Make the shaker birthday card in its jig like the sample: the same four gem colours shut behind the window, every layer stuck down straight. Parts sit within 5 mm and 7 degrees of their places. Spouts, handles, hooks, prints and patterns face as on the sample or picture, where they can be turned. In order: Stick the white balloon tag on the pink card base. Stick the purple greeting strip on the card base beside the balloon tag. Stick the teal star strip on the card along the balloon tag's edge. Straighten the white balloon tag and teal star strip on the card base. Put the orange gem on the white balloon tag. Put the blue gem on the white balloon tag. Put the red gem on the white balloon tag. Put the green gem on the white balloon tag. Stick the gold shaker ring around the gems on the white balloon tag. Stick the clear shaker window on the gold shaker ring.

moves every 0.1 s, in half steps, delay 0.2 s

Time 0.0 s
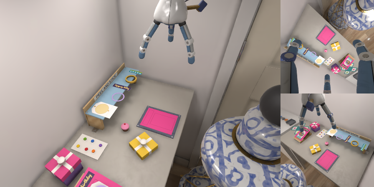C542 R518570375499600500478500402142t500418647i571541647m429541647e591507338

hold
B501505497
B503516488
B507529477
B509537471
B509539470
B507532475
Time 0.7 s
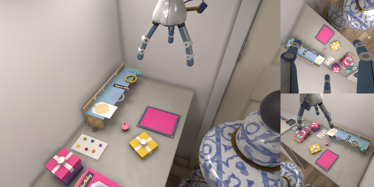C542 R516570371499600500474500404142t500418647i571541647m429541647e588507333

B504519485
hold
hold
hold
hold
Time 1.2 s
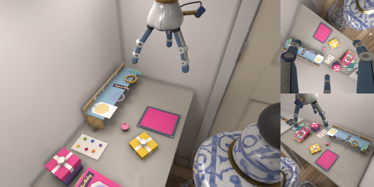C542 R514570366499600500468500405142t500418647i571541647m429541647e582507322

hold
hold
R489510503500506500500t500503500i498499500m502499500
R475522504500512500500t500508500i493496500m507496500
R464532506498522499500t500512500i490494500m510494500
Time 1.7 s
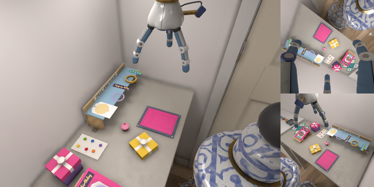C542 R514570366499600500468500405142t500418647i571541647m429541647e583507322

R458536508499530497500t500510500i491495500m509495500
R454540510501536498500t500508500i491495500m509495500
R453540509500538500500t500506500i491495500m509495500
R454540507500538500500t500505500i491495500m509495500
R454540507501538498500t500506500i491495500m509495500
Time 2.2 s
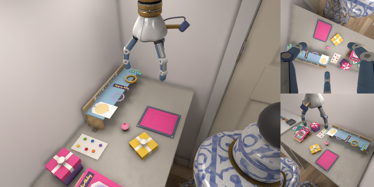C542 R503579368501600500445500416117t500433647i557533647m443533647e572508324

R454540507501538498500t500507500i491495500m509495500
R455540508501540498500t500507500i491494500m509495500
R455540508500540500500t500508500i496498500m504498500
R454540507500538500500t500508500i496498500m504498500
R454540507501538498500t500508500
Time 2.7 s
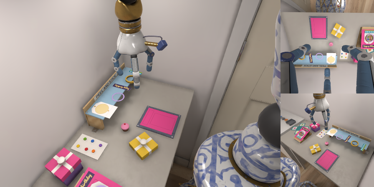C542 R492589370503600499421502438092t500442647i545526647m455526647e557511327

R454540510501538498500t500502500i491495499m509494499
R454540510501538498500i499499500m501499500
R454540510501538498500t500504499i496498499m504498499
R455540508501538498500t500503500i503502500m497502500
R456542507503538499500t500502500
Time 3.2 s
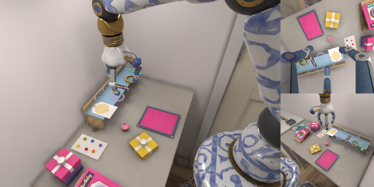C542 R478601373505600498404504473076t500450647i538522647m462522647e543518330

R458544508503538499500
R458544508501538498500
R460546509501540498500i501500500
R463546508504538498500
R464548506504536498500
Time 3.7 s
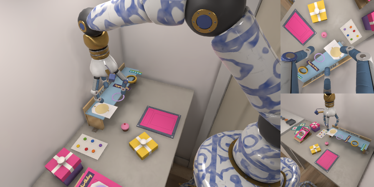C542 R467612375506600497401506508078t500453647i541524647m459524647e529528332

R464548506501534498500
R471542506500526500500
R478532506502516501500
R489518503502508501500
hold
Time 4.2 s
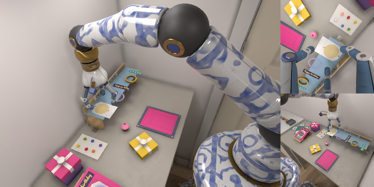C542 R458624376508600497407508537078t500453647i541524647m459524647e519540334

hold
R500498500
hold
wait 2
R500510500
R498522499
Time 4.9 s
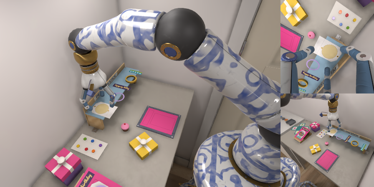C542 R457626377507600497408508539078t500453647i541524647m459524647e517542335

R498530499
R500530500
R500524500
R500514500e493508496
hold
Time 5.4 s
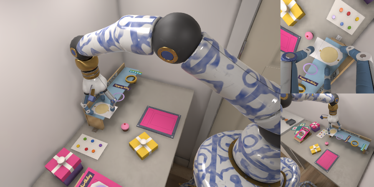C542 R457632377507600497408508538078t500453647i541524647m459524647e516544335

hold
hold
R500504500t500506500i495498500m505497500
R500506500t500511500i490495500m509495500
Rt500503500i495498500m505497500
Rt500505499i491495499m509495499
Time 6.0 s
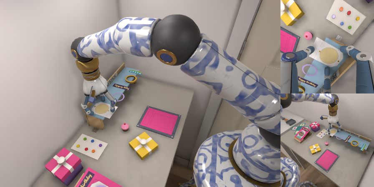C542 R456633377507600497408507539077t500454647i541523646m460523646e515544334

Rt500506499i491495499m509495499
Rt500506499
hold
hold
hold
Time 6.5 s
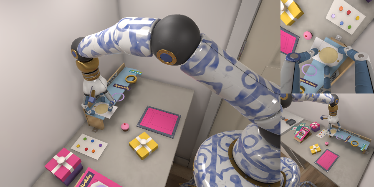C542 R456633377506600497408507539062t500465646i536520646m464519646e515544335

hold
R504502498
R504494498
R511480497
R522468499
R547472500i491498498
R570482500
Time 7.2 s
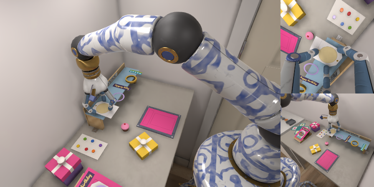C542 R458630376507600497408507539060t500466646i536518647m465517647e516543334

R592490498500500500500
R600496499502500501500
R603502498501500503500
R603508498501500503500
R603516498
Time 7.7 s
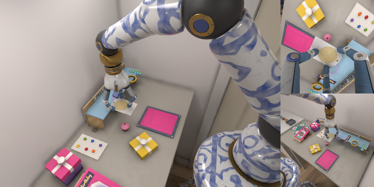C542 R479627377505600498408506539060t500466646i536517647m464517647e528529331

R600526499502500501500e543470495
R593536500
R589546499502500501500
R583550498501500503500
R571550498501500503500
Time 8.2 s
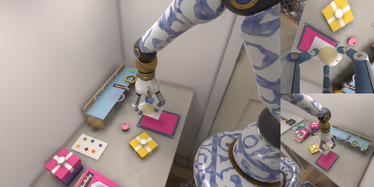C542 R505634376503600499408503539060t500466646i536517647m464517647e542519330

R547542500
R522532499
R507518500
hold
R500500500
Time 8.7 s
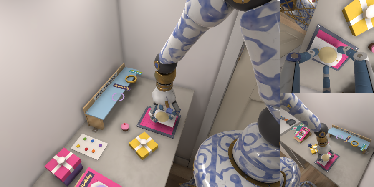C542 R518646376501600499408501539060t500466646i536517647m464517647e544518334

R500500500
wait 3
R498512503501500503500
R497524505502502504500
R497532505
R497532505501500503500
R498526503
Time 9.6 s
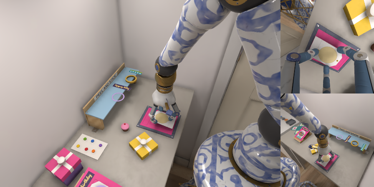C542 R518649377500600500408500539060t500466646i536517647m464517647e542520336

R499516502
hold
hold
hold
R497504501t500497500i495501499m505500499
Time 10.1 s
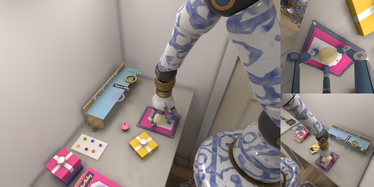C542 R517654378499600500408499539060t500466646i536517646m464517647e539522340

R495504501t500491501i501504500m499504500
R492504502t500487501i506507500m494507500
R488504505t500486501i507507500m493508500
R487504506t500487501i507508500m493508500
R488504505t500491501i505505500m494506500
R488504505t500494501
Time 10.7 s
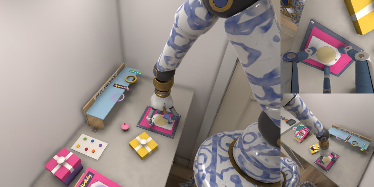C542 R516654378499600500408499539072t500456646i539522646m461521646e538523340

R492504502i501500501
Ri499499500
Rt500501500i498498500m499501501
Rt500502500m500500501
Rt500503500
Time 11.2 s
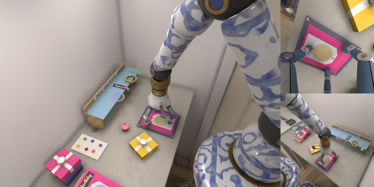C542 R513654379499600500408499539087t500447647i543525647m456526646e537524340

Rt500504500m501499501
Rt500505500
Rt500506500m502499500
Rt500506500m502498500
R500502500t500506500m503498500
R500498500m503497500
R499490502
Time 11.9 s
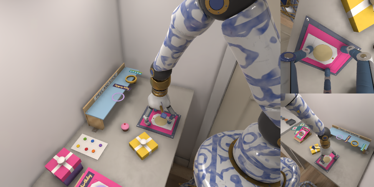C542 R513654379499600501408499539083t500451646i542524646m457526647e537524340

R496478502m501499500
R490456508502500504500t500498500
R481436517504500509500t500502500i499499500m502499500
R470426527506500517500t500507500i494496500m506496500
R463426534511500525500t500512500i490494500m510494500
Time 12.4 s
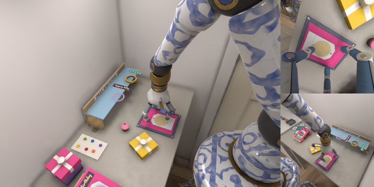C542 R512647381497600502408497539079t500454647i542524646m459524647e540521338

R457434542512500530500t500512500i490494500m511494500
R451446548513500533500t500512500i489494500m511494500
R442462554515500534500t500505500i489494500m510494500
R438478558515500534500t500505500i496498500m505497500e507506527
R435492559514500531500t500503500i495498500m504498500e500514544
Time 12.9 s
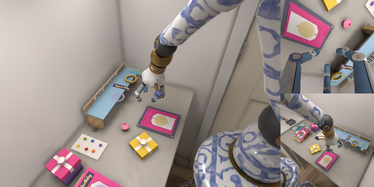C542 R500630391472595511412470537048t500470647i529517647m472516647e553515336

R434500561514500531500t500505499i495497498m505497498e502518559
R447504550510500527500t500501500i499499500m501499500
R464504532508500518500i499499500
R481500517m499501501
R492500505
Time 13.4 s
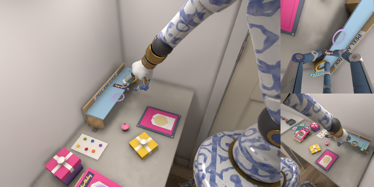C542 R484628406449584521423445533035t500474646i523513646m478512646e553518348

R497500501501500503500
hold
hold
hold
hold
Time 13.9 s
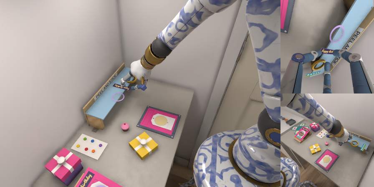C542 R482628407447582522425442532036t500474647i523513646m477513647e554519351

hold
R502508501
R502518501
R502524501498500499500
R500524500t500503500i498499500m503498500
R492518505t500505500i496498500m505497500
R487512506501500498500t500505500
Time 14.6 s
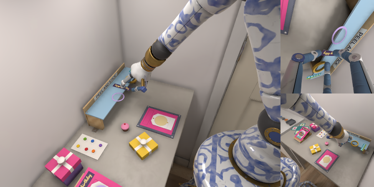C542 R482631408447582522425443532036t500474647i523513646m477513647e554520354

Rt500505500i496498500m505497499
Rt500505500i496498500m505497500
Rt500505500i496498500m505497500
R500498500t500505500i496498500m504497500
R501498498t500505500i496498500m505497500
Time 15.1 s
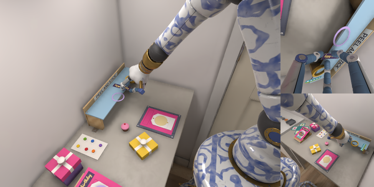C542 R481634408448582522424443532023t500481647i518510646m484510647e552522356

Rt500505500i496498500m505497500
R503498499t500505500i496497500m505497500
Rt500505500i496497500m501500499
R500498500t500505500i496497500
Rt500505500i496498500
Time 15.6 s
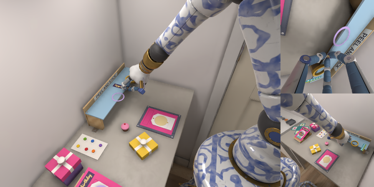C542 R481634408448582522424443532009t500489647i512507647m489506648e553522356

Rt500502498i497498498m503497498
Rt500506496i493495495m509493496
Rt500510494i489492492m514491493
Rt500512494i489492493m512492493
Ri491492494m509493494
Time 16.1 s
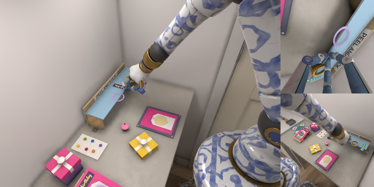C542 R481634408448582522424443532003t500491647i508506646m492506646e553522355

Rm509492494
R500498500t500511494
R497490501
R496480502
R493474503
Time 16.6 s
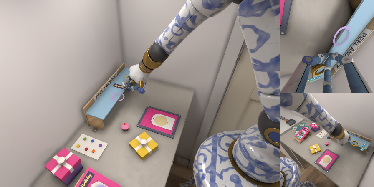C542 R481634408448582522424443532000t500492646i507505645m494505645e553522355

R493472503
R493468503
R496464502t500512493i490494493m510493493
R495470504
R493472503
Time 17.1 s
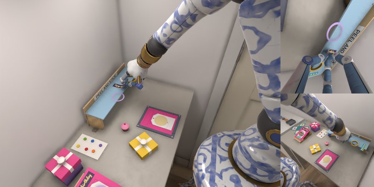C542 R479627409448582522424443532000t500492647i506504645m495504645e551520351

R493470503t500511494
R495472501i490493494
R503476499500502500500
R512480495498504499500
R520486491494512499500
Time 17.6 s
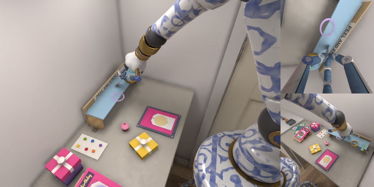C542 R478619410448582522424443532000t500492646i506505645m495505645e551518346

R523492488489520496500
R526498488488526493500
R526500488486530492500
R524502486486532492500
R524504486488534493500
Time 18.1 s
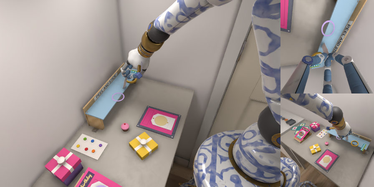C542 R483616407453585523428448546000t500492647i506504645m495505645e553516340

R524506484488534493500
R522508483488534493500
R521508484491534492500
R521510484491536492500
R522510483492536493500
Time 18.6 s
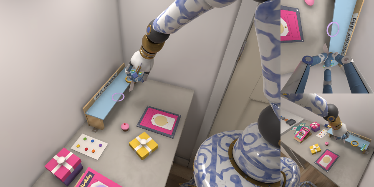C542 R490618403465590525443459571000t500492647i506504645m495505645e550515333

R519512483492536493500
R517512482495536492500
R517512482495536492500
R517514482497536493500
R519514483497536493500
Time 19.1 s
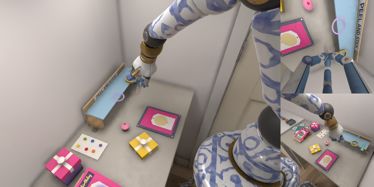C542 R495621399480594527467467588000t500492647i506504645m495505645e545516326

R517514482499536495500
R518514481499536495500
R519514483500534496500
R519514483501536494500
R516516484501536494500e462528461
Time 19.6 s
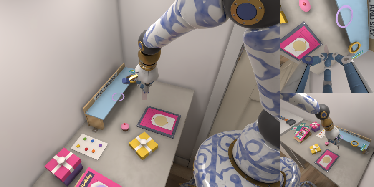C542 R500624394493595529496470595000t500492647i506504645m495505645e539519318

R514520485503536495500
R512522488503534495500
R510524492503532495500
R506524494505524496500
R503524495504514498500
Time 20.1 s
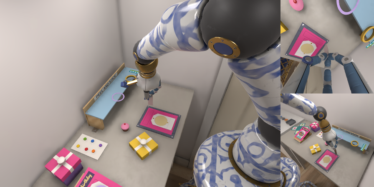C542 R505629390507595531526469591000t500492647i506504645m495505645e530526309

R503514499501508498500
hold
R500500500500500500500
hold
R500500500
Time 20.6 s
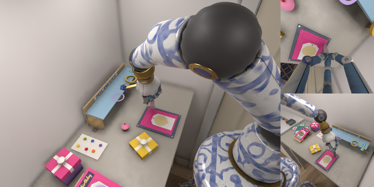C542 R506634390514594531537466587000t500492647i506504645m495505645e525532307

hold
hold
hold
R498512496t500510495
R494524490499500502500i491494494m509493494
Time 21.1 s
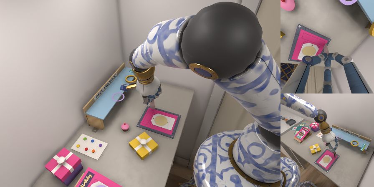C542 R506634389513594531536466587000t500492647i506504645m495505645e525532307

R488526477493500503500i491494495
R485522466488498505500t500509495m508494495
R486522464482498508500i492495495
R487528467475500511500
R488534474472500511500
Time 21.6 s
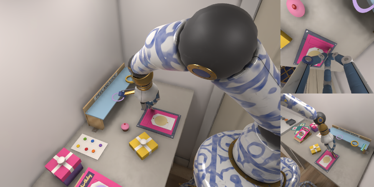C542 R503640384511596526536472589000t500492647i506504645m495504645e524532308

R491540480475498511500
R495544488480498509500
R500542493484500507500
R500532496
R500520500496500502500t500507496i494496496m506496496
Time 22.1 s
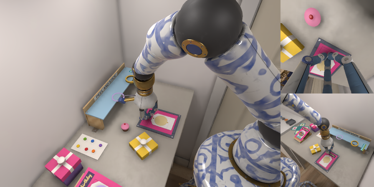C542 R501650378503600506537494593000t500492647i506504645m495504645e524531320

R500512500t500503499i498499499m502499499
R502510501t500499500i501500500m499500500
Rt500498500i501500500m499500500
Rt500497501i502500500m498500500
R500508500t500497501i501500500m498501500
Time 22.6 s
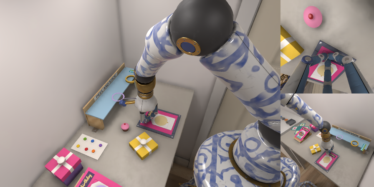C542 R500654377501600503537497593001t500492646i507505645m494505645e523533324

Rt500497501
Rt500496502m498501501
Rm498501501
Rt500495502i501500501
R499504502499500502500t500495503m497501501
R499502502500498504500t500491503i504502501m495502501
R496502502499490506500t500489503i507503502m492503502
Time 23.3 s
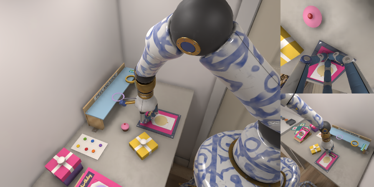C542 R500654377501600503537497593002t500491645i508505644m493506645e523533324

R492502502498482508500i507503502m493503502
R490502501498478508500t500487502i509504502m490505502
R488502500496476507500m490505503
R488502497495476509500t500486501i505503500m487508503
R489502496495476509500i505502501m488510504
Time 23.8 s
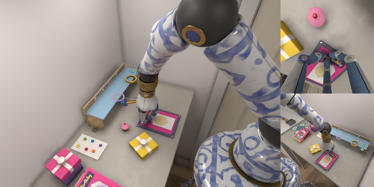C542 R500654378495600501527501596015t500484647i514508646m487506645e526531328

R490500494495476509500t500487500i507504501m486513504
R493502496495476509500t500498499m487512503
R497502498495476509500t500502500m488511503
R497502498493476508500t500504500m489511503
R498504496495476504500m491510503
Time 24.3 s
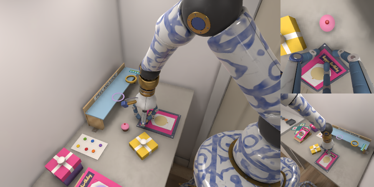C542 R497653377489599495505506600039t500468647i522513647m476511645e529529334

R498506496496476502500m493509503e498504508
R499506497499484502500m495508503
hold
Rm497507504
Rm498506504
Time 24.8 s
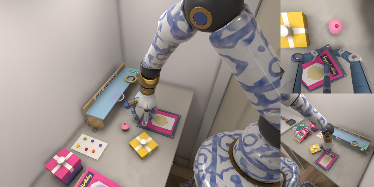C542 R497652376488599490486508599042t500472647i523513647m471515646e531528337

Rm499506504
R496500502498504503500
R495494501496510502500m499506503
R490496497496516502500m500506502
R490498489499520502500m501503501
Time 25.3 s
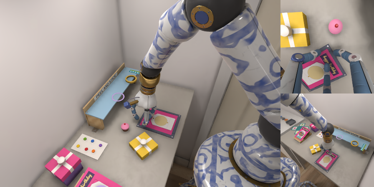C542 R497652376487599490488508599042t500472647i523513647m472516648e531528337

R491500483499520502500m502500500
R491504483500518500500m503498499
R494508490500512500500m503497498
R498510496m502497498
R502508504499490502500m503496498
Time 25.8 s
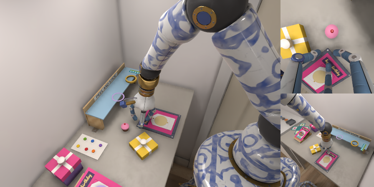C542 R495652373485598492504509599042t500472647i523513647m474520649e531527334

R505506508499478502500m503495499
R509504517499472502500m502495499
R514502524499470502500m501496500
R516502528499472502500
R516500528499472502500
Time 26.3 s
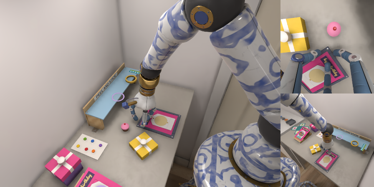C542 R496653375486598489490509599038t500472647i523513647m478514646e531528337

R516500528500472500500m498501501
R517500531500472500500
R518502529500472500500m497502501
R516502528500472500500
R513500522500472500500m496503502
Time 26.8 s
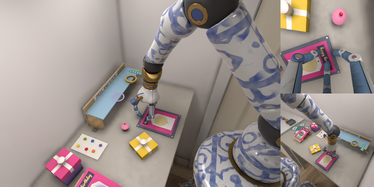C542 R501653383488598486465509593037t500472647i523513647m478512646e532529344

R509500517500472500500
R507494509500474500500m496504502
R506488501500476500500m496504502
R503490499500484500500m498502501
Rm501499499
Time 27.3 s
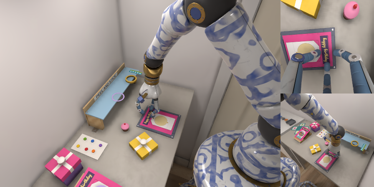C542 R504652387492598484444509583038t500472647i523513647m476513647e533531348

hold
Rm502499499
R500496500t500502500m502499500
R500482500
R500464504501498503500m501499500
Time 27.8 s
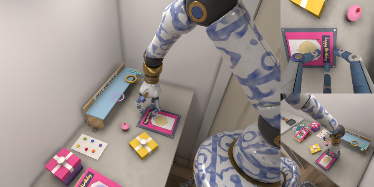C542 R504651387493598483439509579039t500472647i523513647m476514647e534530348

R497442512503496507500
R496426523508492510500
R496422535514486515500
R494430545519482523500e548468486
R493450563522478525500
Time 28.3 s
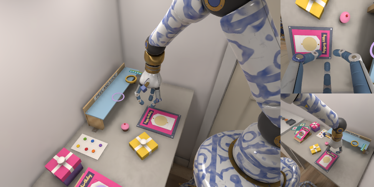C542 R503637391488599487435502576037t500474647i523513647m477513647e539524345

R490470576524478526500
R488486583525480524500
R488496586526480523500
R486502587528480524500
R486506587528480524500
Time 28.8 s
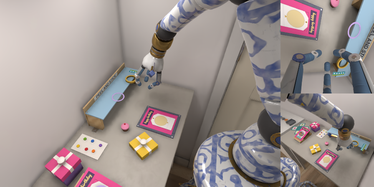C542 R501627410468595504425472560037t500474647i523513647m477513647e549520347

R487506588529482522500
R488504583528484519500
R491504567521488515500
R493504547514492511500
R495502525
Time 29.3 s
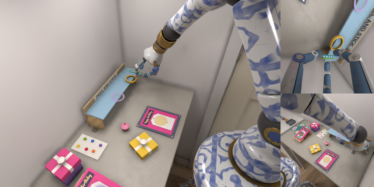C542 R497628433450585519424447536037t500474647i523513647m477513647e553525360

R498500508
hold
hold
R500500500
hold
hold
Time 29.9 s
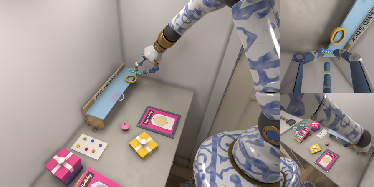C542 R496628437447582521425443532037t500474647i523513647m477513647e555527365

R499510502
R495518504
R491524507501502498500
R491526507t500504500i496498500m503498500
R486518508503502499500t500506500i495497500m505497500
R483512509t500506500i495497500
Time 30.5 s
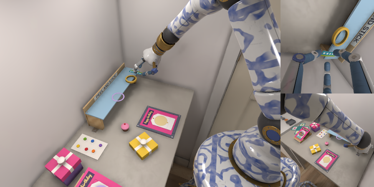C542 R495632438447582522425443533037t500474647i523513647m477513647e554529367

R488504505t500502499i494497499m505497499
R496500502i494497499m505497499
R500496500i495497500m505498500
R500496500t500499500i496497500m504498500
Ri496497500m504498500
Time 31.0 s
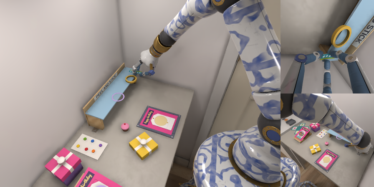C542 R492634440448582523425443533022t500479647i515509647m484509646e552531368

R499496502i495497500m504497500
Ri495497500m504498500
Ri495497500m504498500
Ri495497500m504497500
Ri495497500m504497500
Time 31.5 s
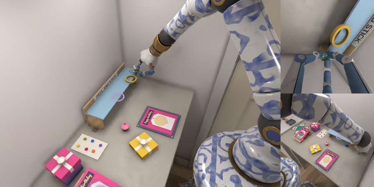C542 R492633440448582523425443532013t500478647i509505647m490506647e552531368

Rm504497500
Rt500502499i496498497m503499498
Rt500507498i490494494m509496495
Rt500511496i485492490m513493491
Rt500510496i484491490m514493491
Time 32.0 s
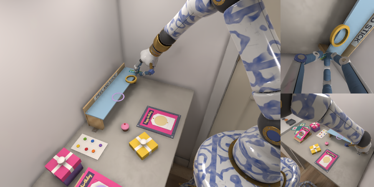C542 R492633440448582523425443532007t500479646i506503647m493503647e552531368

Rt500498502i499501500m502501500
R500498500t500497502i496499498m504501499
R497488501t500502499i491496494m509497495
R493474503t500509496i485493490m515493491
R490462506i484493490m515494491
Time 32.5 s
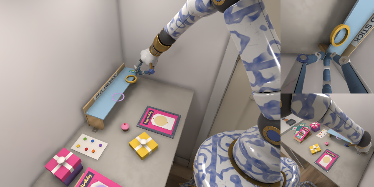C542 R492633440448582523425443533003t500484646i505501647m493502647e552531368

R491458504
R504462498e497484477
R522468490498504499500
R536478479494512499500
R542490472490518497500
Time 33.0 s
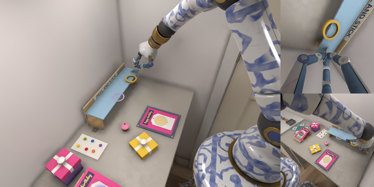C542 R491623440448582523425443533000t500487645i504500646m494500646e551528364

R542500464488524493500
R539504458486530492500
R534506455486532492500
R530508453486534492500
R527510451486534492500
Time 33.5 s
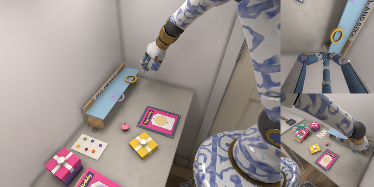C542 R502622431456586525432450553000t500487645i504500646m494500646e554521355

R524512447488534493500
R523512449489534491500
R523512449491534492500
R523512449492534493500
R523512449492534493500
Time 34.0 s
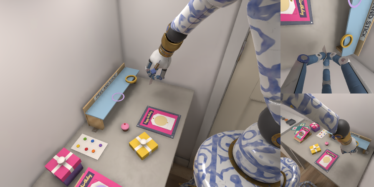C542 R509625418470592527450461577000t500487645i504500646m494500646e552517344

R522512450492534493500
R522514450493536491500
R523514449495536492500
R523512449497536493500
R525512450497536493500
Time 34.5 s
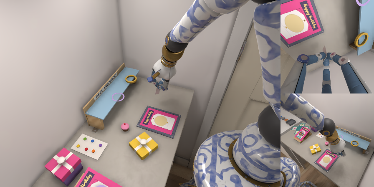C542 R516629404484595528475468591000t500487645i504500646m494500646e550515332

R525512450497536493500
R523512449500536493500
R523512449501536494500
R523512449503536495500
R524514452503536495500
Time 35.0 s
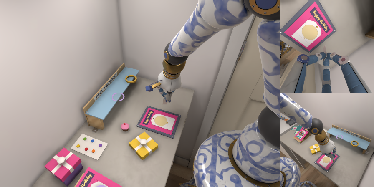C542 R522632391498595530504470595000t500487645i504500646m494500646e545516318

R523518453503536495500
R520524458503532495500
R515530471503524495500
R508532486502516497500
R503520495
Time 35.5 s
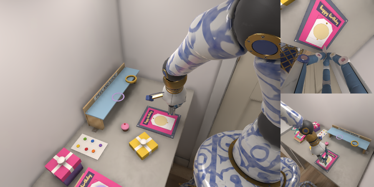C542 R528637378511594531532467589000t500487645i504500646m494500646e539522303

hold
R500500500
hold
hold
R500500500
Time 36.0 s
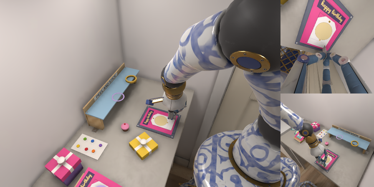C542 R529641377513594531536466587000t500487645i504500646m494500646e534525301

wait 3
R494506499t500506497i485494491m514495492
R488512497t500505498i486495492m513496493
R485514491495500501500
R488514481488500505500
R491514480482500508500
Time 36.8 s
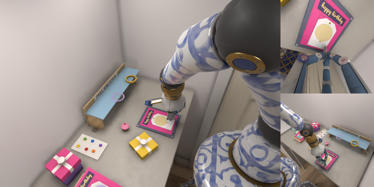C542 R528642377513594531536466587000t500487645i504500646m493500646e533526301

R494516483475500511500
R494520487472500511500i487495493
R496522491474498512500
R497524493479500511500e500500558
R499526497486500508500m513496493
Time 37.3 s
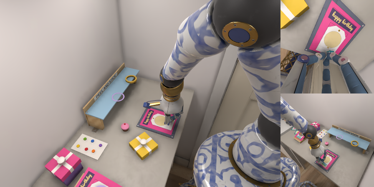C542 R525647372507599514537484591000t500486645i504500646m493500646e535522313

R501520498
R502514501497500501500t500504498i490496494m510497495
R500510500t500501499i496499498m503499498
R500508500t500499500i501500500m499500500
Rt500498501i501500500m499500500
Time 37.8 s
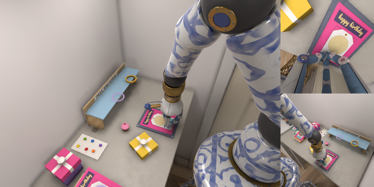C542 R525652371501600504537496593000t500486645i504500647m493500646e534523323

R500506500t500497501i502501500m499501499
hold
Rt500497501
Ri502501501
Rt500497501i503501501
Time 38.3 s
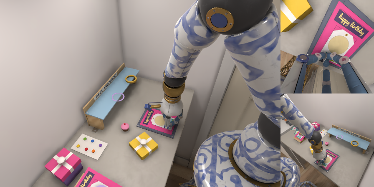C542 R525653371501600503537496593003t500486644i505501646m491501646e534524324

hold
R500502500498500503500t500497502i503501502
R500502500496498507500t500496502i505502502m499501501
R500502500498490508500t500496501i506501502
R497502501498480508500t500495501i508503502m497502501
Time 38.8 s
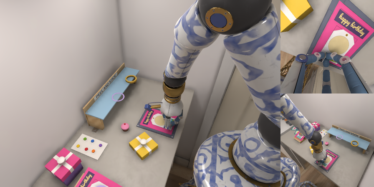C542 R525654371500600503537497593005t500484645i505501646m491502645e534523325

R496500500496476507500t500493501i514508502m492507501
R494500499495476509500t500494501i515510502m492508501
R494500499495476509500t500490500i517512501m489511501
R495498497495476509500t500491500i508507500m489511502
R495498497495476509500t500496500m488511502
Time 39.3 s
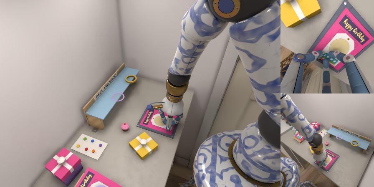C542 R524654371493600499522502597021t500476647i516507647m487504645e539521331

R495498497495476509500t500499500m487511502
R497500498493476508500t500502500m488509502
R498500496493476508500t500503500
R499500497497476505500t500504500
R499502497499478502500
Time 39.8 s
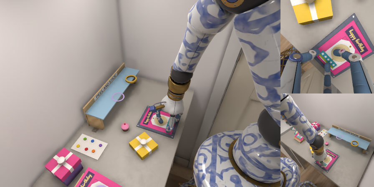C542 R523653370487599493500507600042t500469647i524514647m476515645e542520337

R499502497
Rm496504503
R500502500499498502500m497504503
Rm498503503
Rm499503503
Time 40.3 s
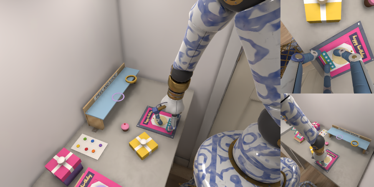C542 R522652369487599490486508599042t500473647i524514647m472516645e543520338

Rm499503503
R498500499498500499500m500502503
R498496499498498499500m500502502
R494496490497490501500m501502501
R494498478499482502500m502501500
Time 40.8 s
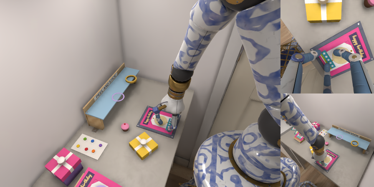C542 R523652369487599489485509598041t500473647i524514647m473516648e544519338

R493500473500478500500m503498499
R493502473500478500500m503497498
R496506484500478500500m502497498
R501508494499478502500
R505504503497478501500
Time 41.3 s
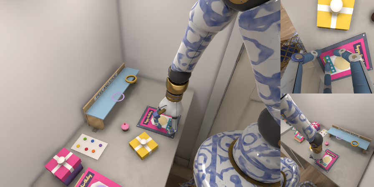C542 R521652364489598487470509595040t500473647i524514647m476516648e544519336

R508502510498478499500
R510502518500478500500
R514502524500478500500m498501501
R514500527500478500500
R514500527500480500500m496501502
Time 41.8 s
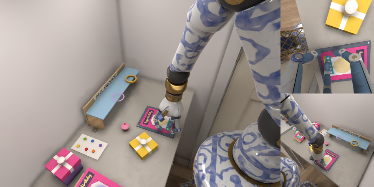C542 R522653365491598485451509587037t500473647i524514647m478513646e543520338

R514500527500488500500
R511502528m496502502
R510502522
R507500516m495503502
R504494509
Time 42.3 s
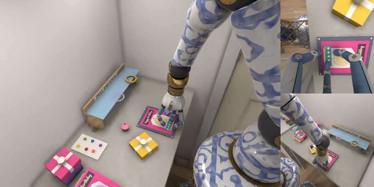C542 R526653372493598484440509579037t500473647i524514647m478512646e544521343

R501488503m494503502
R500490500m497502500
Rm501500499
Rm503499499
hold
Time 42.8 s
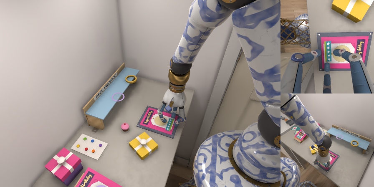C542 R527651374494598484440509579041t500473647i524514647m473515648e545521343

hold
R498500496502494501500
R497500493503490499500
R495498492507482500500
R495498492510474499500
R495498492513468498500e495496476
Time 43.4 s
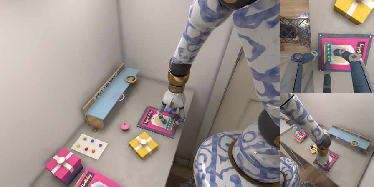C542 R527651373495599485436508576039t500473647i524514647m476514647e545520342

R495500492513468498500
R494502490512466495500
R496502491510466494500
R493500491510468494500
R495500492510468494500
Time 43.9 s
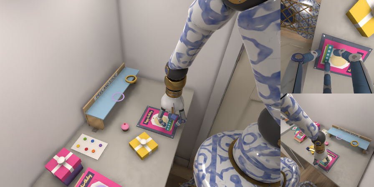C542 R526651372500600495417503555039t500473647i524514647m476514647e544519337

R496502491510466494500
R495502492510466494500
R495502492509468493500
R495502492509472493500
R495502492506478494500
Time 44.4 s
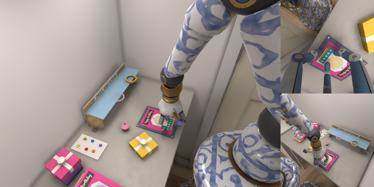C542 R524651370505600505404504528039t500473647i524514647m476514647e542519331

R497502493505486496500
R499502497502494497500
R501502498501498498500
hold
hold
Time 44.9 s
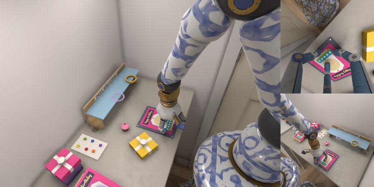C542 R524652368509599510401507514039t500473647i524514647m476514647e540519327

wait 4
R502504501
R502506501
R502506501
hold
hold
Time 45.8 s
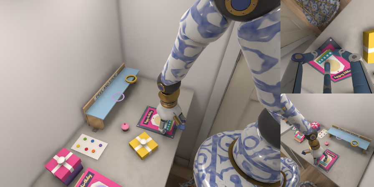C542 R524653368508599511401507514039t500473647i524514647m476514647e540520327

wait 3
R502500501
hold
R503500502
R502500504i500500499
R502500504
R502500504
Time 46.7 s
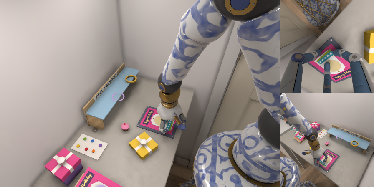C542 R524653369508599511401507514039t500473647i523514647m476514647e540520328

R503500502
R503500502i500500501
R502500504
R504500505
hold
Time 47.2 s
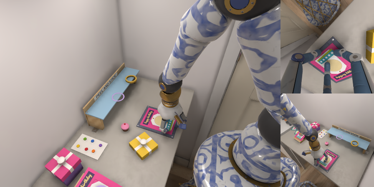C542 R525653369508599511401507514039t500473647i524514646m476514647e540520328

hold
Ri497498500
hold
Ri496498499
R501502503
R502502504
Ri495498499
R502502504
R504502505
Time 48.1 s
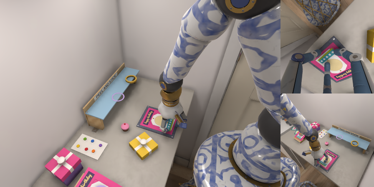C542 R525653370508599510401507514040t500473647i526515647m476514647e540520329

Ri493497498
R504504505
Ri491496498
R503504507i490495497
hold
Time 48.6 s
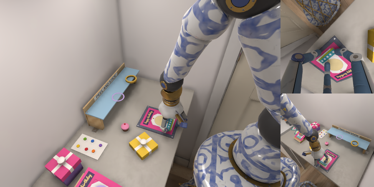C542 R526653370508599510401507514041t500473647i527515647m476514647e541519330

Ri489495497
Ri488495497
Ri487494496
Ri486494496
hold
R505502508i485494496
Ri484493495
R504502505i494497498
R502500501i506502502
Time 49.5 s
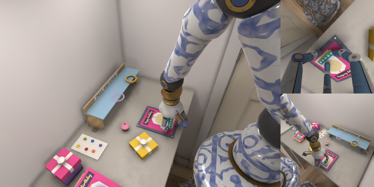C542 R526653371508599510401507514035t500473647i518512645m476514647e541520330

R501500503i509504503
R502500504
R501500503i504502501
hold
hold
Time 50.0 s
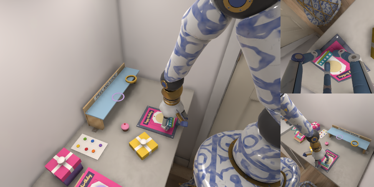C542 R527653372508599511401507514037t500473647i522513646m476514647e540520330

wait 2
R502500501
R502500504
R502500504
R502500504
R501500503
R501500503
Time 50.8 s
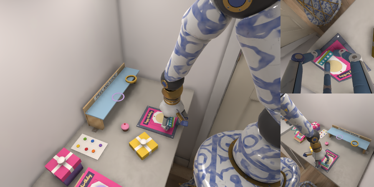C542 R527653373508599511401507514038t500473647i523514646m476514647e540520331

R502500504
R502500504
R501500505
hold
hold
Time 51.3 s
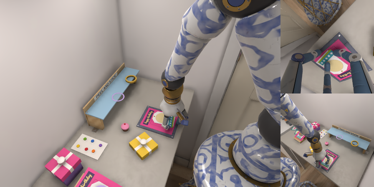C542 R528653373508599511401507514039t500473647i523514646m476514647e540520331

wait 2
R499500497
R497498493
R497492493
R498488496t500498500i502501500m498501500
R497486501t500492500i507504500m493504500
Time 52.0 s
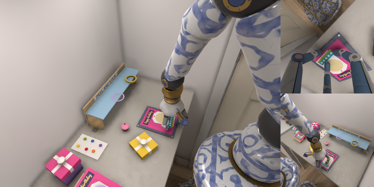C542 R527653373508599511401507514039t500473647i524514647m476514647e541520331

R497486505t500487500i512507500m489506500
R495490509497504501500t500484500i515509500m486508500
R491492511495506501500t500488500m488507500
R490496513493506500500i507504500
R490498513494508499500
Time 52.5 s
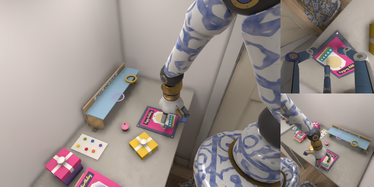C542 R526650374508599509401507516068t500458647i536521647m464521647e543518330

R490498513494508499500
R490498513493508500500
R492498514493508500500
R492496514493508500500
R492498514494508499500
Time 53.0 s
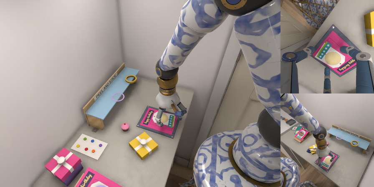C542 R524649377509600502403508522078t500453647i541524647m459524647e541520334

R490498513494508499500
R491498511494506499500
R494498510496504500500
R496500507
R498500503
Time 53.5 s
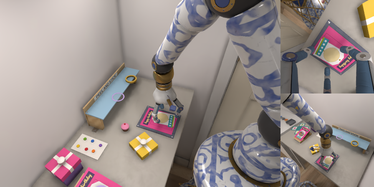C542 R521648380510599496404511527078t500453647i541524647m459524647e539522338

hold
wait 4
R500508500
R498516499
R498520499
R500520500e483512501
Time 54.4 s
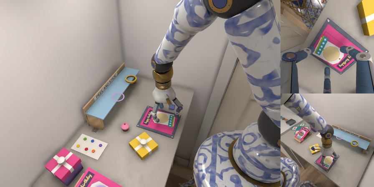C542 R521649381510599496405511528078t500453647i541524647m459524647e538523339

R500516500e486510501
R500510500
R501506498
R501506498m500501500
hold
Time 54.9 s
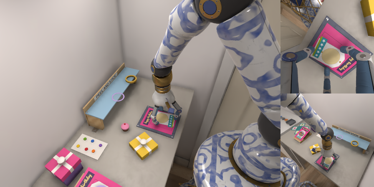C542 R521653381510599496405510528078t500453647i541524647m459523647e535525340

hold
R501506498498500499500t500503500i498499500m503499501
Rt500509500i493496500m507496501
R501506498t500502500i498499500m502499501
Rt500505499i493496499m507496500
Rt500507498i490494498m510495498
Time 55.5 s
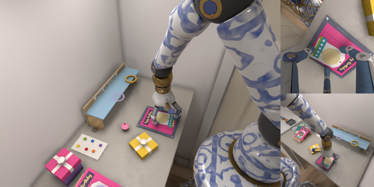C542 R521653381509600497404510528073t500457647i539523647m461522646e535525339

Rm510495499
Rt500504499
Rm508497499
hold
hold
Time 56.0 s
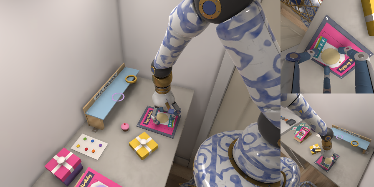C542 R520653381509600497404510528062t500465645i536520646m464519646e535525340

R504502498
R503500499497500498500
R503498499
R501496498
R500496500498500499500
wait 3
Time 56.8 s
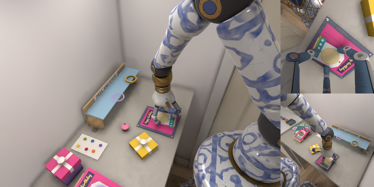C542 R521653381510599495405511528060t500465645i536518646m464518646e535525340

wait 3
R500496500
R500492500
R500488500
R500488500
R500490500503500499500
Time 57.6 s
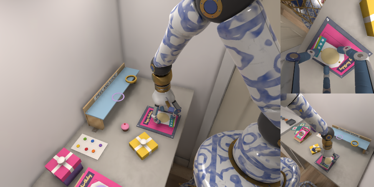C542 R521652381510599495405511528060t500465645i536517646m464518646e536525340

R500492500
R500494500
hold
hold
hold
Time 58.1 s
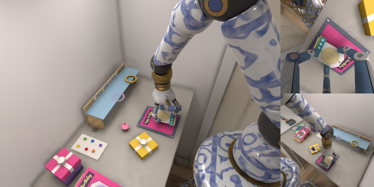C542 R521649381511599496405511528060t500465645i536517646m464518646e537524338

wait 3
R495494492501506503500
R492490486503512507500
R492488482504516509500
R493490484502514508500
R496494491502508504500
R498498496502504501500
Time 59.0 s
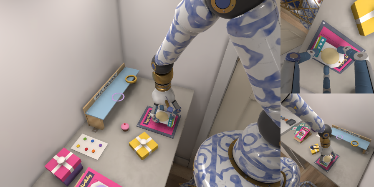C542 R519648378506600497407507535060t500465645i536517646m464518646e539522336

hold
hold
hold
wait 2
R501510498501500503500
R503520499501500505500
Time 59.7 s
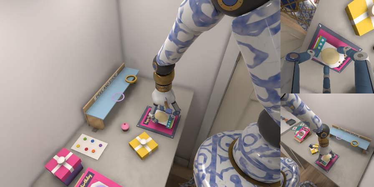C542 R519647377504600498408505539060t500465645i536517646m464518646e540521335

R503526499501500505500
R503526499502500504500
R503520499
R503512499
R500506500
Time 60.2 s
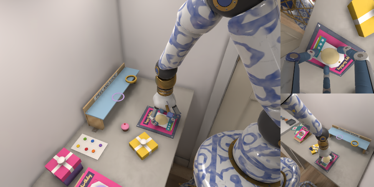C542 R519652377501600499408501539060t500465645i536517646m464518646e539522337

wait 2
R498502499i492499499
R497504501t500497501i495501500m505501500
R495504501t500491501i501504500m499504500
R491506504t500487502i506507501m495507501
R488506505499500502500t500487501i506508500m494508500
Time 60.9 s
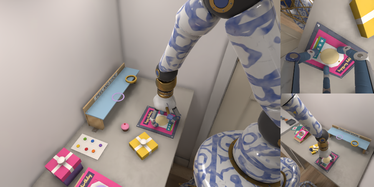C542 R519654377501600500408501539060t500465645i536517646m464517646e539523338

R488506505t500488501i507507500m493507500
R488506505t500489501i506505500m494506501
R488506505t500491501i502501500m495505501
Rt500493501m496504501
R497506501i499499500
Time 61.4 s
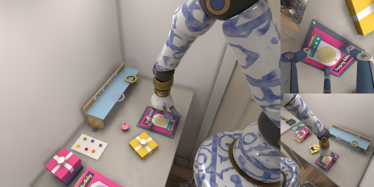C542 R516654378501600499408501539080t500453646i542525646m459523646e537524339

hold
Rt500498500i499499500
Rt500499500
R501504498m499502501
R501500498t500500501
R500496500t500501500m500501501
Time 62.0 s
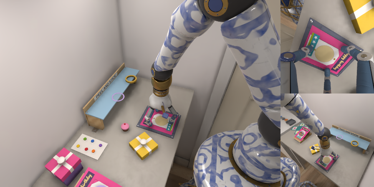C542 R515654379501600500408501539085t500449646i542525646m456526646e537524339

R500492500t500502500m501500501
R502490501t500503500m502499500
R503488499m502498499
R503490499t500504500i496497500m502497499
R504492498501504498500t500509500i491495501m506495500
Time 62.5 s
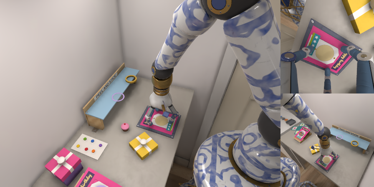C542 R515652379500600499408501539083t500451647i542525646m457526647e538523338

R508494495503506499500t500512500i490494500m510494500
R509494493505510499500t500512500i490494500m510494500
R509496496505512499500t500513500i489494500m511494500
R509498496505512499500t500513500i489494500m511494500
R509500496505512499500t500513500i489494500m511494500
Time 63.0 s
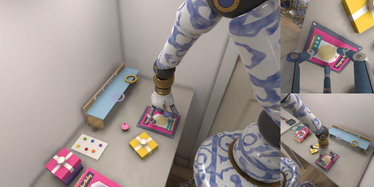C542 R517650378501600502410500544057t500465647i531518647m467519647e539522336

R510500494505512499500t500511500i489494500m511494500
R510500494505512499500t500506500i495497500m510494500
R510498494505512499500t500504500i495497500m505497500
R510498494505512499500t500503499i497498499m502499499
R510500494505512499500t500501500i498499500m502499500
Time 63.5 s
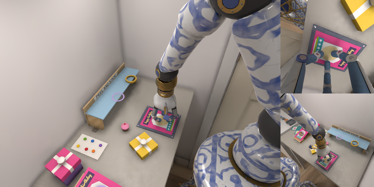C542 R520650377502600506416498554024t500481647i518510647m482510647e539521332

R509500496505512499500
R510498494505512499500m501499500
R510498494505512499500
R512498495506512501500
R510500494506512501500
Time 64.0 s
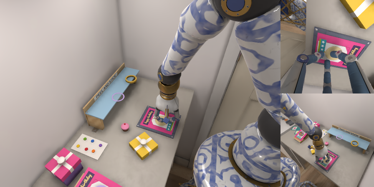C542 R522650375504599511422496563020t500482647i515509647m485509647e539520328

R510500494505512499500
R509500496505512499500
R509498496505512499500
R510498494506512501500
R510502494506512501500
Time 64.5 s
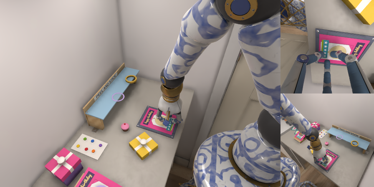C542 R525650374505599515430493571019t500482647i515509647m485509647e539520324

R509504496504510500500
R505506499503506499500
R501506498503504499500
R500504500
hold
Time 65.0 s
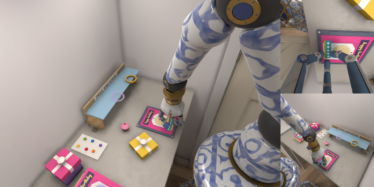C542 R527651373506598519436490576019t500482647i515509647m485509647e538520321

hold
R500500500
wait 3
R498502499
R498506499
R498508499
R498508499500498500500
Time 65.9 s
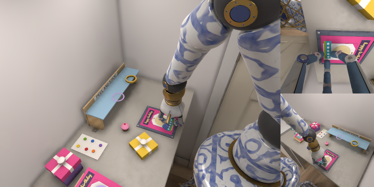C542 R527651373507598519436489576019t500482647i515509647m485509647e537521321

R498508499
R500508500
hold
R501504498
hold
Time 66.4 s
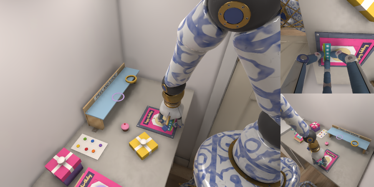C542 R526653373506598519436489576019t500482647i515509646m485509647e536522322

Rt500500499
hold
Ri502500501
hold
R502498501
R502494501i503499501
R499496502
Rt500500501i501500500
R497502501i499501500
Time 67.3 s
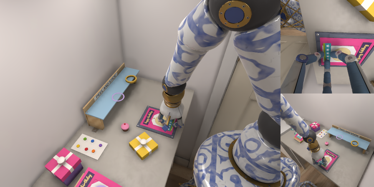C542 R526653373506598519436489576019t500482646i515509647m485509647e536521322

R499504502
R499504502
R500506500
R500506500
Rt500499500
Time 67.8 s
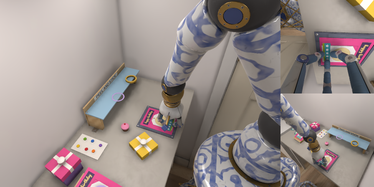C542 R526653373507598519436489576019t500483647i515509647m485509647e536522322

hold
hold
Ri501500500
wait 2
Rt500503501i497498501m504498500
R500504500
Rt500504500i497497500m504498500
Rt500505500i496497500m505497500
Rt500500501i500499500
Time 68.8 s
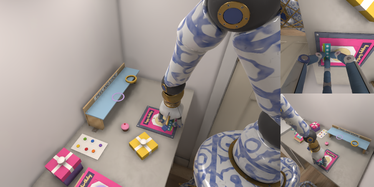C542 R526653373507598519436490576013t500486647i512508647m488507647e536522322

Rt500499500m505497500
Rt500499499m505497499
Rt500501499i499498499m503498499
Rt500505498i495496497m504498497
Rt500509497i491494495m506496495
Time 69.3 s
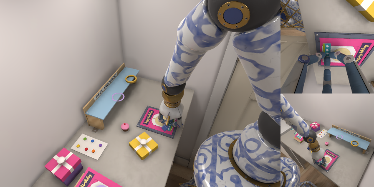C542 R526653373507598519436489576008t500485646i512508647m494503647e536522322

Rt500510496i488492494m508495494
Rt500510496
Rm504498498
hold
hold
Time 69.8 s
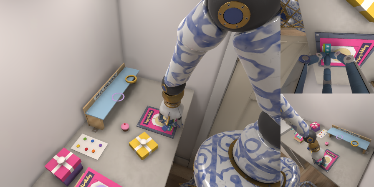C542 R526653373507598519436490576003t500486647i512508647m501500642e536522322

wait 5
Rt500514493i483488489m507496495
Rt500518490i479486485m511494491
Ri478486485m510494491
Rm506496495
Rm501498499
Rt500515492i490483490m499500502
Ri496487495
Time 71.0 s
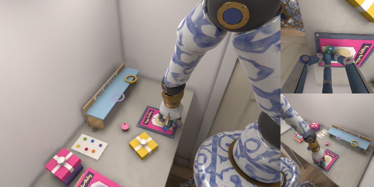C542 R526653373507598519436490576008t500489646i501512643m511494634e536522322

Ri495488494
Rt500511494i494488493m498500502
Rt500499503i509496506m483509514
Rt500502503i508497506
Ri507496505
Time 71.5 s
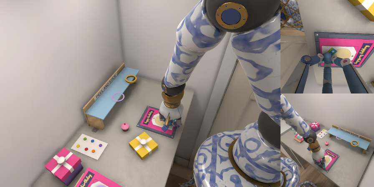C542 R526654373507598519436489576003t500494643i496506640m513493632e535522322

R500500500t500505499i501493499m489505509
Rt500502500i502494500m486505510
Rt500508496i494489494m492501505
Rt500514492i487485488m499497500
hold
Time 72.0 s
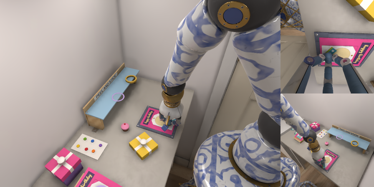C542 R526653373506598519436489576001t500496647i502509646m512497637e536522322

Rt500515492i486484488m500496500
Rt500509495i493488494m494500504
Rt500502499i502493500m487504509
Rt500501499i503494500m486504509
Ri502493499
Rm487504508
Rt500503499i499492498m488503508
Rt500502499i500493498m488504508
R500500500t500495500i506497500m481508510
Rt500484500i515502500m471514510
R500498500t500483500i520505500m467516510
Rt500482500i515505500
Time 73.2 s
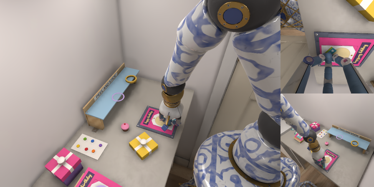C542 R526653373507598519436489576003t500493646i504509646m511497637e536522322

Rt500490500i510503500m485508502
Rt500496500
Ri504500501m497501501
R500498500
Ri503500501
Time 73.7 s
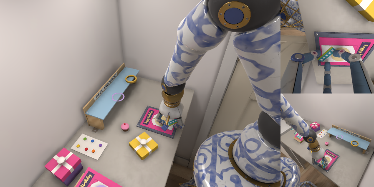C542 R526653373507598519436489576036t500473646i521513646m478513646e536522322

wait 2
R502498501
hold
R500498500i500500501
Ri499500500
hold
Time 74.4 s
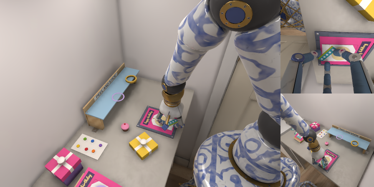C542 R526652373507598519436489576037t500473646i524513647m478513647e536521322

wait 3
R500498500
R500496500
R500496500500502500500
R501494498499504502500t500497500i502501500m497501500
R501494498495512504500t500492500i506504500m493504500
R501496498494520506500t500493500i506504500
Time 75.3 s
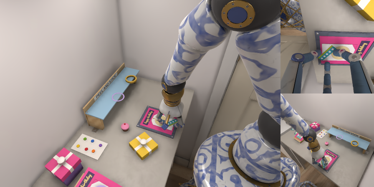C542 R526652373507598519436489576037t500473646i523513647m477513647e537521321

R501498498491526507500
R500498496491532507500
R503498495490534508500
R503500495489534507500
R503502495490534506500
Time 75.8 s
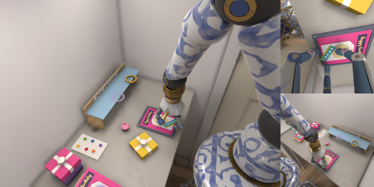C542 R526651372504599512455491589052t500466646i529517647m471517647e539520323

R500502496488534505500
R500500496488534505500
R502500497488534505500
R502500497489534503500
R502502497490530501500
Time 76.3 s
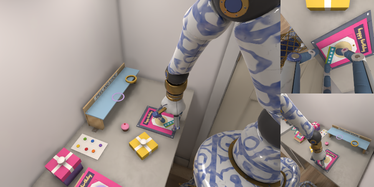C542 R527651371501600500486500599052t500466646i529517647m471517647e539520327

R502502497492522502500
R501502498495514501500
R500500500497508501500
R500500500
hold
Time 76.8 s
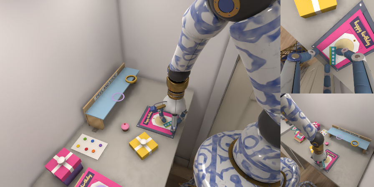C542 R527652370499600493506507600052t500466646i529517647m471517647e538521330

hold
R500500500
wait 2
R499504502500502500500
R499508502500504500500
R499510502
R500508500
hold
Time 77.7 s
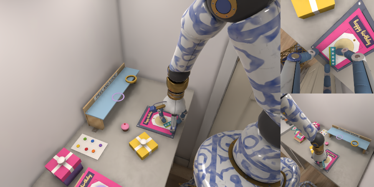C542 R527652370498600493509507599052t500466646i529517647m471517647e537522331

hold
hold
R500502500500496500500
R500502500500492500500i501500500
R500502500500490500500m500501499
R502502501500490500500
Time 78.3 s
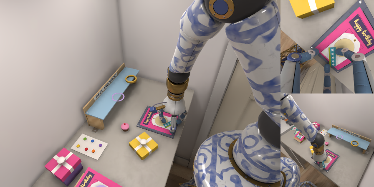C542 R527653370498600493508507599052t500466646i529517647m470517647e537522332

R502502501500490500500
R503500499500490500500
R503500499498490499500m500501501
R502502501498490499500
R500502500500490500500
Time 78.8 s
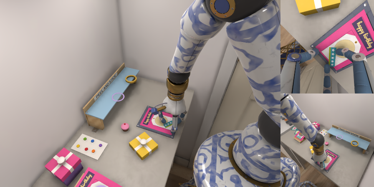C542 R527653370499600494499506600052t500466646i529517646m471517646e538522332

R500500500500492500500i501499501
R500500500500494500500
R500502500
Ri501497500m500503500
hold
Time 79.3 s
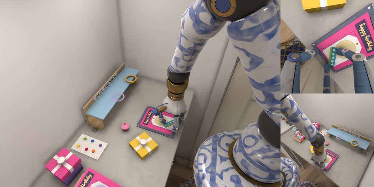C542 R528653370499600493492507599052t500466646i530519647m470515647e538522333

Rm501504500
R500502500498496499500
R501502498498494499500i501496500
R501502498501494498500m501505500
R500502500501492498500
R500502500498492499500i501494500
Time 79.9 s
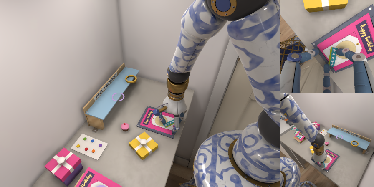C542 R528653370499600493490507599053t500466646i530519647m470515646e538522333

R500502500498492499500m501506500
Ri500492500
Rm501508501
Ri500491500
Ri500490500m502509501
Rm502510501
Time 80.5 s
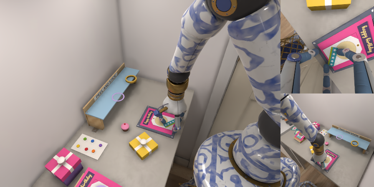C542 R528653370500600493486506599053t500466646i530520647m470514646e538522333

R498502499500506500500i500489500
R498502499500512500500m502511500
R497502498498516499500i500489499m502511500e490506494
R497502498498516499500
R497502498498516499500i499490498
R498502499500516500500
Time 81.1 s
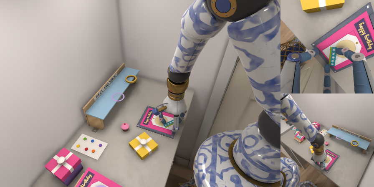C542 R527653370499600493496507600053t500466646i531517647m470518647e538522332

R497502501500510500500i498492498
R498500499i497494499m501505500
Ri498495499
Ri499503500m502503500
Ri500507501m502502500
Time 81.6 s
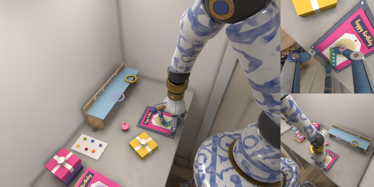C542 R527653370499600493506507600052t500466646i530509646m471522647e537522331

R499498502i500508501m502501500
R499496502i501505501m502500500
R500494500i501503500m500497500
R500494500t500502500i497499500m501494500
R500494500501504498500t500508500i492496500m505492500
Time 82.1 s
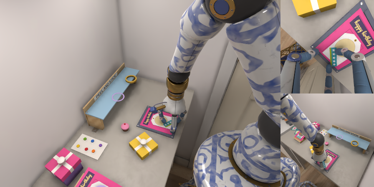C542 R527653370498600493506507600053t500466646i529516647m472522647e537522331

R497496501501510498500t500512500i490494500m510491500
R496496502501520498500t500512500i490495500m510493500
R495498501501528498500t500506498i491495497m509494497
R495498501502534497500t500501500i498499500m502499500
R495500501504536498500t500504499i495497498m506497498
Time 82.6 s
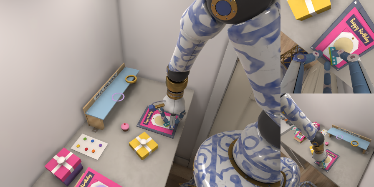C542 R526651370499600494516506599028t500479646i519511647m481511647e537522329

R495500501504538498500t500512496i486492493m515491493
R496500502504538498500t500499500i501500500m500499500
R493500503504538498500t500497502i505503503m495502502
R495500501504536498500
R495500501504536498500
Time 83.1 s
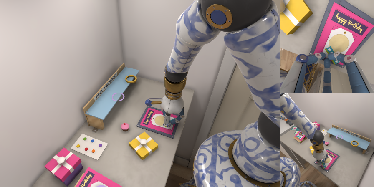C542 R525651371499600497548503588012t500484644i511506643m489506644e534523326

R495500501503536499500
R495500501503538499500e482512480
R496500502503538499500
R495502501504536498500
R495502501503532499500
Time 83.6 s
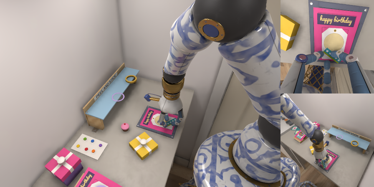C542 R523651371500600499572501569023t500481647i517510647m483509646e531525321

R496502502503524499500
R499502502503516499500
hold
R500500500500502500500
hold
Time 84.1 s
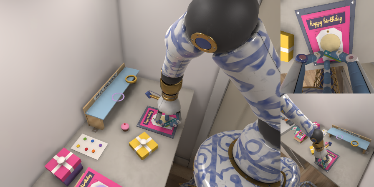C542 R522652372501600501588499548023t500481647i517510647m483509646e528528318

hold
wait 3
R498504503500496500500
R496508502500492500500
R496510502
R499510502499496502500
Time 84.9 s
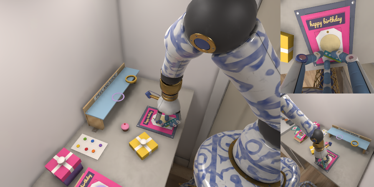C542 R522653372501600501587499549023t500481647i517510647m483509646e527528318

R502506501
R503506499500500500500
R501506498
Rt500499501
hold
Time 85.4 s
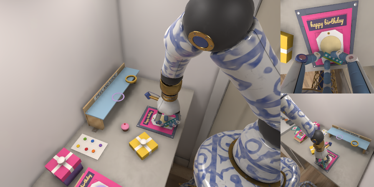C542 R522653372500600501586500551022t500481646i516510646m483509646e527528320

hold
R501506498500500500500t500498501
R503504499501500503500
Ri502500501
R503504499499500502500
R500504500499500502500t500498501m500501501
hold
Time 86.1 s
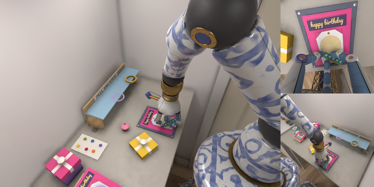C542 R522653372498600501586501551022t500481646i516509646m483509646e528528320

Ri502501501
Rt500498501m500502501
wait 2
Rt500505500i496498500m504499500
R500504500501500498500
Rt500506500m504498500
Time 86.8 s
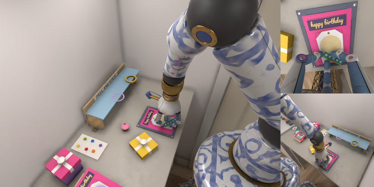C542 R522653372497600501586502551022t500481647i516509646m483509646e528527321

Rt500506500i496497500m499500500
R500504500t500505500i496498500m499500500
Rt500501500i499500500m501499500
Rt500502498i496497497m506497498
Rt500505496i492495495m510495495
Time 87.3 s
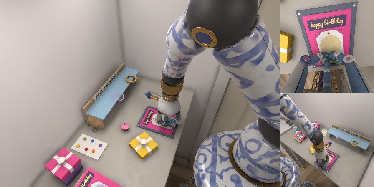C542 R522653372498600502586501551012t500489647i512507647m484508647e528527320

Rt500505497
hold
Rm509496496
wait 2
R501504498498500503500
R500502500496500507500
R502502501495500509500
R500502500495500509500
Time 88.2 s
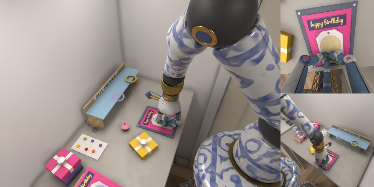C542 R522653372497600501586502551012t500489646i513506646m485508646e528527321

hold
R500502500498500503500
hold
hold
hold
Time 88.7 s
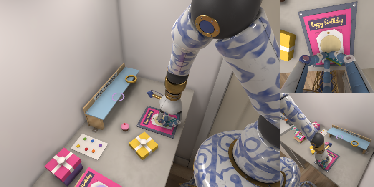C542 R522653373492600498586508551012t500488646i513506646m485507646e531526325

R498504499498500499500t500508496i489494494m512494494
R498506499497500498500i488494494m513494494
R498506499497500498500
hold
hold
hold
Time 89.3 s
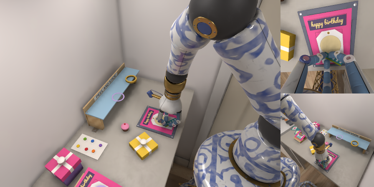C542 R522653373493600497586507551012t500489646i512506646m485507646e530526325

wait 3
R501504498499500502500t500507496i489495494m512494494
R501502498498500503500t500506497i490495495m511495495
R499502497497500505500i491496495m510496495
Ri492496496m509496496
R497502498496500502500t500505497
R497502498496500502500t500505498
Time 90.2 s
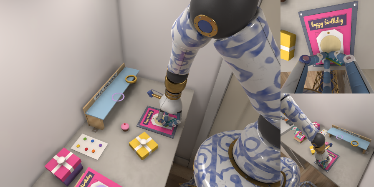C542 R522653373491600496585509551012t500488646i513506646m485507646e531526326

R497502498498500503500i492497496
R498502496498500503500t500504498m508496496
R497502498498500503500
R497502498498500503500i493497497m508496497
hold
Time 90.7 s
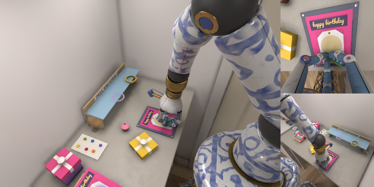C542 R522653372490599494585512551012t500490646i513506646m485508646e531526328

R497502498499500502500t500502499
hold
hold
hold
hold
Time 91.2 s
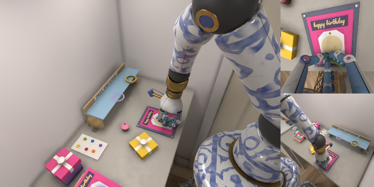C542 R522653372488599493585514551011t500490645i513507646m486509646e532525328

hold
Ri494497497m506496497
R497502498
R495502497t500501500i495498498m505496498
hold
R495504497
hold
Rt500499500
Ri496498498m504496498
hold
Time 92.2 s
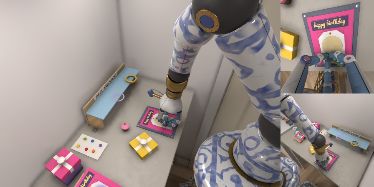C542 R521653372488599493585514551011t500491645i513507647m486510647e532525328

hold
Rt500501499i494497497m506495497
Rt500505498i490494495m510493495
Ri489494494m511492494
Rt500504498
Ri489494494
R498500499500500500500
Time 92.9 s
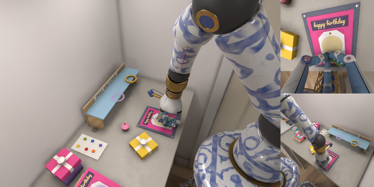C542 R521653372488599493585514551008t500494643i512506646m486509646e532525328

hold
R498500499
hold
hold
hold
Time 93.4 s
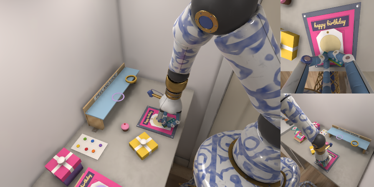C542 R521653372488599493585513551005t500495642i512502645m486505646e531525328

hold
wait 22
R500502500
hold
R500504500502500501500
R500504500503500502500
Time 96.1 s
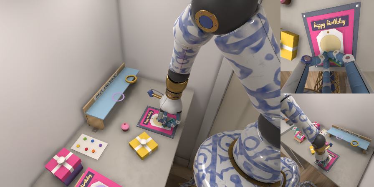C542 R521653372488599493585514551005t500495642i512502645m486505646e532525328

hold
Rt500495503i497503500m503502500
hold
Rt500497502i495502499m504501499
Rt500504498i491499496m509498496
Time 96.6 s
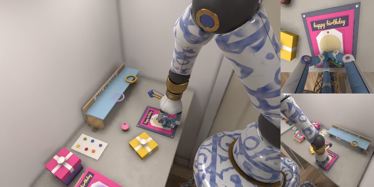C542 R521654372487599495585514551005t500493644i512503645m488504645e532525328

Rt500506497i489498495m510497495
hold
Rt500502499i489498495m510497496
hold
R501500498502500501500t500496502i496502499m503501500
R501502498503500502500
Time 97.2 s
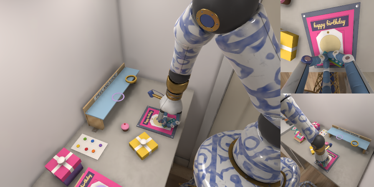C542 R521654372487599495585514551004t500495643i512502645m487504645e532525328

R501502498505500503500t500499501i494501498m505500498
R501502498505500503500t500504498i490499495m509498496
R500502500506500501500t500505498i488498495m510497496
R500502500506500501500t500504498m510497496
Ri488498495
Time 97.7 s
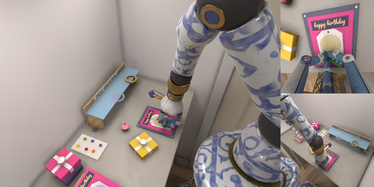C542 R521654372485599498585514551005t500493644i512502646m488504645e534524328

R500502500t500499500i491500497m507499498
Rt500497502i495502499m503501500
hold
Rt500501499i491500496m507499497
Rt500506497i487498494m510497495
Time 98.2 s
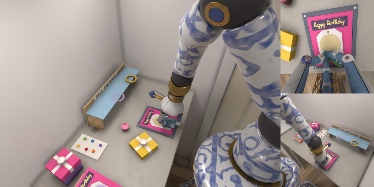C542 R522654372485599501585513552005t500493644i512502646m488503645e534523328

hold
Rt500504498
Rt500497502i494502499m504501500
hold
Rt500498501
Rt500502498i490500496m507499497
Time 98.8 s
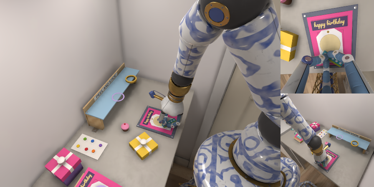C542 R522654372485599501585513552004t500495644i512502646m488503645e534523328

Rt500506497i487497494m511497495
hold
hold
Rt500498501i494502498m504501499
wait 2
Rt500501500i492501497m506500498
Rt500504498i488498495m510498496
Rt500505497i487498493m511497495
Rt500502499i490499496m508499497
Rt500498501i494502498m504501499
hold
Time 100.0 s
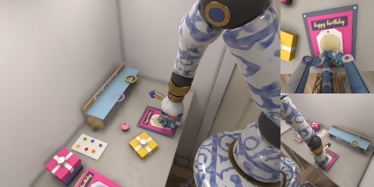C542 R522654372485599501585513552003t500496644i512502646m488503645e535523328

hold
Rt500501500i492501498m506500499
Rt500504498i488498495m510498496
Rt500505497i486497494m511497495
Rt500502499i490499496m508499497
Rt500498501i493502498m504501499
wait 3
Rt500502500i491500497m507499498
R500502500t500505498i487498494m511497496
Rt500504498
Rt500499500i493501498m505501499
hold
R497500501498500499500
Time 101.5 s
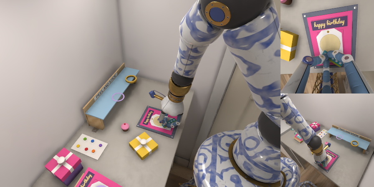C542 R522654372485599501585513552003t500496644i512502646m489503646e535523328

R497498501497500498500
R499496502494500499500t500502499i491500496m507499497
R499496502492500498500t500505498i487497494m511496495
R499496502493500496500t500505497i486496493m512496494
R499496502t500501500i490499496m508498497
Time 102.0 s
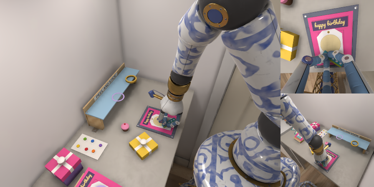C542 R521653372486599498585513552004t500494645i512502647m489504646e534523328

Rt500498501i493501498m505500498
hold
hold
Rt500502499i491499496m508498497
Rt500505497i487496493m512496494
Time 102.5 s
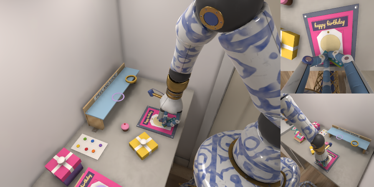C542 R521652372487599495585513551004t500495645i512503647m488504647e533524328

Rt500505497i486496492m513495493
Rt500501500i490498496m508498496
Rt500498502i493500498m506500498
Rt500498501
Rt500499500i493500497m506499498
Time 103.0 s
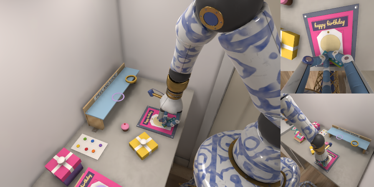C542 R521652372487599495585513551003t500496644i511502647m488504647e533524328

Rt500501500
Rt500503499i489497495m510497496
Rt500506497i486495492m513495493
Rt500503499i489497495m510496495
Rt500499500i492500497m506499497
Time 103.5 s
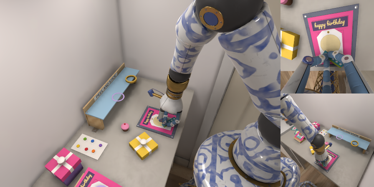C542 R521652372487599495585513551003t500496645i511503647m488504647e533524328

hold
hold
hold
hold
hold
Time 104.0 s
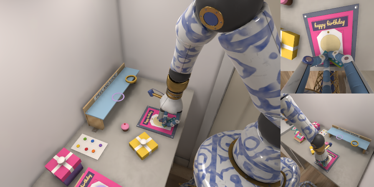C542 R521652372487599495585513551003t500495645i511503647m488504647e533524328

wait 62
R500498500
R500496500
R500496500500494500500
R501498498500486500500
R502498497500478500500
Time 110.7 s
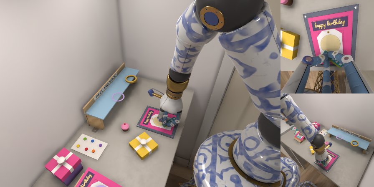C542 R521652372487599495585513551003t500495645i511503647m488504647e533524327

R503498495498472499500
R503498495497466501500
R503498495499462502500
R505498496500462500500
R505498496500462500500
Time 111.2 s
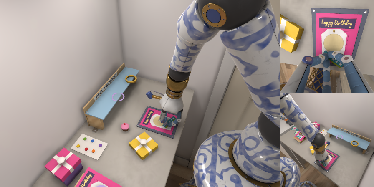C542 R522652371489599493574513565003t500495645i511503647m488504647e534523329

R505500496500460500500
R507500497500462500500
R507500497500466500500
R504500498499472502500
R503500499497482501500
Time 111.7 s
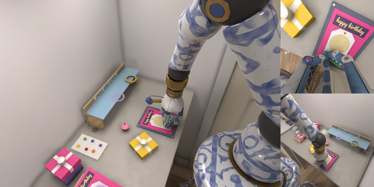C542 R523651370492599489547513587003t500495645i511503647m488504647e536523331

R500500500498494499500
R500500500
hold
hold
hold
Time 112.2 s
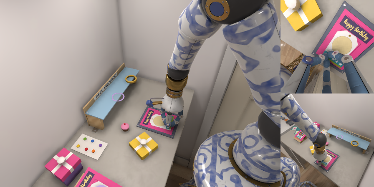C542 R524652369494599487531514594003t500495645i511503647m488504647e536523332

R500502500500498500500
R500504500
R500506500
R500506500
hold
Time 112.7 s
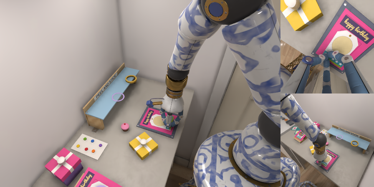C542 R524652369494599487530514594003t500495645i511503647m488504647e536523332

R500502500
R500502500
R500502500
hold
hold
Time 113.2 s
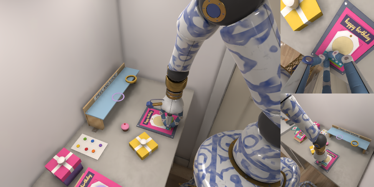C542 R524653369494599487530514594003t500495645i511503647m488504647e535523332

R502502501496500502500
R501502503490500506500
R501504503485500505500
R501504503486500504500e489514522
R500504500492500502500
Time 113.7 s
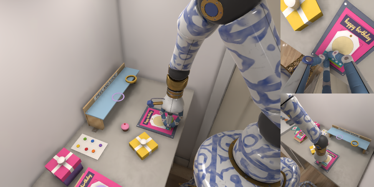C542 R524653370492598483530519593003t500495645i511503647m488504647e535524335

hold
Rt500501500
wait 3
Rt500499500i494500498m506500498
R498502499t500495501i497502499m503502499
Rt500490502i502505500m499504500
Rt500490501i503506499m498504500
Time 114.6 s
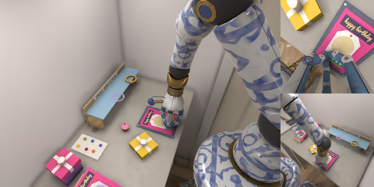C542 R524653370491597478530524592004t500495645i511502647m488504647e534525338

R500500500i503506500m497505501
Rt500497500i503505501
Ri503504501m497504501
Ri503504501m497504501
hold
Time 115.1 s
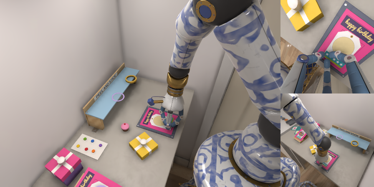C542 R524653370491597478530524592015t500484646i513507646m487507646e534525337

Rm497503501
hold
R500500500500498500500
R499500497500496500500m498502502
R499500497500494500500i501502501m498502502
R499502497500494500500
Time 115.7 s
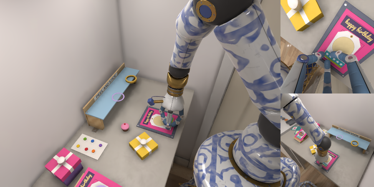C542 R524653370491597478529524593018t500484647i515509646m485509646e534525337

R499502497i501500501m498501501
hold
Ri500499501m498500501
hold
Rt500498500i502500501m497501501
R501502498t500492500i508503500m491504501
R501500498t500490500i512506500m487507500
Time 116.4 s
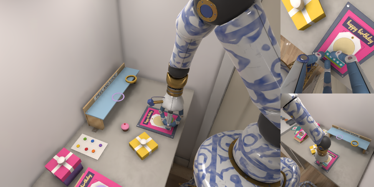C542 R524653369491597478526523594018t500484647i515510647m485509647e534525337

Ri513506500m492504500
R500498500i511505500m494503500
R500498500500498500500i507504500
R500496500i503502500m499501500
R497492498501496503500i497499500m501500500
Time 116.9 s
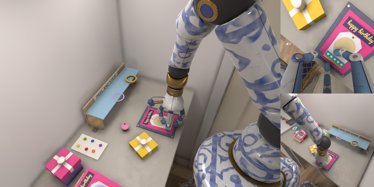C542 R524653369491597478526524594040t500473647i526514646m475514647e535525337

R494490494504492505500i495498500m502499500
R491492492508482507500i495498500m502499500
R487494490513474510500
R487496487516472512500
R487498487516470512500
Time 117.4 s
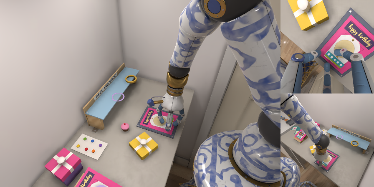C542 R523651368490598480518521596040t500473647i525514646m475514647e537523335

R487500490513476510500
R489504491509484505500
R492502493505492503500
hold
R500500500
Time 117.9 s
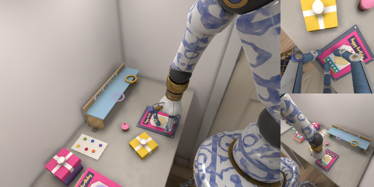C542 R519651366485598489495510599039t500473647i524514646m476514647e542519333

hold
hold
R500500500
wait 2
R499502502
R499506502
R499508502
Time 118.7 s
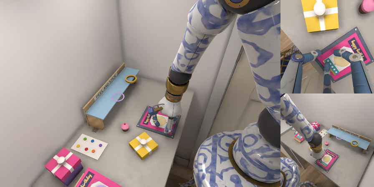C542 R519651365484598490494509599039t500473647i524514646m476514647e542519333

R498506499
R498504499
hold
hold
R502504504502488501500
R507504511502478501500
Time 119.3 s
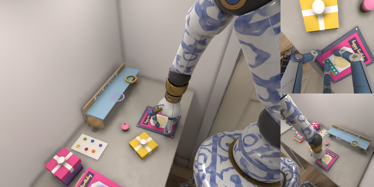C542 R519652366485598490494509599038t500473647i524514646m477513646e541520334

R512504519499470502500
R515502525499468502500m497504502
R516502528500466500500m496505502
R517502526500466500500m495505502
R515502525500466500500m494505503
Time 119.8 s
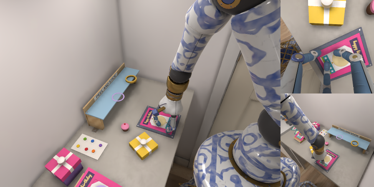C542 R521653369486598488475508596035t500473647i524514646m480511645e541521337

R515502523500468500500m493506503e494508515
R511502516500468500500m492506503e493508512
R510502511500470500500m491506503e497504510
R508494507500474500500m490506503
R503488502500480500500
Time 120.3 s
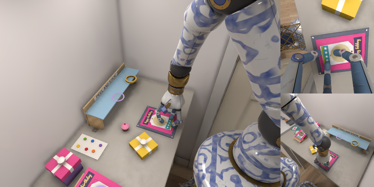C542 R525653375490598485448508585036t500473647i524514646m480512645e540522341

R501490498500488500500m492504502
Rm500499500
Rm504497499
Rm506496498
Rt500496500i503501500m501499499
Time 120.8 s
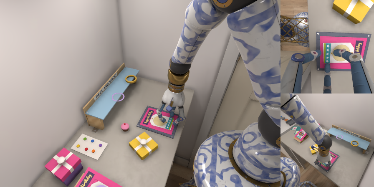C542 R526651375493598484435507576043t500473647i524514646m471518648e542522341

R499494502500496500500t500491500i508504500m494503499
R497490501503490499500t500486500i512507500m489506500
R492490502505482496500t500484500i514509500m486508500
R486492501508474495500t500488500
R483494501508470495500
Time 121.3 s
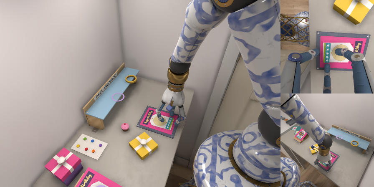C542 R526650375493599485433507574054t500464647i530517647m470517647e542521340

R483496501508468495500
R484498504507468492500
R482498503507468492500i501500500
R483498501504470493500
R485498502504472493500
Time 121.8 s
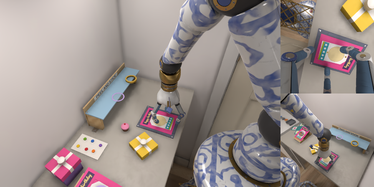C542 R522649376502600491416507554077t500453647i540524646m460523647e539521336

R485498502503478495500
R487498502502486497500
R493498500
R497500501
hold
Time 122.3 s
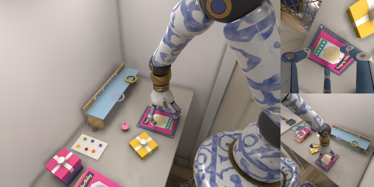C542 R518648377509599495407510535078t500453647i541523646m460523647e536523334

hold
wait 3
R500508500
R501518498
R501522498
R503520499502500501500
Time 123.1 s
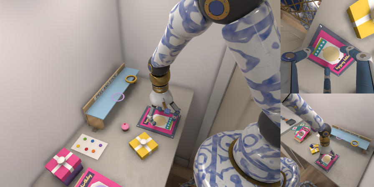C542 R518649377509599496407510534078t500453647i541523646m460523647e536523334

R502516501
R500510500
R500506500
Rm499501500
hold
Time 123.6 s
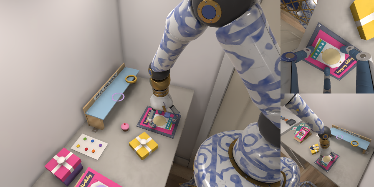C542 R518653377509600497407509534077t500453647i541523646m460523646e533525335

Rm499502501
Rt500503500i498499501m502499501
Rt500508500i493496501m507496501
R500506500t500511500i491495500m504498500
Rt500505500i495497500m505498500
R501506498t500504500i495498500m505498500
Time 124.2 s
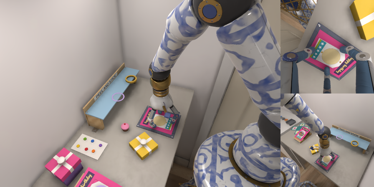C542 R518653377508600497406509534071t500458647i539522647m461521647e534525335

Ri499500500
hold
Rm504498500
Rt500504499i495498499
Rt500507498i491495498m508496498
Rm508496499
R503502499
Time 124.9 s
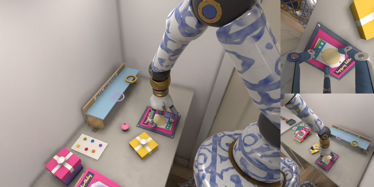C542 R518653377508600497406509534062t500466646i536520646m464519646e534525336

R503496499t500501500
R501494498i491497499
R500490500t500494502i495500501m505500501
R500488500i494501501m506501500
R503488499t500495501i493501500
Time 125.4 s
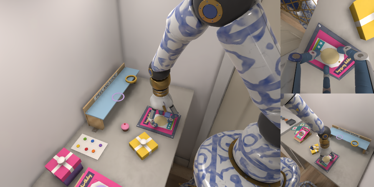C542 R518653377509600496407510534057t500470645i536517646m464517647e534525335

R505486499503502507500i492500499m507500499
R508486498505506512500i491499499m508500499
R507490500
R503496499501502503500i490498498m509499498
R500498500i489498498m510499498
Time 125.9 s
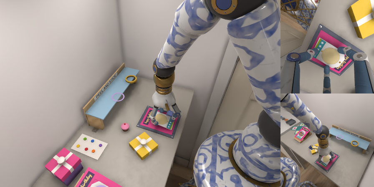C542 R519649376504600498407504537062t500464647i536519648m465519648e538522334

Ri488498497m511498497
Rm512498497
Ri487498497
Ri486497497m514498497
Ri485497497
Ri484497496m515497496
Rm516497496
R500502500i483497496m517497496
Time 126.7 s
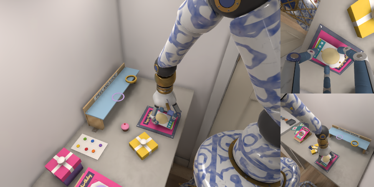C542 R519649377503600498407504537062t500464647i535519647m464519647e539521334

R500508500502502504500i482497495
R501516498503504507500m518496495
R503518499503504507500i481496495m519496495
R503520499i480496494m520496495
R502516501i479496494m521496494e488510505
R500510500m522496494
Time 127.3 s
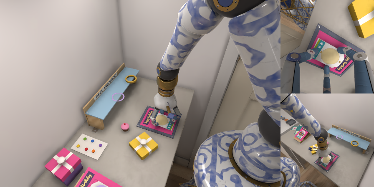C542 R519652376500600500408500539062t500464647i535519647m464519647e539521336

Ri479496494
R500506500i478496494m522497494
Rm523497494
Ri477496493
Rt500495500i480499494m520499494
R498506499t500488500i485502495m515502495
R497506501t500484500i488504496m512505496
R493506503t500484500i489505497m511506497
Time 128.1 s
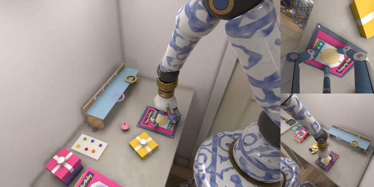C542 R519654376500600500408500539061t500463646i535518646m465518646e538522336

R491504504t500493500i490505498m510505498
R487502506t500499500i491506498m509507499
R487502506t500503501i493504499m508505500
R487502506t500504501i494503500m507504500
R485502505t500503500i495502500m505504500
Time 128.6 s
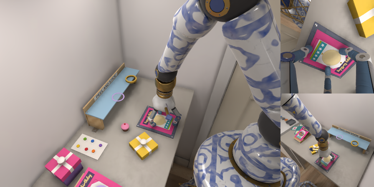C542 R518654377500600500408500539075t500448646i535524645m465523645e537523336

R491502504i496502500m504503501
Ri497502500m503503501
Ri498502500m501503501
Rm500503501
R500500500500500500500i499501501m499503501
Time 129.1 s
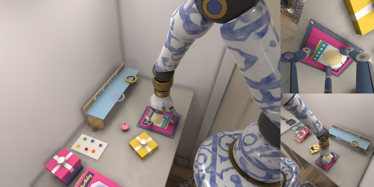C542 R516654378499600500408499539074t500452646i536526646m465525646e536524337

Ri500501501m498503501
Ri501501501m497503501
Ri502501500m496502500
Ri503501500m495502500
R500500500i504500500m495502500
Ri505500500m495501500
Ri505497500m496500500
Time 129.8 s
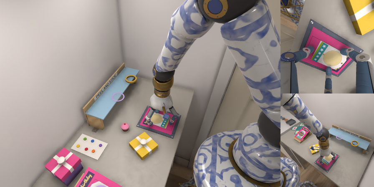C542 R516654378499600501408499539077t500452646i536527646m463527646e536524336

Ri503497500m496498500
Rt500498500i503499500m495498500
hold
hold
Rm498500501
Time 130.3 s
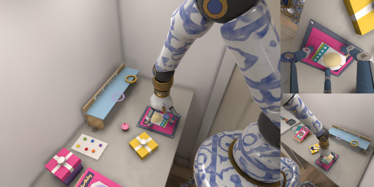C542 R516654378499600501408499539083t500451646i542525646m457526646e536524336

Rm499500501
hold
Rm500499500
R499502502498502499500t500504500i497498500m499501500
R495502504496506495500t500510500i492495500
R491504507493510491500t500502500i497498500m503499500
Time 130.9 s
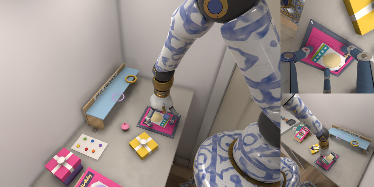C542 R516654378499600501408499539085t500450646i543525646m455525647e536524336

R490504508493512489500t500504499i494496499m508496499
R493504508493512489500t500504499i494496499m509496499
R494504506495512492500
R496506507496512495500t500504500i495498500m506497500
R497506505497510498500t500504500i496498500m506497500
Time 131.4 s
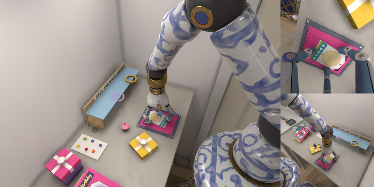C542 R514654380507600496412508548068t500458646i535520646m461522645e531527336

R497506505498508499500i495499500
Rt500502500
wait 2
R502502501
R502500501t500498501i499504501m502500502
R502498501i499504501
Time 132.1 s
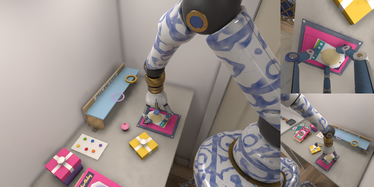C542 R513654381508600495416509553061t500463646i535515646m465519645e529529336

R504498498500498500500i498505501m502500502
R508500495500494500500i497504500m502500501
R511500493498490499500i497503500
R512500491498488499500m503499500
R516500489499486502500i497500500
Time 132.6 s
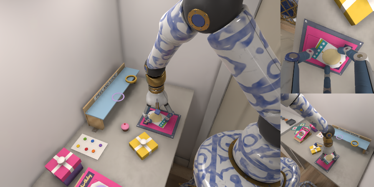C542 R514653380508600495415509551064t500461647i535520647m465520647e530528336

R517498487499484502500m504498499
R516498489498484499500i496499499
R512498491498488499500i496498499
R509498493500492500500m504499499
R508498495m505499499
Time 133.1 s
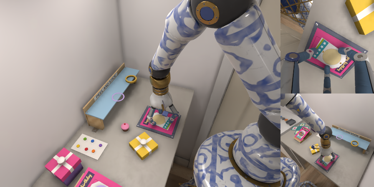C542 R518653378508600495409509540064t500461647i535522647m465520647e533526335

R504498498500498500500i495498499
R501498498500498500500
R500500500i494498499
Rm505499499
Rm506499499
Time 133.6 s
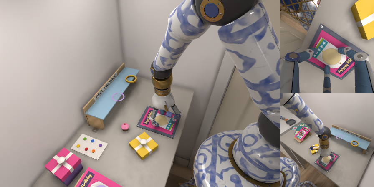C542 R520652377508600496407509536063t500461647i535520647m465519647e535525335

Ri493498499m506500499
R503500499502496504500
R504502500503494507500
R505502499504492509500i493498498m507500498
R504502500503494511500i492498498
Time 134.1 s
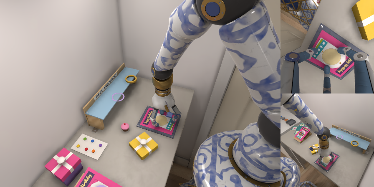C542 R520653377507600497406508534063t500461647i535519647m465519647e535524335

R504504500502496508500
R502504501
R501506498501500503500i491499498m508500499
R501506498
R500506500m509500499
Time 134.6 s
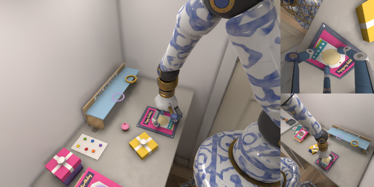C542 R520654377501600499405501531063t500461647i535519647m465519646e539522337

hold
R500506500i490500498
hold
Rm510499499
Rt500503499i493499499m506498499
Rt500505499i492498499m507497499
R500502500i493498499
R500498500m506497499
R500496500
R500494500500504500500
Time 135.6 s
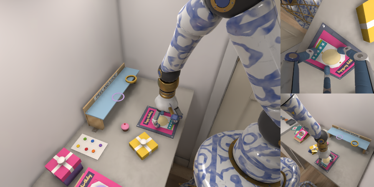C542 R520654377500600500405500531063t500461646i535519646m465520646e539522338

R498494499
R499496497501504503500
hold
hold
hold
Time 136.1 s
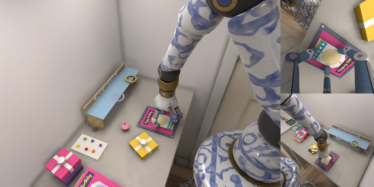C542 R520653376499600500406499533063t500461646i535519646m465520646e540521337

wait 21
R500500500501500503500
R500502500
R503504499502500504500
R501504498502500504500
R500504500501500503500
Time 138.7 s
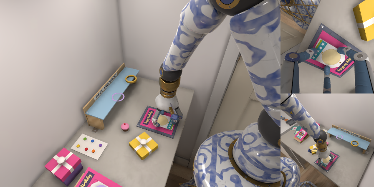C542 R520653376498600500406498533063t500461646i535519646m465520646e541521338

R500508500
R500510500
R500512500
hold
hold
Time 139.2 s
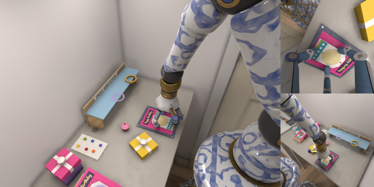C542 R521654376496600501406496534063t500462646i535520646m465520646e541521338

R499500502500500500500
hold
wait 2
R500500500500500500500
hold
hold
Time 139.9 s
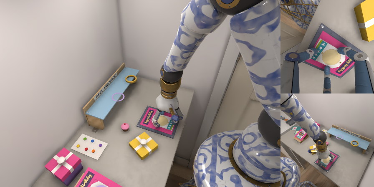C542 R521654376497600501406497534063t500462646i535520647m465520646e541521338

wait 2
R500504500t500503499i495497499m506497499
R500508500501500503500t500499500i499500500m502500500
R498512499t500494500i503502500m497502500
Rt500492501i505504500m495503500
Rt500491501i506504500
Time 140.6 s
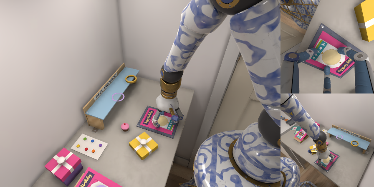C542 R521654376496600501406496534063t500462645i535520646m465520646e541521338

Rt500490502i507505501m495503501
Rt500489502i504503500m498501500
Rt500488502i500501500m500501500
Rt500487503i499500500
R498510499t500486503i499499500
R497510501t500485503
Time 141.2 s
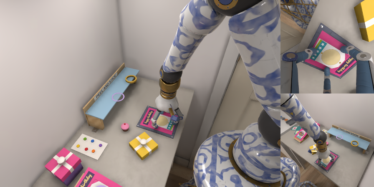C542 R520654376497600501406497533073t500460645i541524646m460523646e540522338

R497510501t500485502
R498512499t500485502
Rt500485502
Rt500493501i499499500m501499500
Rt500503500i494497500m506496500
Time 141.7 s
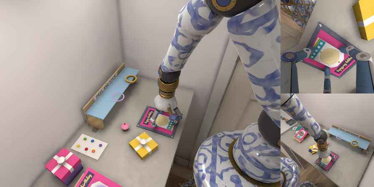C542 R519654377498600501406498534078t500452646i540523646m460523646e539522338

Rt500505500
R501508498t500503500m504497500
R500504500t500500501i501500500m499500500
R498500499t500497500i505503500m495502500
R498498499t500496500i506504500m494503500
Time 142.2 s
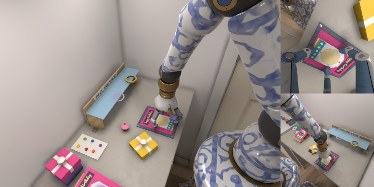C542 R520654377497600501406497534073t500454646i538522647m462522646e540522338

R500496500t500496500i505503500m495503500
R500494500501500503500t500496500
R500492500
R500492500t500500501
R500494500t500501500
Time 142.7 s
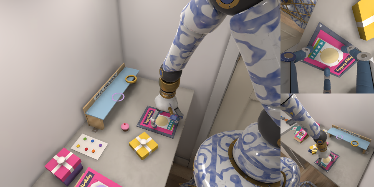C542 R519653377496600501406496534084t500450646i543525647m457525646e541521338

Rt500501500
hold
R500500500
hold
R493500503
R481500505
R469500509
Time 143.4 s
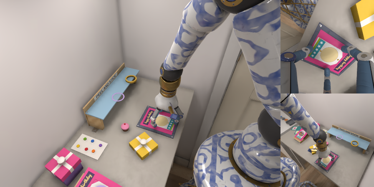C542 R519652377495600501406495533084t500450647i543525647m457525646e542520337

R461500512
R462502513
R472506509
R483508506
R493508503
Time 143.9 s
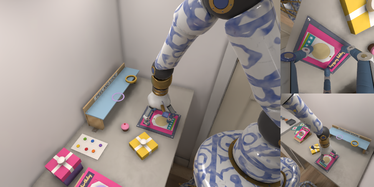C542 R512652379496600501406496533084t500450647i543525647m456525646e538523337

R500508500
R500508500
R500510500
hold
hold
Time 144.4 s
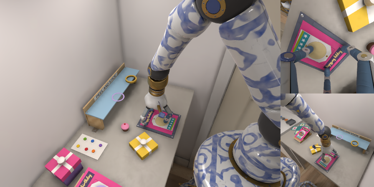C542 R509653380496600501406496533084t500450646i543525647m456525646e535525338

R500500500t500499501
R500494500
Rt500499501
hold
hold
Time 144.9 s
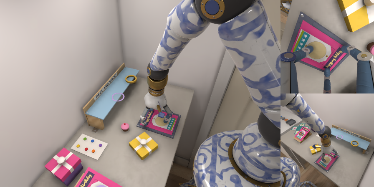C542 R509653380496600501406496533084t500450647i543525647m456525646e535525338

R501488498
R499476495
R488470481499500497500
R477468468
R466474455499500497500
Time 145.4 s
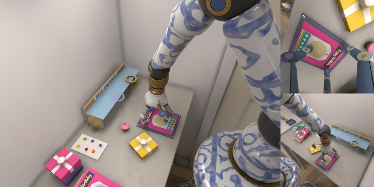C542 R509651379495600501406495533085t500449647i543525647m456525646e537523337

R463482448499500497500
R468490456499500497500
R478494471499500497500
R492498486
R498500496
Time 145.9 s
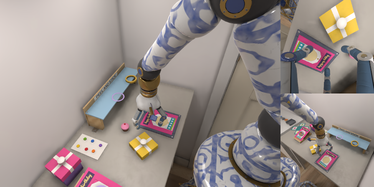C542 R501645368498600501406498534085t500449647i543525647m456525646e538521327

hold
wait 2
Rt500496501i504502501m496503501
Rt500487502i513507502m487508502
Rt500476501i521512501m480512502
Rt500475499i523513499m479512500
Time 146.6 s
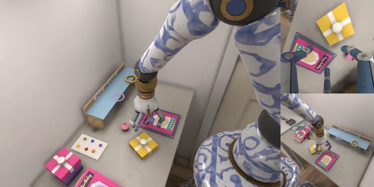C542 R500644366499600500406499534087t500448647i544526647m456526647e537521326

Rt500485498m485509498
Rt500491498
hold
Rt500498499
R498500499t500506500i498499500m502499500
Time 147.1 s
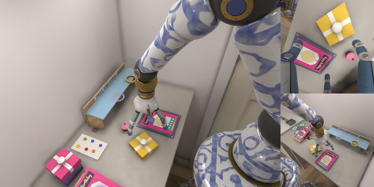C542 R500644366499600500406499534142t500420647i570540647m430540647e537521326

R490496494500502500500t500512500i493496500m507496500
R477492488500504500500t500512500i490495500m510494500
R464486483500506500500t500509499i491495499m509494499
R457484479500508500500t500506499i491495499m509495499
R455484478500510500500t500505500i491495500m509494500e486510473
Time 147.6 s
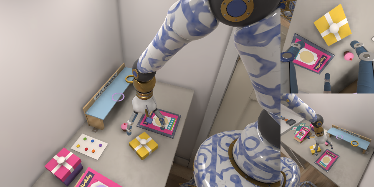C542 R498644365499600500406499535130t500429647i564537647m437537647e537521325

R455486478500512500500t500505500i490494500m510494500
R455486478500512500500t500506500i490494500m511494500
R455484478499512502500t500507500i490494500m510494500
R454484480499512502500t500508500i490494500m510494500
R454484480500512500500t500508500i490494497m510494496
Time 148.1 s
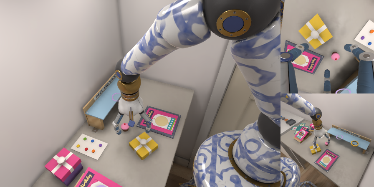C542 R486640359499600501410499543101t500438646i549529647m451528647e533524319

R455484478500512500500t500508500i490494493m510494492
R455486478500510500500t500508500i490494489m511494488
R453488477499510502500t500509499i489494489m511494490
R453492477499512502500t500512494i490494493m510494494
R453496477500512500500t500512490i490494496m509495497
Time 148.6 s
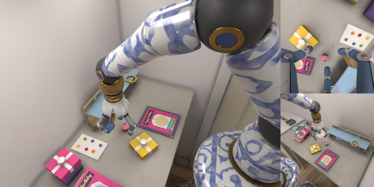C542 R474635353499600500415499553067t500450646i533519640m468518639e530527315

R452498479500512500500t500512488i492495499
R453504477500512500500t500511492m505497500
R455510478499512502500t500508496i495498500m504497500
R457520479499510502500t500506499
R462526482500510500500t500505500i498499500m502499500
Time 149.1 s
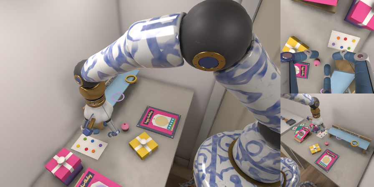C542 R461634347499600500421499562035t500469634i520511633m480511633e524532311

R467536485500512500500t500505500
R475542487501512503500t500502500m501500500
R483546493501512503500t500503498i496497497m504498497
R488548493499510502500t500502500i500499500m501500500
R492544498500508500500t500502499i498499499m502499499
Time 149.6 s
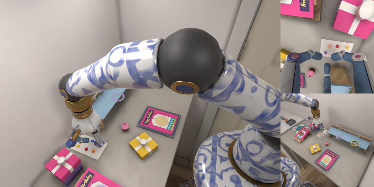C542 R452642342499600500428499570025t500478633i517510633m483510633e516541310

R498534499t500504499i496498498m504497498
R500518500t500502501i501501501m499501501
Rt500501501
Rt500499501
hold
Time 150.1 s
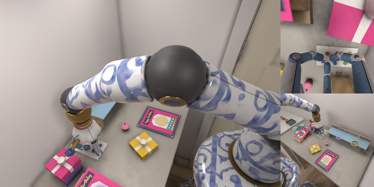C542 R450652341499600500433499574016t500482632i513508631m487507631e512547309

Rm499500500
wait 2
R501508498500502500500
R499518497e492512493
R499524497e492514493
R499522497e492514498
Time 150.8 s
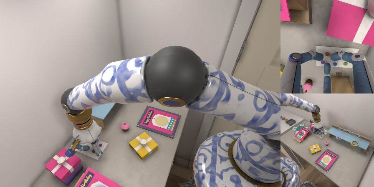C542 R450654341499600500433499574022t500481633i516509633m484509633e512547309

R501516498
R500510500
hold
hold
R500502500
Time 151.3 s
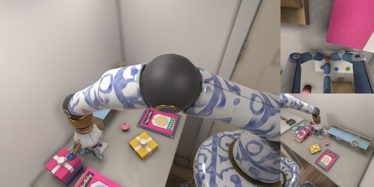C542 R450658341499600500433499574022t500481632i516509632m484509632e510550309

Rt500503500i498499500m502499500
R500500500t500505500i496498500m504498500
hold
Rt500504500i496498500m504498500
Rt500504500i496498500m504498500
Rt500504500i496498500m504498500
Rt500504500i496497500m504498500
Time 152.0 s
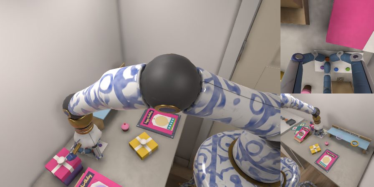C542 R450658341499600500433499574013t500486632i512507632m487507632e510550309

Rt500499500i500499500m500499500
Rt500501498i497498497m503498497
Rt500503498i495497496m505497496
Rt500503498i496498497m504498497
hold
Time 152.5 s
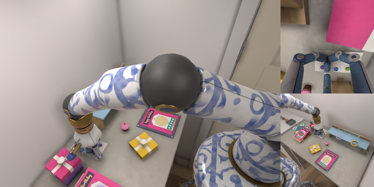C542 R450658341499600500433499574008t500488632i510506633m490506633e510550309

hold
R502494501
R503486502
R518466508
R538452518
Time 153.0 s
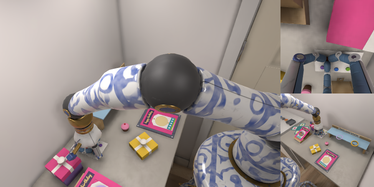C542 R450657341499600500433499574007t500488632i510506632m490506632e511550309

R563450531500498500500
R585460541500496500500
R598472546500496500500
R601482549498496499500
R603488550499496497500
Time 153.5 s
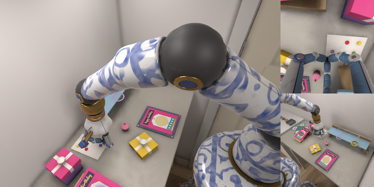C542 R462647347498600501432498573007t500488632i510506632m490506632e519537311

R603492550499496497500e541462524
R603494550501496498500
R601496549501496498500
R600500550499496497500
R600506550499496497500
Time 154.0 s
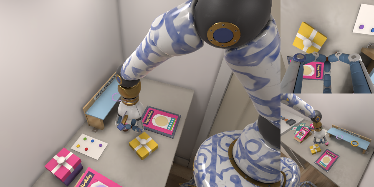C542 R489644360498600500430498571007t500488632i510506632m490506632e532525318

R595520547501496498500
R586530539
R556536526501498498500
R527532514
R509520505
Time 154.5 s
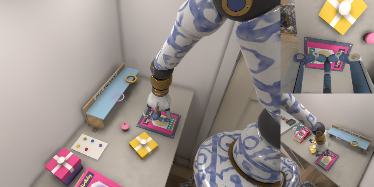C542 R515648373498600500427499569007t500488632i510506632m490506632e540520329

R503508502500500500500
hold
hold
hold
hold
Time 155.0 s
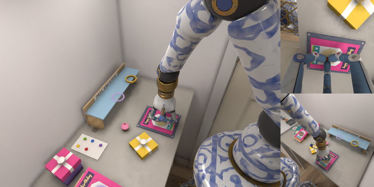C542 R518652375499600500427499568007t500488632i510506632m490506632e538522334

hold
R498512499
R498524499
R500524500
R500516500500498500500
R500508500
Ri497498498m503498498
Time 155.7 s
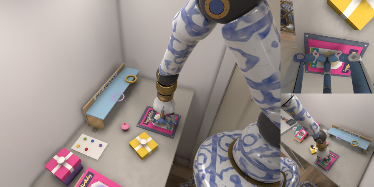C542 R518656375499600500427499568007t500488632i510506632m490506632e536524336

Rt500501499i499499499m501499499
Rt500499500i501500500m499500500
Rt500498500i501501500m499501500
Rt500497500i502501500m498501500
Ri503502500m498502500
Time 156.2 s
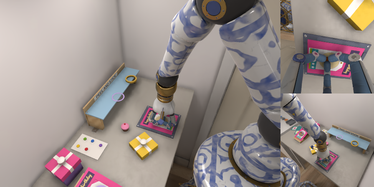C542 R518657375499600500426499568008t500488632i510506632m490506632e535525336

Rm498501500
hold
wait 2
R500490500
R496478500
R478462494500496500500
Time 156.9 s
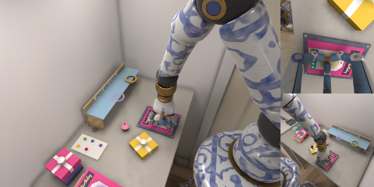C542 R518657375499600500426499568014t500485632i513508632m487507632e535525336

R460450488500490500500t500497500i503501500m497502500
R441448481500480500500t500496500i503502500
R429456479500472500500e495496462
R419466475500466500500
R417472476500464500500
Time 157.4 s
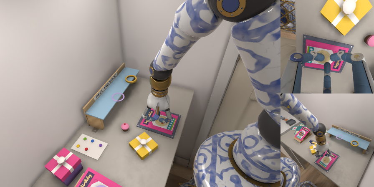C542 R510647372499600500421499562019t500483632i515508632m485509632e539521329

R417476476500464500500m499500500
R415480475500464500500
R414482472500464500500
R413482474499464502500
R413484474499464502500
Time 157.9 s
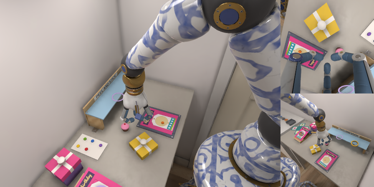C542 R491640366499600500407499536022t500481632i516509632m484509632e534523323

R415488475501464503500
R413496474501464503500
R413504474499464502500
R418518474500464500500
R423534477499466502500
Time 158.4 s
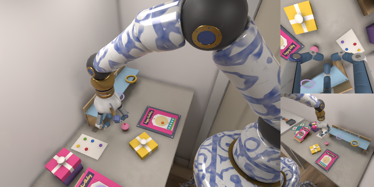C542 R466636358499600500400499500022t500481632i516510632m483509632e525530322

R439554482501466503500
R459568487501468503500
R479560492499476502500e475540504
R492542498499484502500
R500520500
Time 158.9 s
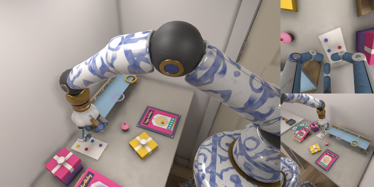C542 R448647352500600500405500469022t500481632i516510632m483509632e513545324

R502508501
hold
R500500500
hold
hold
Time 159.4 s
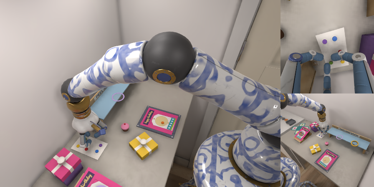C542 R447652352499600500407499462022t500481632i516510632m483509632e511548324

hold
R506496490
R514492476
R525490457
R532490447
R526500457
R515508474
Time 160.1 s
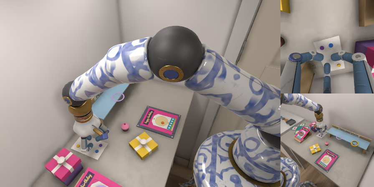C542 R450651346499600500407499462022t500481632i516510632m483509632e513544321

R506510490
hold
hold
hold
hold
hold
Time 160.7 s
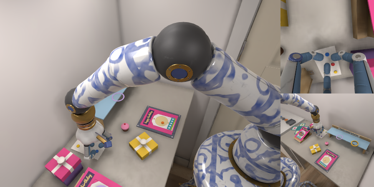C542 R453652341499600500407499462022t500481632i516510632m483509632e515542318

hold
R501508498502498501500
R503518499
R502522501
R501522503
R500516500
R501510498
hold
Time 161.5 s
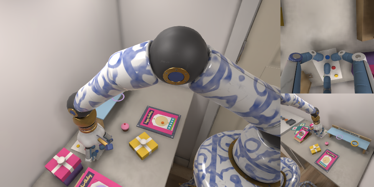C542 R453656341499600501408499462022t500481632i516510632m483509632e514544318

R500502500
hold
Rt500500501
Rt500502501i498499501m502499501
Rt500505501i496498501m504498501
Rm504498500
Rt500505500i496497500m505498500
Rt500504500i495497500m505498500
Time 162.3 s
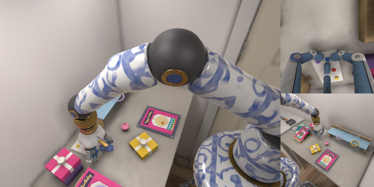C542 R453658341499600501408499462019t500483633i515509633m485509633e514544318

Rt500504500m504497500
Rt500504500i496497500m505497500
Rt500500499i499499499m501499499
Rt500502497i496498496m504498496
Rt500503497i495497495m505497495
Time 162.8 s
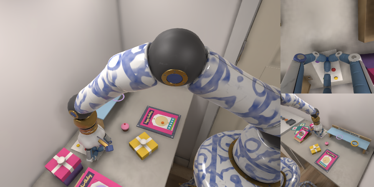C542 R453657341498600501408499462008t500488633i511506633m490506633e514544318

Ri495498497m504498497
hold
hold
R500494500
R502484501
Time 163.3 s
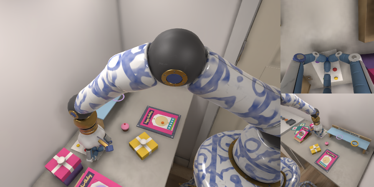C542 R453658341499600501408499462007t500488632i510506632m490506632e514544318

R509462505
R521444512
R544438528500502500500
R566444542
R583464552501504498500e550448513
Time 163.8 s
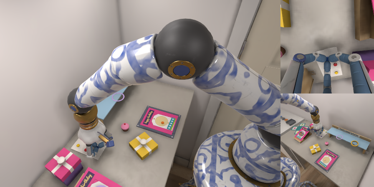C542 R454652341498600501408499462007t500488632i510506632m490506632e517539318

R592484557501504498500e545458518
R595500559499504497500e540466526
R595508559498504499500e535472530
R595512559498504499500e532478533
R595516556501504498500e531482534
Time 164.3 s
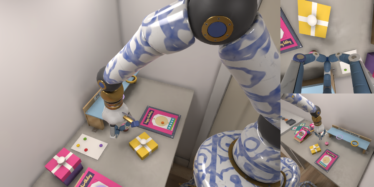C542 R476643355498600501406499465007t500488632i510506632m490506632e530526323

R594518558501504498500e527486537
R594518558499504497500
R590520556499504497500
R583520552i496496497
R563518539500502500500
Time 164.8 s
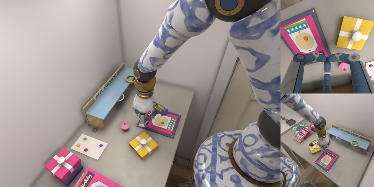C542 R502647371498600500405499468007t500488632i510506632m490506632e538522333

R540516523
R517510510501502498500
R505504503
hold
hold
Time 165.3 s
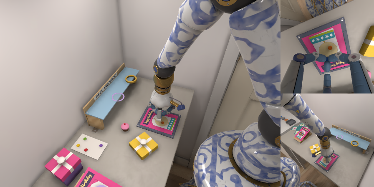C542 R516652380499600500405499470007t500488632i510506633m490506632e542522342

hold
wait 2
R500514500
R500528500
R500528500
R502518501
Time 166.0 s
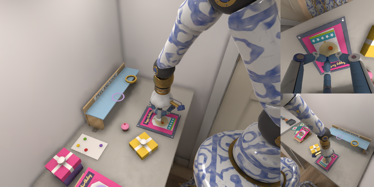C542 R516653380499600501405499470007t500488632i510506633m490506632e541522342

hold
R500502500t500502499i497497497m503498498
Rt500501499i499499499m501499499
Rt500499500i501500500m499500500
Ri501501500m499501500
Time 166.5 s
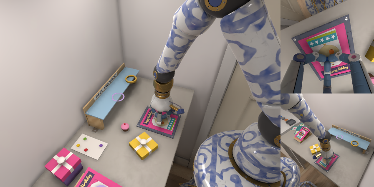C542 R516657380499600501405499470007t500488632i510506632m490506632e539525345

Rt500498500i502502500m498502500
Rt500497500i503502500m497502500
hold
hold
hold
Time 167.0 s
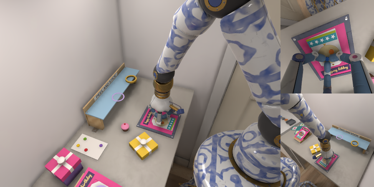C542 R516657380499600501405499470012t500486632i512507632m488507632e539525345

hold
R498490499
R490478497
R469464486500496500500
R445454472500492500500t500497500i502501500m497501500
R423454461500486500500t500496500i503502500m497502500
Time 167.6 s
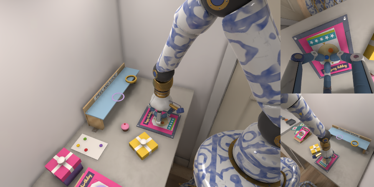C542 R515655380499600501404499470015t500485632i514508632m487508632e539524343

R413460458500480500500
R405468456500476500500
R405472453500476500500
R403474452500474500500e471516471
R405476453499474502500e469520474
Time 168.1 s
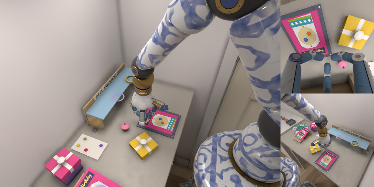C542 R495644370499600501410500457022t500481632i516510632m484510632e537522333

R402476454499476502500
R402478454499476502500
R403482452500474500500
R402490454499474502500
R405508453499476502500
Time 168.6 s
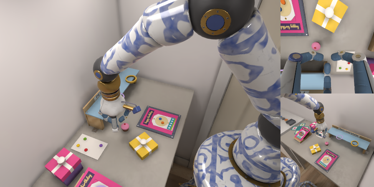C542 R470637357499600500422500438022t500481632i517510632m484510632e529528326

R410528456499476502500
R427552466499476502500
R449570477499478502500
R474564489501484503500
R491546495501488503500
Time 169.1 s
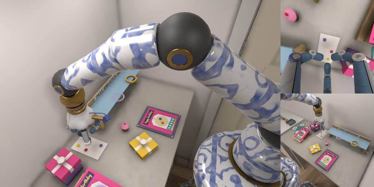C542 R446642345500600500438500421022t500481632i517510632m484510632e515542324

R500524500
hold
hold
hold
hold
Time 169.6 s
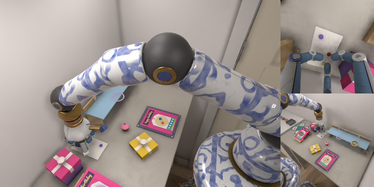C542 R442652344499600500446500416022t500481632i517510632m484510632e511549325

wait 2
R499508497
R500518493
R500524493
R500522496
R501518498
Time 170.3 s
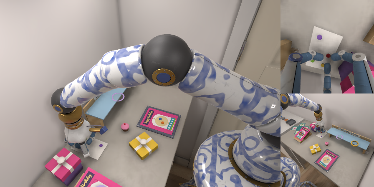C542 R442655343499600500446500416022t500481632i517510632m484510632e510550325

R501512498
hold
hold
Rt500505500i496498500m504497500
hold
hold
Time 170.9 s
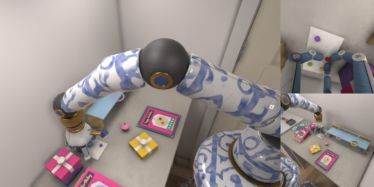C542 R442658342499600500446500416022t500481632i517510632m484510632e509551325

Rt500504500i496498500m504498500
Ri496498501m504498501
Rt500504501i496498501
Rt500504500i496497500m504498500
Rt500499500i499499499m501499499
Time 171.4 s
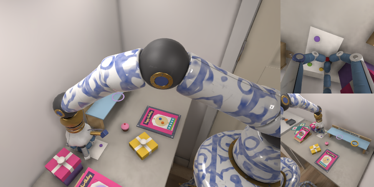C542 R442658342499600500446500416010t500487632i512507632m489506632e509551325

Rt500501498i496497497m504498497
Rt500502497i495497496m505497496
Rt500503498i496498497m504498497
hold
hold
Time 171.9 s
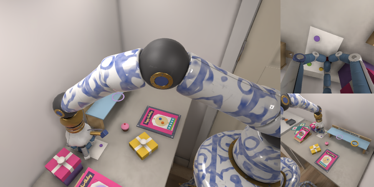C542 R442658342499600500446500416007t500488632i510506632m490505632e509551325

R502496501
R503488502
R510466506500502500500
R522448511500506500500e522460494
R547442523500512500500e537444496
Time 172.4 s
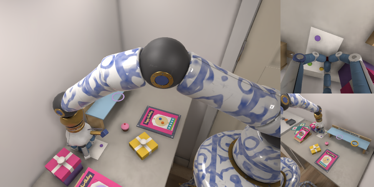C542 R443657342499600500446500416007t500488632i510506632m490506632e510551325

R571448533498518499500e547434502
R588460540498522499500e553434508
R595474544501526498500
R596486545501526498500
R598494546499526497500
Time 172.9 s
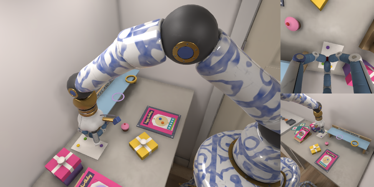C542 R457644349498600500436499423007t500488632i510506632m490506632e520536325

R599498545499526497500
R599498545499526497500
R596498545501526498500
R596502545501526498500
R596508545499526497500
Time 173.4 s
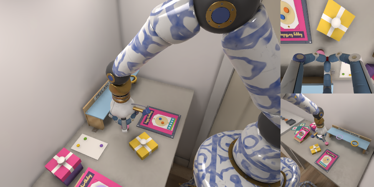C542 R482642361499600500419499441007t500488632i510506632m490506632e533524329

R595512544499526497500
R589524541501524498500
R579534535501522498500
R551538523501518498500i497497498m503497498
R523532512500512500500
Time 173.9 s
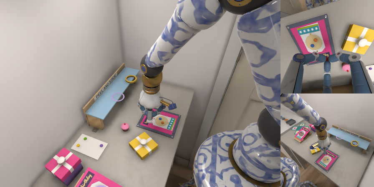C542 R507645373499600500408499462007t500488632i510506632m490506632e542519335

R508518502
R502508501
hold
R498500499
hold
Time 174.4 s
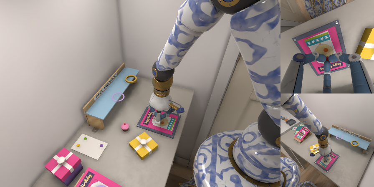C542 R515652377499600500404499470007t500488632i510506632m490505632e541521340

hold
hold
R500512500
R501522498
R498522499501500498500
R500516500
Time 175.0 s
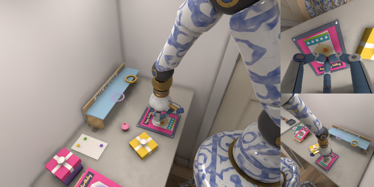C542 R515653376499600500405499470007t500488632i510506632m490505632e541522340

hold
Rt500503498i498497498m502498498
Rt500501499i499499499m501499499
Rt500499500i501500500m499500500
Rt500498500i501501500m499501500
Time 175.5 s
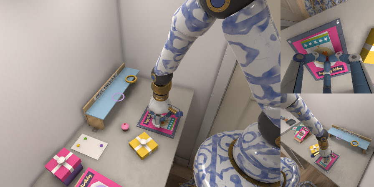C542 R515657376500600501405500470007t500488632i510506632m490505632e538524342

Rt500497500i502501500m498502500
Ri502502500m497502500
hold
hold
hold
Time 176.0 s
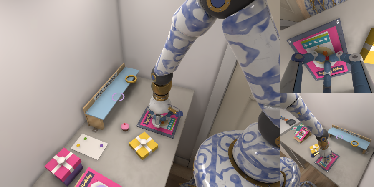C542 R515657376500600501405500470012t500485632i512507632m489507632e538524342

Ri501500500
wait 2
R498492499
R492480498
R472464493500504500500
R448450486500506500500t500497500i503501500m497502500e499488458
R426448479500508500500t500496500i503502500e493494454
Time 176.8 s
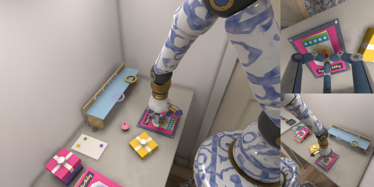C542 R513654376500600501404500471014t500485632i513508632m487507632e539523340

R414450477499512502500e487500460
R409454476499514502500m498501501
R406458474501516503500
R403462475501516503500
R403464475501516503500
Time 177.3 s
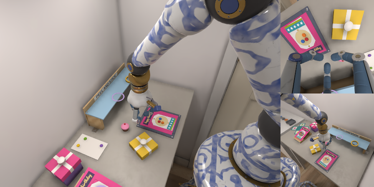C542 R492640370499600500402499480022t500481632i516510632m484509632e537522330

R403464475501516503500
R404464473501516503500
R404468473499516502500
R401476474498516503500
R401494474500516504500
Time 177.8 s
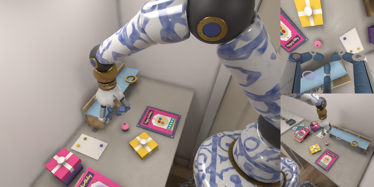C542 R467630363498600501400498495022t500481632i516510632m483509633e529527324

R405514476500514504500
R421542481501514503500
R437568484500516504500
R459586490500516504500e461562495
R477590496500514504500
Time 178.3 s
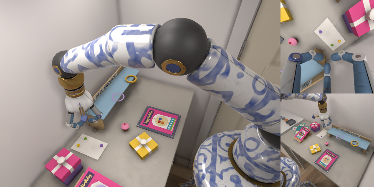C542 R443634356497600501400497509022t500481632i516510632m483509633e515542323

R491572499501510503500
R498546499501506503500
R501522498
hold
R502502501
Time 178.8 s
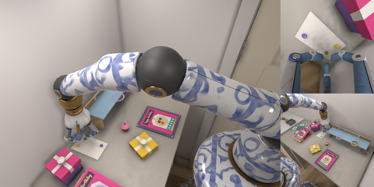C542 R438652355495600502402495519022t500481632i516510632m483509633e508554322

hold
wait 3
R500508500
R503516499500502500500
R503520499
R503520499
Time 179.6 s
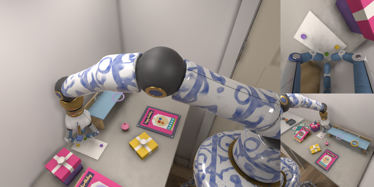C542 R438653355494600502402494519022t500481632i516510632m483509633e508555322

R503516499
R500510500
R500506500
hold
Rt500500501
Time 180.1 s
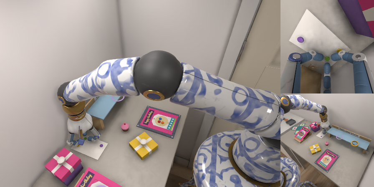C542 R439657355495600502402494519022t500481632i516510632m483509633e507557322

hold
Rt500502501i498499500m503499500
Rt500504501i496498501m505497500
hold
Rt500504501i496497500m505497500
Rt500504500i495497499m505497499
Rt500504500
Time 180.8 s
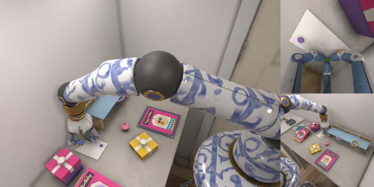C542 R439657355495600502402494519014t500484632i513508633m488507633e507557322

Rt500504500i496497500m505497500
Rt500500499i499499500m501499500
Rt500502498i496498497m504498497
Ri495497496m504498496
Rt500503498i495498496
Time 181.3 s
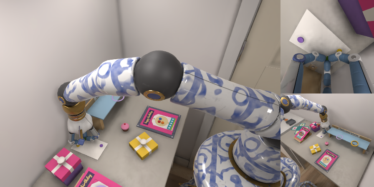C542 R439657355494600502402494519007t500487633i510506633m491505633e507556322

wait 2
R500496500
R500486500
R500462500
R500440500
R502416501
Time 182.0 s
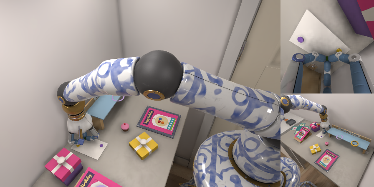C542 R439656355495600502402494519007t500487632i510506632m491505632e507556322

R505404503
R522410506
R542430511499500497500
R568464519e539446493
R587494526e541448494
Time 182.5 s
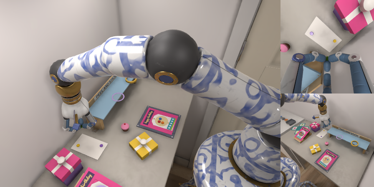C542 R441636355494600502402494519007t500487632i510506632m491505632e513545322

R598514528499500497500
R600522527
R600526527499502497500
R599526529
R599526529500500496500
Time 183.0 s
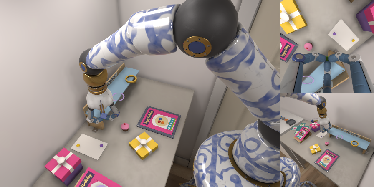C542 R463634362495600501402495519007t500487632i510506632m491505632e525531322

R601526530500500496500
R599526529
R599526529499502497500
R599526529
R599526529
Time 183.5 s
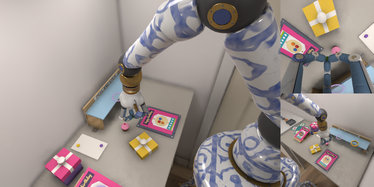C542 R489641370497600501402496520007t500487632i510506632m491505632e534523327

R596528527499500497500e516494528
R586528523e510500529
R561528518499502497500
R538522511499502497500
R516512505i496496497
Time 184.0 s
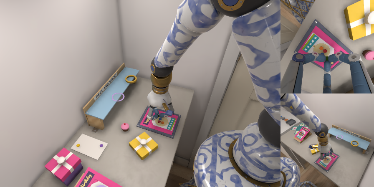C542 R515649377498600500402498521007t500487632i510506632m491505632e540521335

hold
R500500500
R500500500
hold
hold
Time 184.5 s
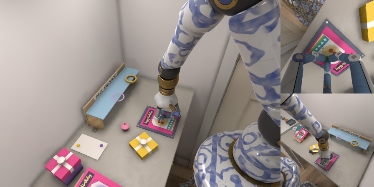C542 R520652379499600500402499522007t500487632i510506632m491505632e540521338

R500500500
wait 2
R500512500
R500522500
R500522500
R500516500
hold
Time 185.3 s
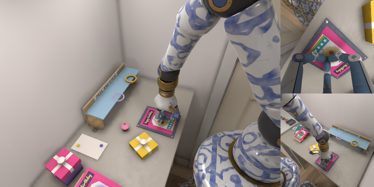C542 R520655379499600500402499522007t500487632i510506632m491505632e539523339

Rt500502499i497498498m503498498
Rt500501499i499499499m501499499
Rt500499500i501500500m499500500
Rt500498500i501501500m499501500
Rt500498500i502501500m498501500
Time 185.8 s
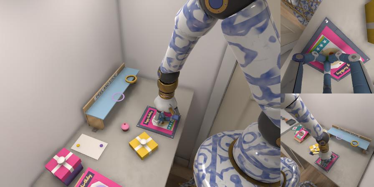C542 R520657379499600500402499522007t500487632i510506632m491505632e538524341

Ri503502500m496503500
hold
hold
hold
hold
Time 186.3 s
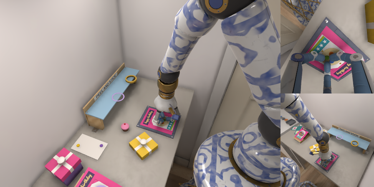C542 R520657379499600500402499522014t500485632i513508632m487508632e538524341

R499492502
R498484503
R490470513
R480458525
R467458541
R460466551501500498500
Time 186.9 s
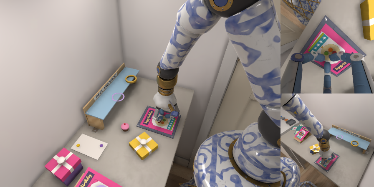C542 R518652380499600500402499522015t500485632i514508632m487508632e539522339

R465478544
R476486528
R489492514
hold
R500500500
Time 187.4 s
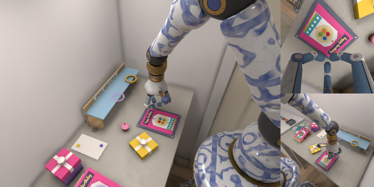C542 R511645390500600501402500522015t500485632i514508632m487508632e537524340

hold
Rt500499501m499500501
Rt500492507i507504507m493504507
Rt500475515i524514516m475514516
Rt500453515i543525515m457525515
Rt500446507i544526507m456525507
Rt500463500i535520499m465520499
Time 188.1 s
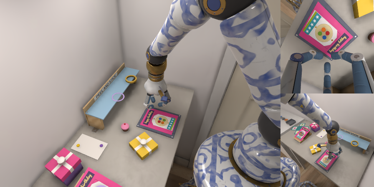C542 R511645390500600501402500522034t500475640i522512641m479513641e537524340

Rt500479497
hold
Rt500496499i503502499
Ri501501499
R498490503t500513500i495497500m505497500
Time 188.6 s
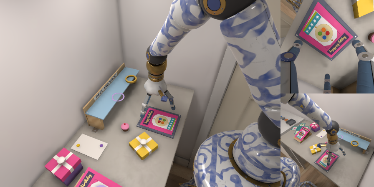C542 R511645390500600501402500522142t500419647i570540647m430540647e537524340

R493476508i490494500m510494500
R489462514t500511499i490494499m509495499
R485452521500502500500t500506499i491495499m508495499
R480448525500504500500t500505499i491495499m508495499
R479448527500506500500t500505500i489494500m510494500
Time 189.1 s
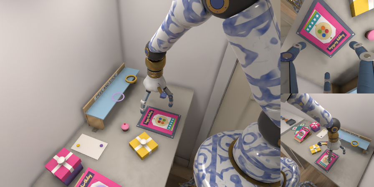C542 R509640392500600501402500522124t500431647i561535647m439535647e539523339

R475456534500508500500t500505500i489494500m510494500
R469466540500508500500t500507500i489494500m511494500
R464478546499508502500t500508500i489494500m510494500
R463486548499508502500t500508500i489494500m510494500
R463494550500508500500t500508500i496497500m505497500e468536527
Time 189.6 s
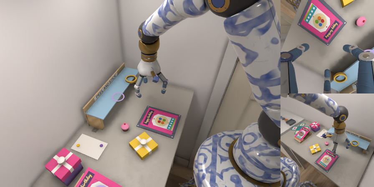C542 R503628400500600501404500527096t500440646i546527646m452527647e538523340

R460500551502506501500t500508500i496497500m504498500e465540528
R460502551502506501500t500508500m504498500
R463502550501508503500t500501500i498499500m502499500
R463502550499508502500t500508499i488494498m512493498
R461502549499506502500t500503500i499500500m501499500
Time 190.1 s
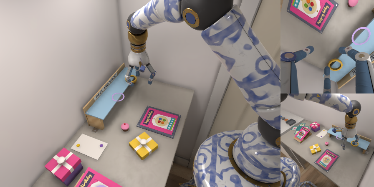C542 R493626413500600500406500533073t500452646i537521646m462522647e530533348

R464502546502506501500t500505500
R473502538
R483502525502502501500
R491500511
hold
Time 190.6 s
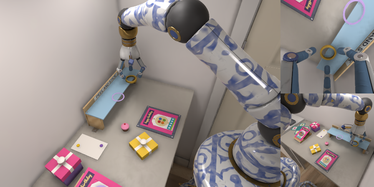C542 R484627425500600500408500539065t500458646i534520646m465520647e525544358

hold
hold
hold
hold
R504508498
R506518494
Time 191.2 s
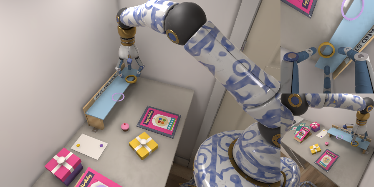C542 R483627426499600500408499539066t500459646i535521646m464520647e525546359

R504524493
R503524495
R502518497
R501510498
R500504500
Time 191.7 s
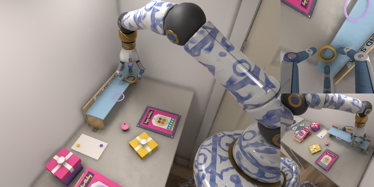C542 R484631425499600500408499539066t500459646i535521646m464520647e525546358

R500502500
hold
hold
Rt500505500i496497500m505497500
Rt500511500i491494500m510495500
Rt500512500i490494500m511494500
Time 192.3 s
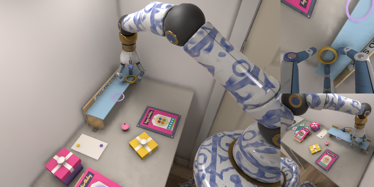C542 R484633425499600501408499539066t500459646i535520646m464520647e524546358

Rt500502499i496498499m504498499
Rt500503499i493497498m506496498
hold
R500498500t500505499i493496498m508496498
R500494500
R504486493t500504499i494496499
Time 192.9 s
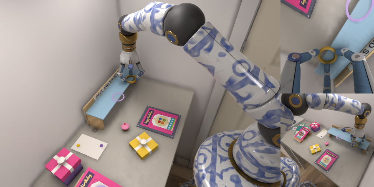C542 R484633425499600501408499539048t500468646i528516646m472516646e524546358

R513472482t500504499i494496498m506497498
R528470461t500505499i493496498m506496498
R545482436t500506499i493496498m507495498
R558494418t500506499i493496498m507496498
R564502408498498499500t500496502i506504503m494503503e537436434
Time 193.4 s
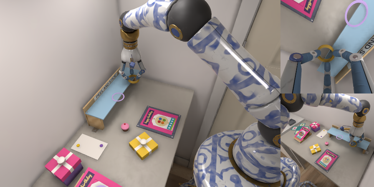C542 R486628421499600501408499539033t500474645i521512644m480512644e527540354

R552506424
R528504461t500495502
Ri503502501
hold
R500500500500500500500t500499500i501501500m498501500
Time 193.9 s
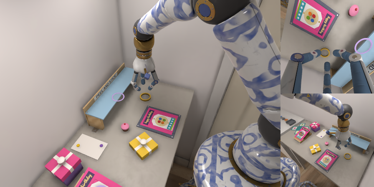C542 R499628403498600501408498538038t500472646i524514646m477513646e535526341

R502506504t500493500i506503500m494504500
R503514511t500488500i511506500m489506500
R506526522t500489500m490506500
R508538530
R510542534i503502500
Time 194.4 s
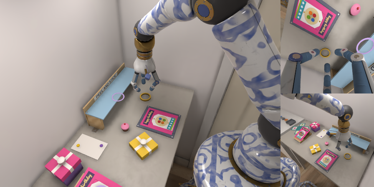C542 R500630404498600500408498538052t500466647i529517647m471517647e534527342

R510544534
R509548528
R506550522
R504544514501500498500
R503532507
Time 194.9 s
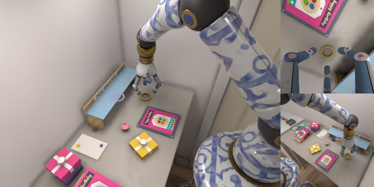C542 R502641412499600500408499538066t500459647i535520647m464520647e531534350

R501518503
R500506500
hold
hold
R500500500
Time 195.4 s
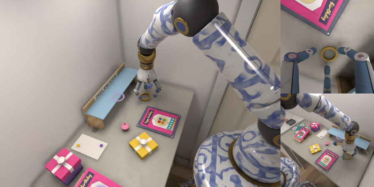C542 R502648414500600500408500538066t500459647i536521647m464520647e528538353

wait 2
R495508504
R492516509
R491522511
R493524508
R497518505
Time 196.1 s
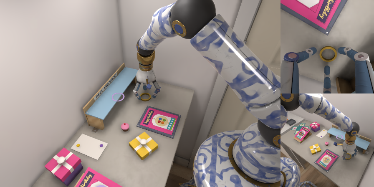C542 R501650415500600500408500538066t500459647i536521647m464520647e527540355

R499512502
hold
hold
hold
Rt500506500i495497500m505497500
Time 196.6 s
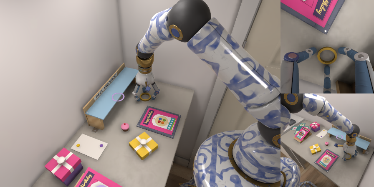C542 R500654416500600500408499538066t500459647i536521647m464520647e526543356

Rt500511500i490494500m510494500
Rt500512500i490494500m511494500
Rt500504499i495497499m505497499
Rt500507497i490495496m510494496
Rt500512495i484491493m516491493
R500498500t500510497i487493495m513492495
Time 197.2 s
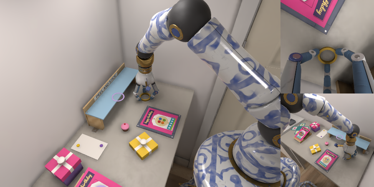C542 R500654416500600500408499538051t500467647i529517647m471517647e526543356

R500496500t500503499i496498499m505497498
R501486498t500504499i494497499m506497499
R504468493t500504499i493497498m507497498
R512460477t500505499i492496498m507496498
R520470454t500506498i491495497m507496497
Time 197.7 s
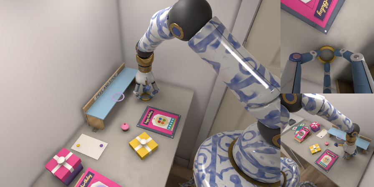C542 R500652416500600500408500538040t500472645i525514645m476513645e527542356

R530482430t500507498i490494497m508495497e520454451
R538492413t500508498i489494496m509495497e523452446
R540496405t500509497i488493495m510494496e530452446
R541498403t500510496i487493494m511493495e533454448
R542498406e533460452
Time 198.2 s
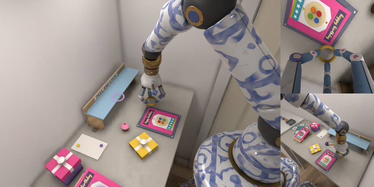C542 R508646400499600501408499539039t500472646i525514646m477513645e532530345

R538498413e533464457
R528504433e525476470
R516510461e510492487
R507510483e499500497
R503506495e497500501
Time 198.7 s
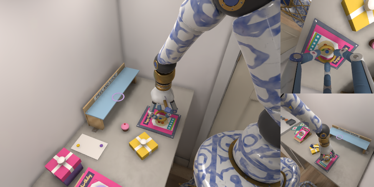C542 R517647378499600501408499539039t500472645i525514646m477513645e541520334

Re499500502
hold
hold
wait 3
R499512502
R497524505
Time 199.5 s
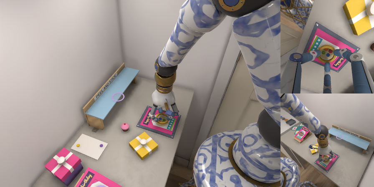C542 R517648377499600500408499539039t500472645i525514646m477513645e541520334

R497522505
R499514502501500503500
R500508500
hold
hold
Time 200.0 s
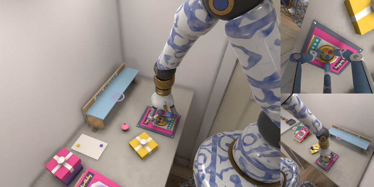C542 R517652378499600500408499539039t500472645i525514645m477513645e538523336

hold
hold
R500504500
hold
hold
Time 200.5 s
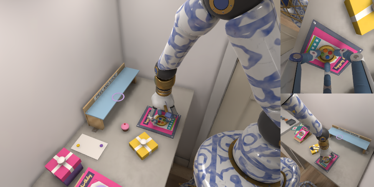C542 R517652378498600500408498539039t500472645i525514645m477514645e538523337

hold
R500500500
R500498500t500509497i487493495m511493495
Rt500505498i492496497m506496497
Rt500497500i501501500m497501500
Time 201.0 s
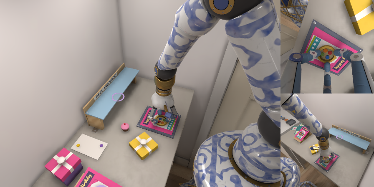C542 R517652378498600500408498539039t500472645i525514645m477514645e538523337

Rt500491501i507505501m490505501
Rt500490502i509506502m489506502
Rt500490502
Rt500493501i504502500m497502500
Rt500495501i501500500m499501500
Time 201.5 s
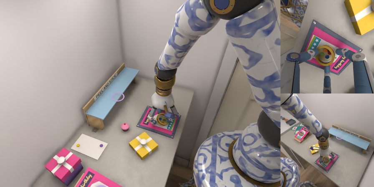C542 R517652378498600500408498539056t500464646i531518647m469518646e538522336

hold
Rt500499500
Rt500501500
hold
Rt500502500
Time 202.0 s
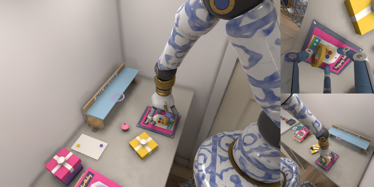C542 R517652378498600500408498539063t500458647i533519647m467519646e538522337

Rt500502500
Rt500502499
Rt500502499
Rt500502499
hold
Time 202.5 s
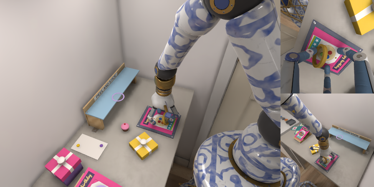C542 R517652378498600500408498539061t500461647i533519647m467519646e538522337

Rt500501500
hold
hold
hold
hold
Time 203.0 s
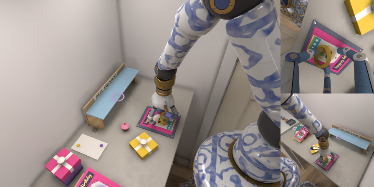C542 R517652378498600500408498539060t500462646i533519647m467519646e538522337

R497500501t500500501
R495500501
R492500502t500499501
R492500502
R495496501
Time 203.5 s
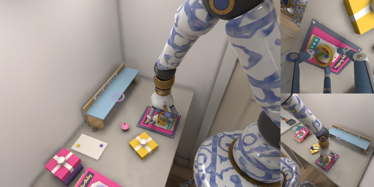C542 R516652378498600500408498539060t500463647i533519647m467519646e538523336

R496492502t500499500
R496488502
R496484502
R493480503
R491478504
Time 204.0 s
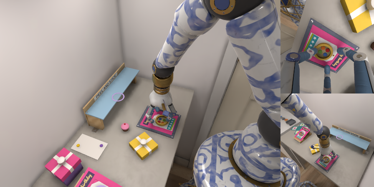C542 R515650379498600500408498539061t500462647i533519647m467519646e538522336

R487478506t500500499
R484478507
R484480507
R484484507
R483486509
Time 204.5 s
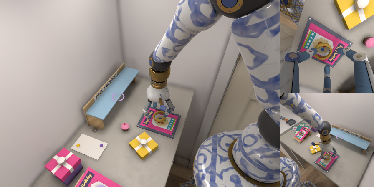C542 R511644380498600500408498538061t500462646i533519647m467519646e540521334

R484488507
R485492505
R488494505
Rt500500501
hold
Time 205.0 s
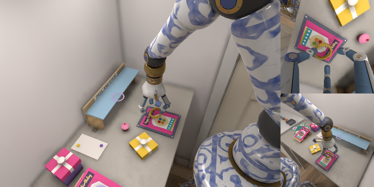C542 R507641382498600500408498539061t500462646i533519647m467519646e539521333

hold
hold
R498494508t500503500i498499500m501499500
R495488516t500506500i495497500m504498500
R494484522501498498500t500506500e494504499
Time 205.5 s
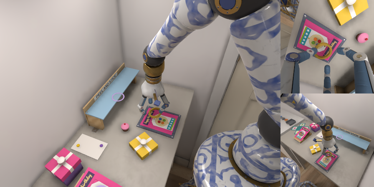C542 R507641382498600500408498539061t500462647i533519647m467519646e539521333

R493482524503494499500t500505500i495497500m504498500e494502499
R493482524506486501500m504498500
R492482525511480502500t500505499i495497499m505497499
R493482524513472501500t500501500i499500500m502499500
R494482522514468499500
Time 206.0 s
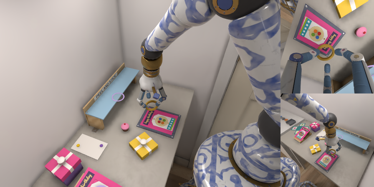C542 R505636388498600504405497532047t500469647i527515647m472516646e539521333

R493482524515468498500t500498500
R493482524516468496500
R493482524518466497500
R494482522516466496500
R493482524516468496500
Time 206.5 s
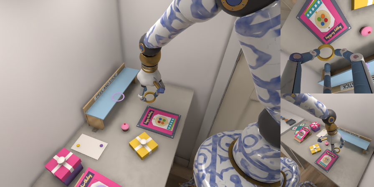C542 R503632395497599517400497503045t500469647i526515647m474516646e541520332

R490484524517468494500
R491484523517468494500
R491484523516468493500
R490484524517470491500
R487486525518470490500
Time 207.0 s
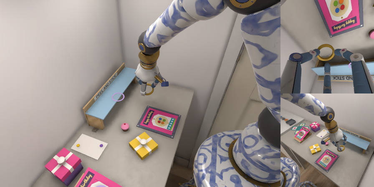C542 R501627401495596529403503476045t500469647i526515647m474516646e543518330

R486488524518470490500
R487488525518470490500
R487490525519470488500
R486492524517470487500
R482492522517470487500
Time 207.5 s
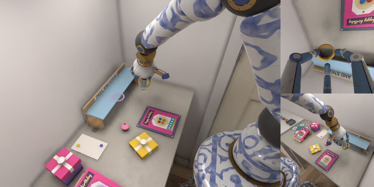C542 R498623409494590543416518449045t500469647i526515647m474516646e542519329

R482492522518472485500
R482494522518472485500
R481496524518472485500
R481496524519474483500t500501500
R480498523517474482500
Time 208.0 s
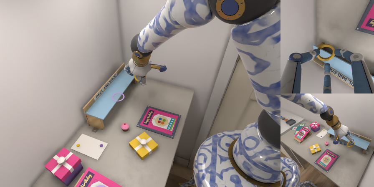C542 R493621415492583555436538434045t500469647i526515647m474516646e538521328

R479500520517474482500
R480500523518474481500
R478500522519474479500
R476502521519476479500
R477502519518476481500
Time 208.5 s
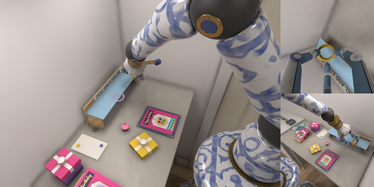C542 R488621421491574566461559429045t500470647i526515647m474516646e531526325

R479502520519478479500t500499499
R479502520519478479500
R476504521518478478500t500499500
R479508520518480478500
R482512519517484480500
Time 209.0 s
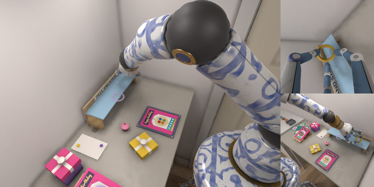C542 R481621427490564576489575435045t500469646i526515647m474516646e521535320

R485518514513488487500
R491522511507492492500
R496520507
R498516503501500498500t500501500
hold
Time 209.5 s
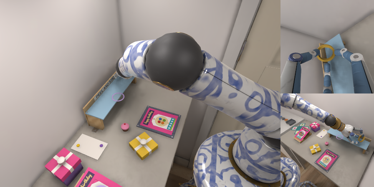C542 R477625431489557581507582443045t500469646i526515647m474516646e513545317

hold
hold
Rt500500501
R500500500
hold
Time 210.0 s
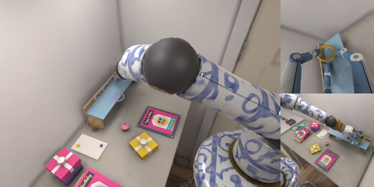C542 R477627431489557581507582443045t500470646i526515647m474516646e511548317

hold
R500504500503500502500
R499506502508500502500t500499499
R499508502511500502500
R501506503511500502500
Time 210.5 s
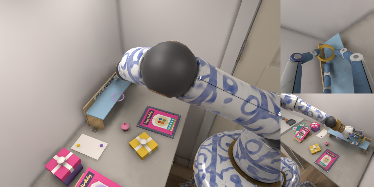C542 R477627431489556582507583445045t500470647i526515647m474516646e511549316

R502506501511500502500
R502506501511500502500
R500506500509500501500
R500504500
R501502498503500499500
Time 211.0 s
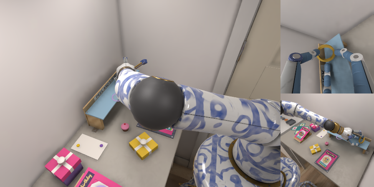C542 R477629431488548587506588452045t500469646i526515647m474516646e505561308

R502502497t500501500
R502500492
R502498492t500502500
R501498491
R501500491
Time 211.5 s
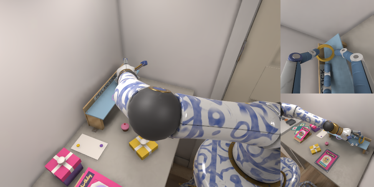C542 R477629430488546588506589454046t500468647i526515647m474516646e505565305

R502500492t500503500
hold
Rt500504499
hold
Rt500505499
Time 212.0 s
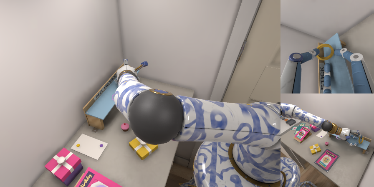C542 R477629429488546588506589454046t500467647i526515647m474516646e505564303

Rt500505499
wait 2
R500500496497500501500t500505498
R500500493493500500500t500506498
R501498491491500499500
R502498492489500498500
R503500488485500498500
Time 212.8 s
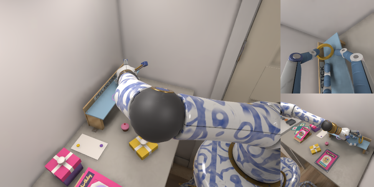C542 R477629428488548587505588453046t500468647i526515647m474516646e506562304

R501498487480500498500
R502496485479500497500
R502496485479500497500t500507498
R502496485476500497500e549432562
R502494485474500496500e552436568
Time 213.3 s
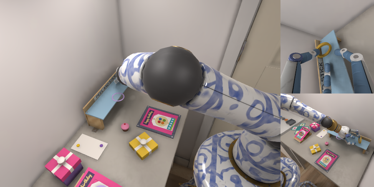C542 R478628424489559580507581442046t500468647i526515647m474516646e512546312

R504494486473500495500
R503494488472500497500
R503494488472500497500t500503500
R503492488470500496500
R501492487470500496500t500498501
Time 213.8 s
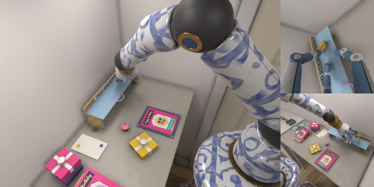C542 R479626420491574566509567426043t500473645i526515647m474516646e525531328

R500492488469500498500t500495501
R501494491473500498500
R501494494478500498500
R501496494485498498500
R500498496491498499500
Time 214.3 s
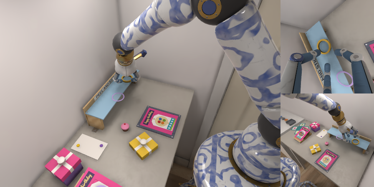C542 R479626417493588547510548413044t500472646i526515647m474516646e535527342

R498498499496500500500
hold
R500500500497500501500
R501500498
hold
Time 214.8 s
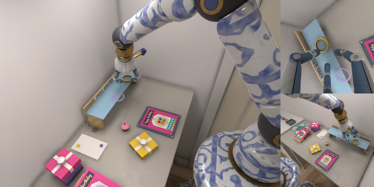C542 R480625415494592538511539408045t500470646i526515647m474516646e537527346

hold
hold
R499500509496500500500t500494500i505503500m495503500
R499500518489500498500t500489500i509505500m491505500
R498500527483500497500
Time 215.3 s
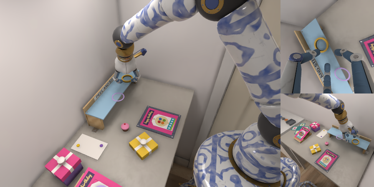C542 R480625415494593537511538408045t500470646i526516647m473516646e537527346

R497500528477500496500
R498500531473500495500
R498500531472500497500
R498502531472500497500i501500500
R497502528474500496500
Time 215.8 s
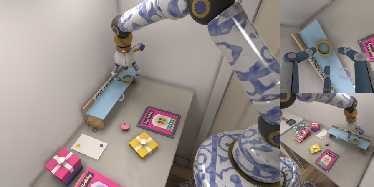C542 R479625422498598519512519403065t500459646i535520647m465521646e537533357

R498506522480500498500
R501510514487500499500
R500508507
hold
hold
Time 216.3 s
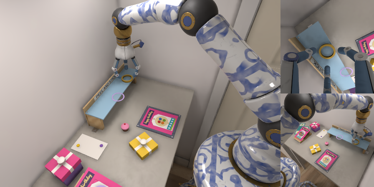C542 R479627427500600500513500401066t500459646i536520647m465521646e535545370

hold
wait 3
R500508500
R500518500499500502500
R501524498
R501524498
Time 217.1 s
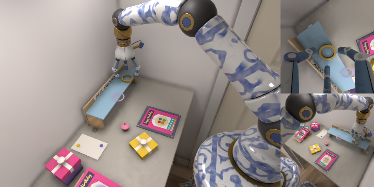C542 R479628427500600500513500401066t500459646i536520647m465521646e535546370

R501518498
R500512500
hold
hold
Rt500502500i497499500m502499500
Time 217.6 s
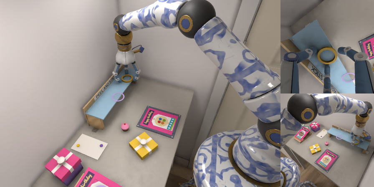C542 R479633427499600500513500401066t500459646i536520647m465521646e534547371

Rt500508500i492496500m507496500
Rt500511500i489494500m510494500
Rt500502500i498499499m501499500
Rt500503499i495497498m505497498
Rt500507498i490494496m510494497
Rt500511497i486492495m514492495
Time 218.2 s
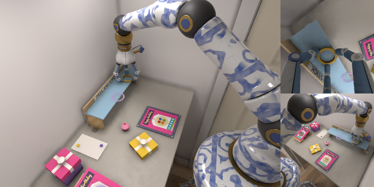C542 R479633427499600500513500401053t500466646i529517647m470517647e534547371

hold
Rt500505499i493496498m506496498
Rt500499500i497498500m502499500
Rt500498500i496498499m504498499
Rt500499501i495497499m505497499
R499502502t500501500i494497498m506497498
R499498502t500502500i493496498m507496498
R499494502t500503499i492496497m508496497
R501488503t500503499i491495497m509495497
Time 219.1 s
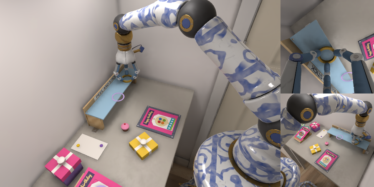C542 R479633427499600500513500401040t500473644i524514645m475514645e534547371

R499482502
R500478500
R500484500501500498500i492496497
hold
hold
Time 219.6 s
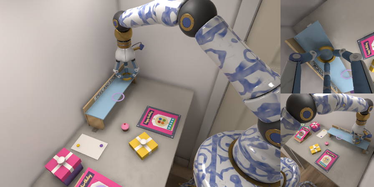C542 R479629427499600500513500401039t500471645i523513645m476513645e535546371

hold
hold
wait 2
R509498489
R517498475500504500500
R526496464500512500500
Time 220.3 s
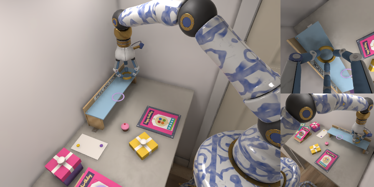C542 R479628427500600501513501401039t500471645i523513645m476513645e535546370

R532498458500520500500
R533498457500526500500
R533498457498532499500
R531498456498536499500
R532498458498538499500
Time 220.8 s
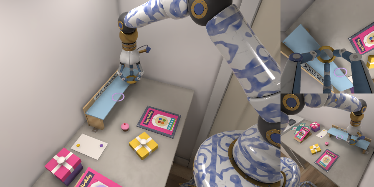C542 R486628418499600501499501400039t500471645i523513645m476513645e539536364

R533498457500536500500
R533498457500536500500
R533500457498536499500
R530504457498536499500
R531508460498536499500
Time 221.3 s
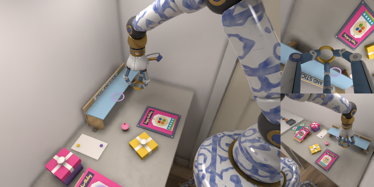C542 R494628407499600501466500406039t500471645i523513645m476513645e544526355

R532510458498536499500
R532514458498536499500
R530516457498536499500
R530518462501536498500
R530522462501536498500
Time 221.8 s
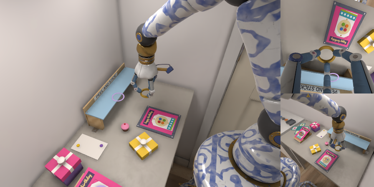C542 R502630395499600500437499422039t500471645i523513645m476513645e548520347

R527524462498536499500
R529528463498536499500
R526530464500536500500
R525530466500536500500e493498484
R525532466498530499500e491500488
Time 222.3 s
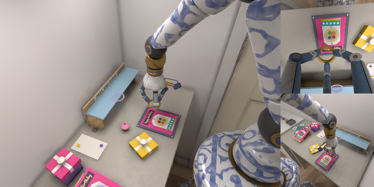C542 R510637385499600500415499447039t500471645i523513645m476513645e550518342

R526534469498524499500
R518532478500514500500
R510528487
R503518495
hold
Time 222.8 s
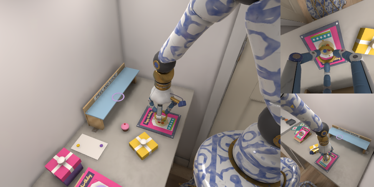C542 R516646377499600500405499470039t500471645i523513645m476513645e548518340

hold
hold
hold
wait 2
R502512501
R503524499501502498500
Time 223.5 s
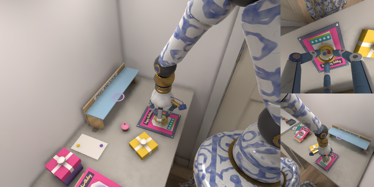C542 R516648377499600500405499470039t500471645i523513645m476513645e547519341

R502524501
R502516501
hold
R500502500
hold
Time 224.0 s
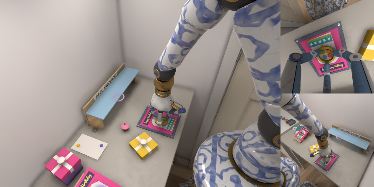C542 R517652377500600501404500471039t500471645i523513645m476513645e544521343

hold
R500504500
R500506500
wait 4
R500502500
R500500500
Rt500502500i496499499m504498499
Rt500495501i504503501m497503501
Rt500491502i509506502m492506502
Rt500490502i510507502m490506502
Rt500491501
Ri503502500m497502500
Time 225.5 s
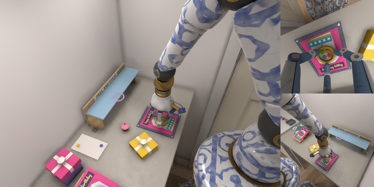C542 R516652377500600501404500471050t500466646i528516646m472516646e544521343

Rt500499500
Rt500502500
Rt500502500
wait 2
R500488500
R497476501t500503500i498499500m502498500
R485456505500504500500t500503499i496497499m504497499
R472440511498510499500t500510497i487493496m513493496
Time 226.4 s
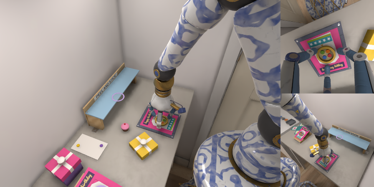C542 R516652377500600501404500471060t500462647i533519647m467519647e545520342

R459432518500518500500t500502500i498499500m502499500
R450434522499526502500t500507499i492496498m508496498
R439440524499532502500t500496502i506503502m495503502
R433448527500534500500
R427462529500534500500i506503502
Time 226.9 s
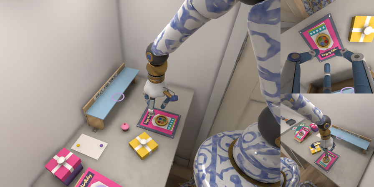C542 R508636380499600500401499483045t500469646i526515645m474515645e548517337

R422474530499536502500
R420488534501536503500
R418496533502534501500
R418502533502532501500
R422504530501530503500
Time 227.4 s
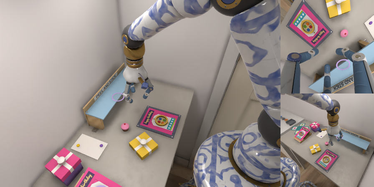C542 R489627388499600500401499515054t500465647i530517647m470517647e539523338

R441504525501524503500
R462502517501516503500e471530506
R482500508
R492500502499502502500
hold
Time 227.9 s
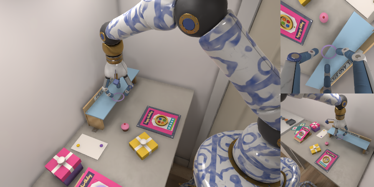C542 R472627395499600500408498538054t500465647i530517647m470517647e527534342

hold
hold
hold
hold
R501510498
R501520498503500499500
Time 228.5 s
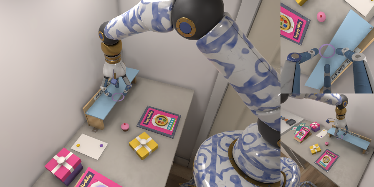C542 R470627395498600500408498539054t500465647i530517647m470517647e526535342

R501526498
R501526498
R500520500
R500512500
R500506500
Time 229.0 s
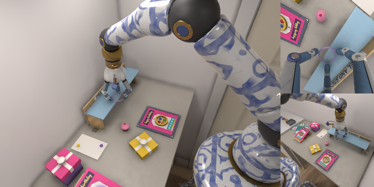C542 R471633395498600501408498539054t500465647i530517647m470517647e525536342

hold
hold
Rt500506500i495498500m504497500
R500506500t500512500i490495500m509495500
Rt500512500i490494500m510494500
Rt500506499i494497500m505497500
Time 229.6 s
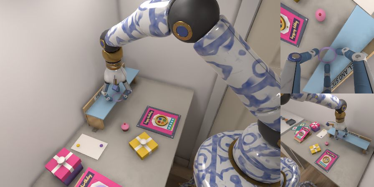C542 R470634395498600501408497539050t500468647i529517646m471516646e525536343

Ri498499499m502499499
Rt500505497i494497497m506497497
Rt500508497i490495496m510495496
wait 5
R501502498
R503496499
R509482496
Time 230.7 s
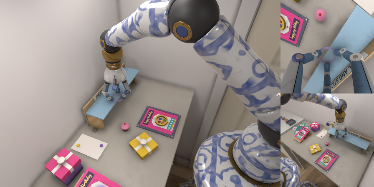C542 R470634395498600501408497539039t500474646i525514646m475514646e525536343

R521470492
R545474483
R568484475
R586496469
R593504465
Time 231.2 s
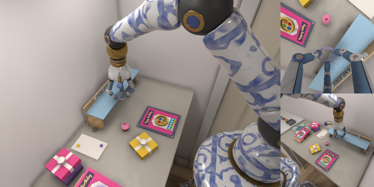C542 R477629392498600501408497539039t500475646i525515646m475515646e529531340

R594516463499498497500
R591526464
R587538468
R583548470
R575556472498500496500
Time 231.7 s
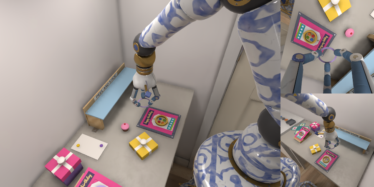C542 R501633383498600501408497539039t500475646i525515646m475515646e543519335

R564556475
R541548485
R520534493
R507518497
hold
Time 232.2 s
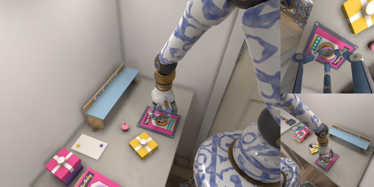C542 R517647378499600500408499539039t500475646i525515646m475515646e546518337

R500500500
hold
hold
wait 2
R499510502
R497520501
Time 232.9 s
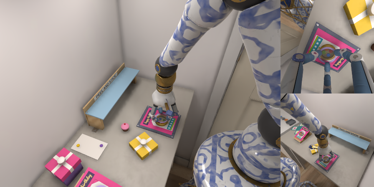C542 R518648377500600500408499539039t500475646i525515646m475515646e545519338

R498520499
R500514500
hold
hold
R500506500m509494497
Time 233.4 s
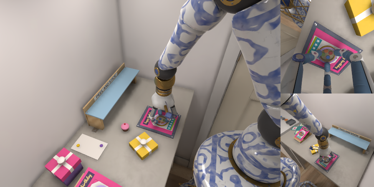C542 R517652377499600500408499539039t500475646i525515646m475515646e542521340

Rt500504499i493496498m507496498
Rt500500499i497498499m503498499
Rt500496500i500499500m499500500
Ri501500500
R503506499t500496501
Rt500496501m499501501
Rt500495502
hold
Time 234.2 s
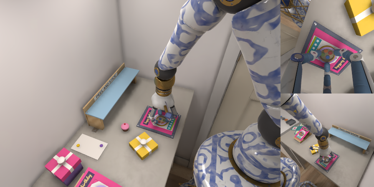C542 R517652377499600500408499539040t500474646i525514646m475514646e542521340

Rt500495502i500501501
Rt500493501i503502501m496502501
R501502498t500488500i509506501m490506501
R500500500t500488499i512507501m487507501
Rt500495499i513507501m488507500
Rt500501500i504502500m497502500
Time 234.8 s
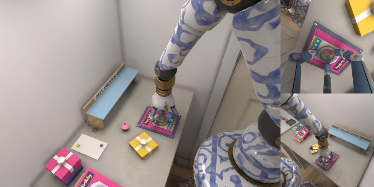C542 R517652377499600501408499539049t500464648i526515646m473516646e543521340

Rt500503500i499499500m501499500
hold
Rm502499500
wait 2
R500492500
R502482501t500498500i502501500m498501500
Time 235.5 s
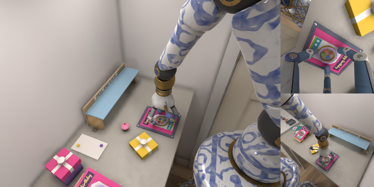C542 R517652377500600500408499539063t500460647i534520647m466520647e542521340

R504462500t500492500i507504500m493504500
R506442501t500487500i511507500m488506500
R511426504t500484500i514508500m486508500
R515422506
R513438505i506503499
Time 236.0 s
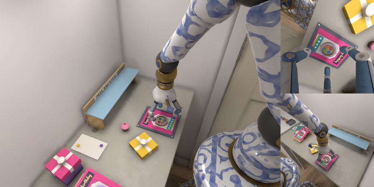C542 R518642378499600500408499539082t500451647i542525647m458524647e548517336

R510460503500500500500
R503482502
hold
hold
hold
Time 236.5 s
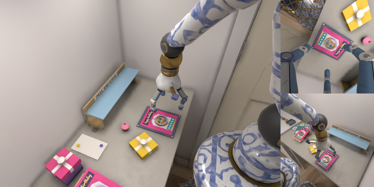C542 R521630379499600501408499539099t500442647i550529646m450529647e558512332

hold
hold
hold
hold
hold
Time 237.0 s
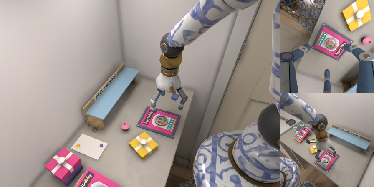C542 R521630379499600500408499539100t500442647i550529646m450529647e558512332

hold
hold
hold
hold
hold
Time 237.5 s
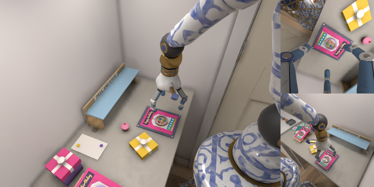C542 R521630379499600500408499539100t500442647i550529646m450529647e558512332

done
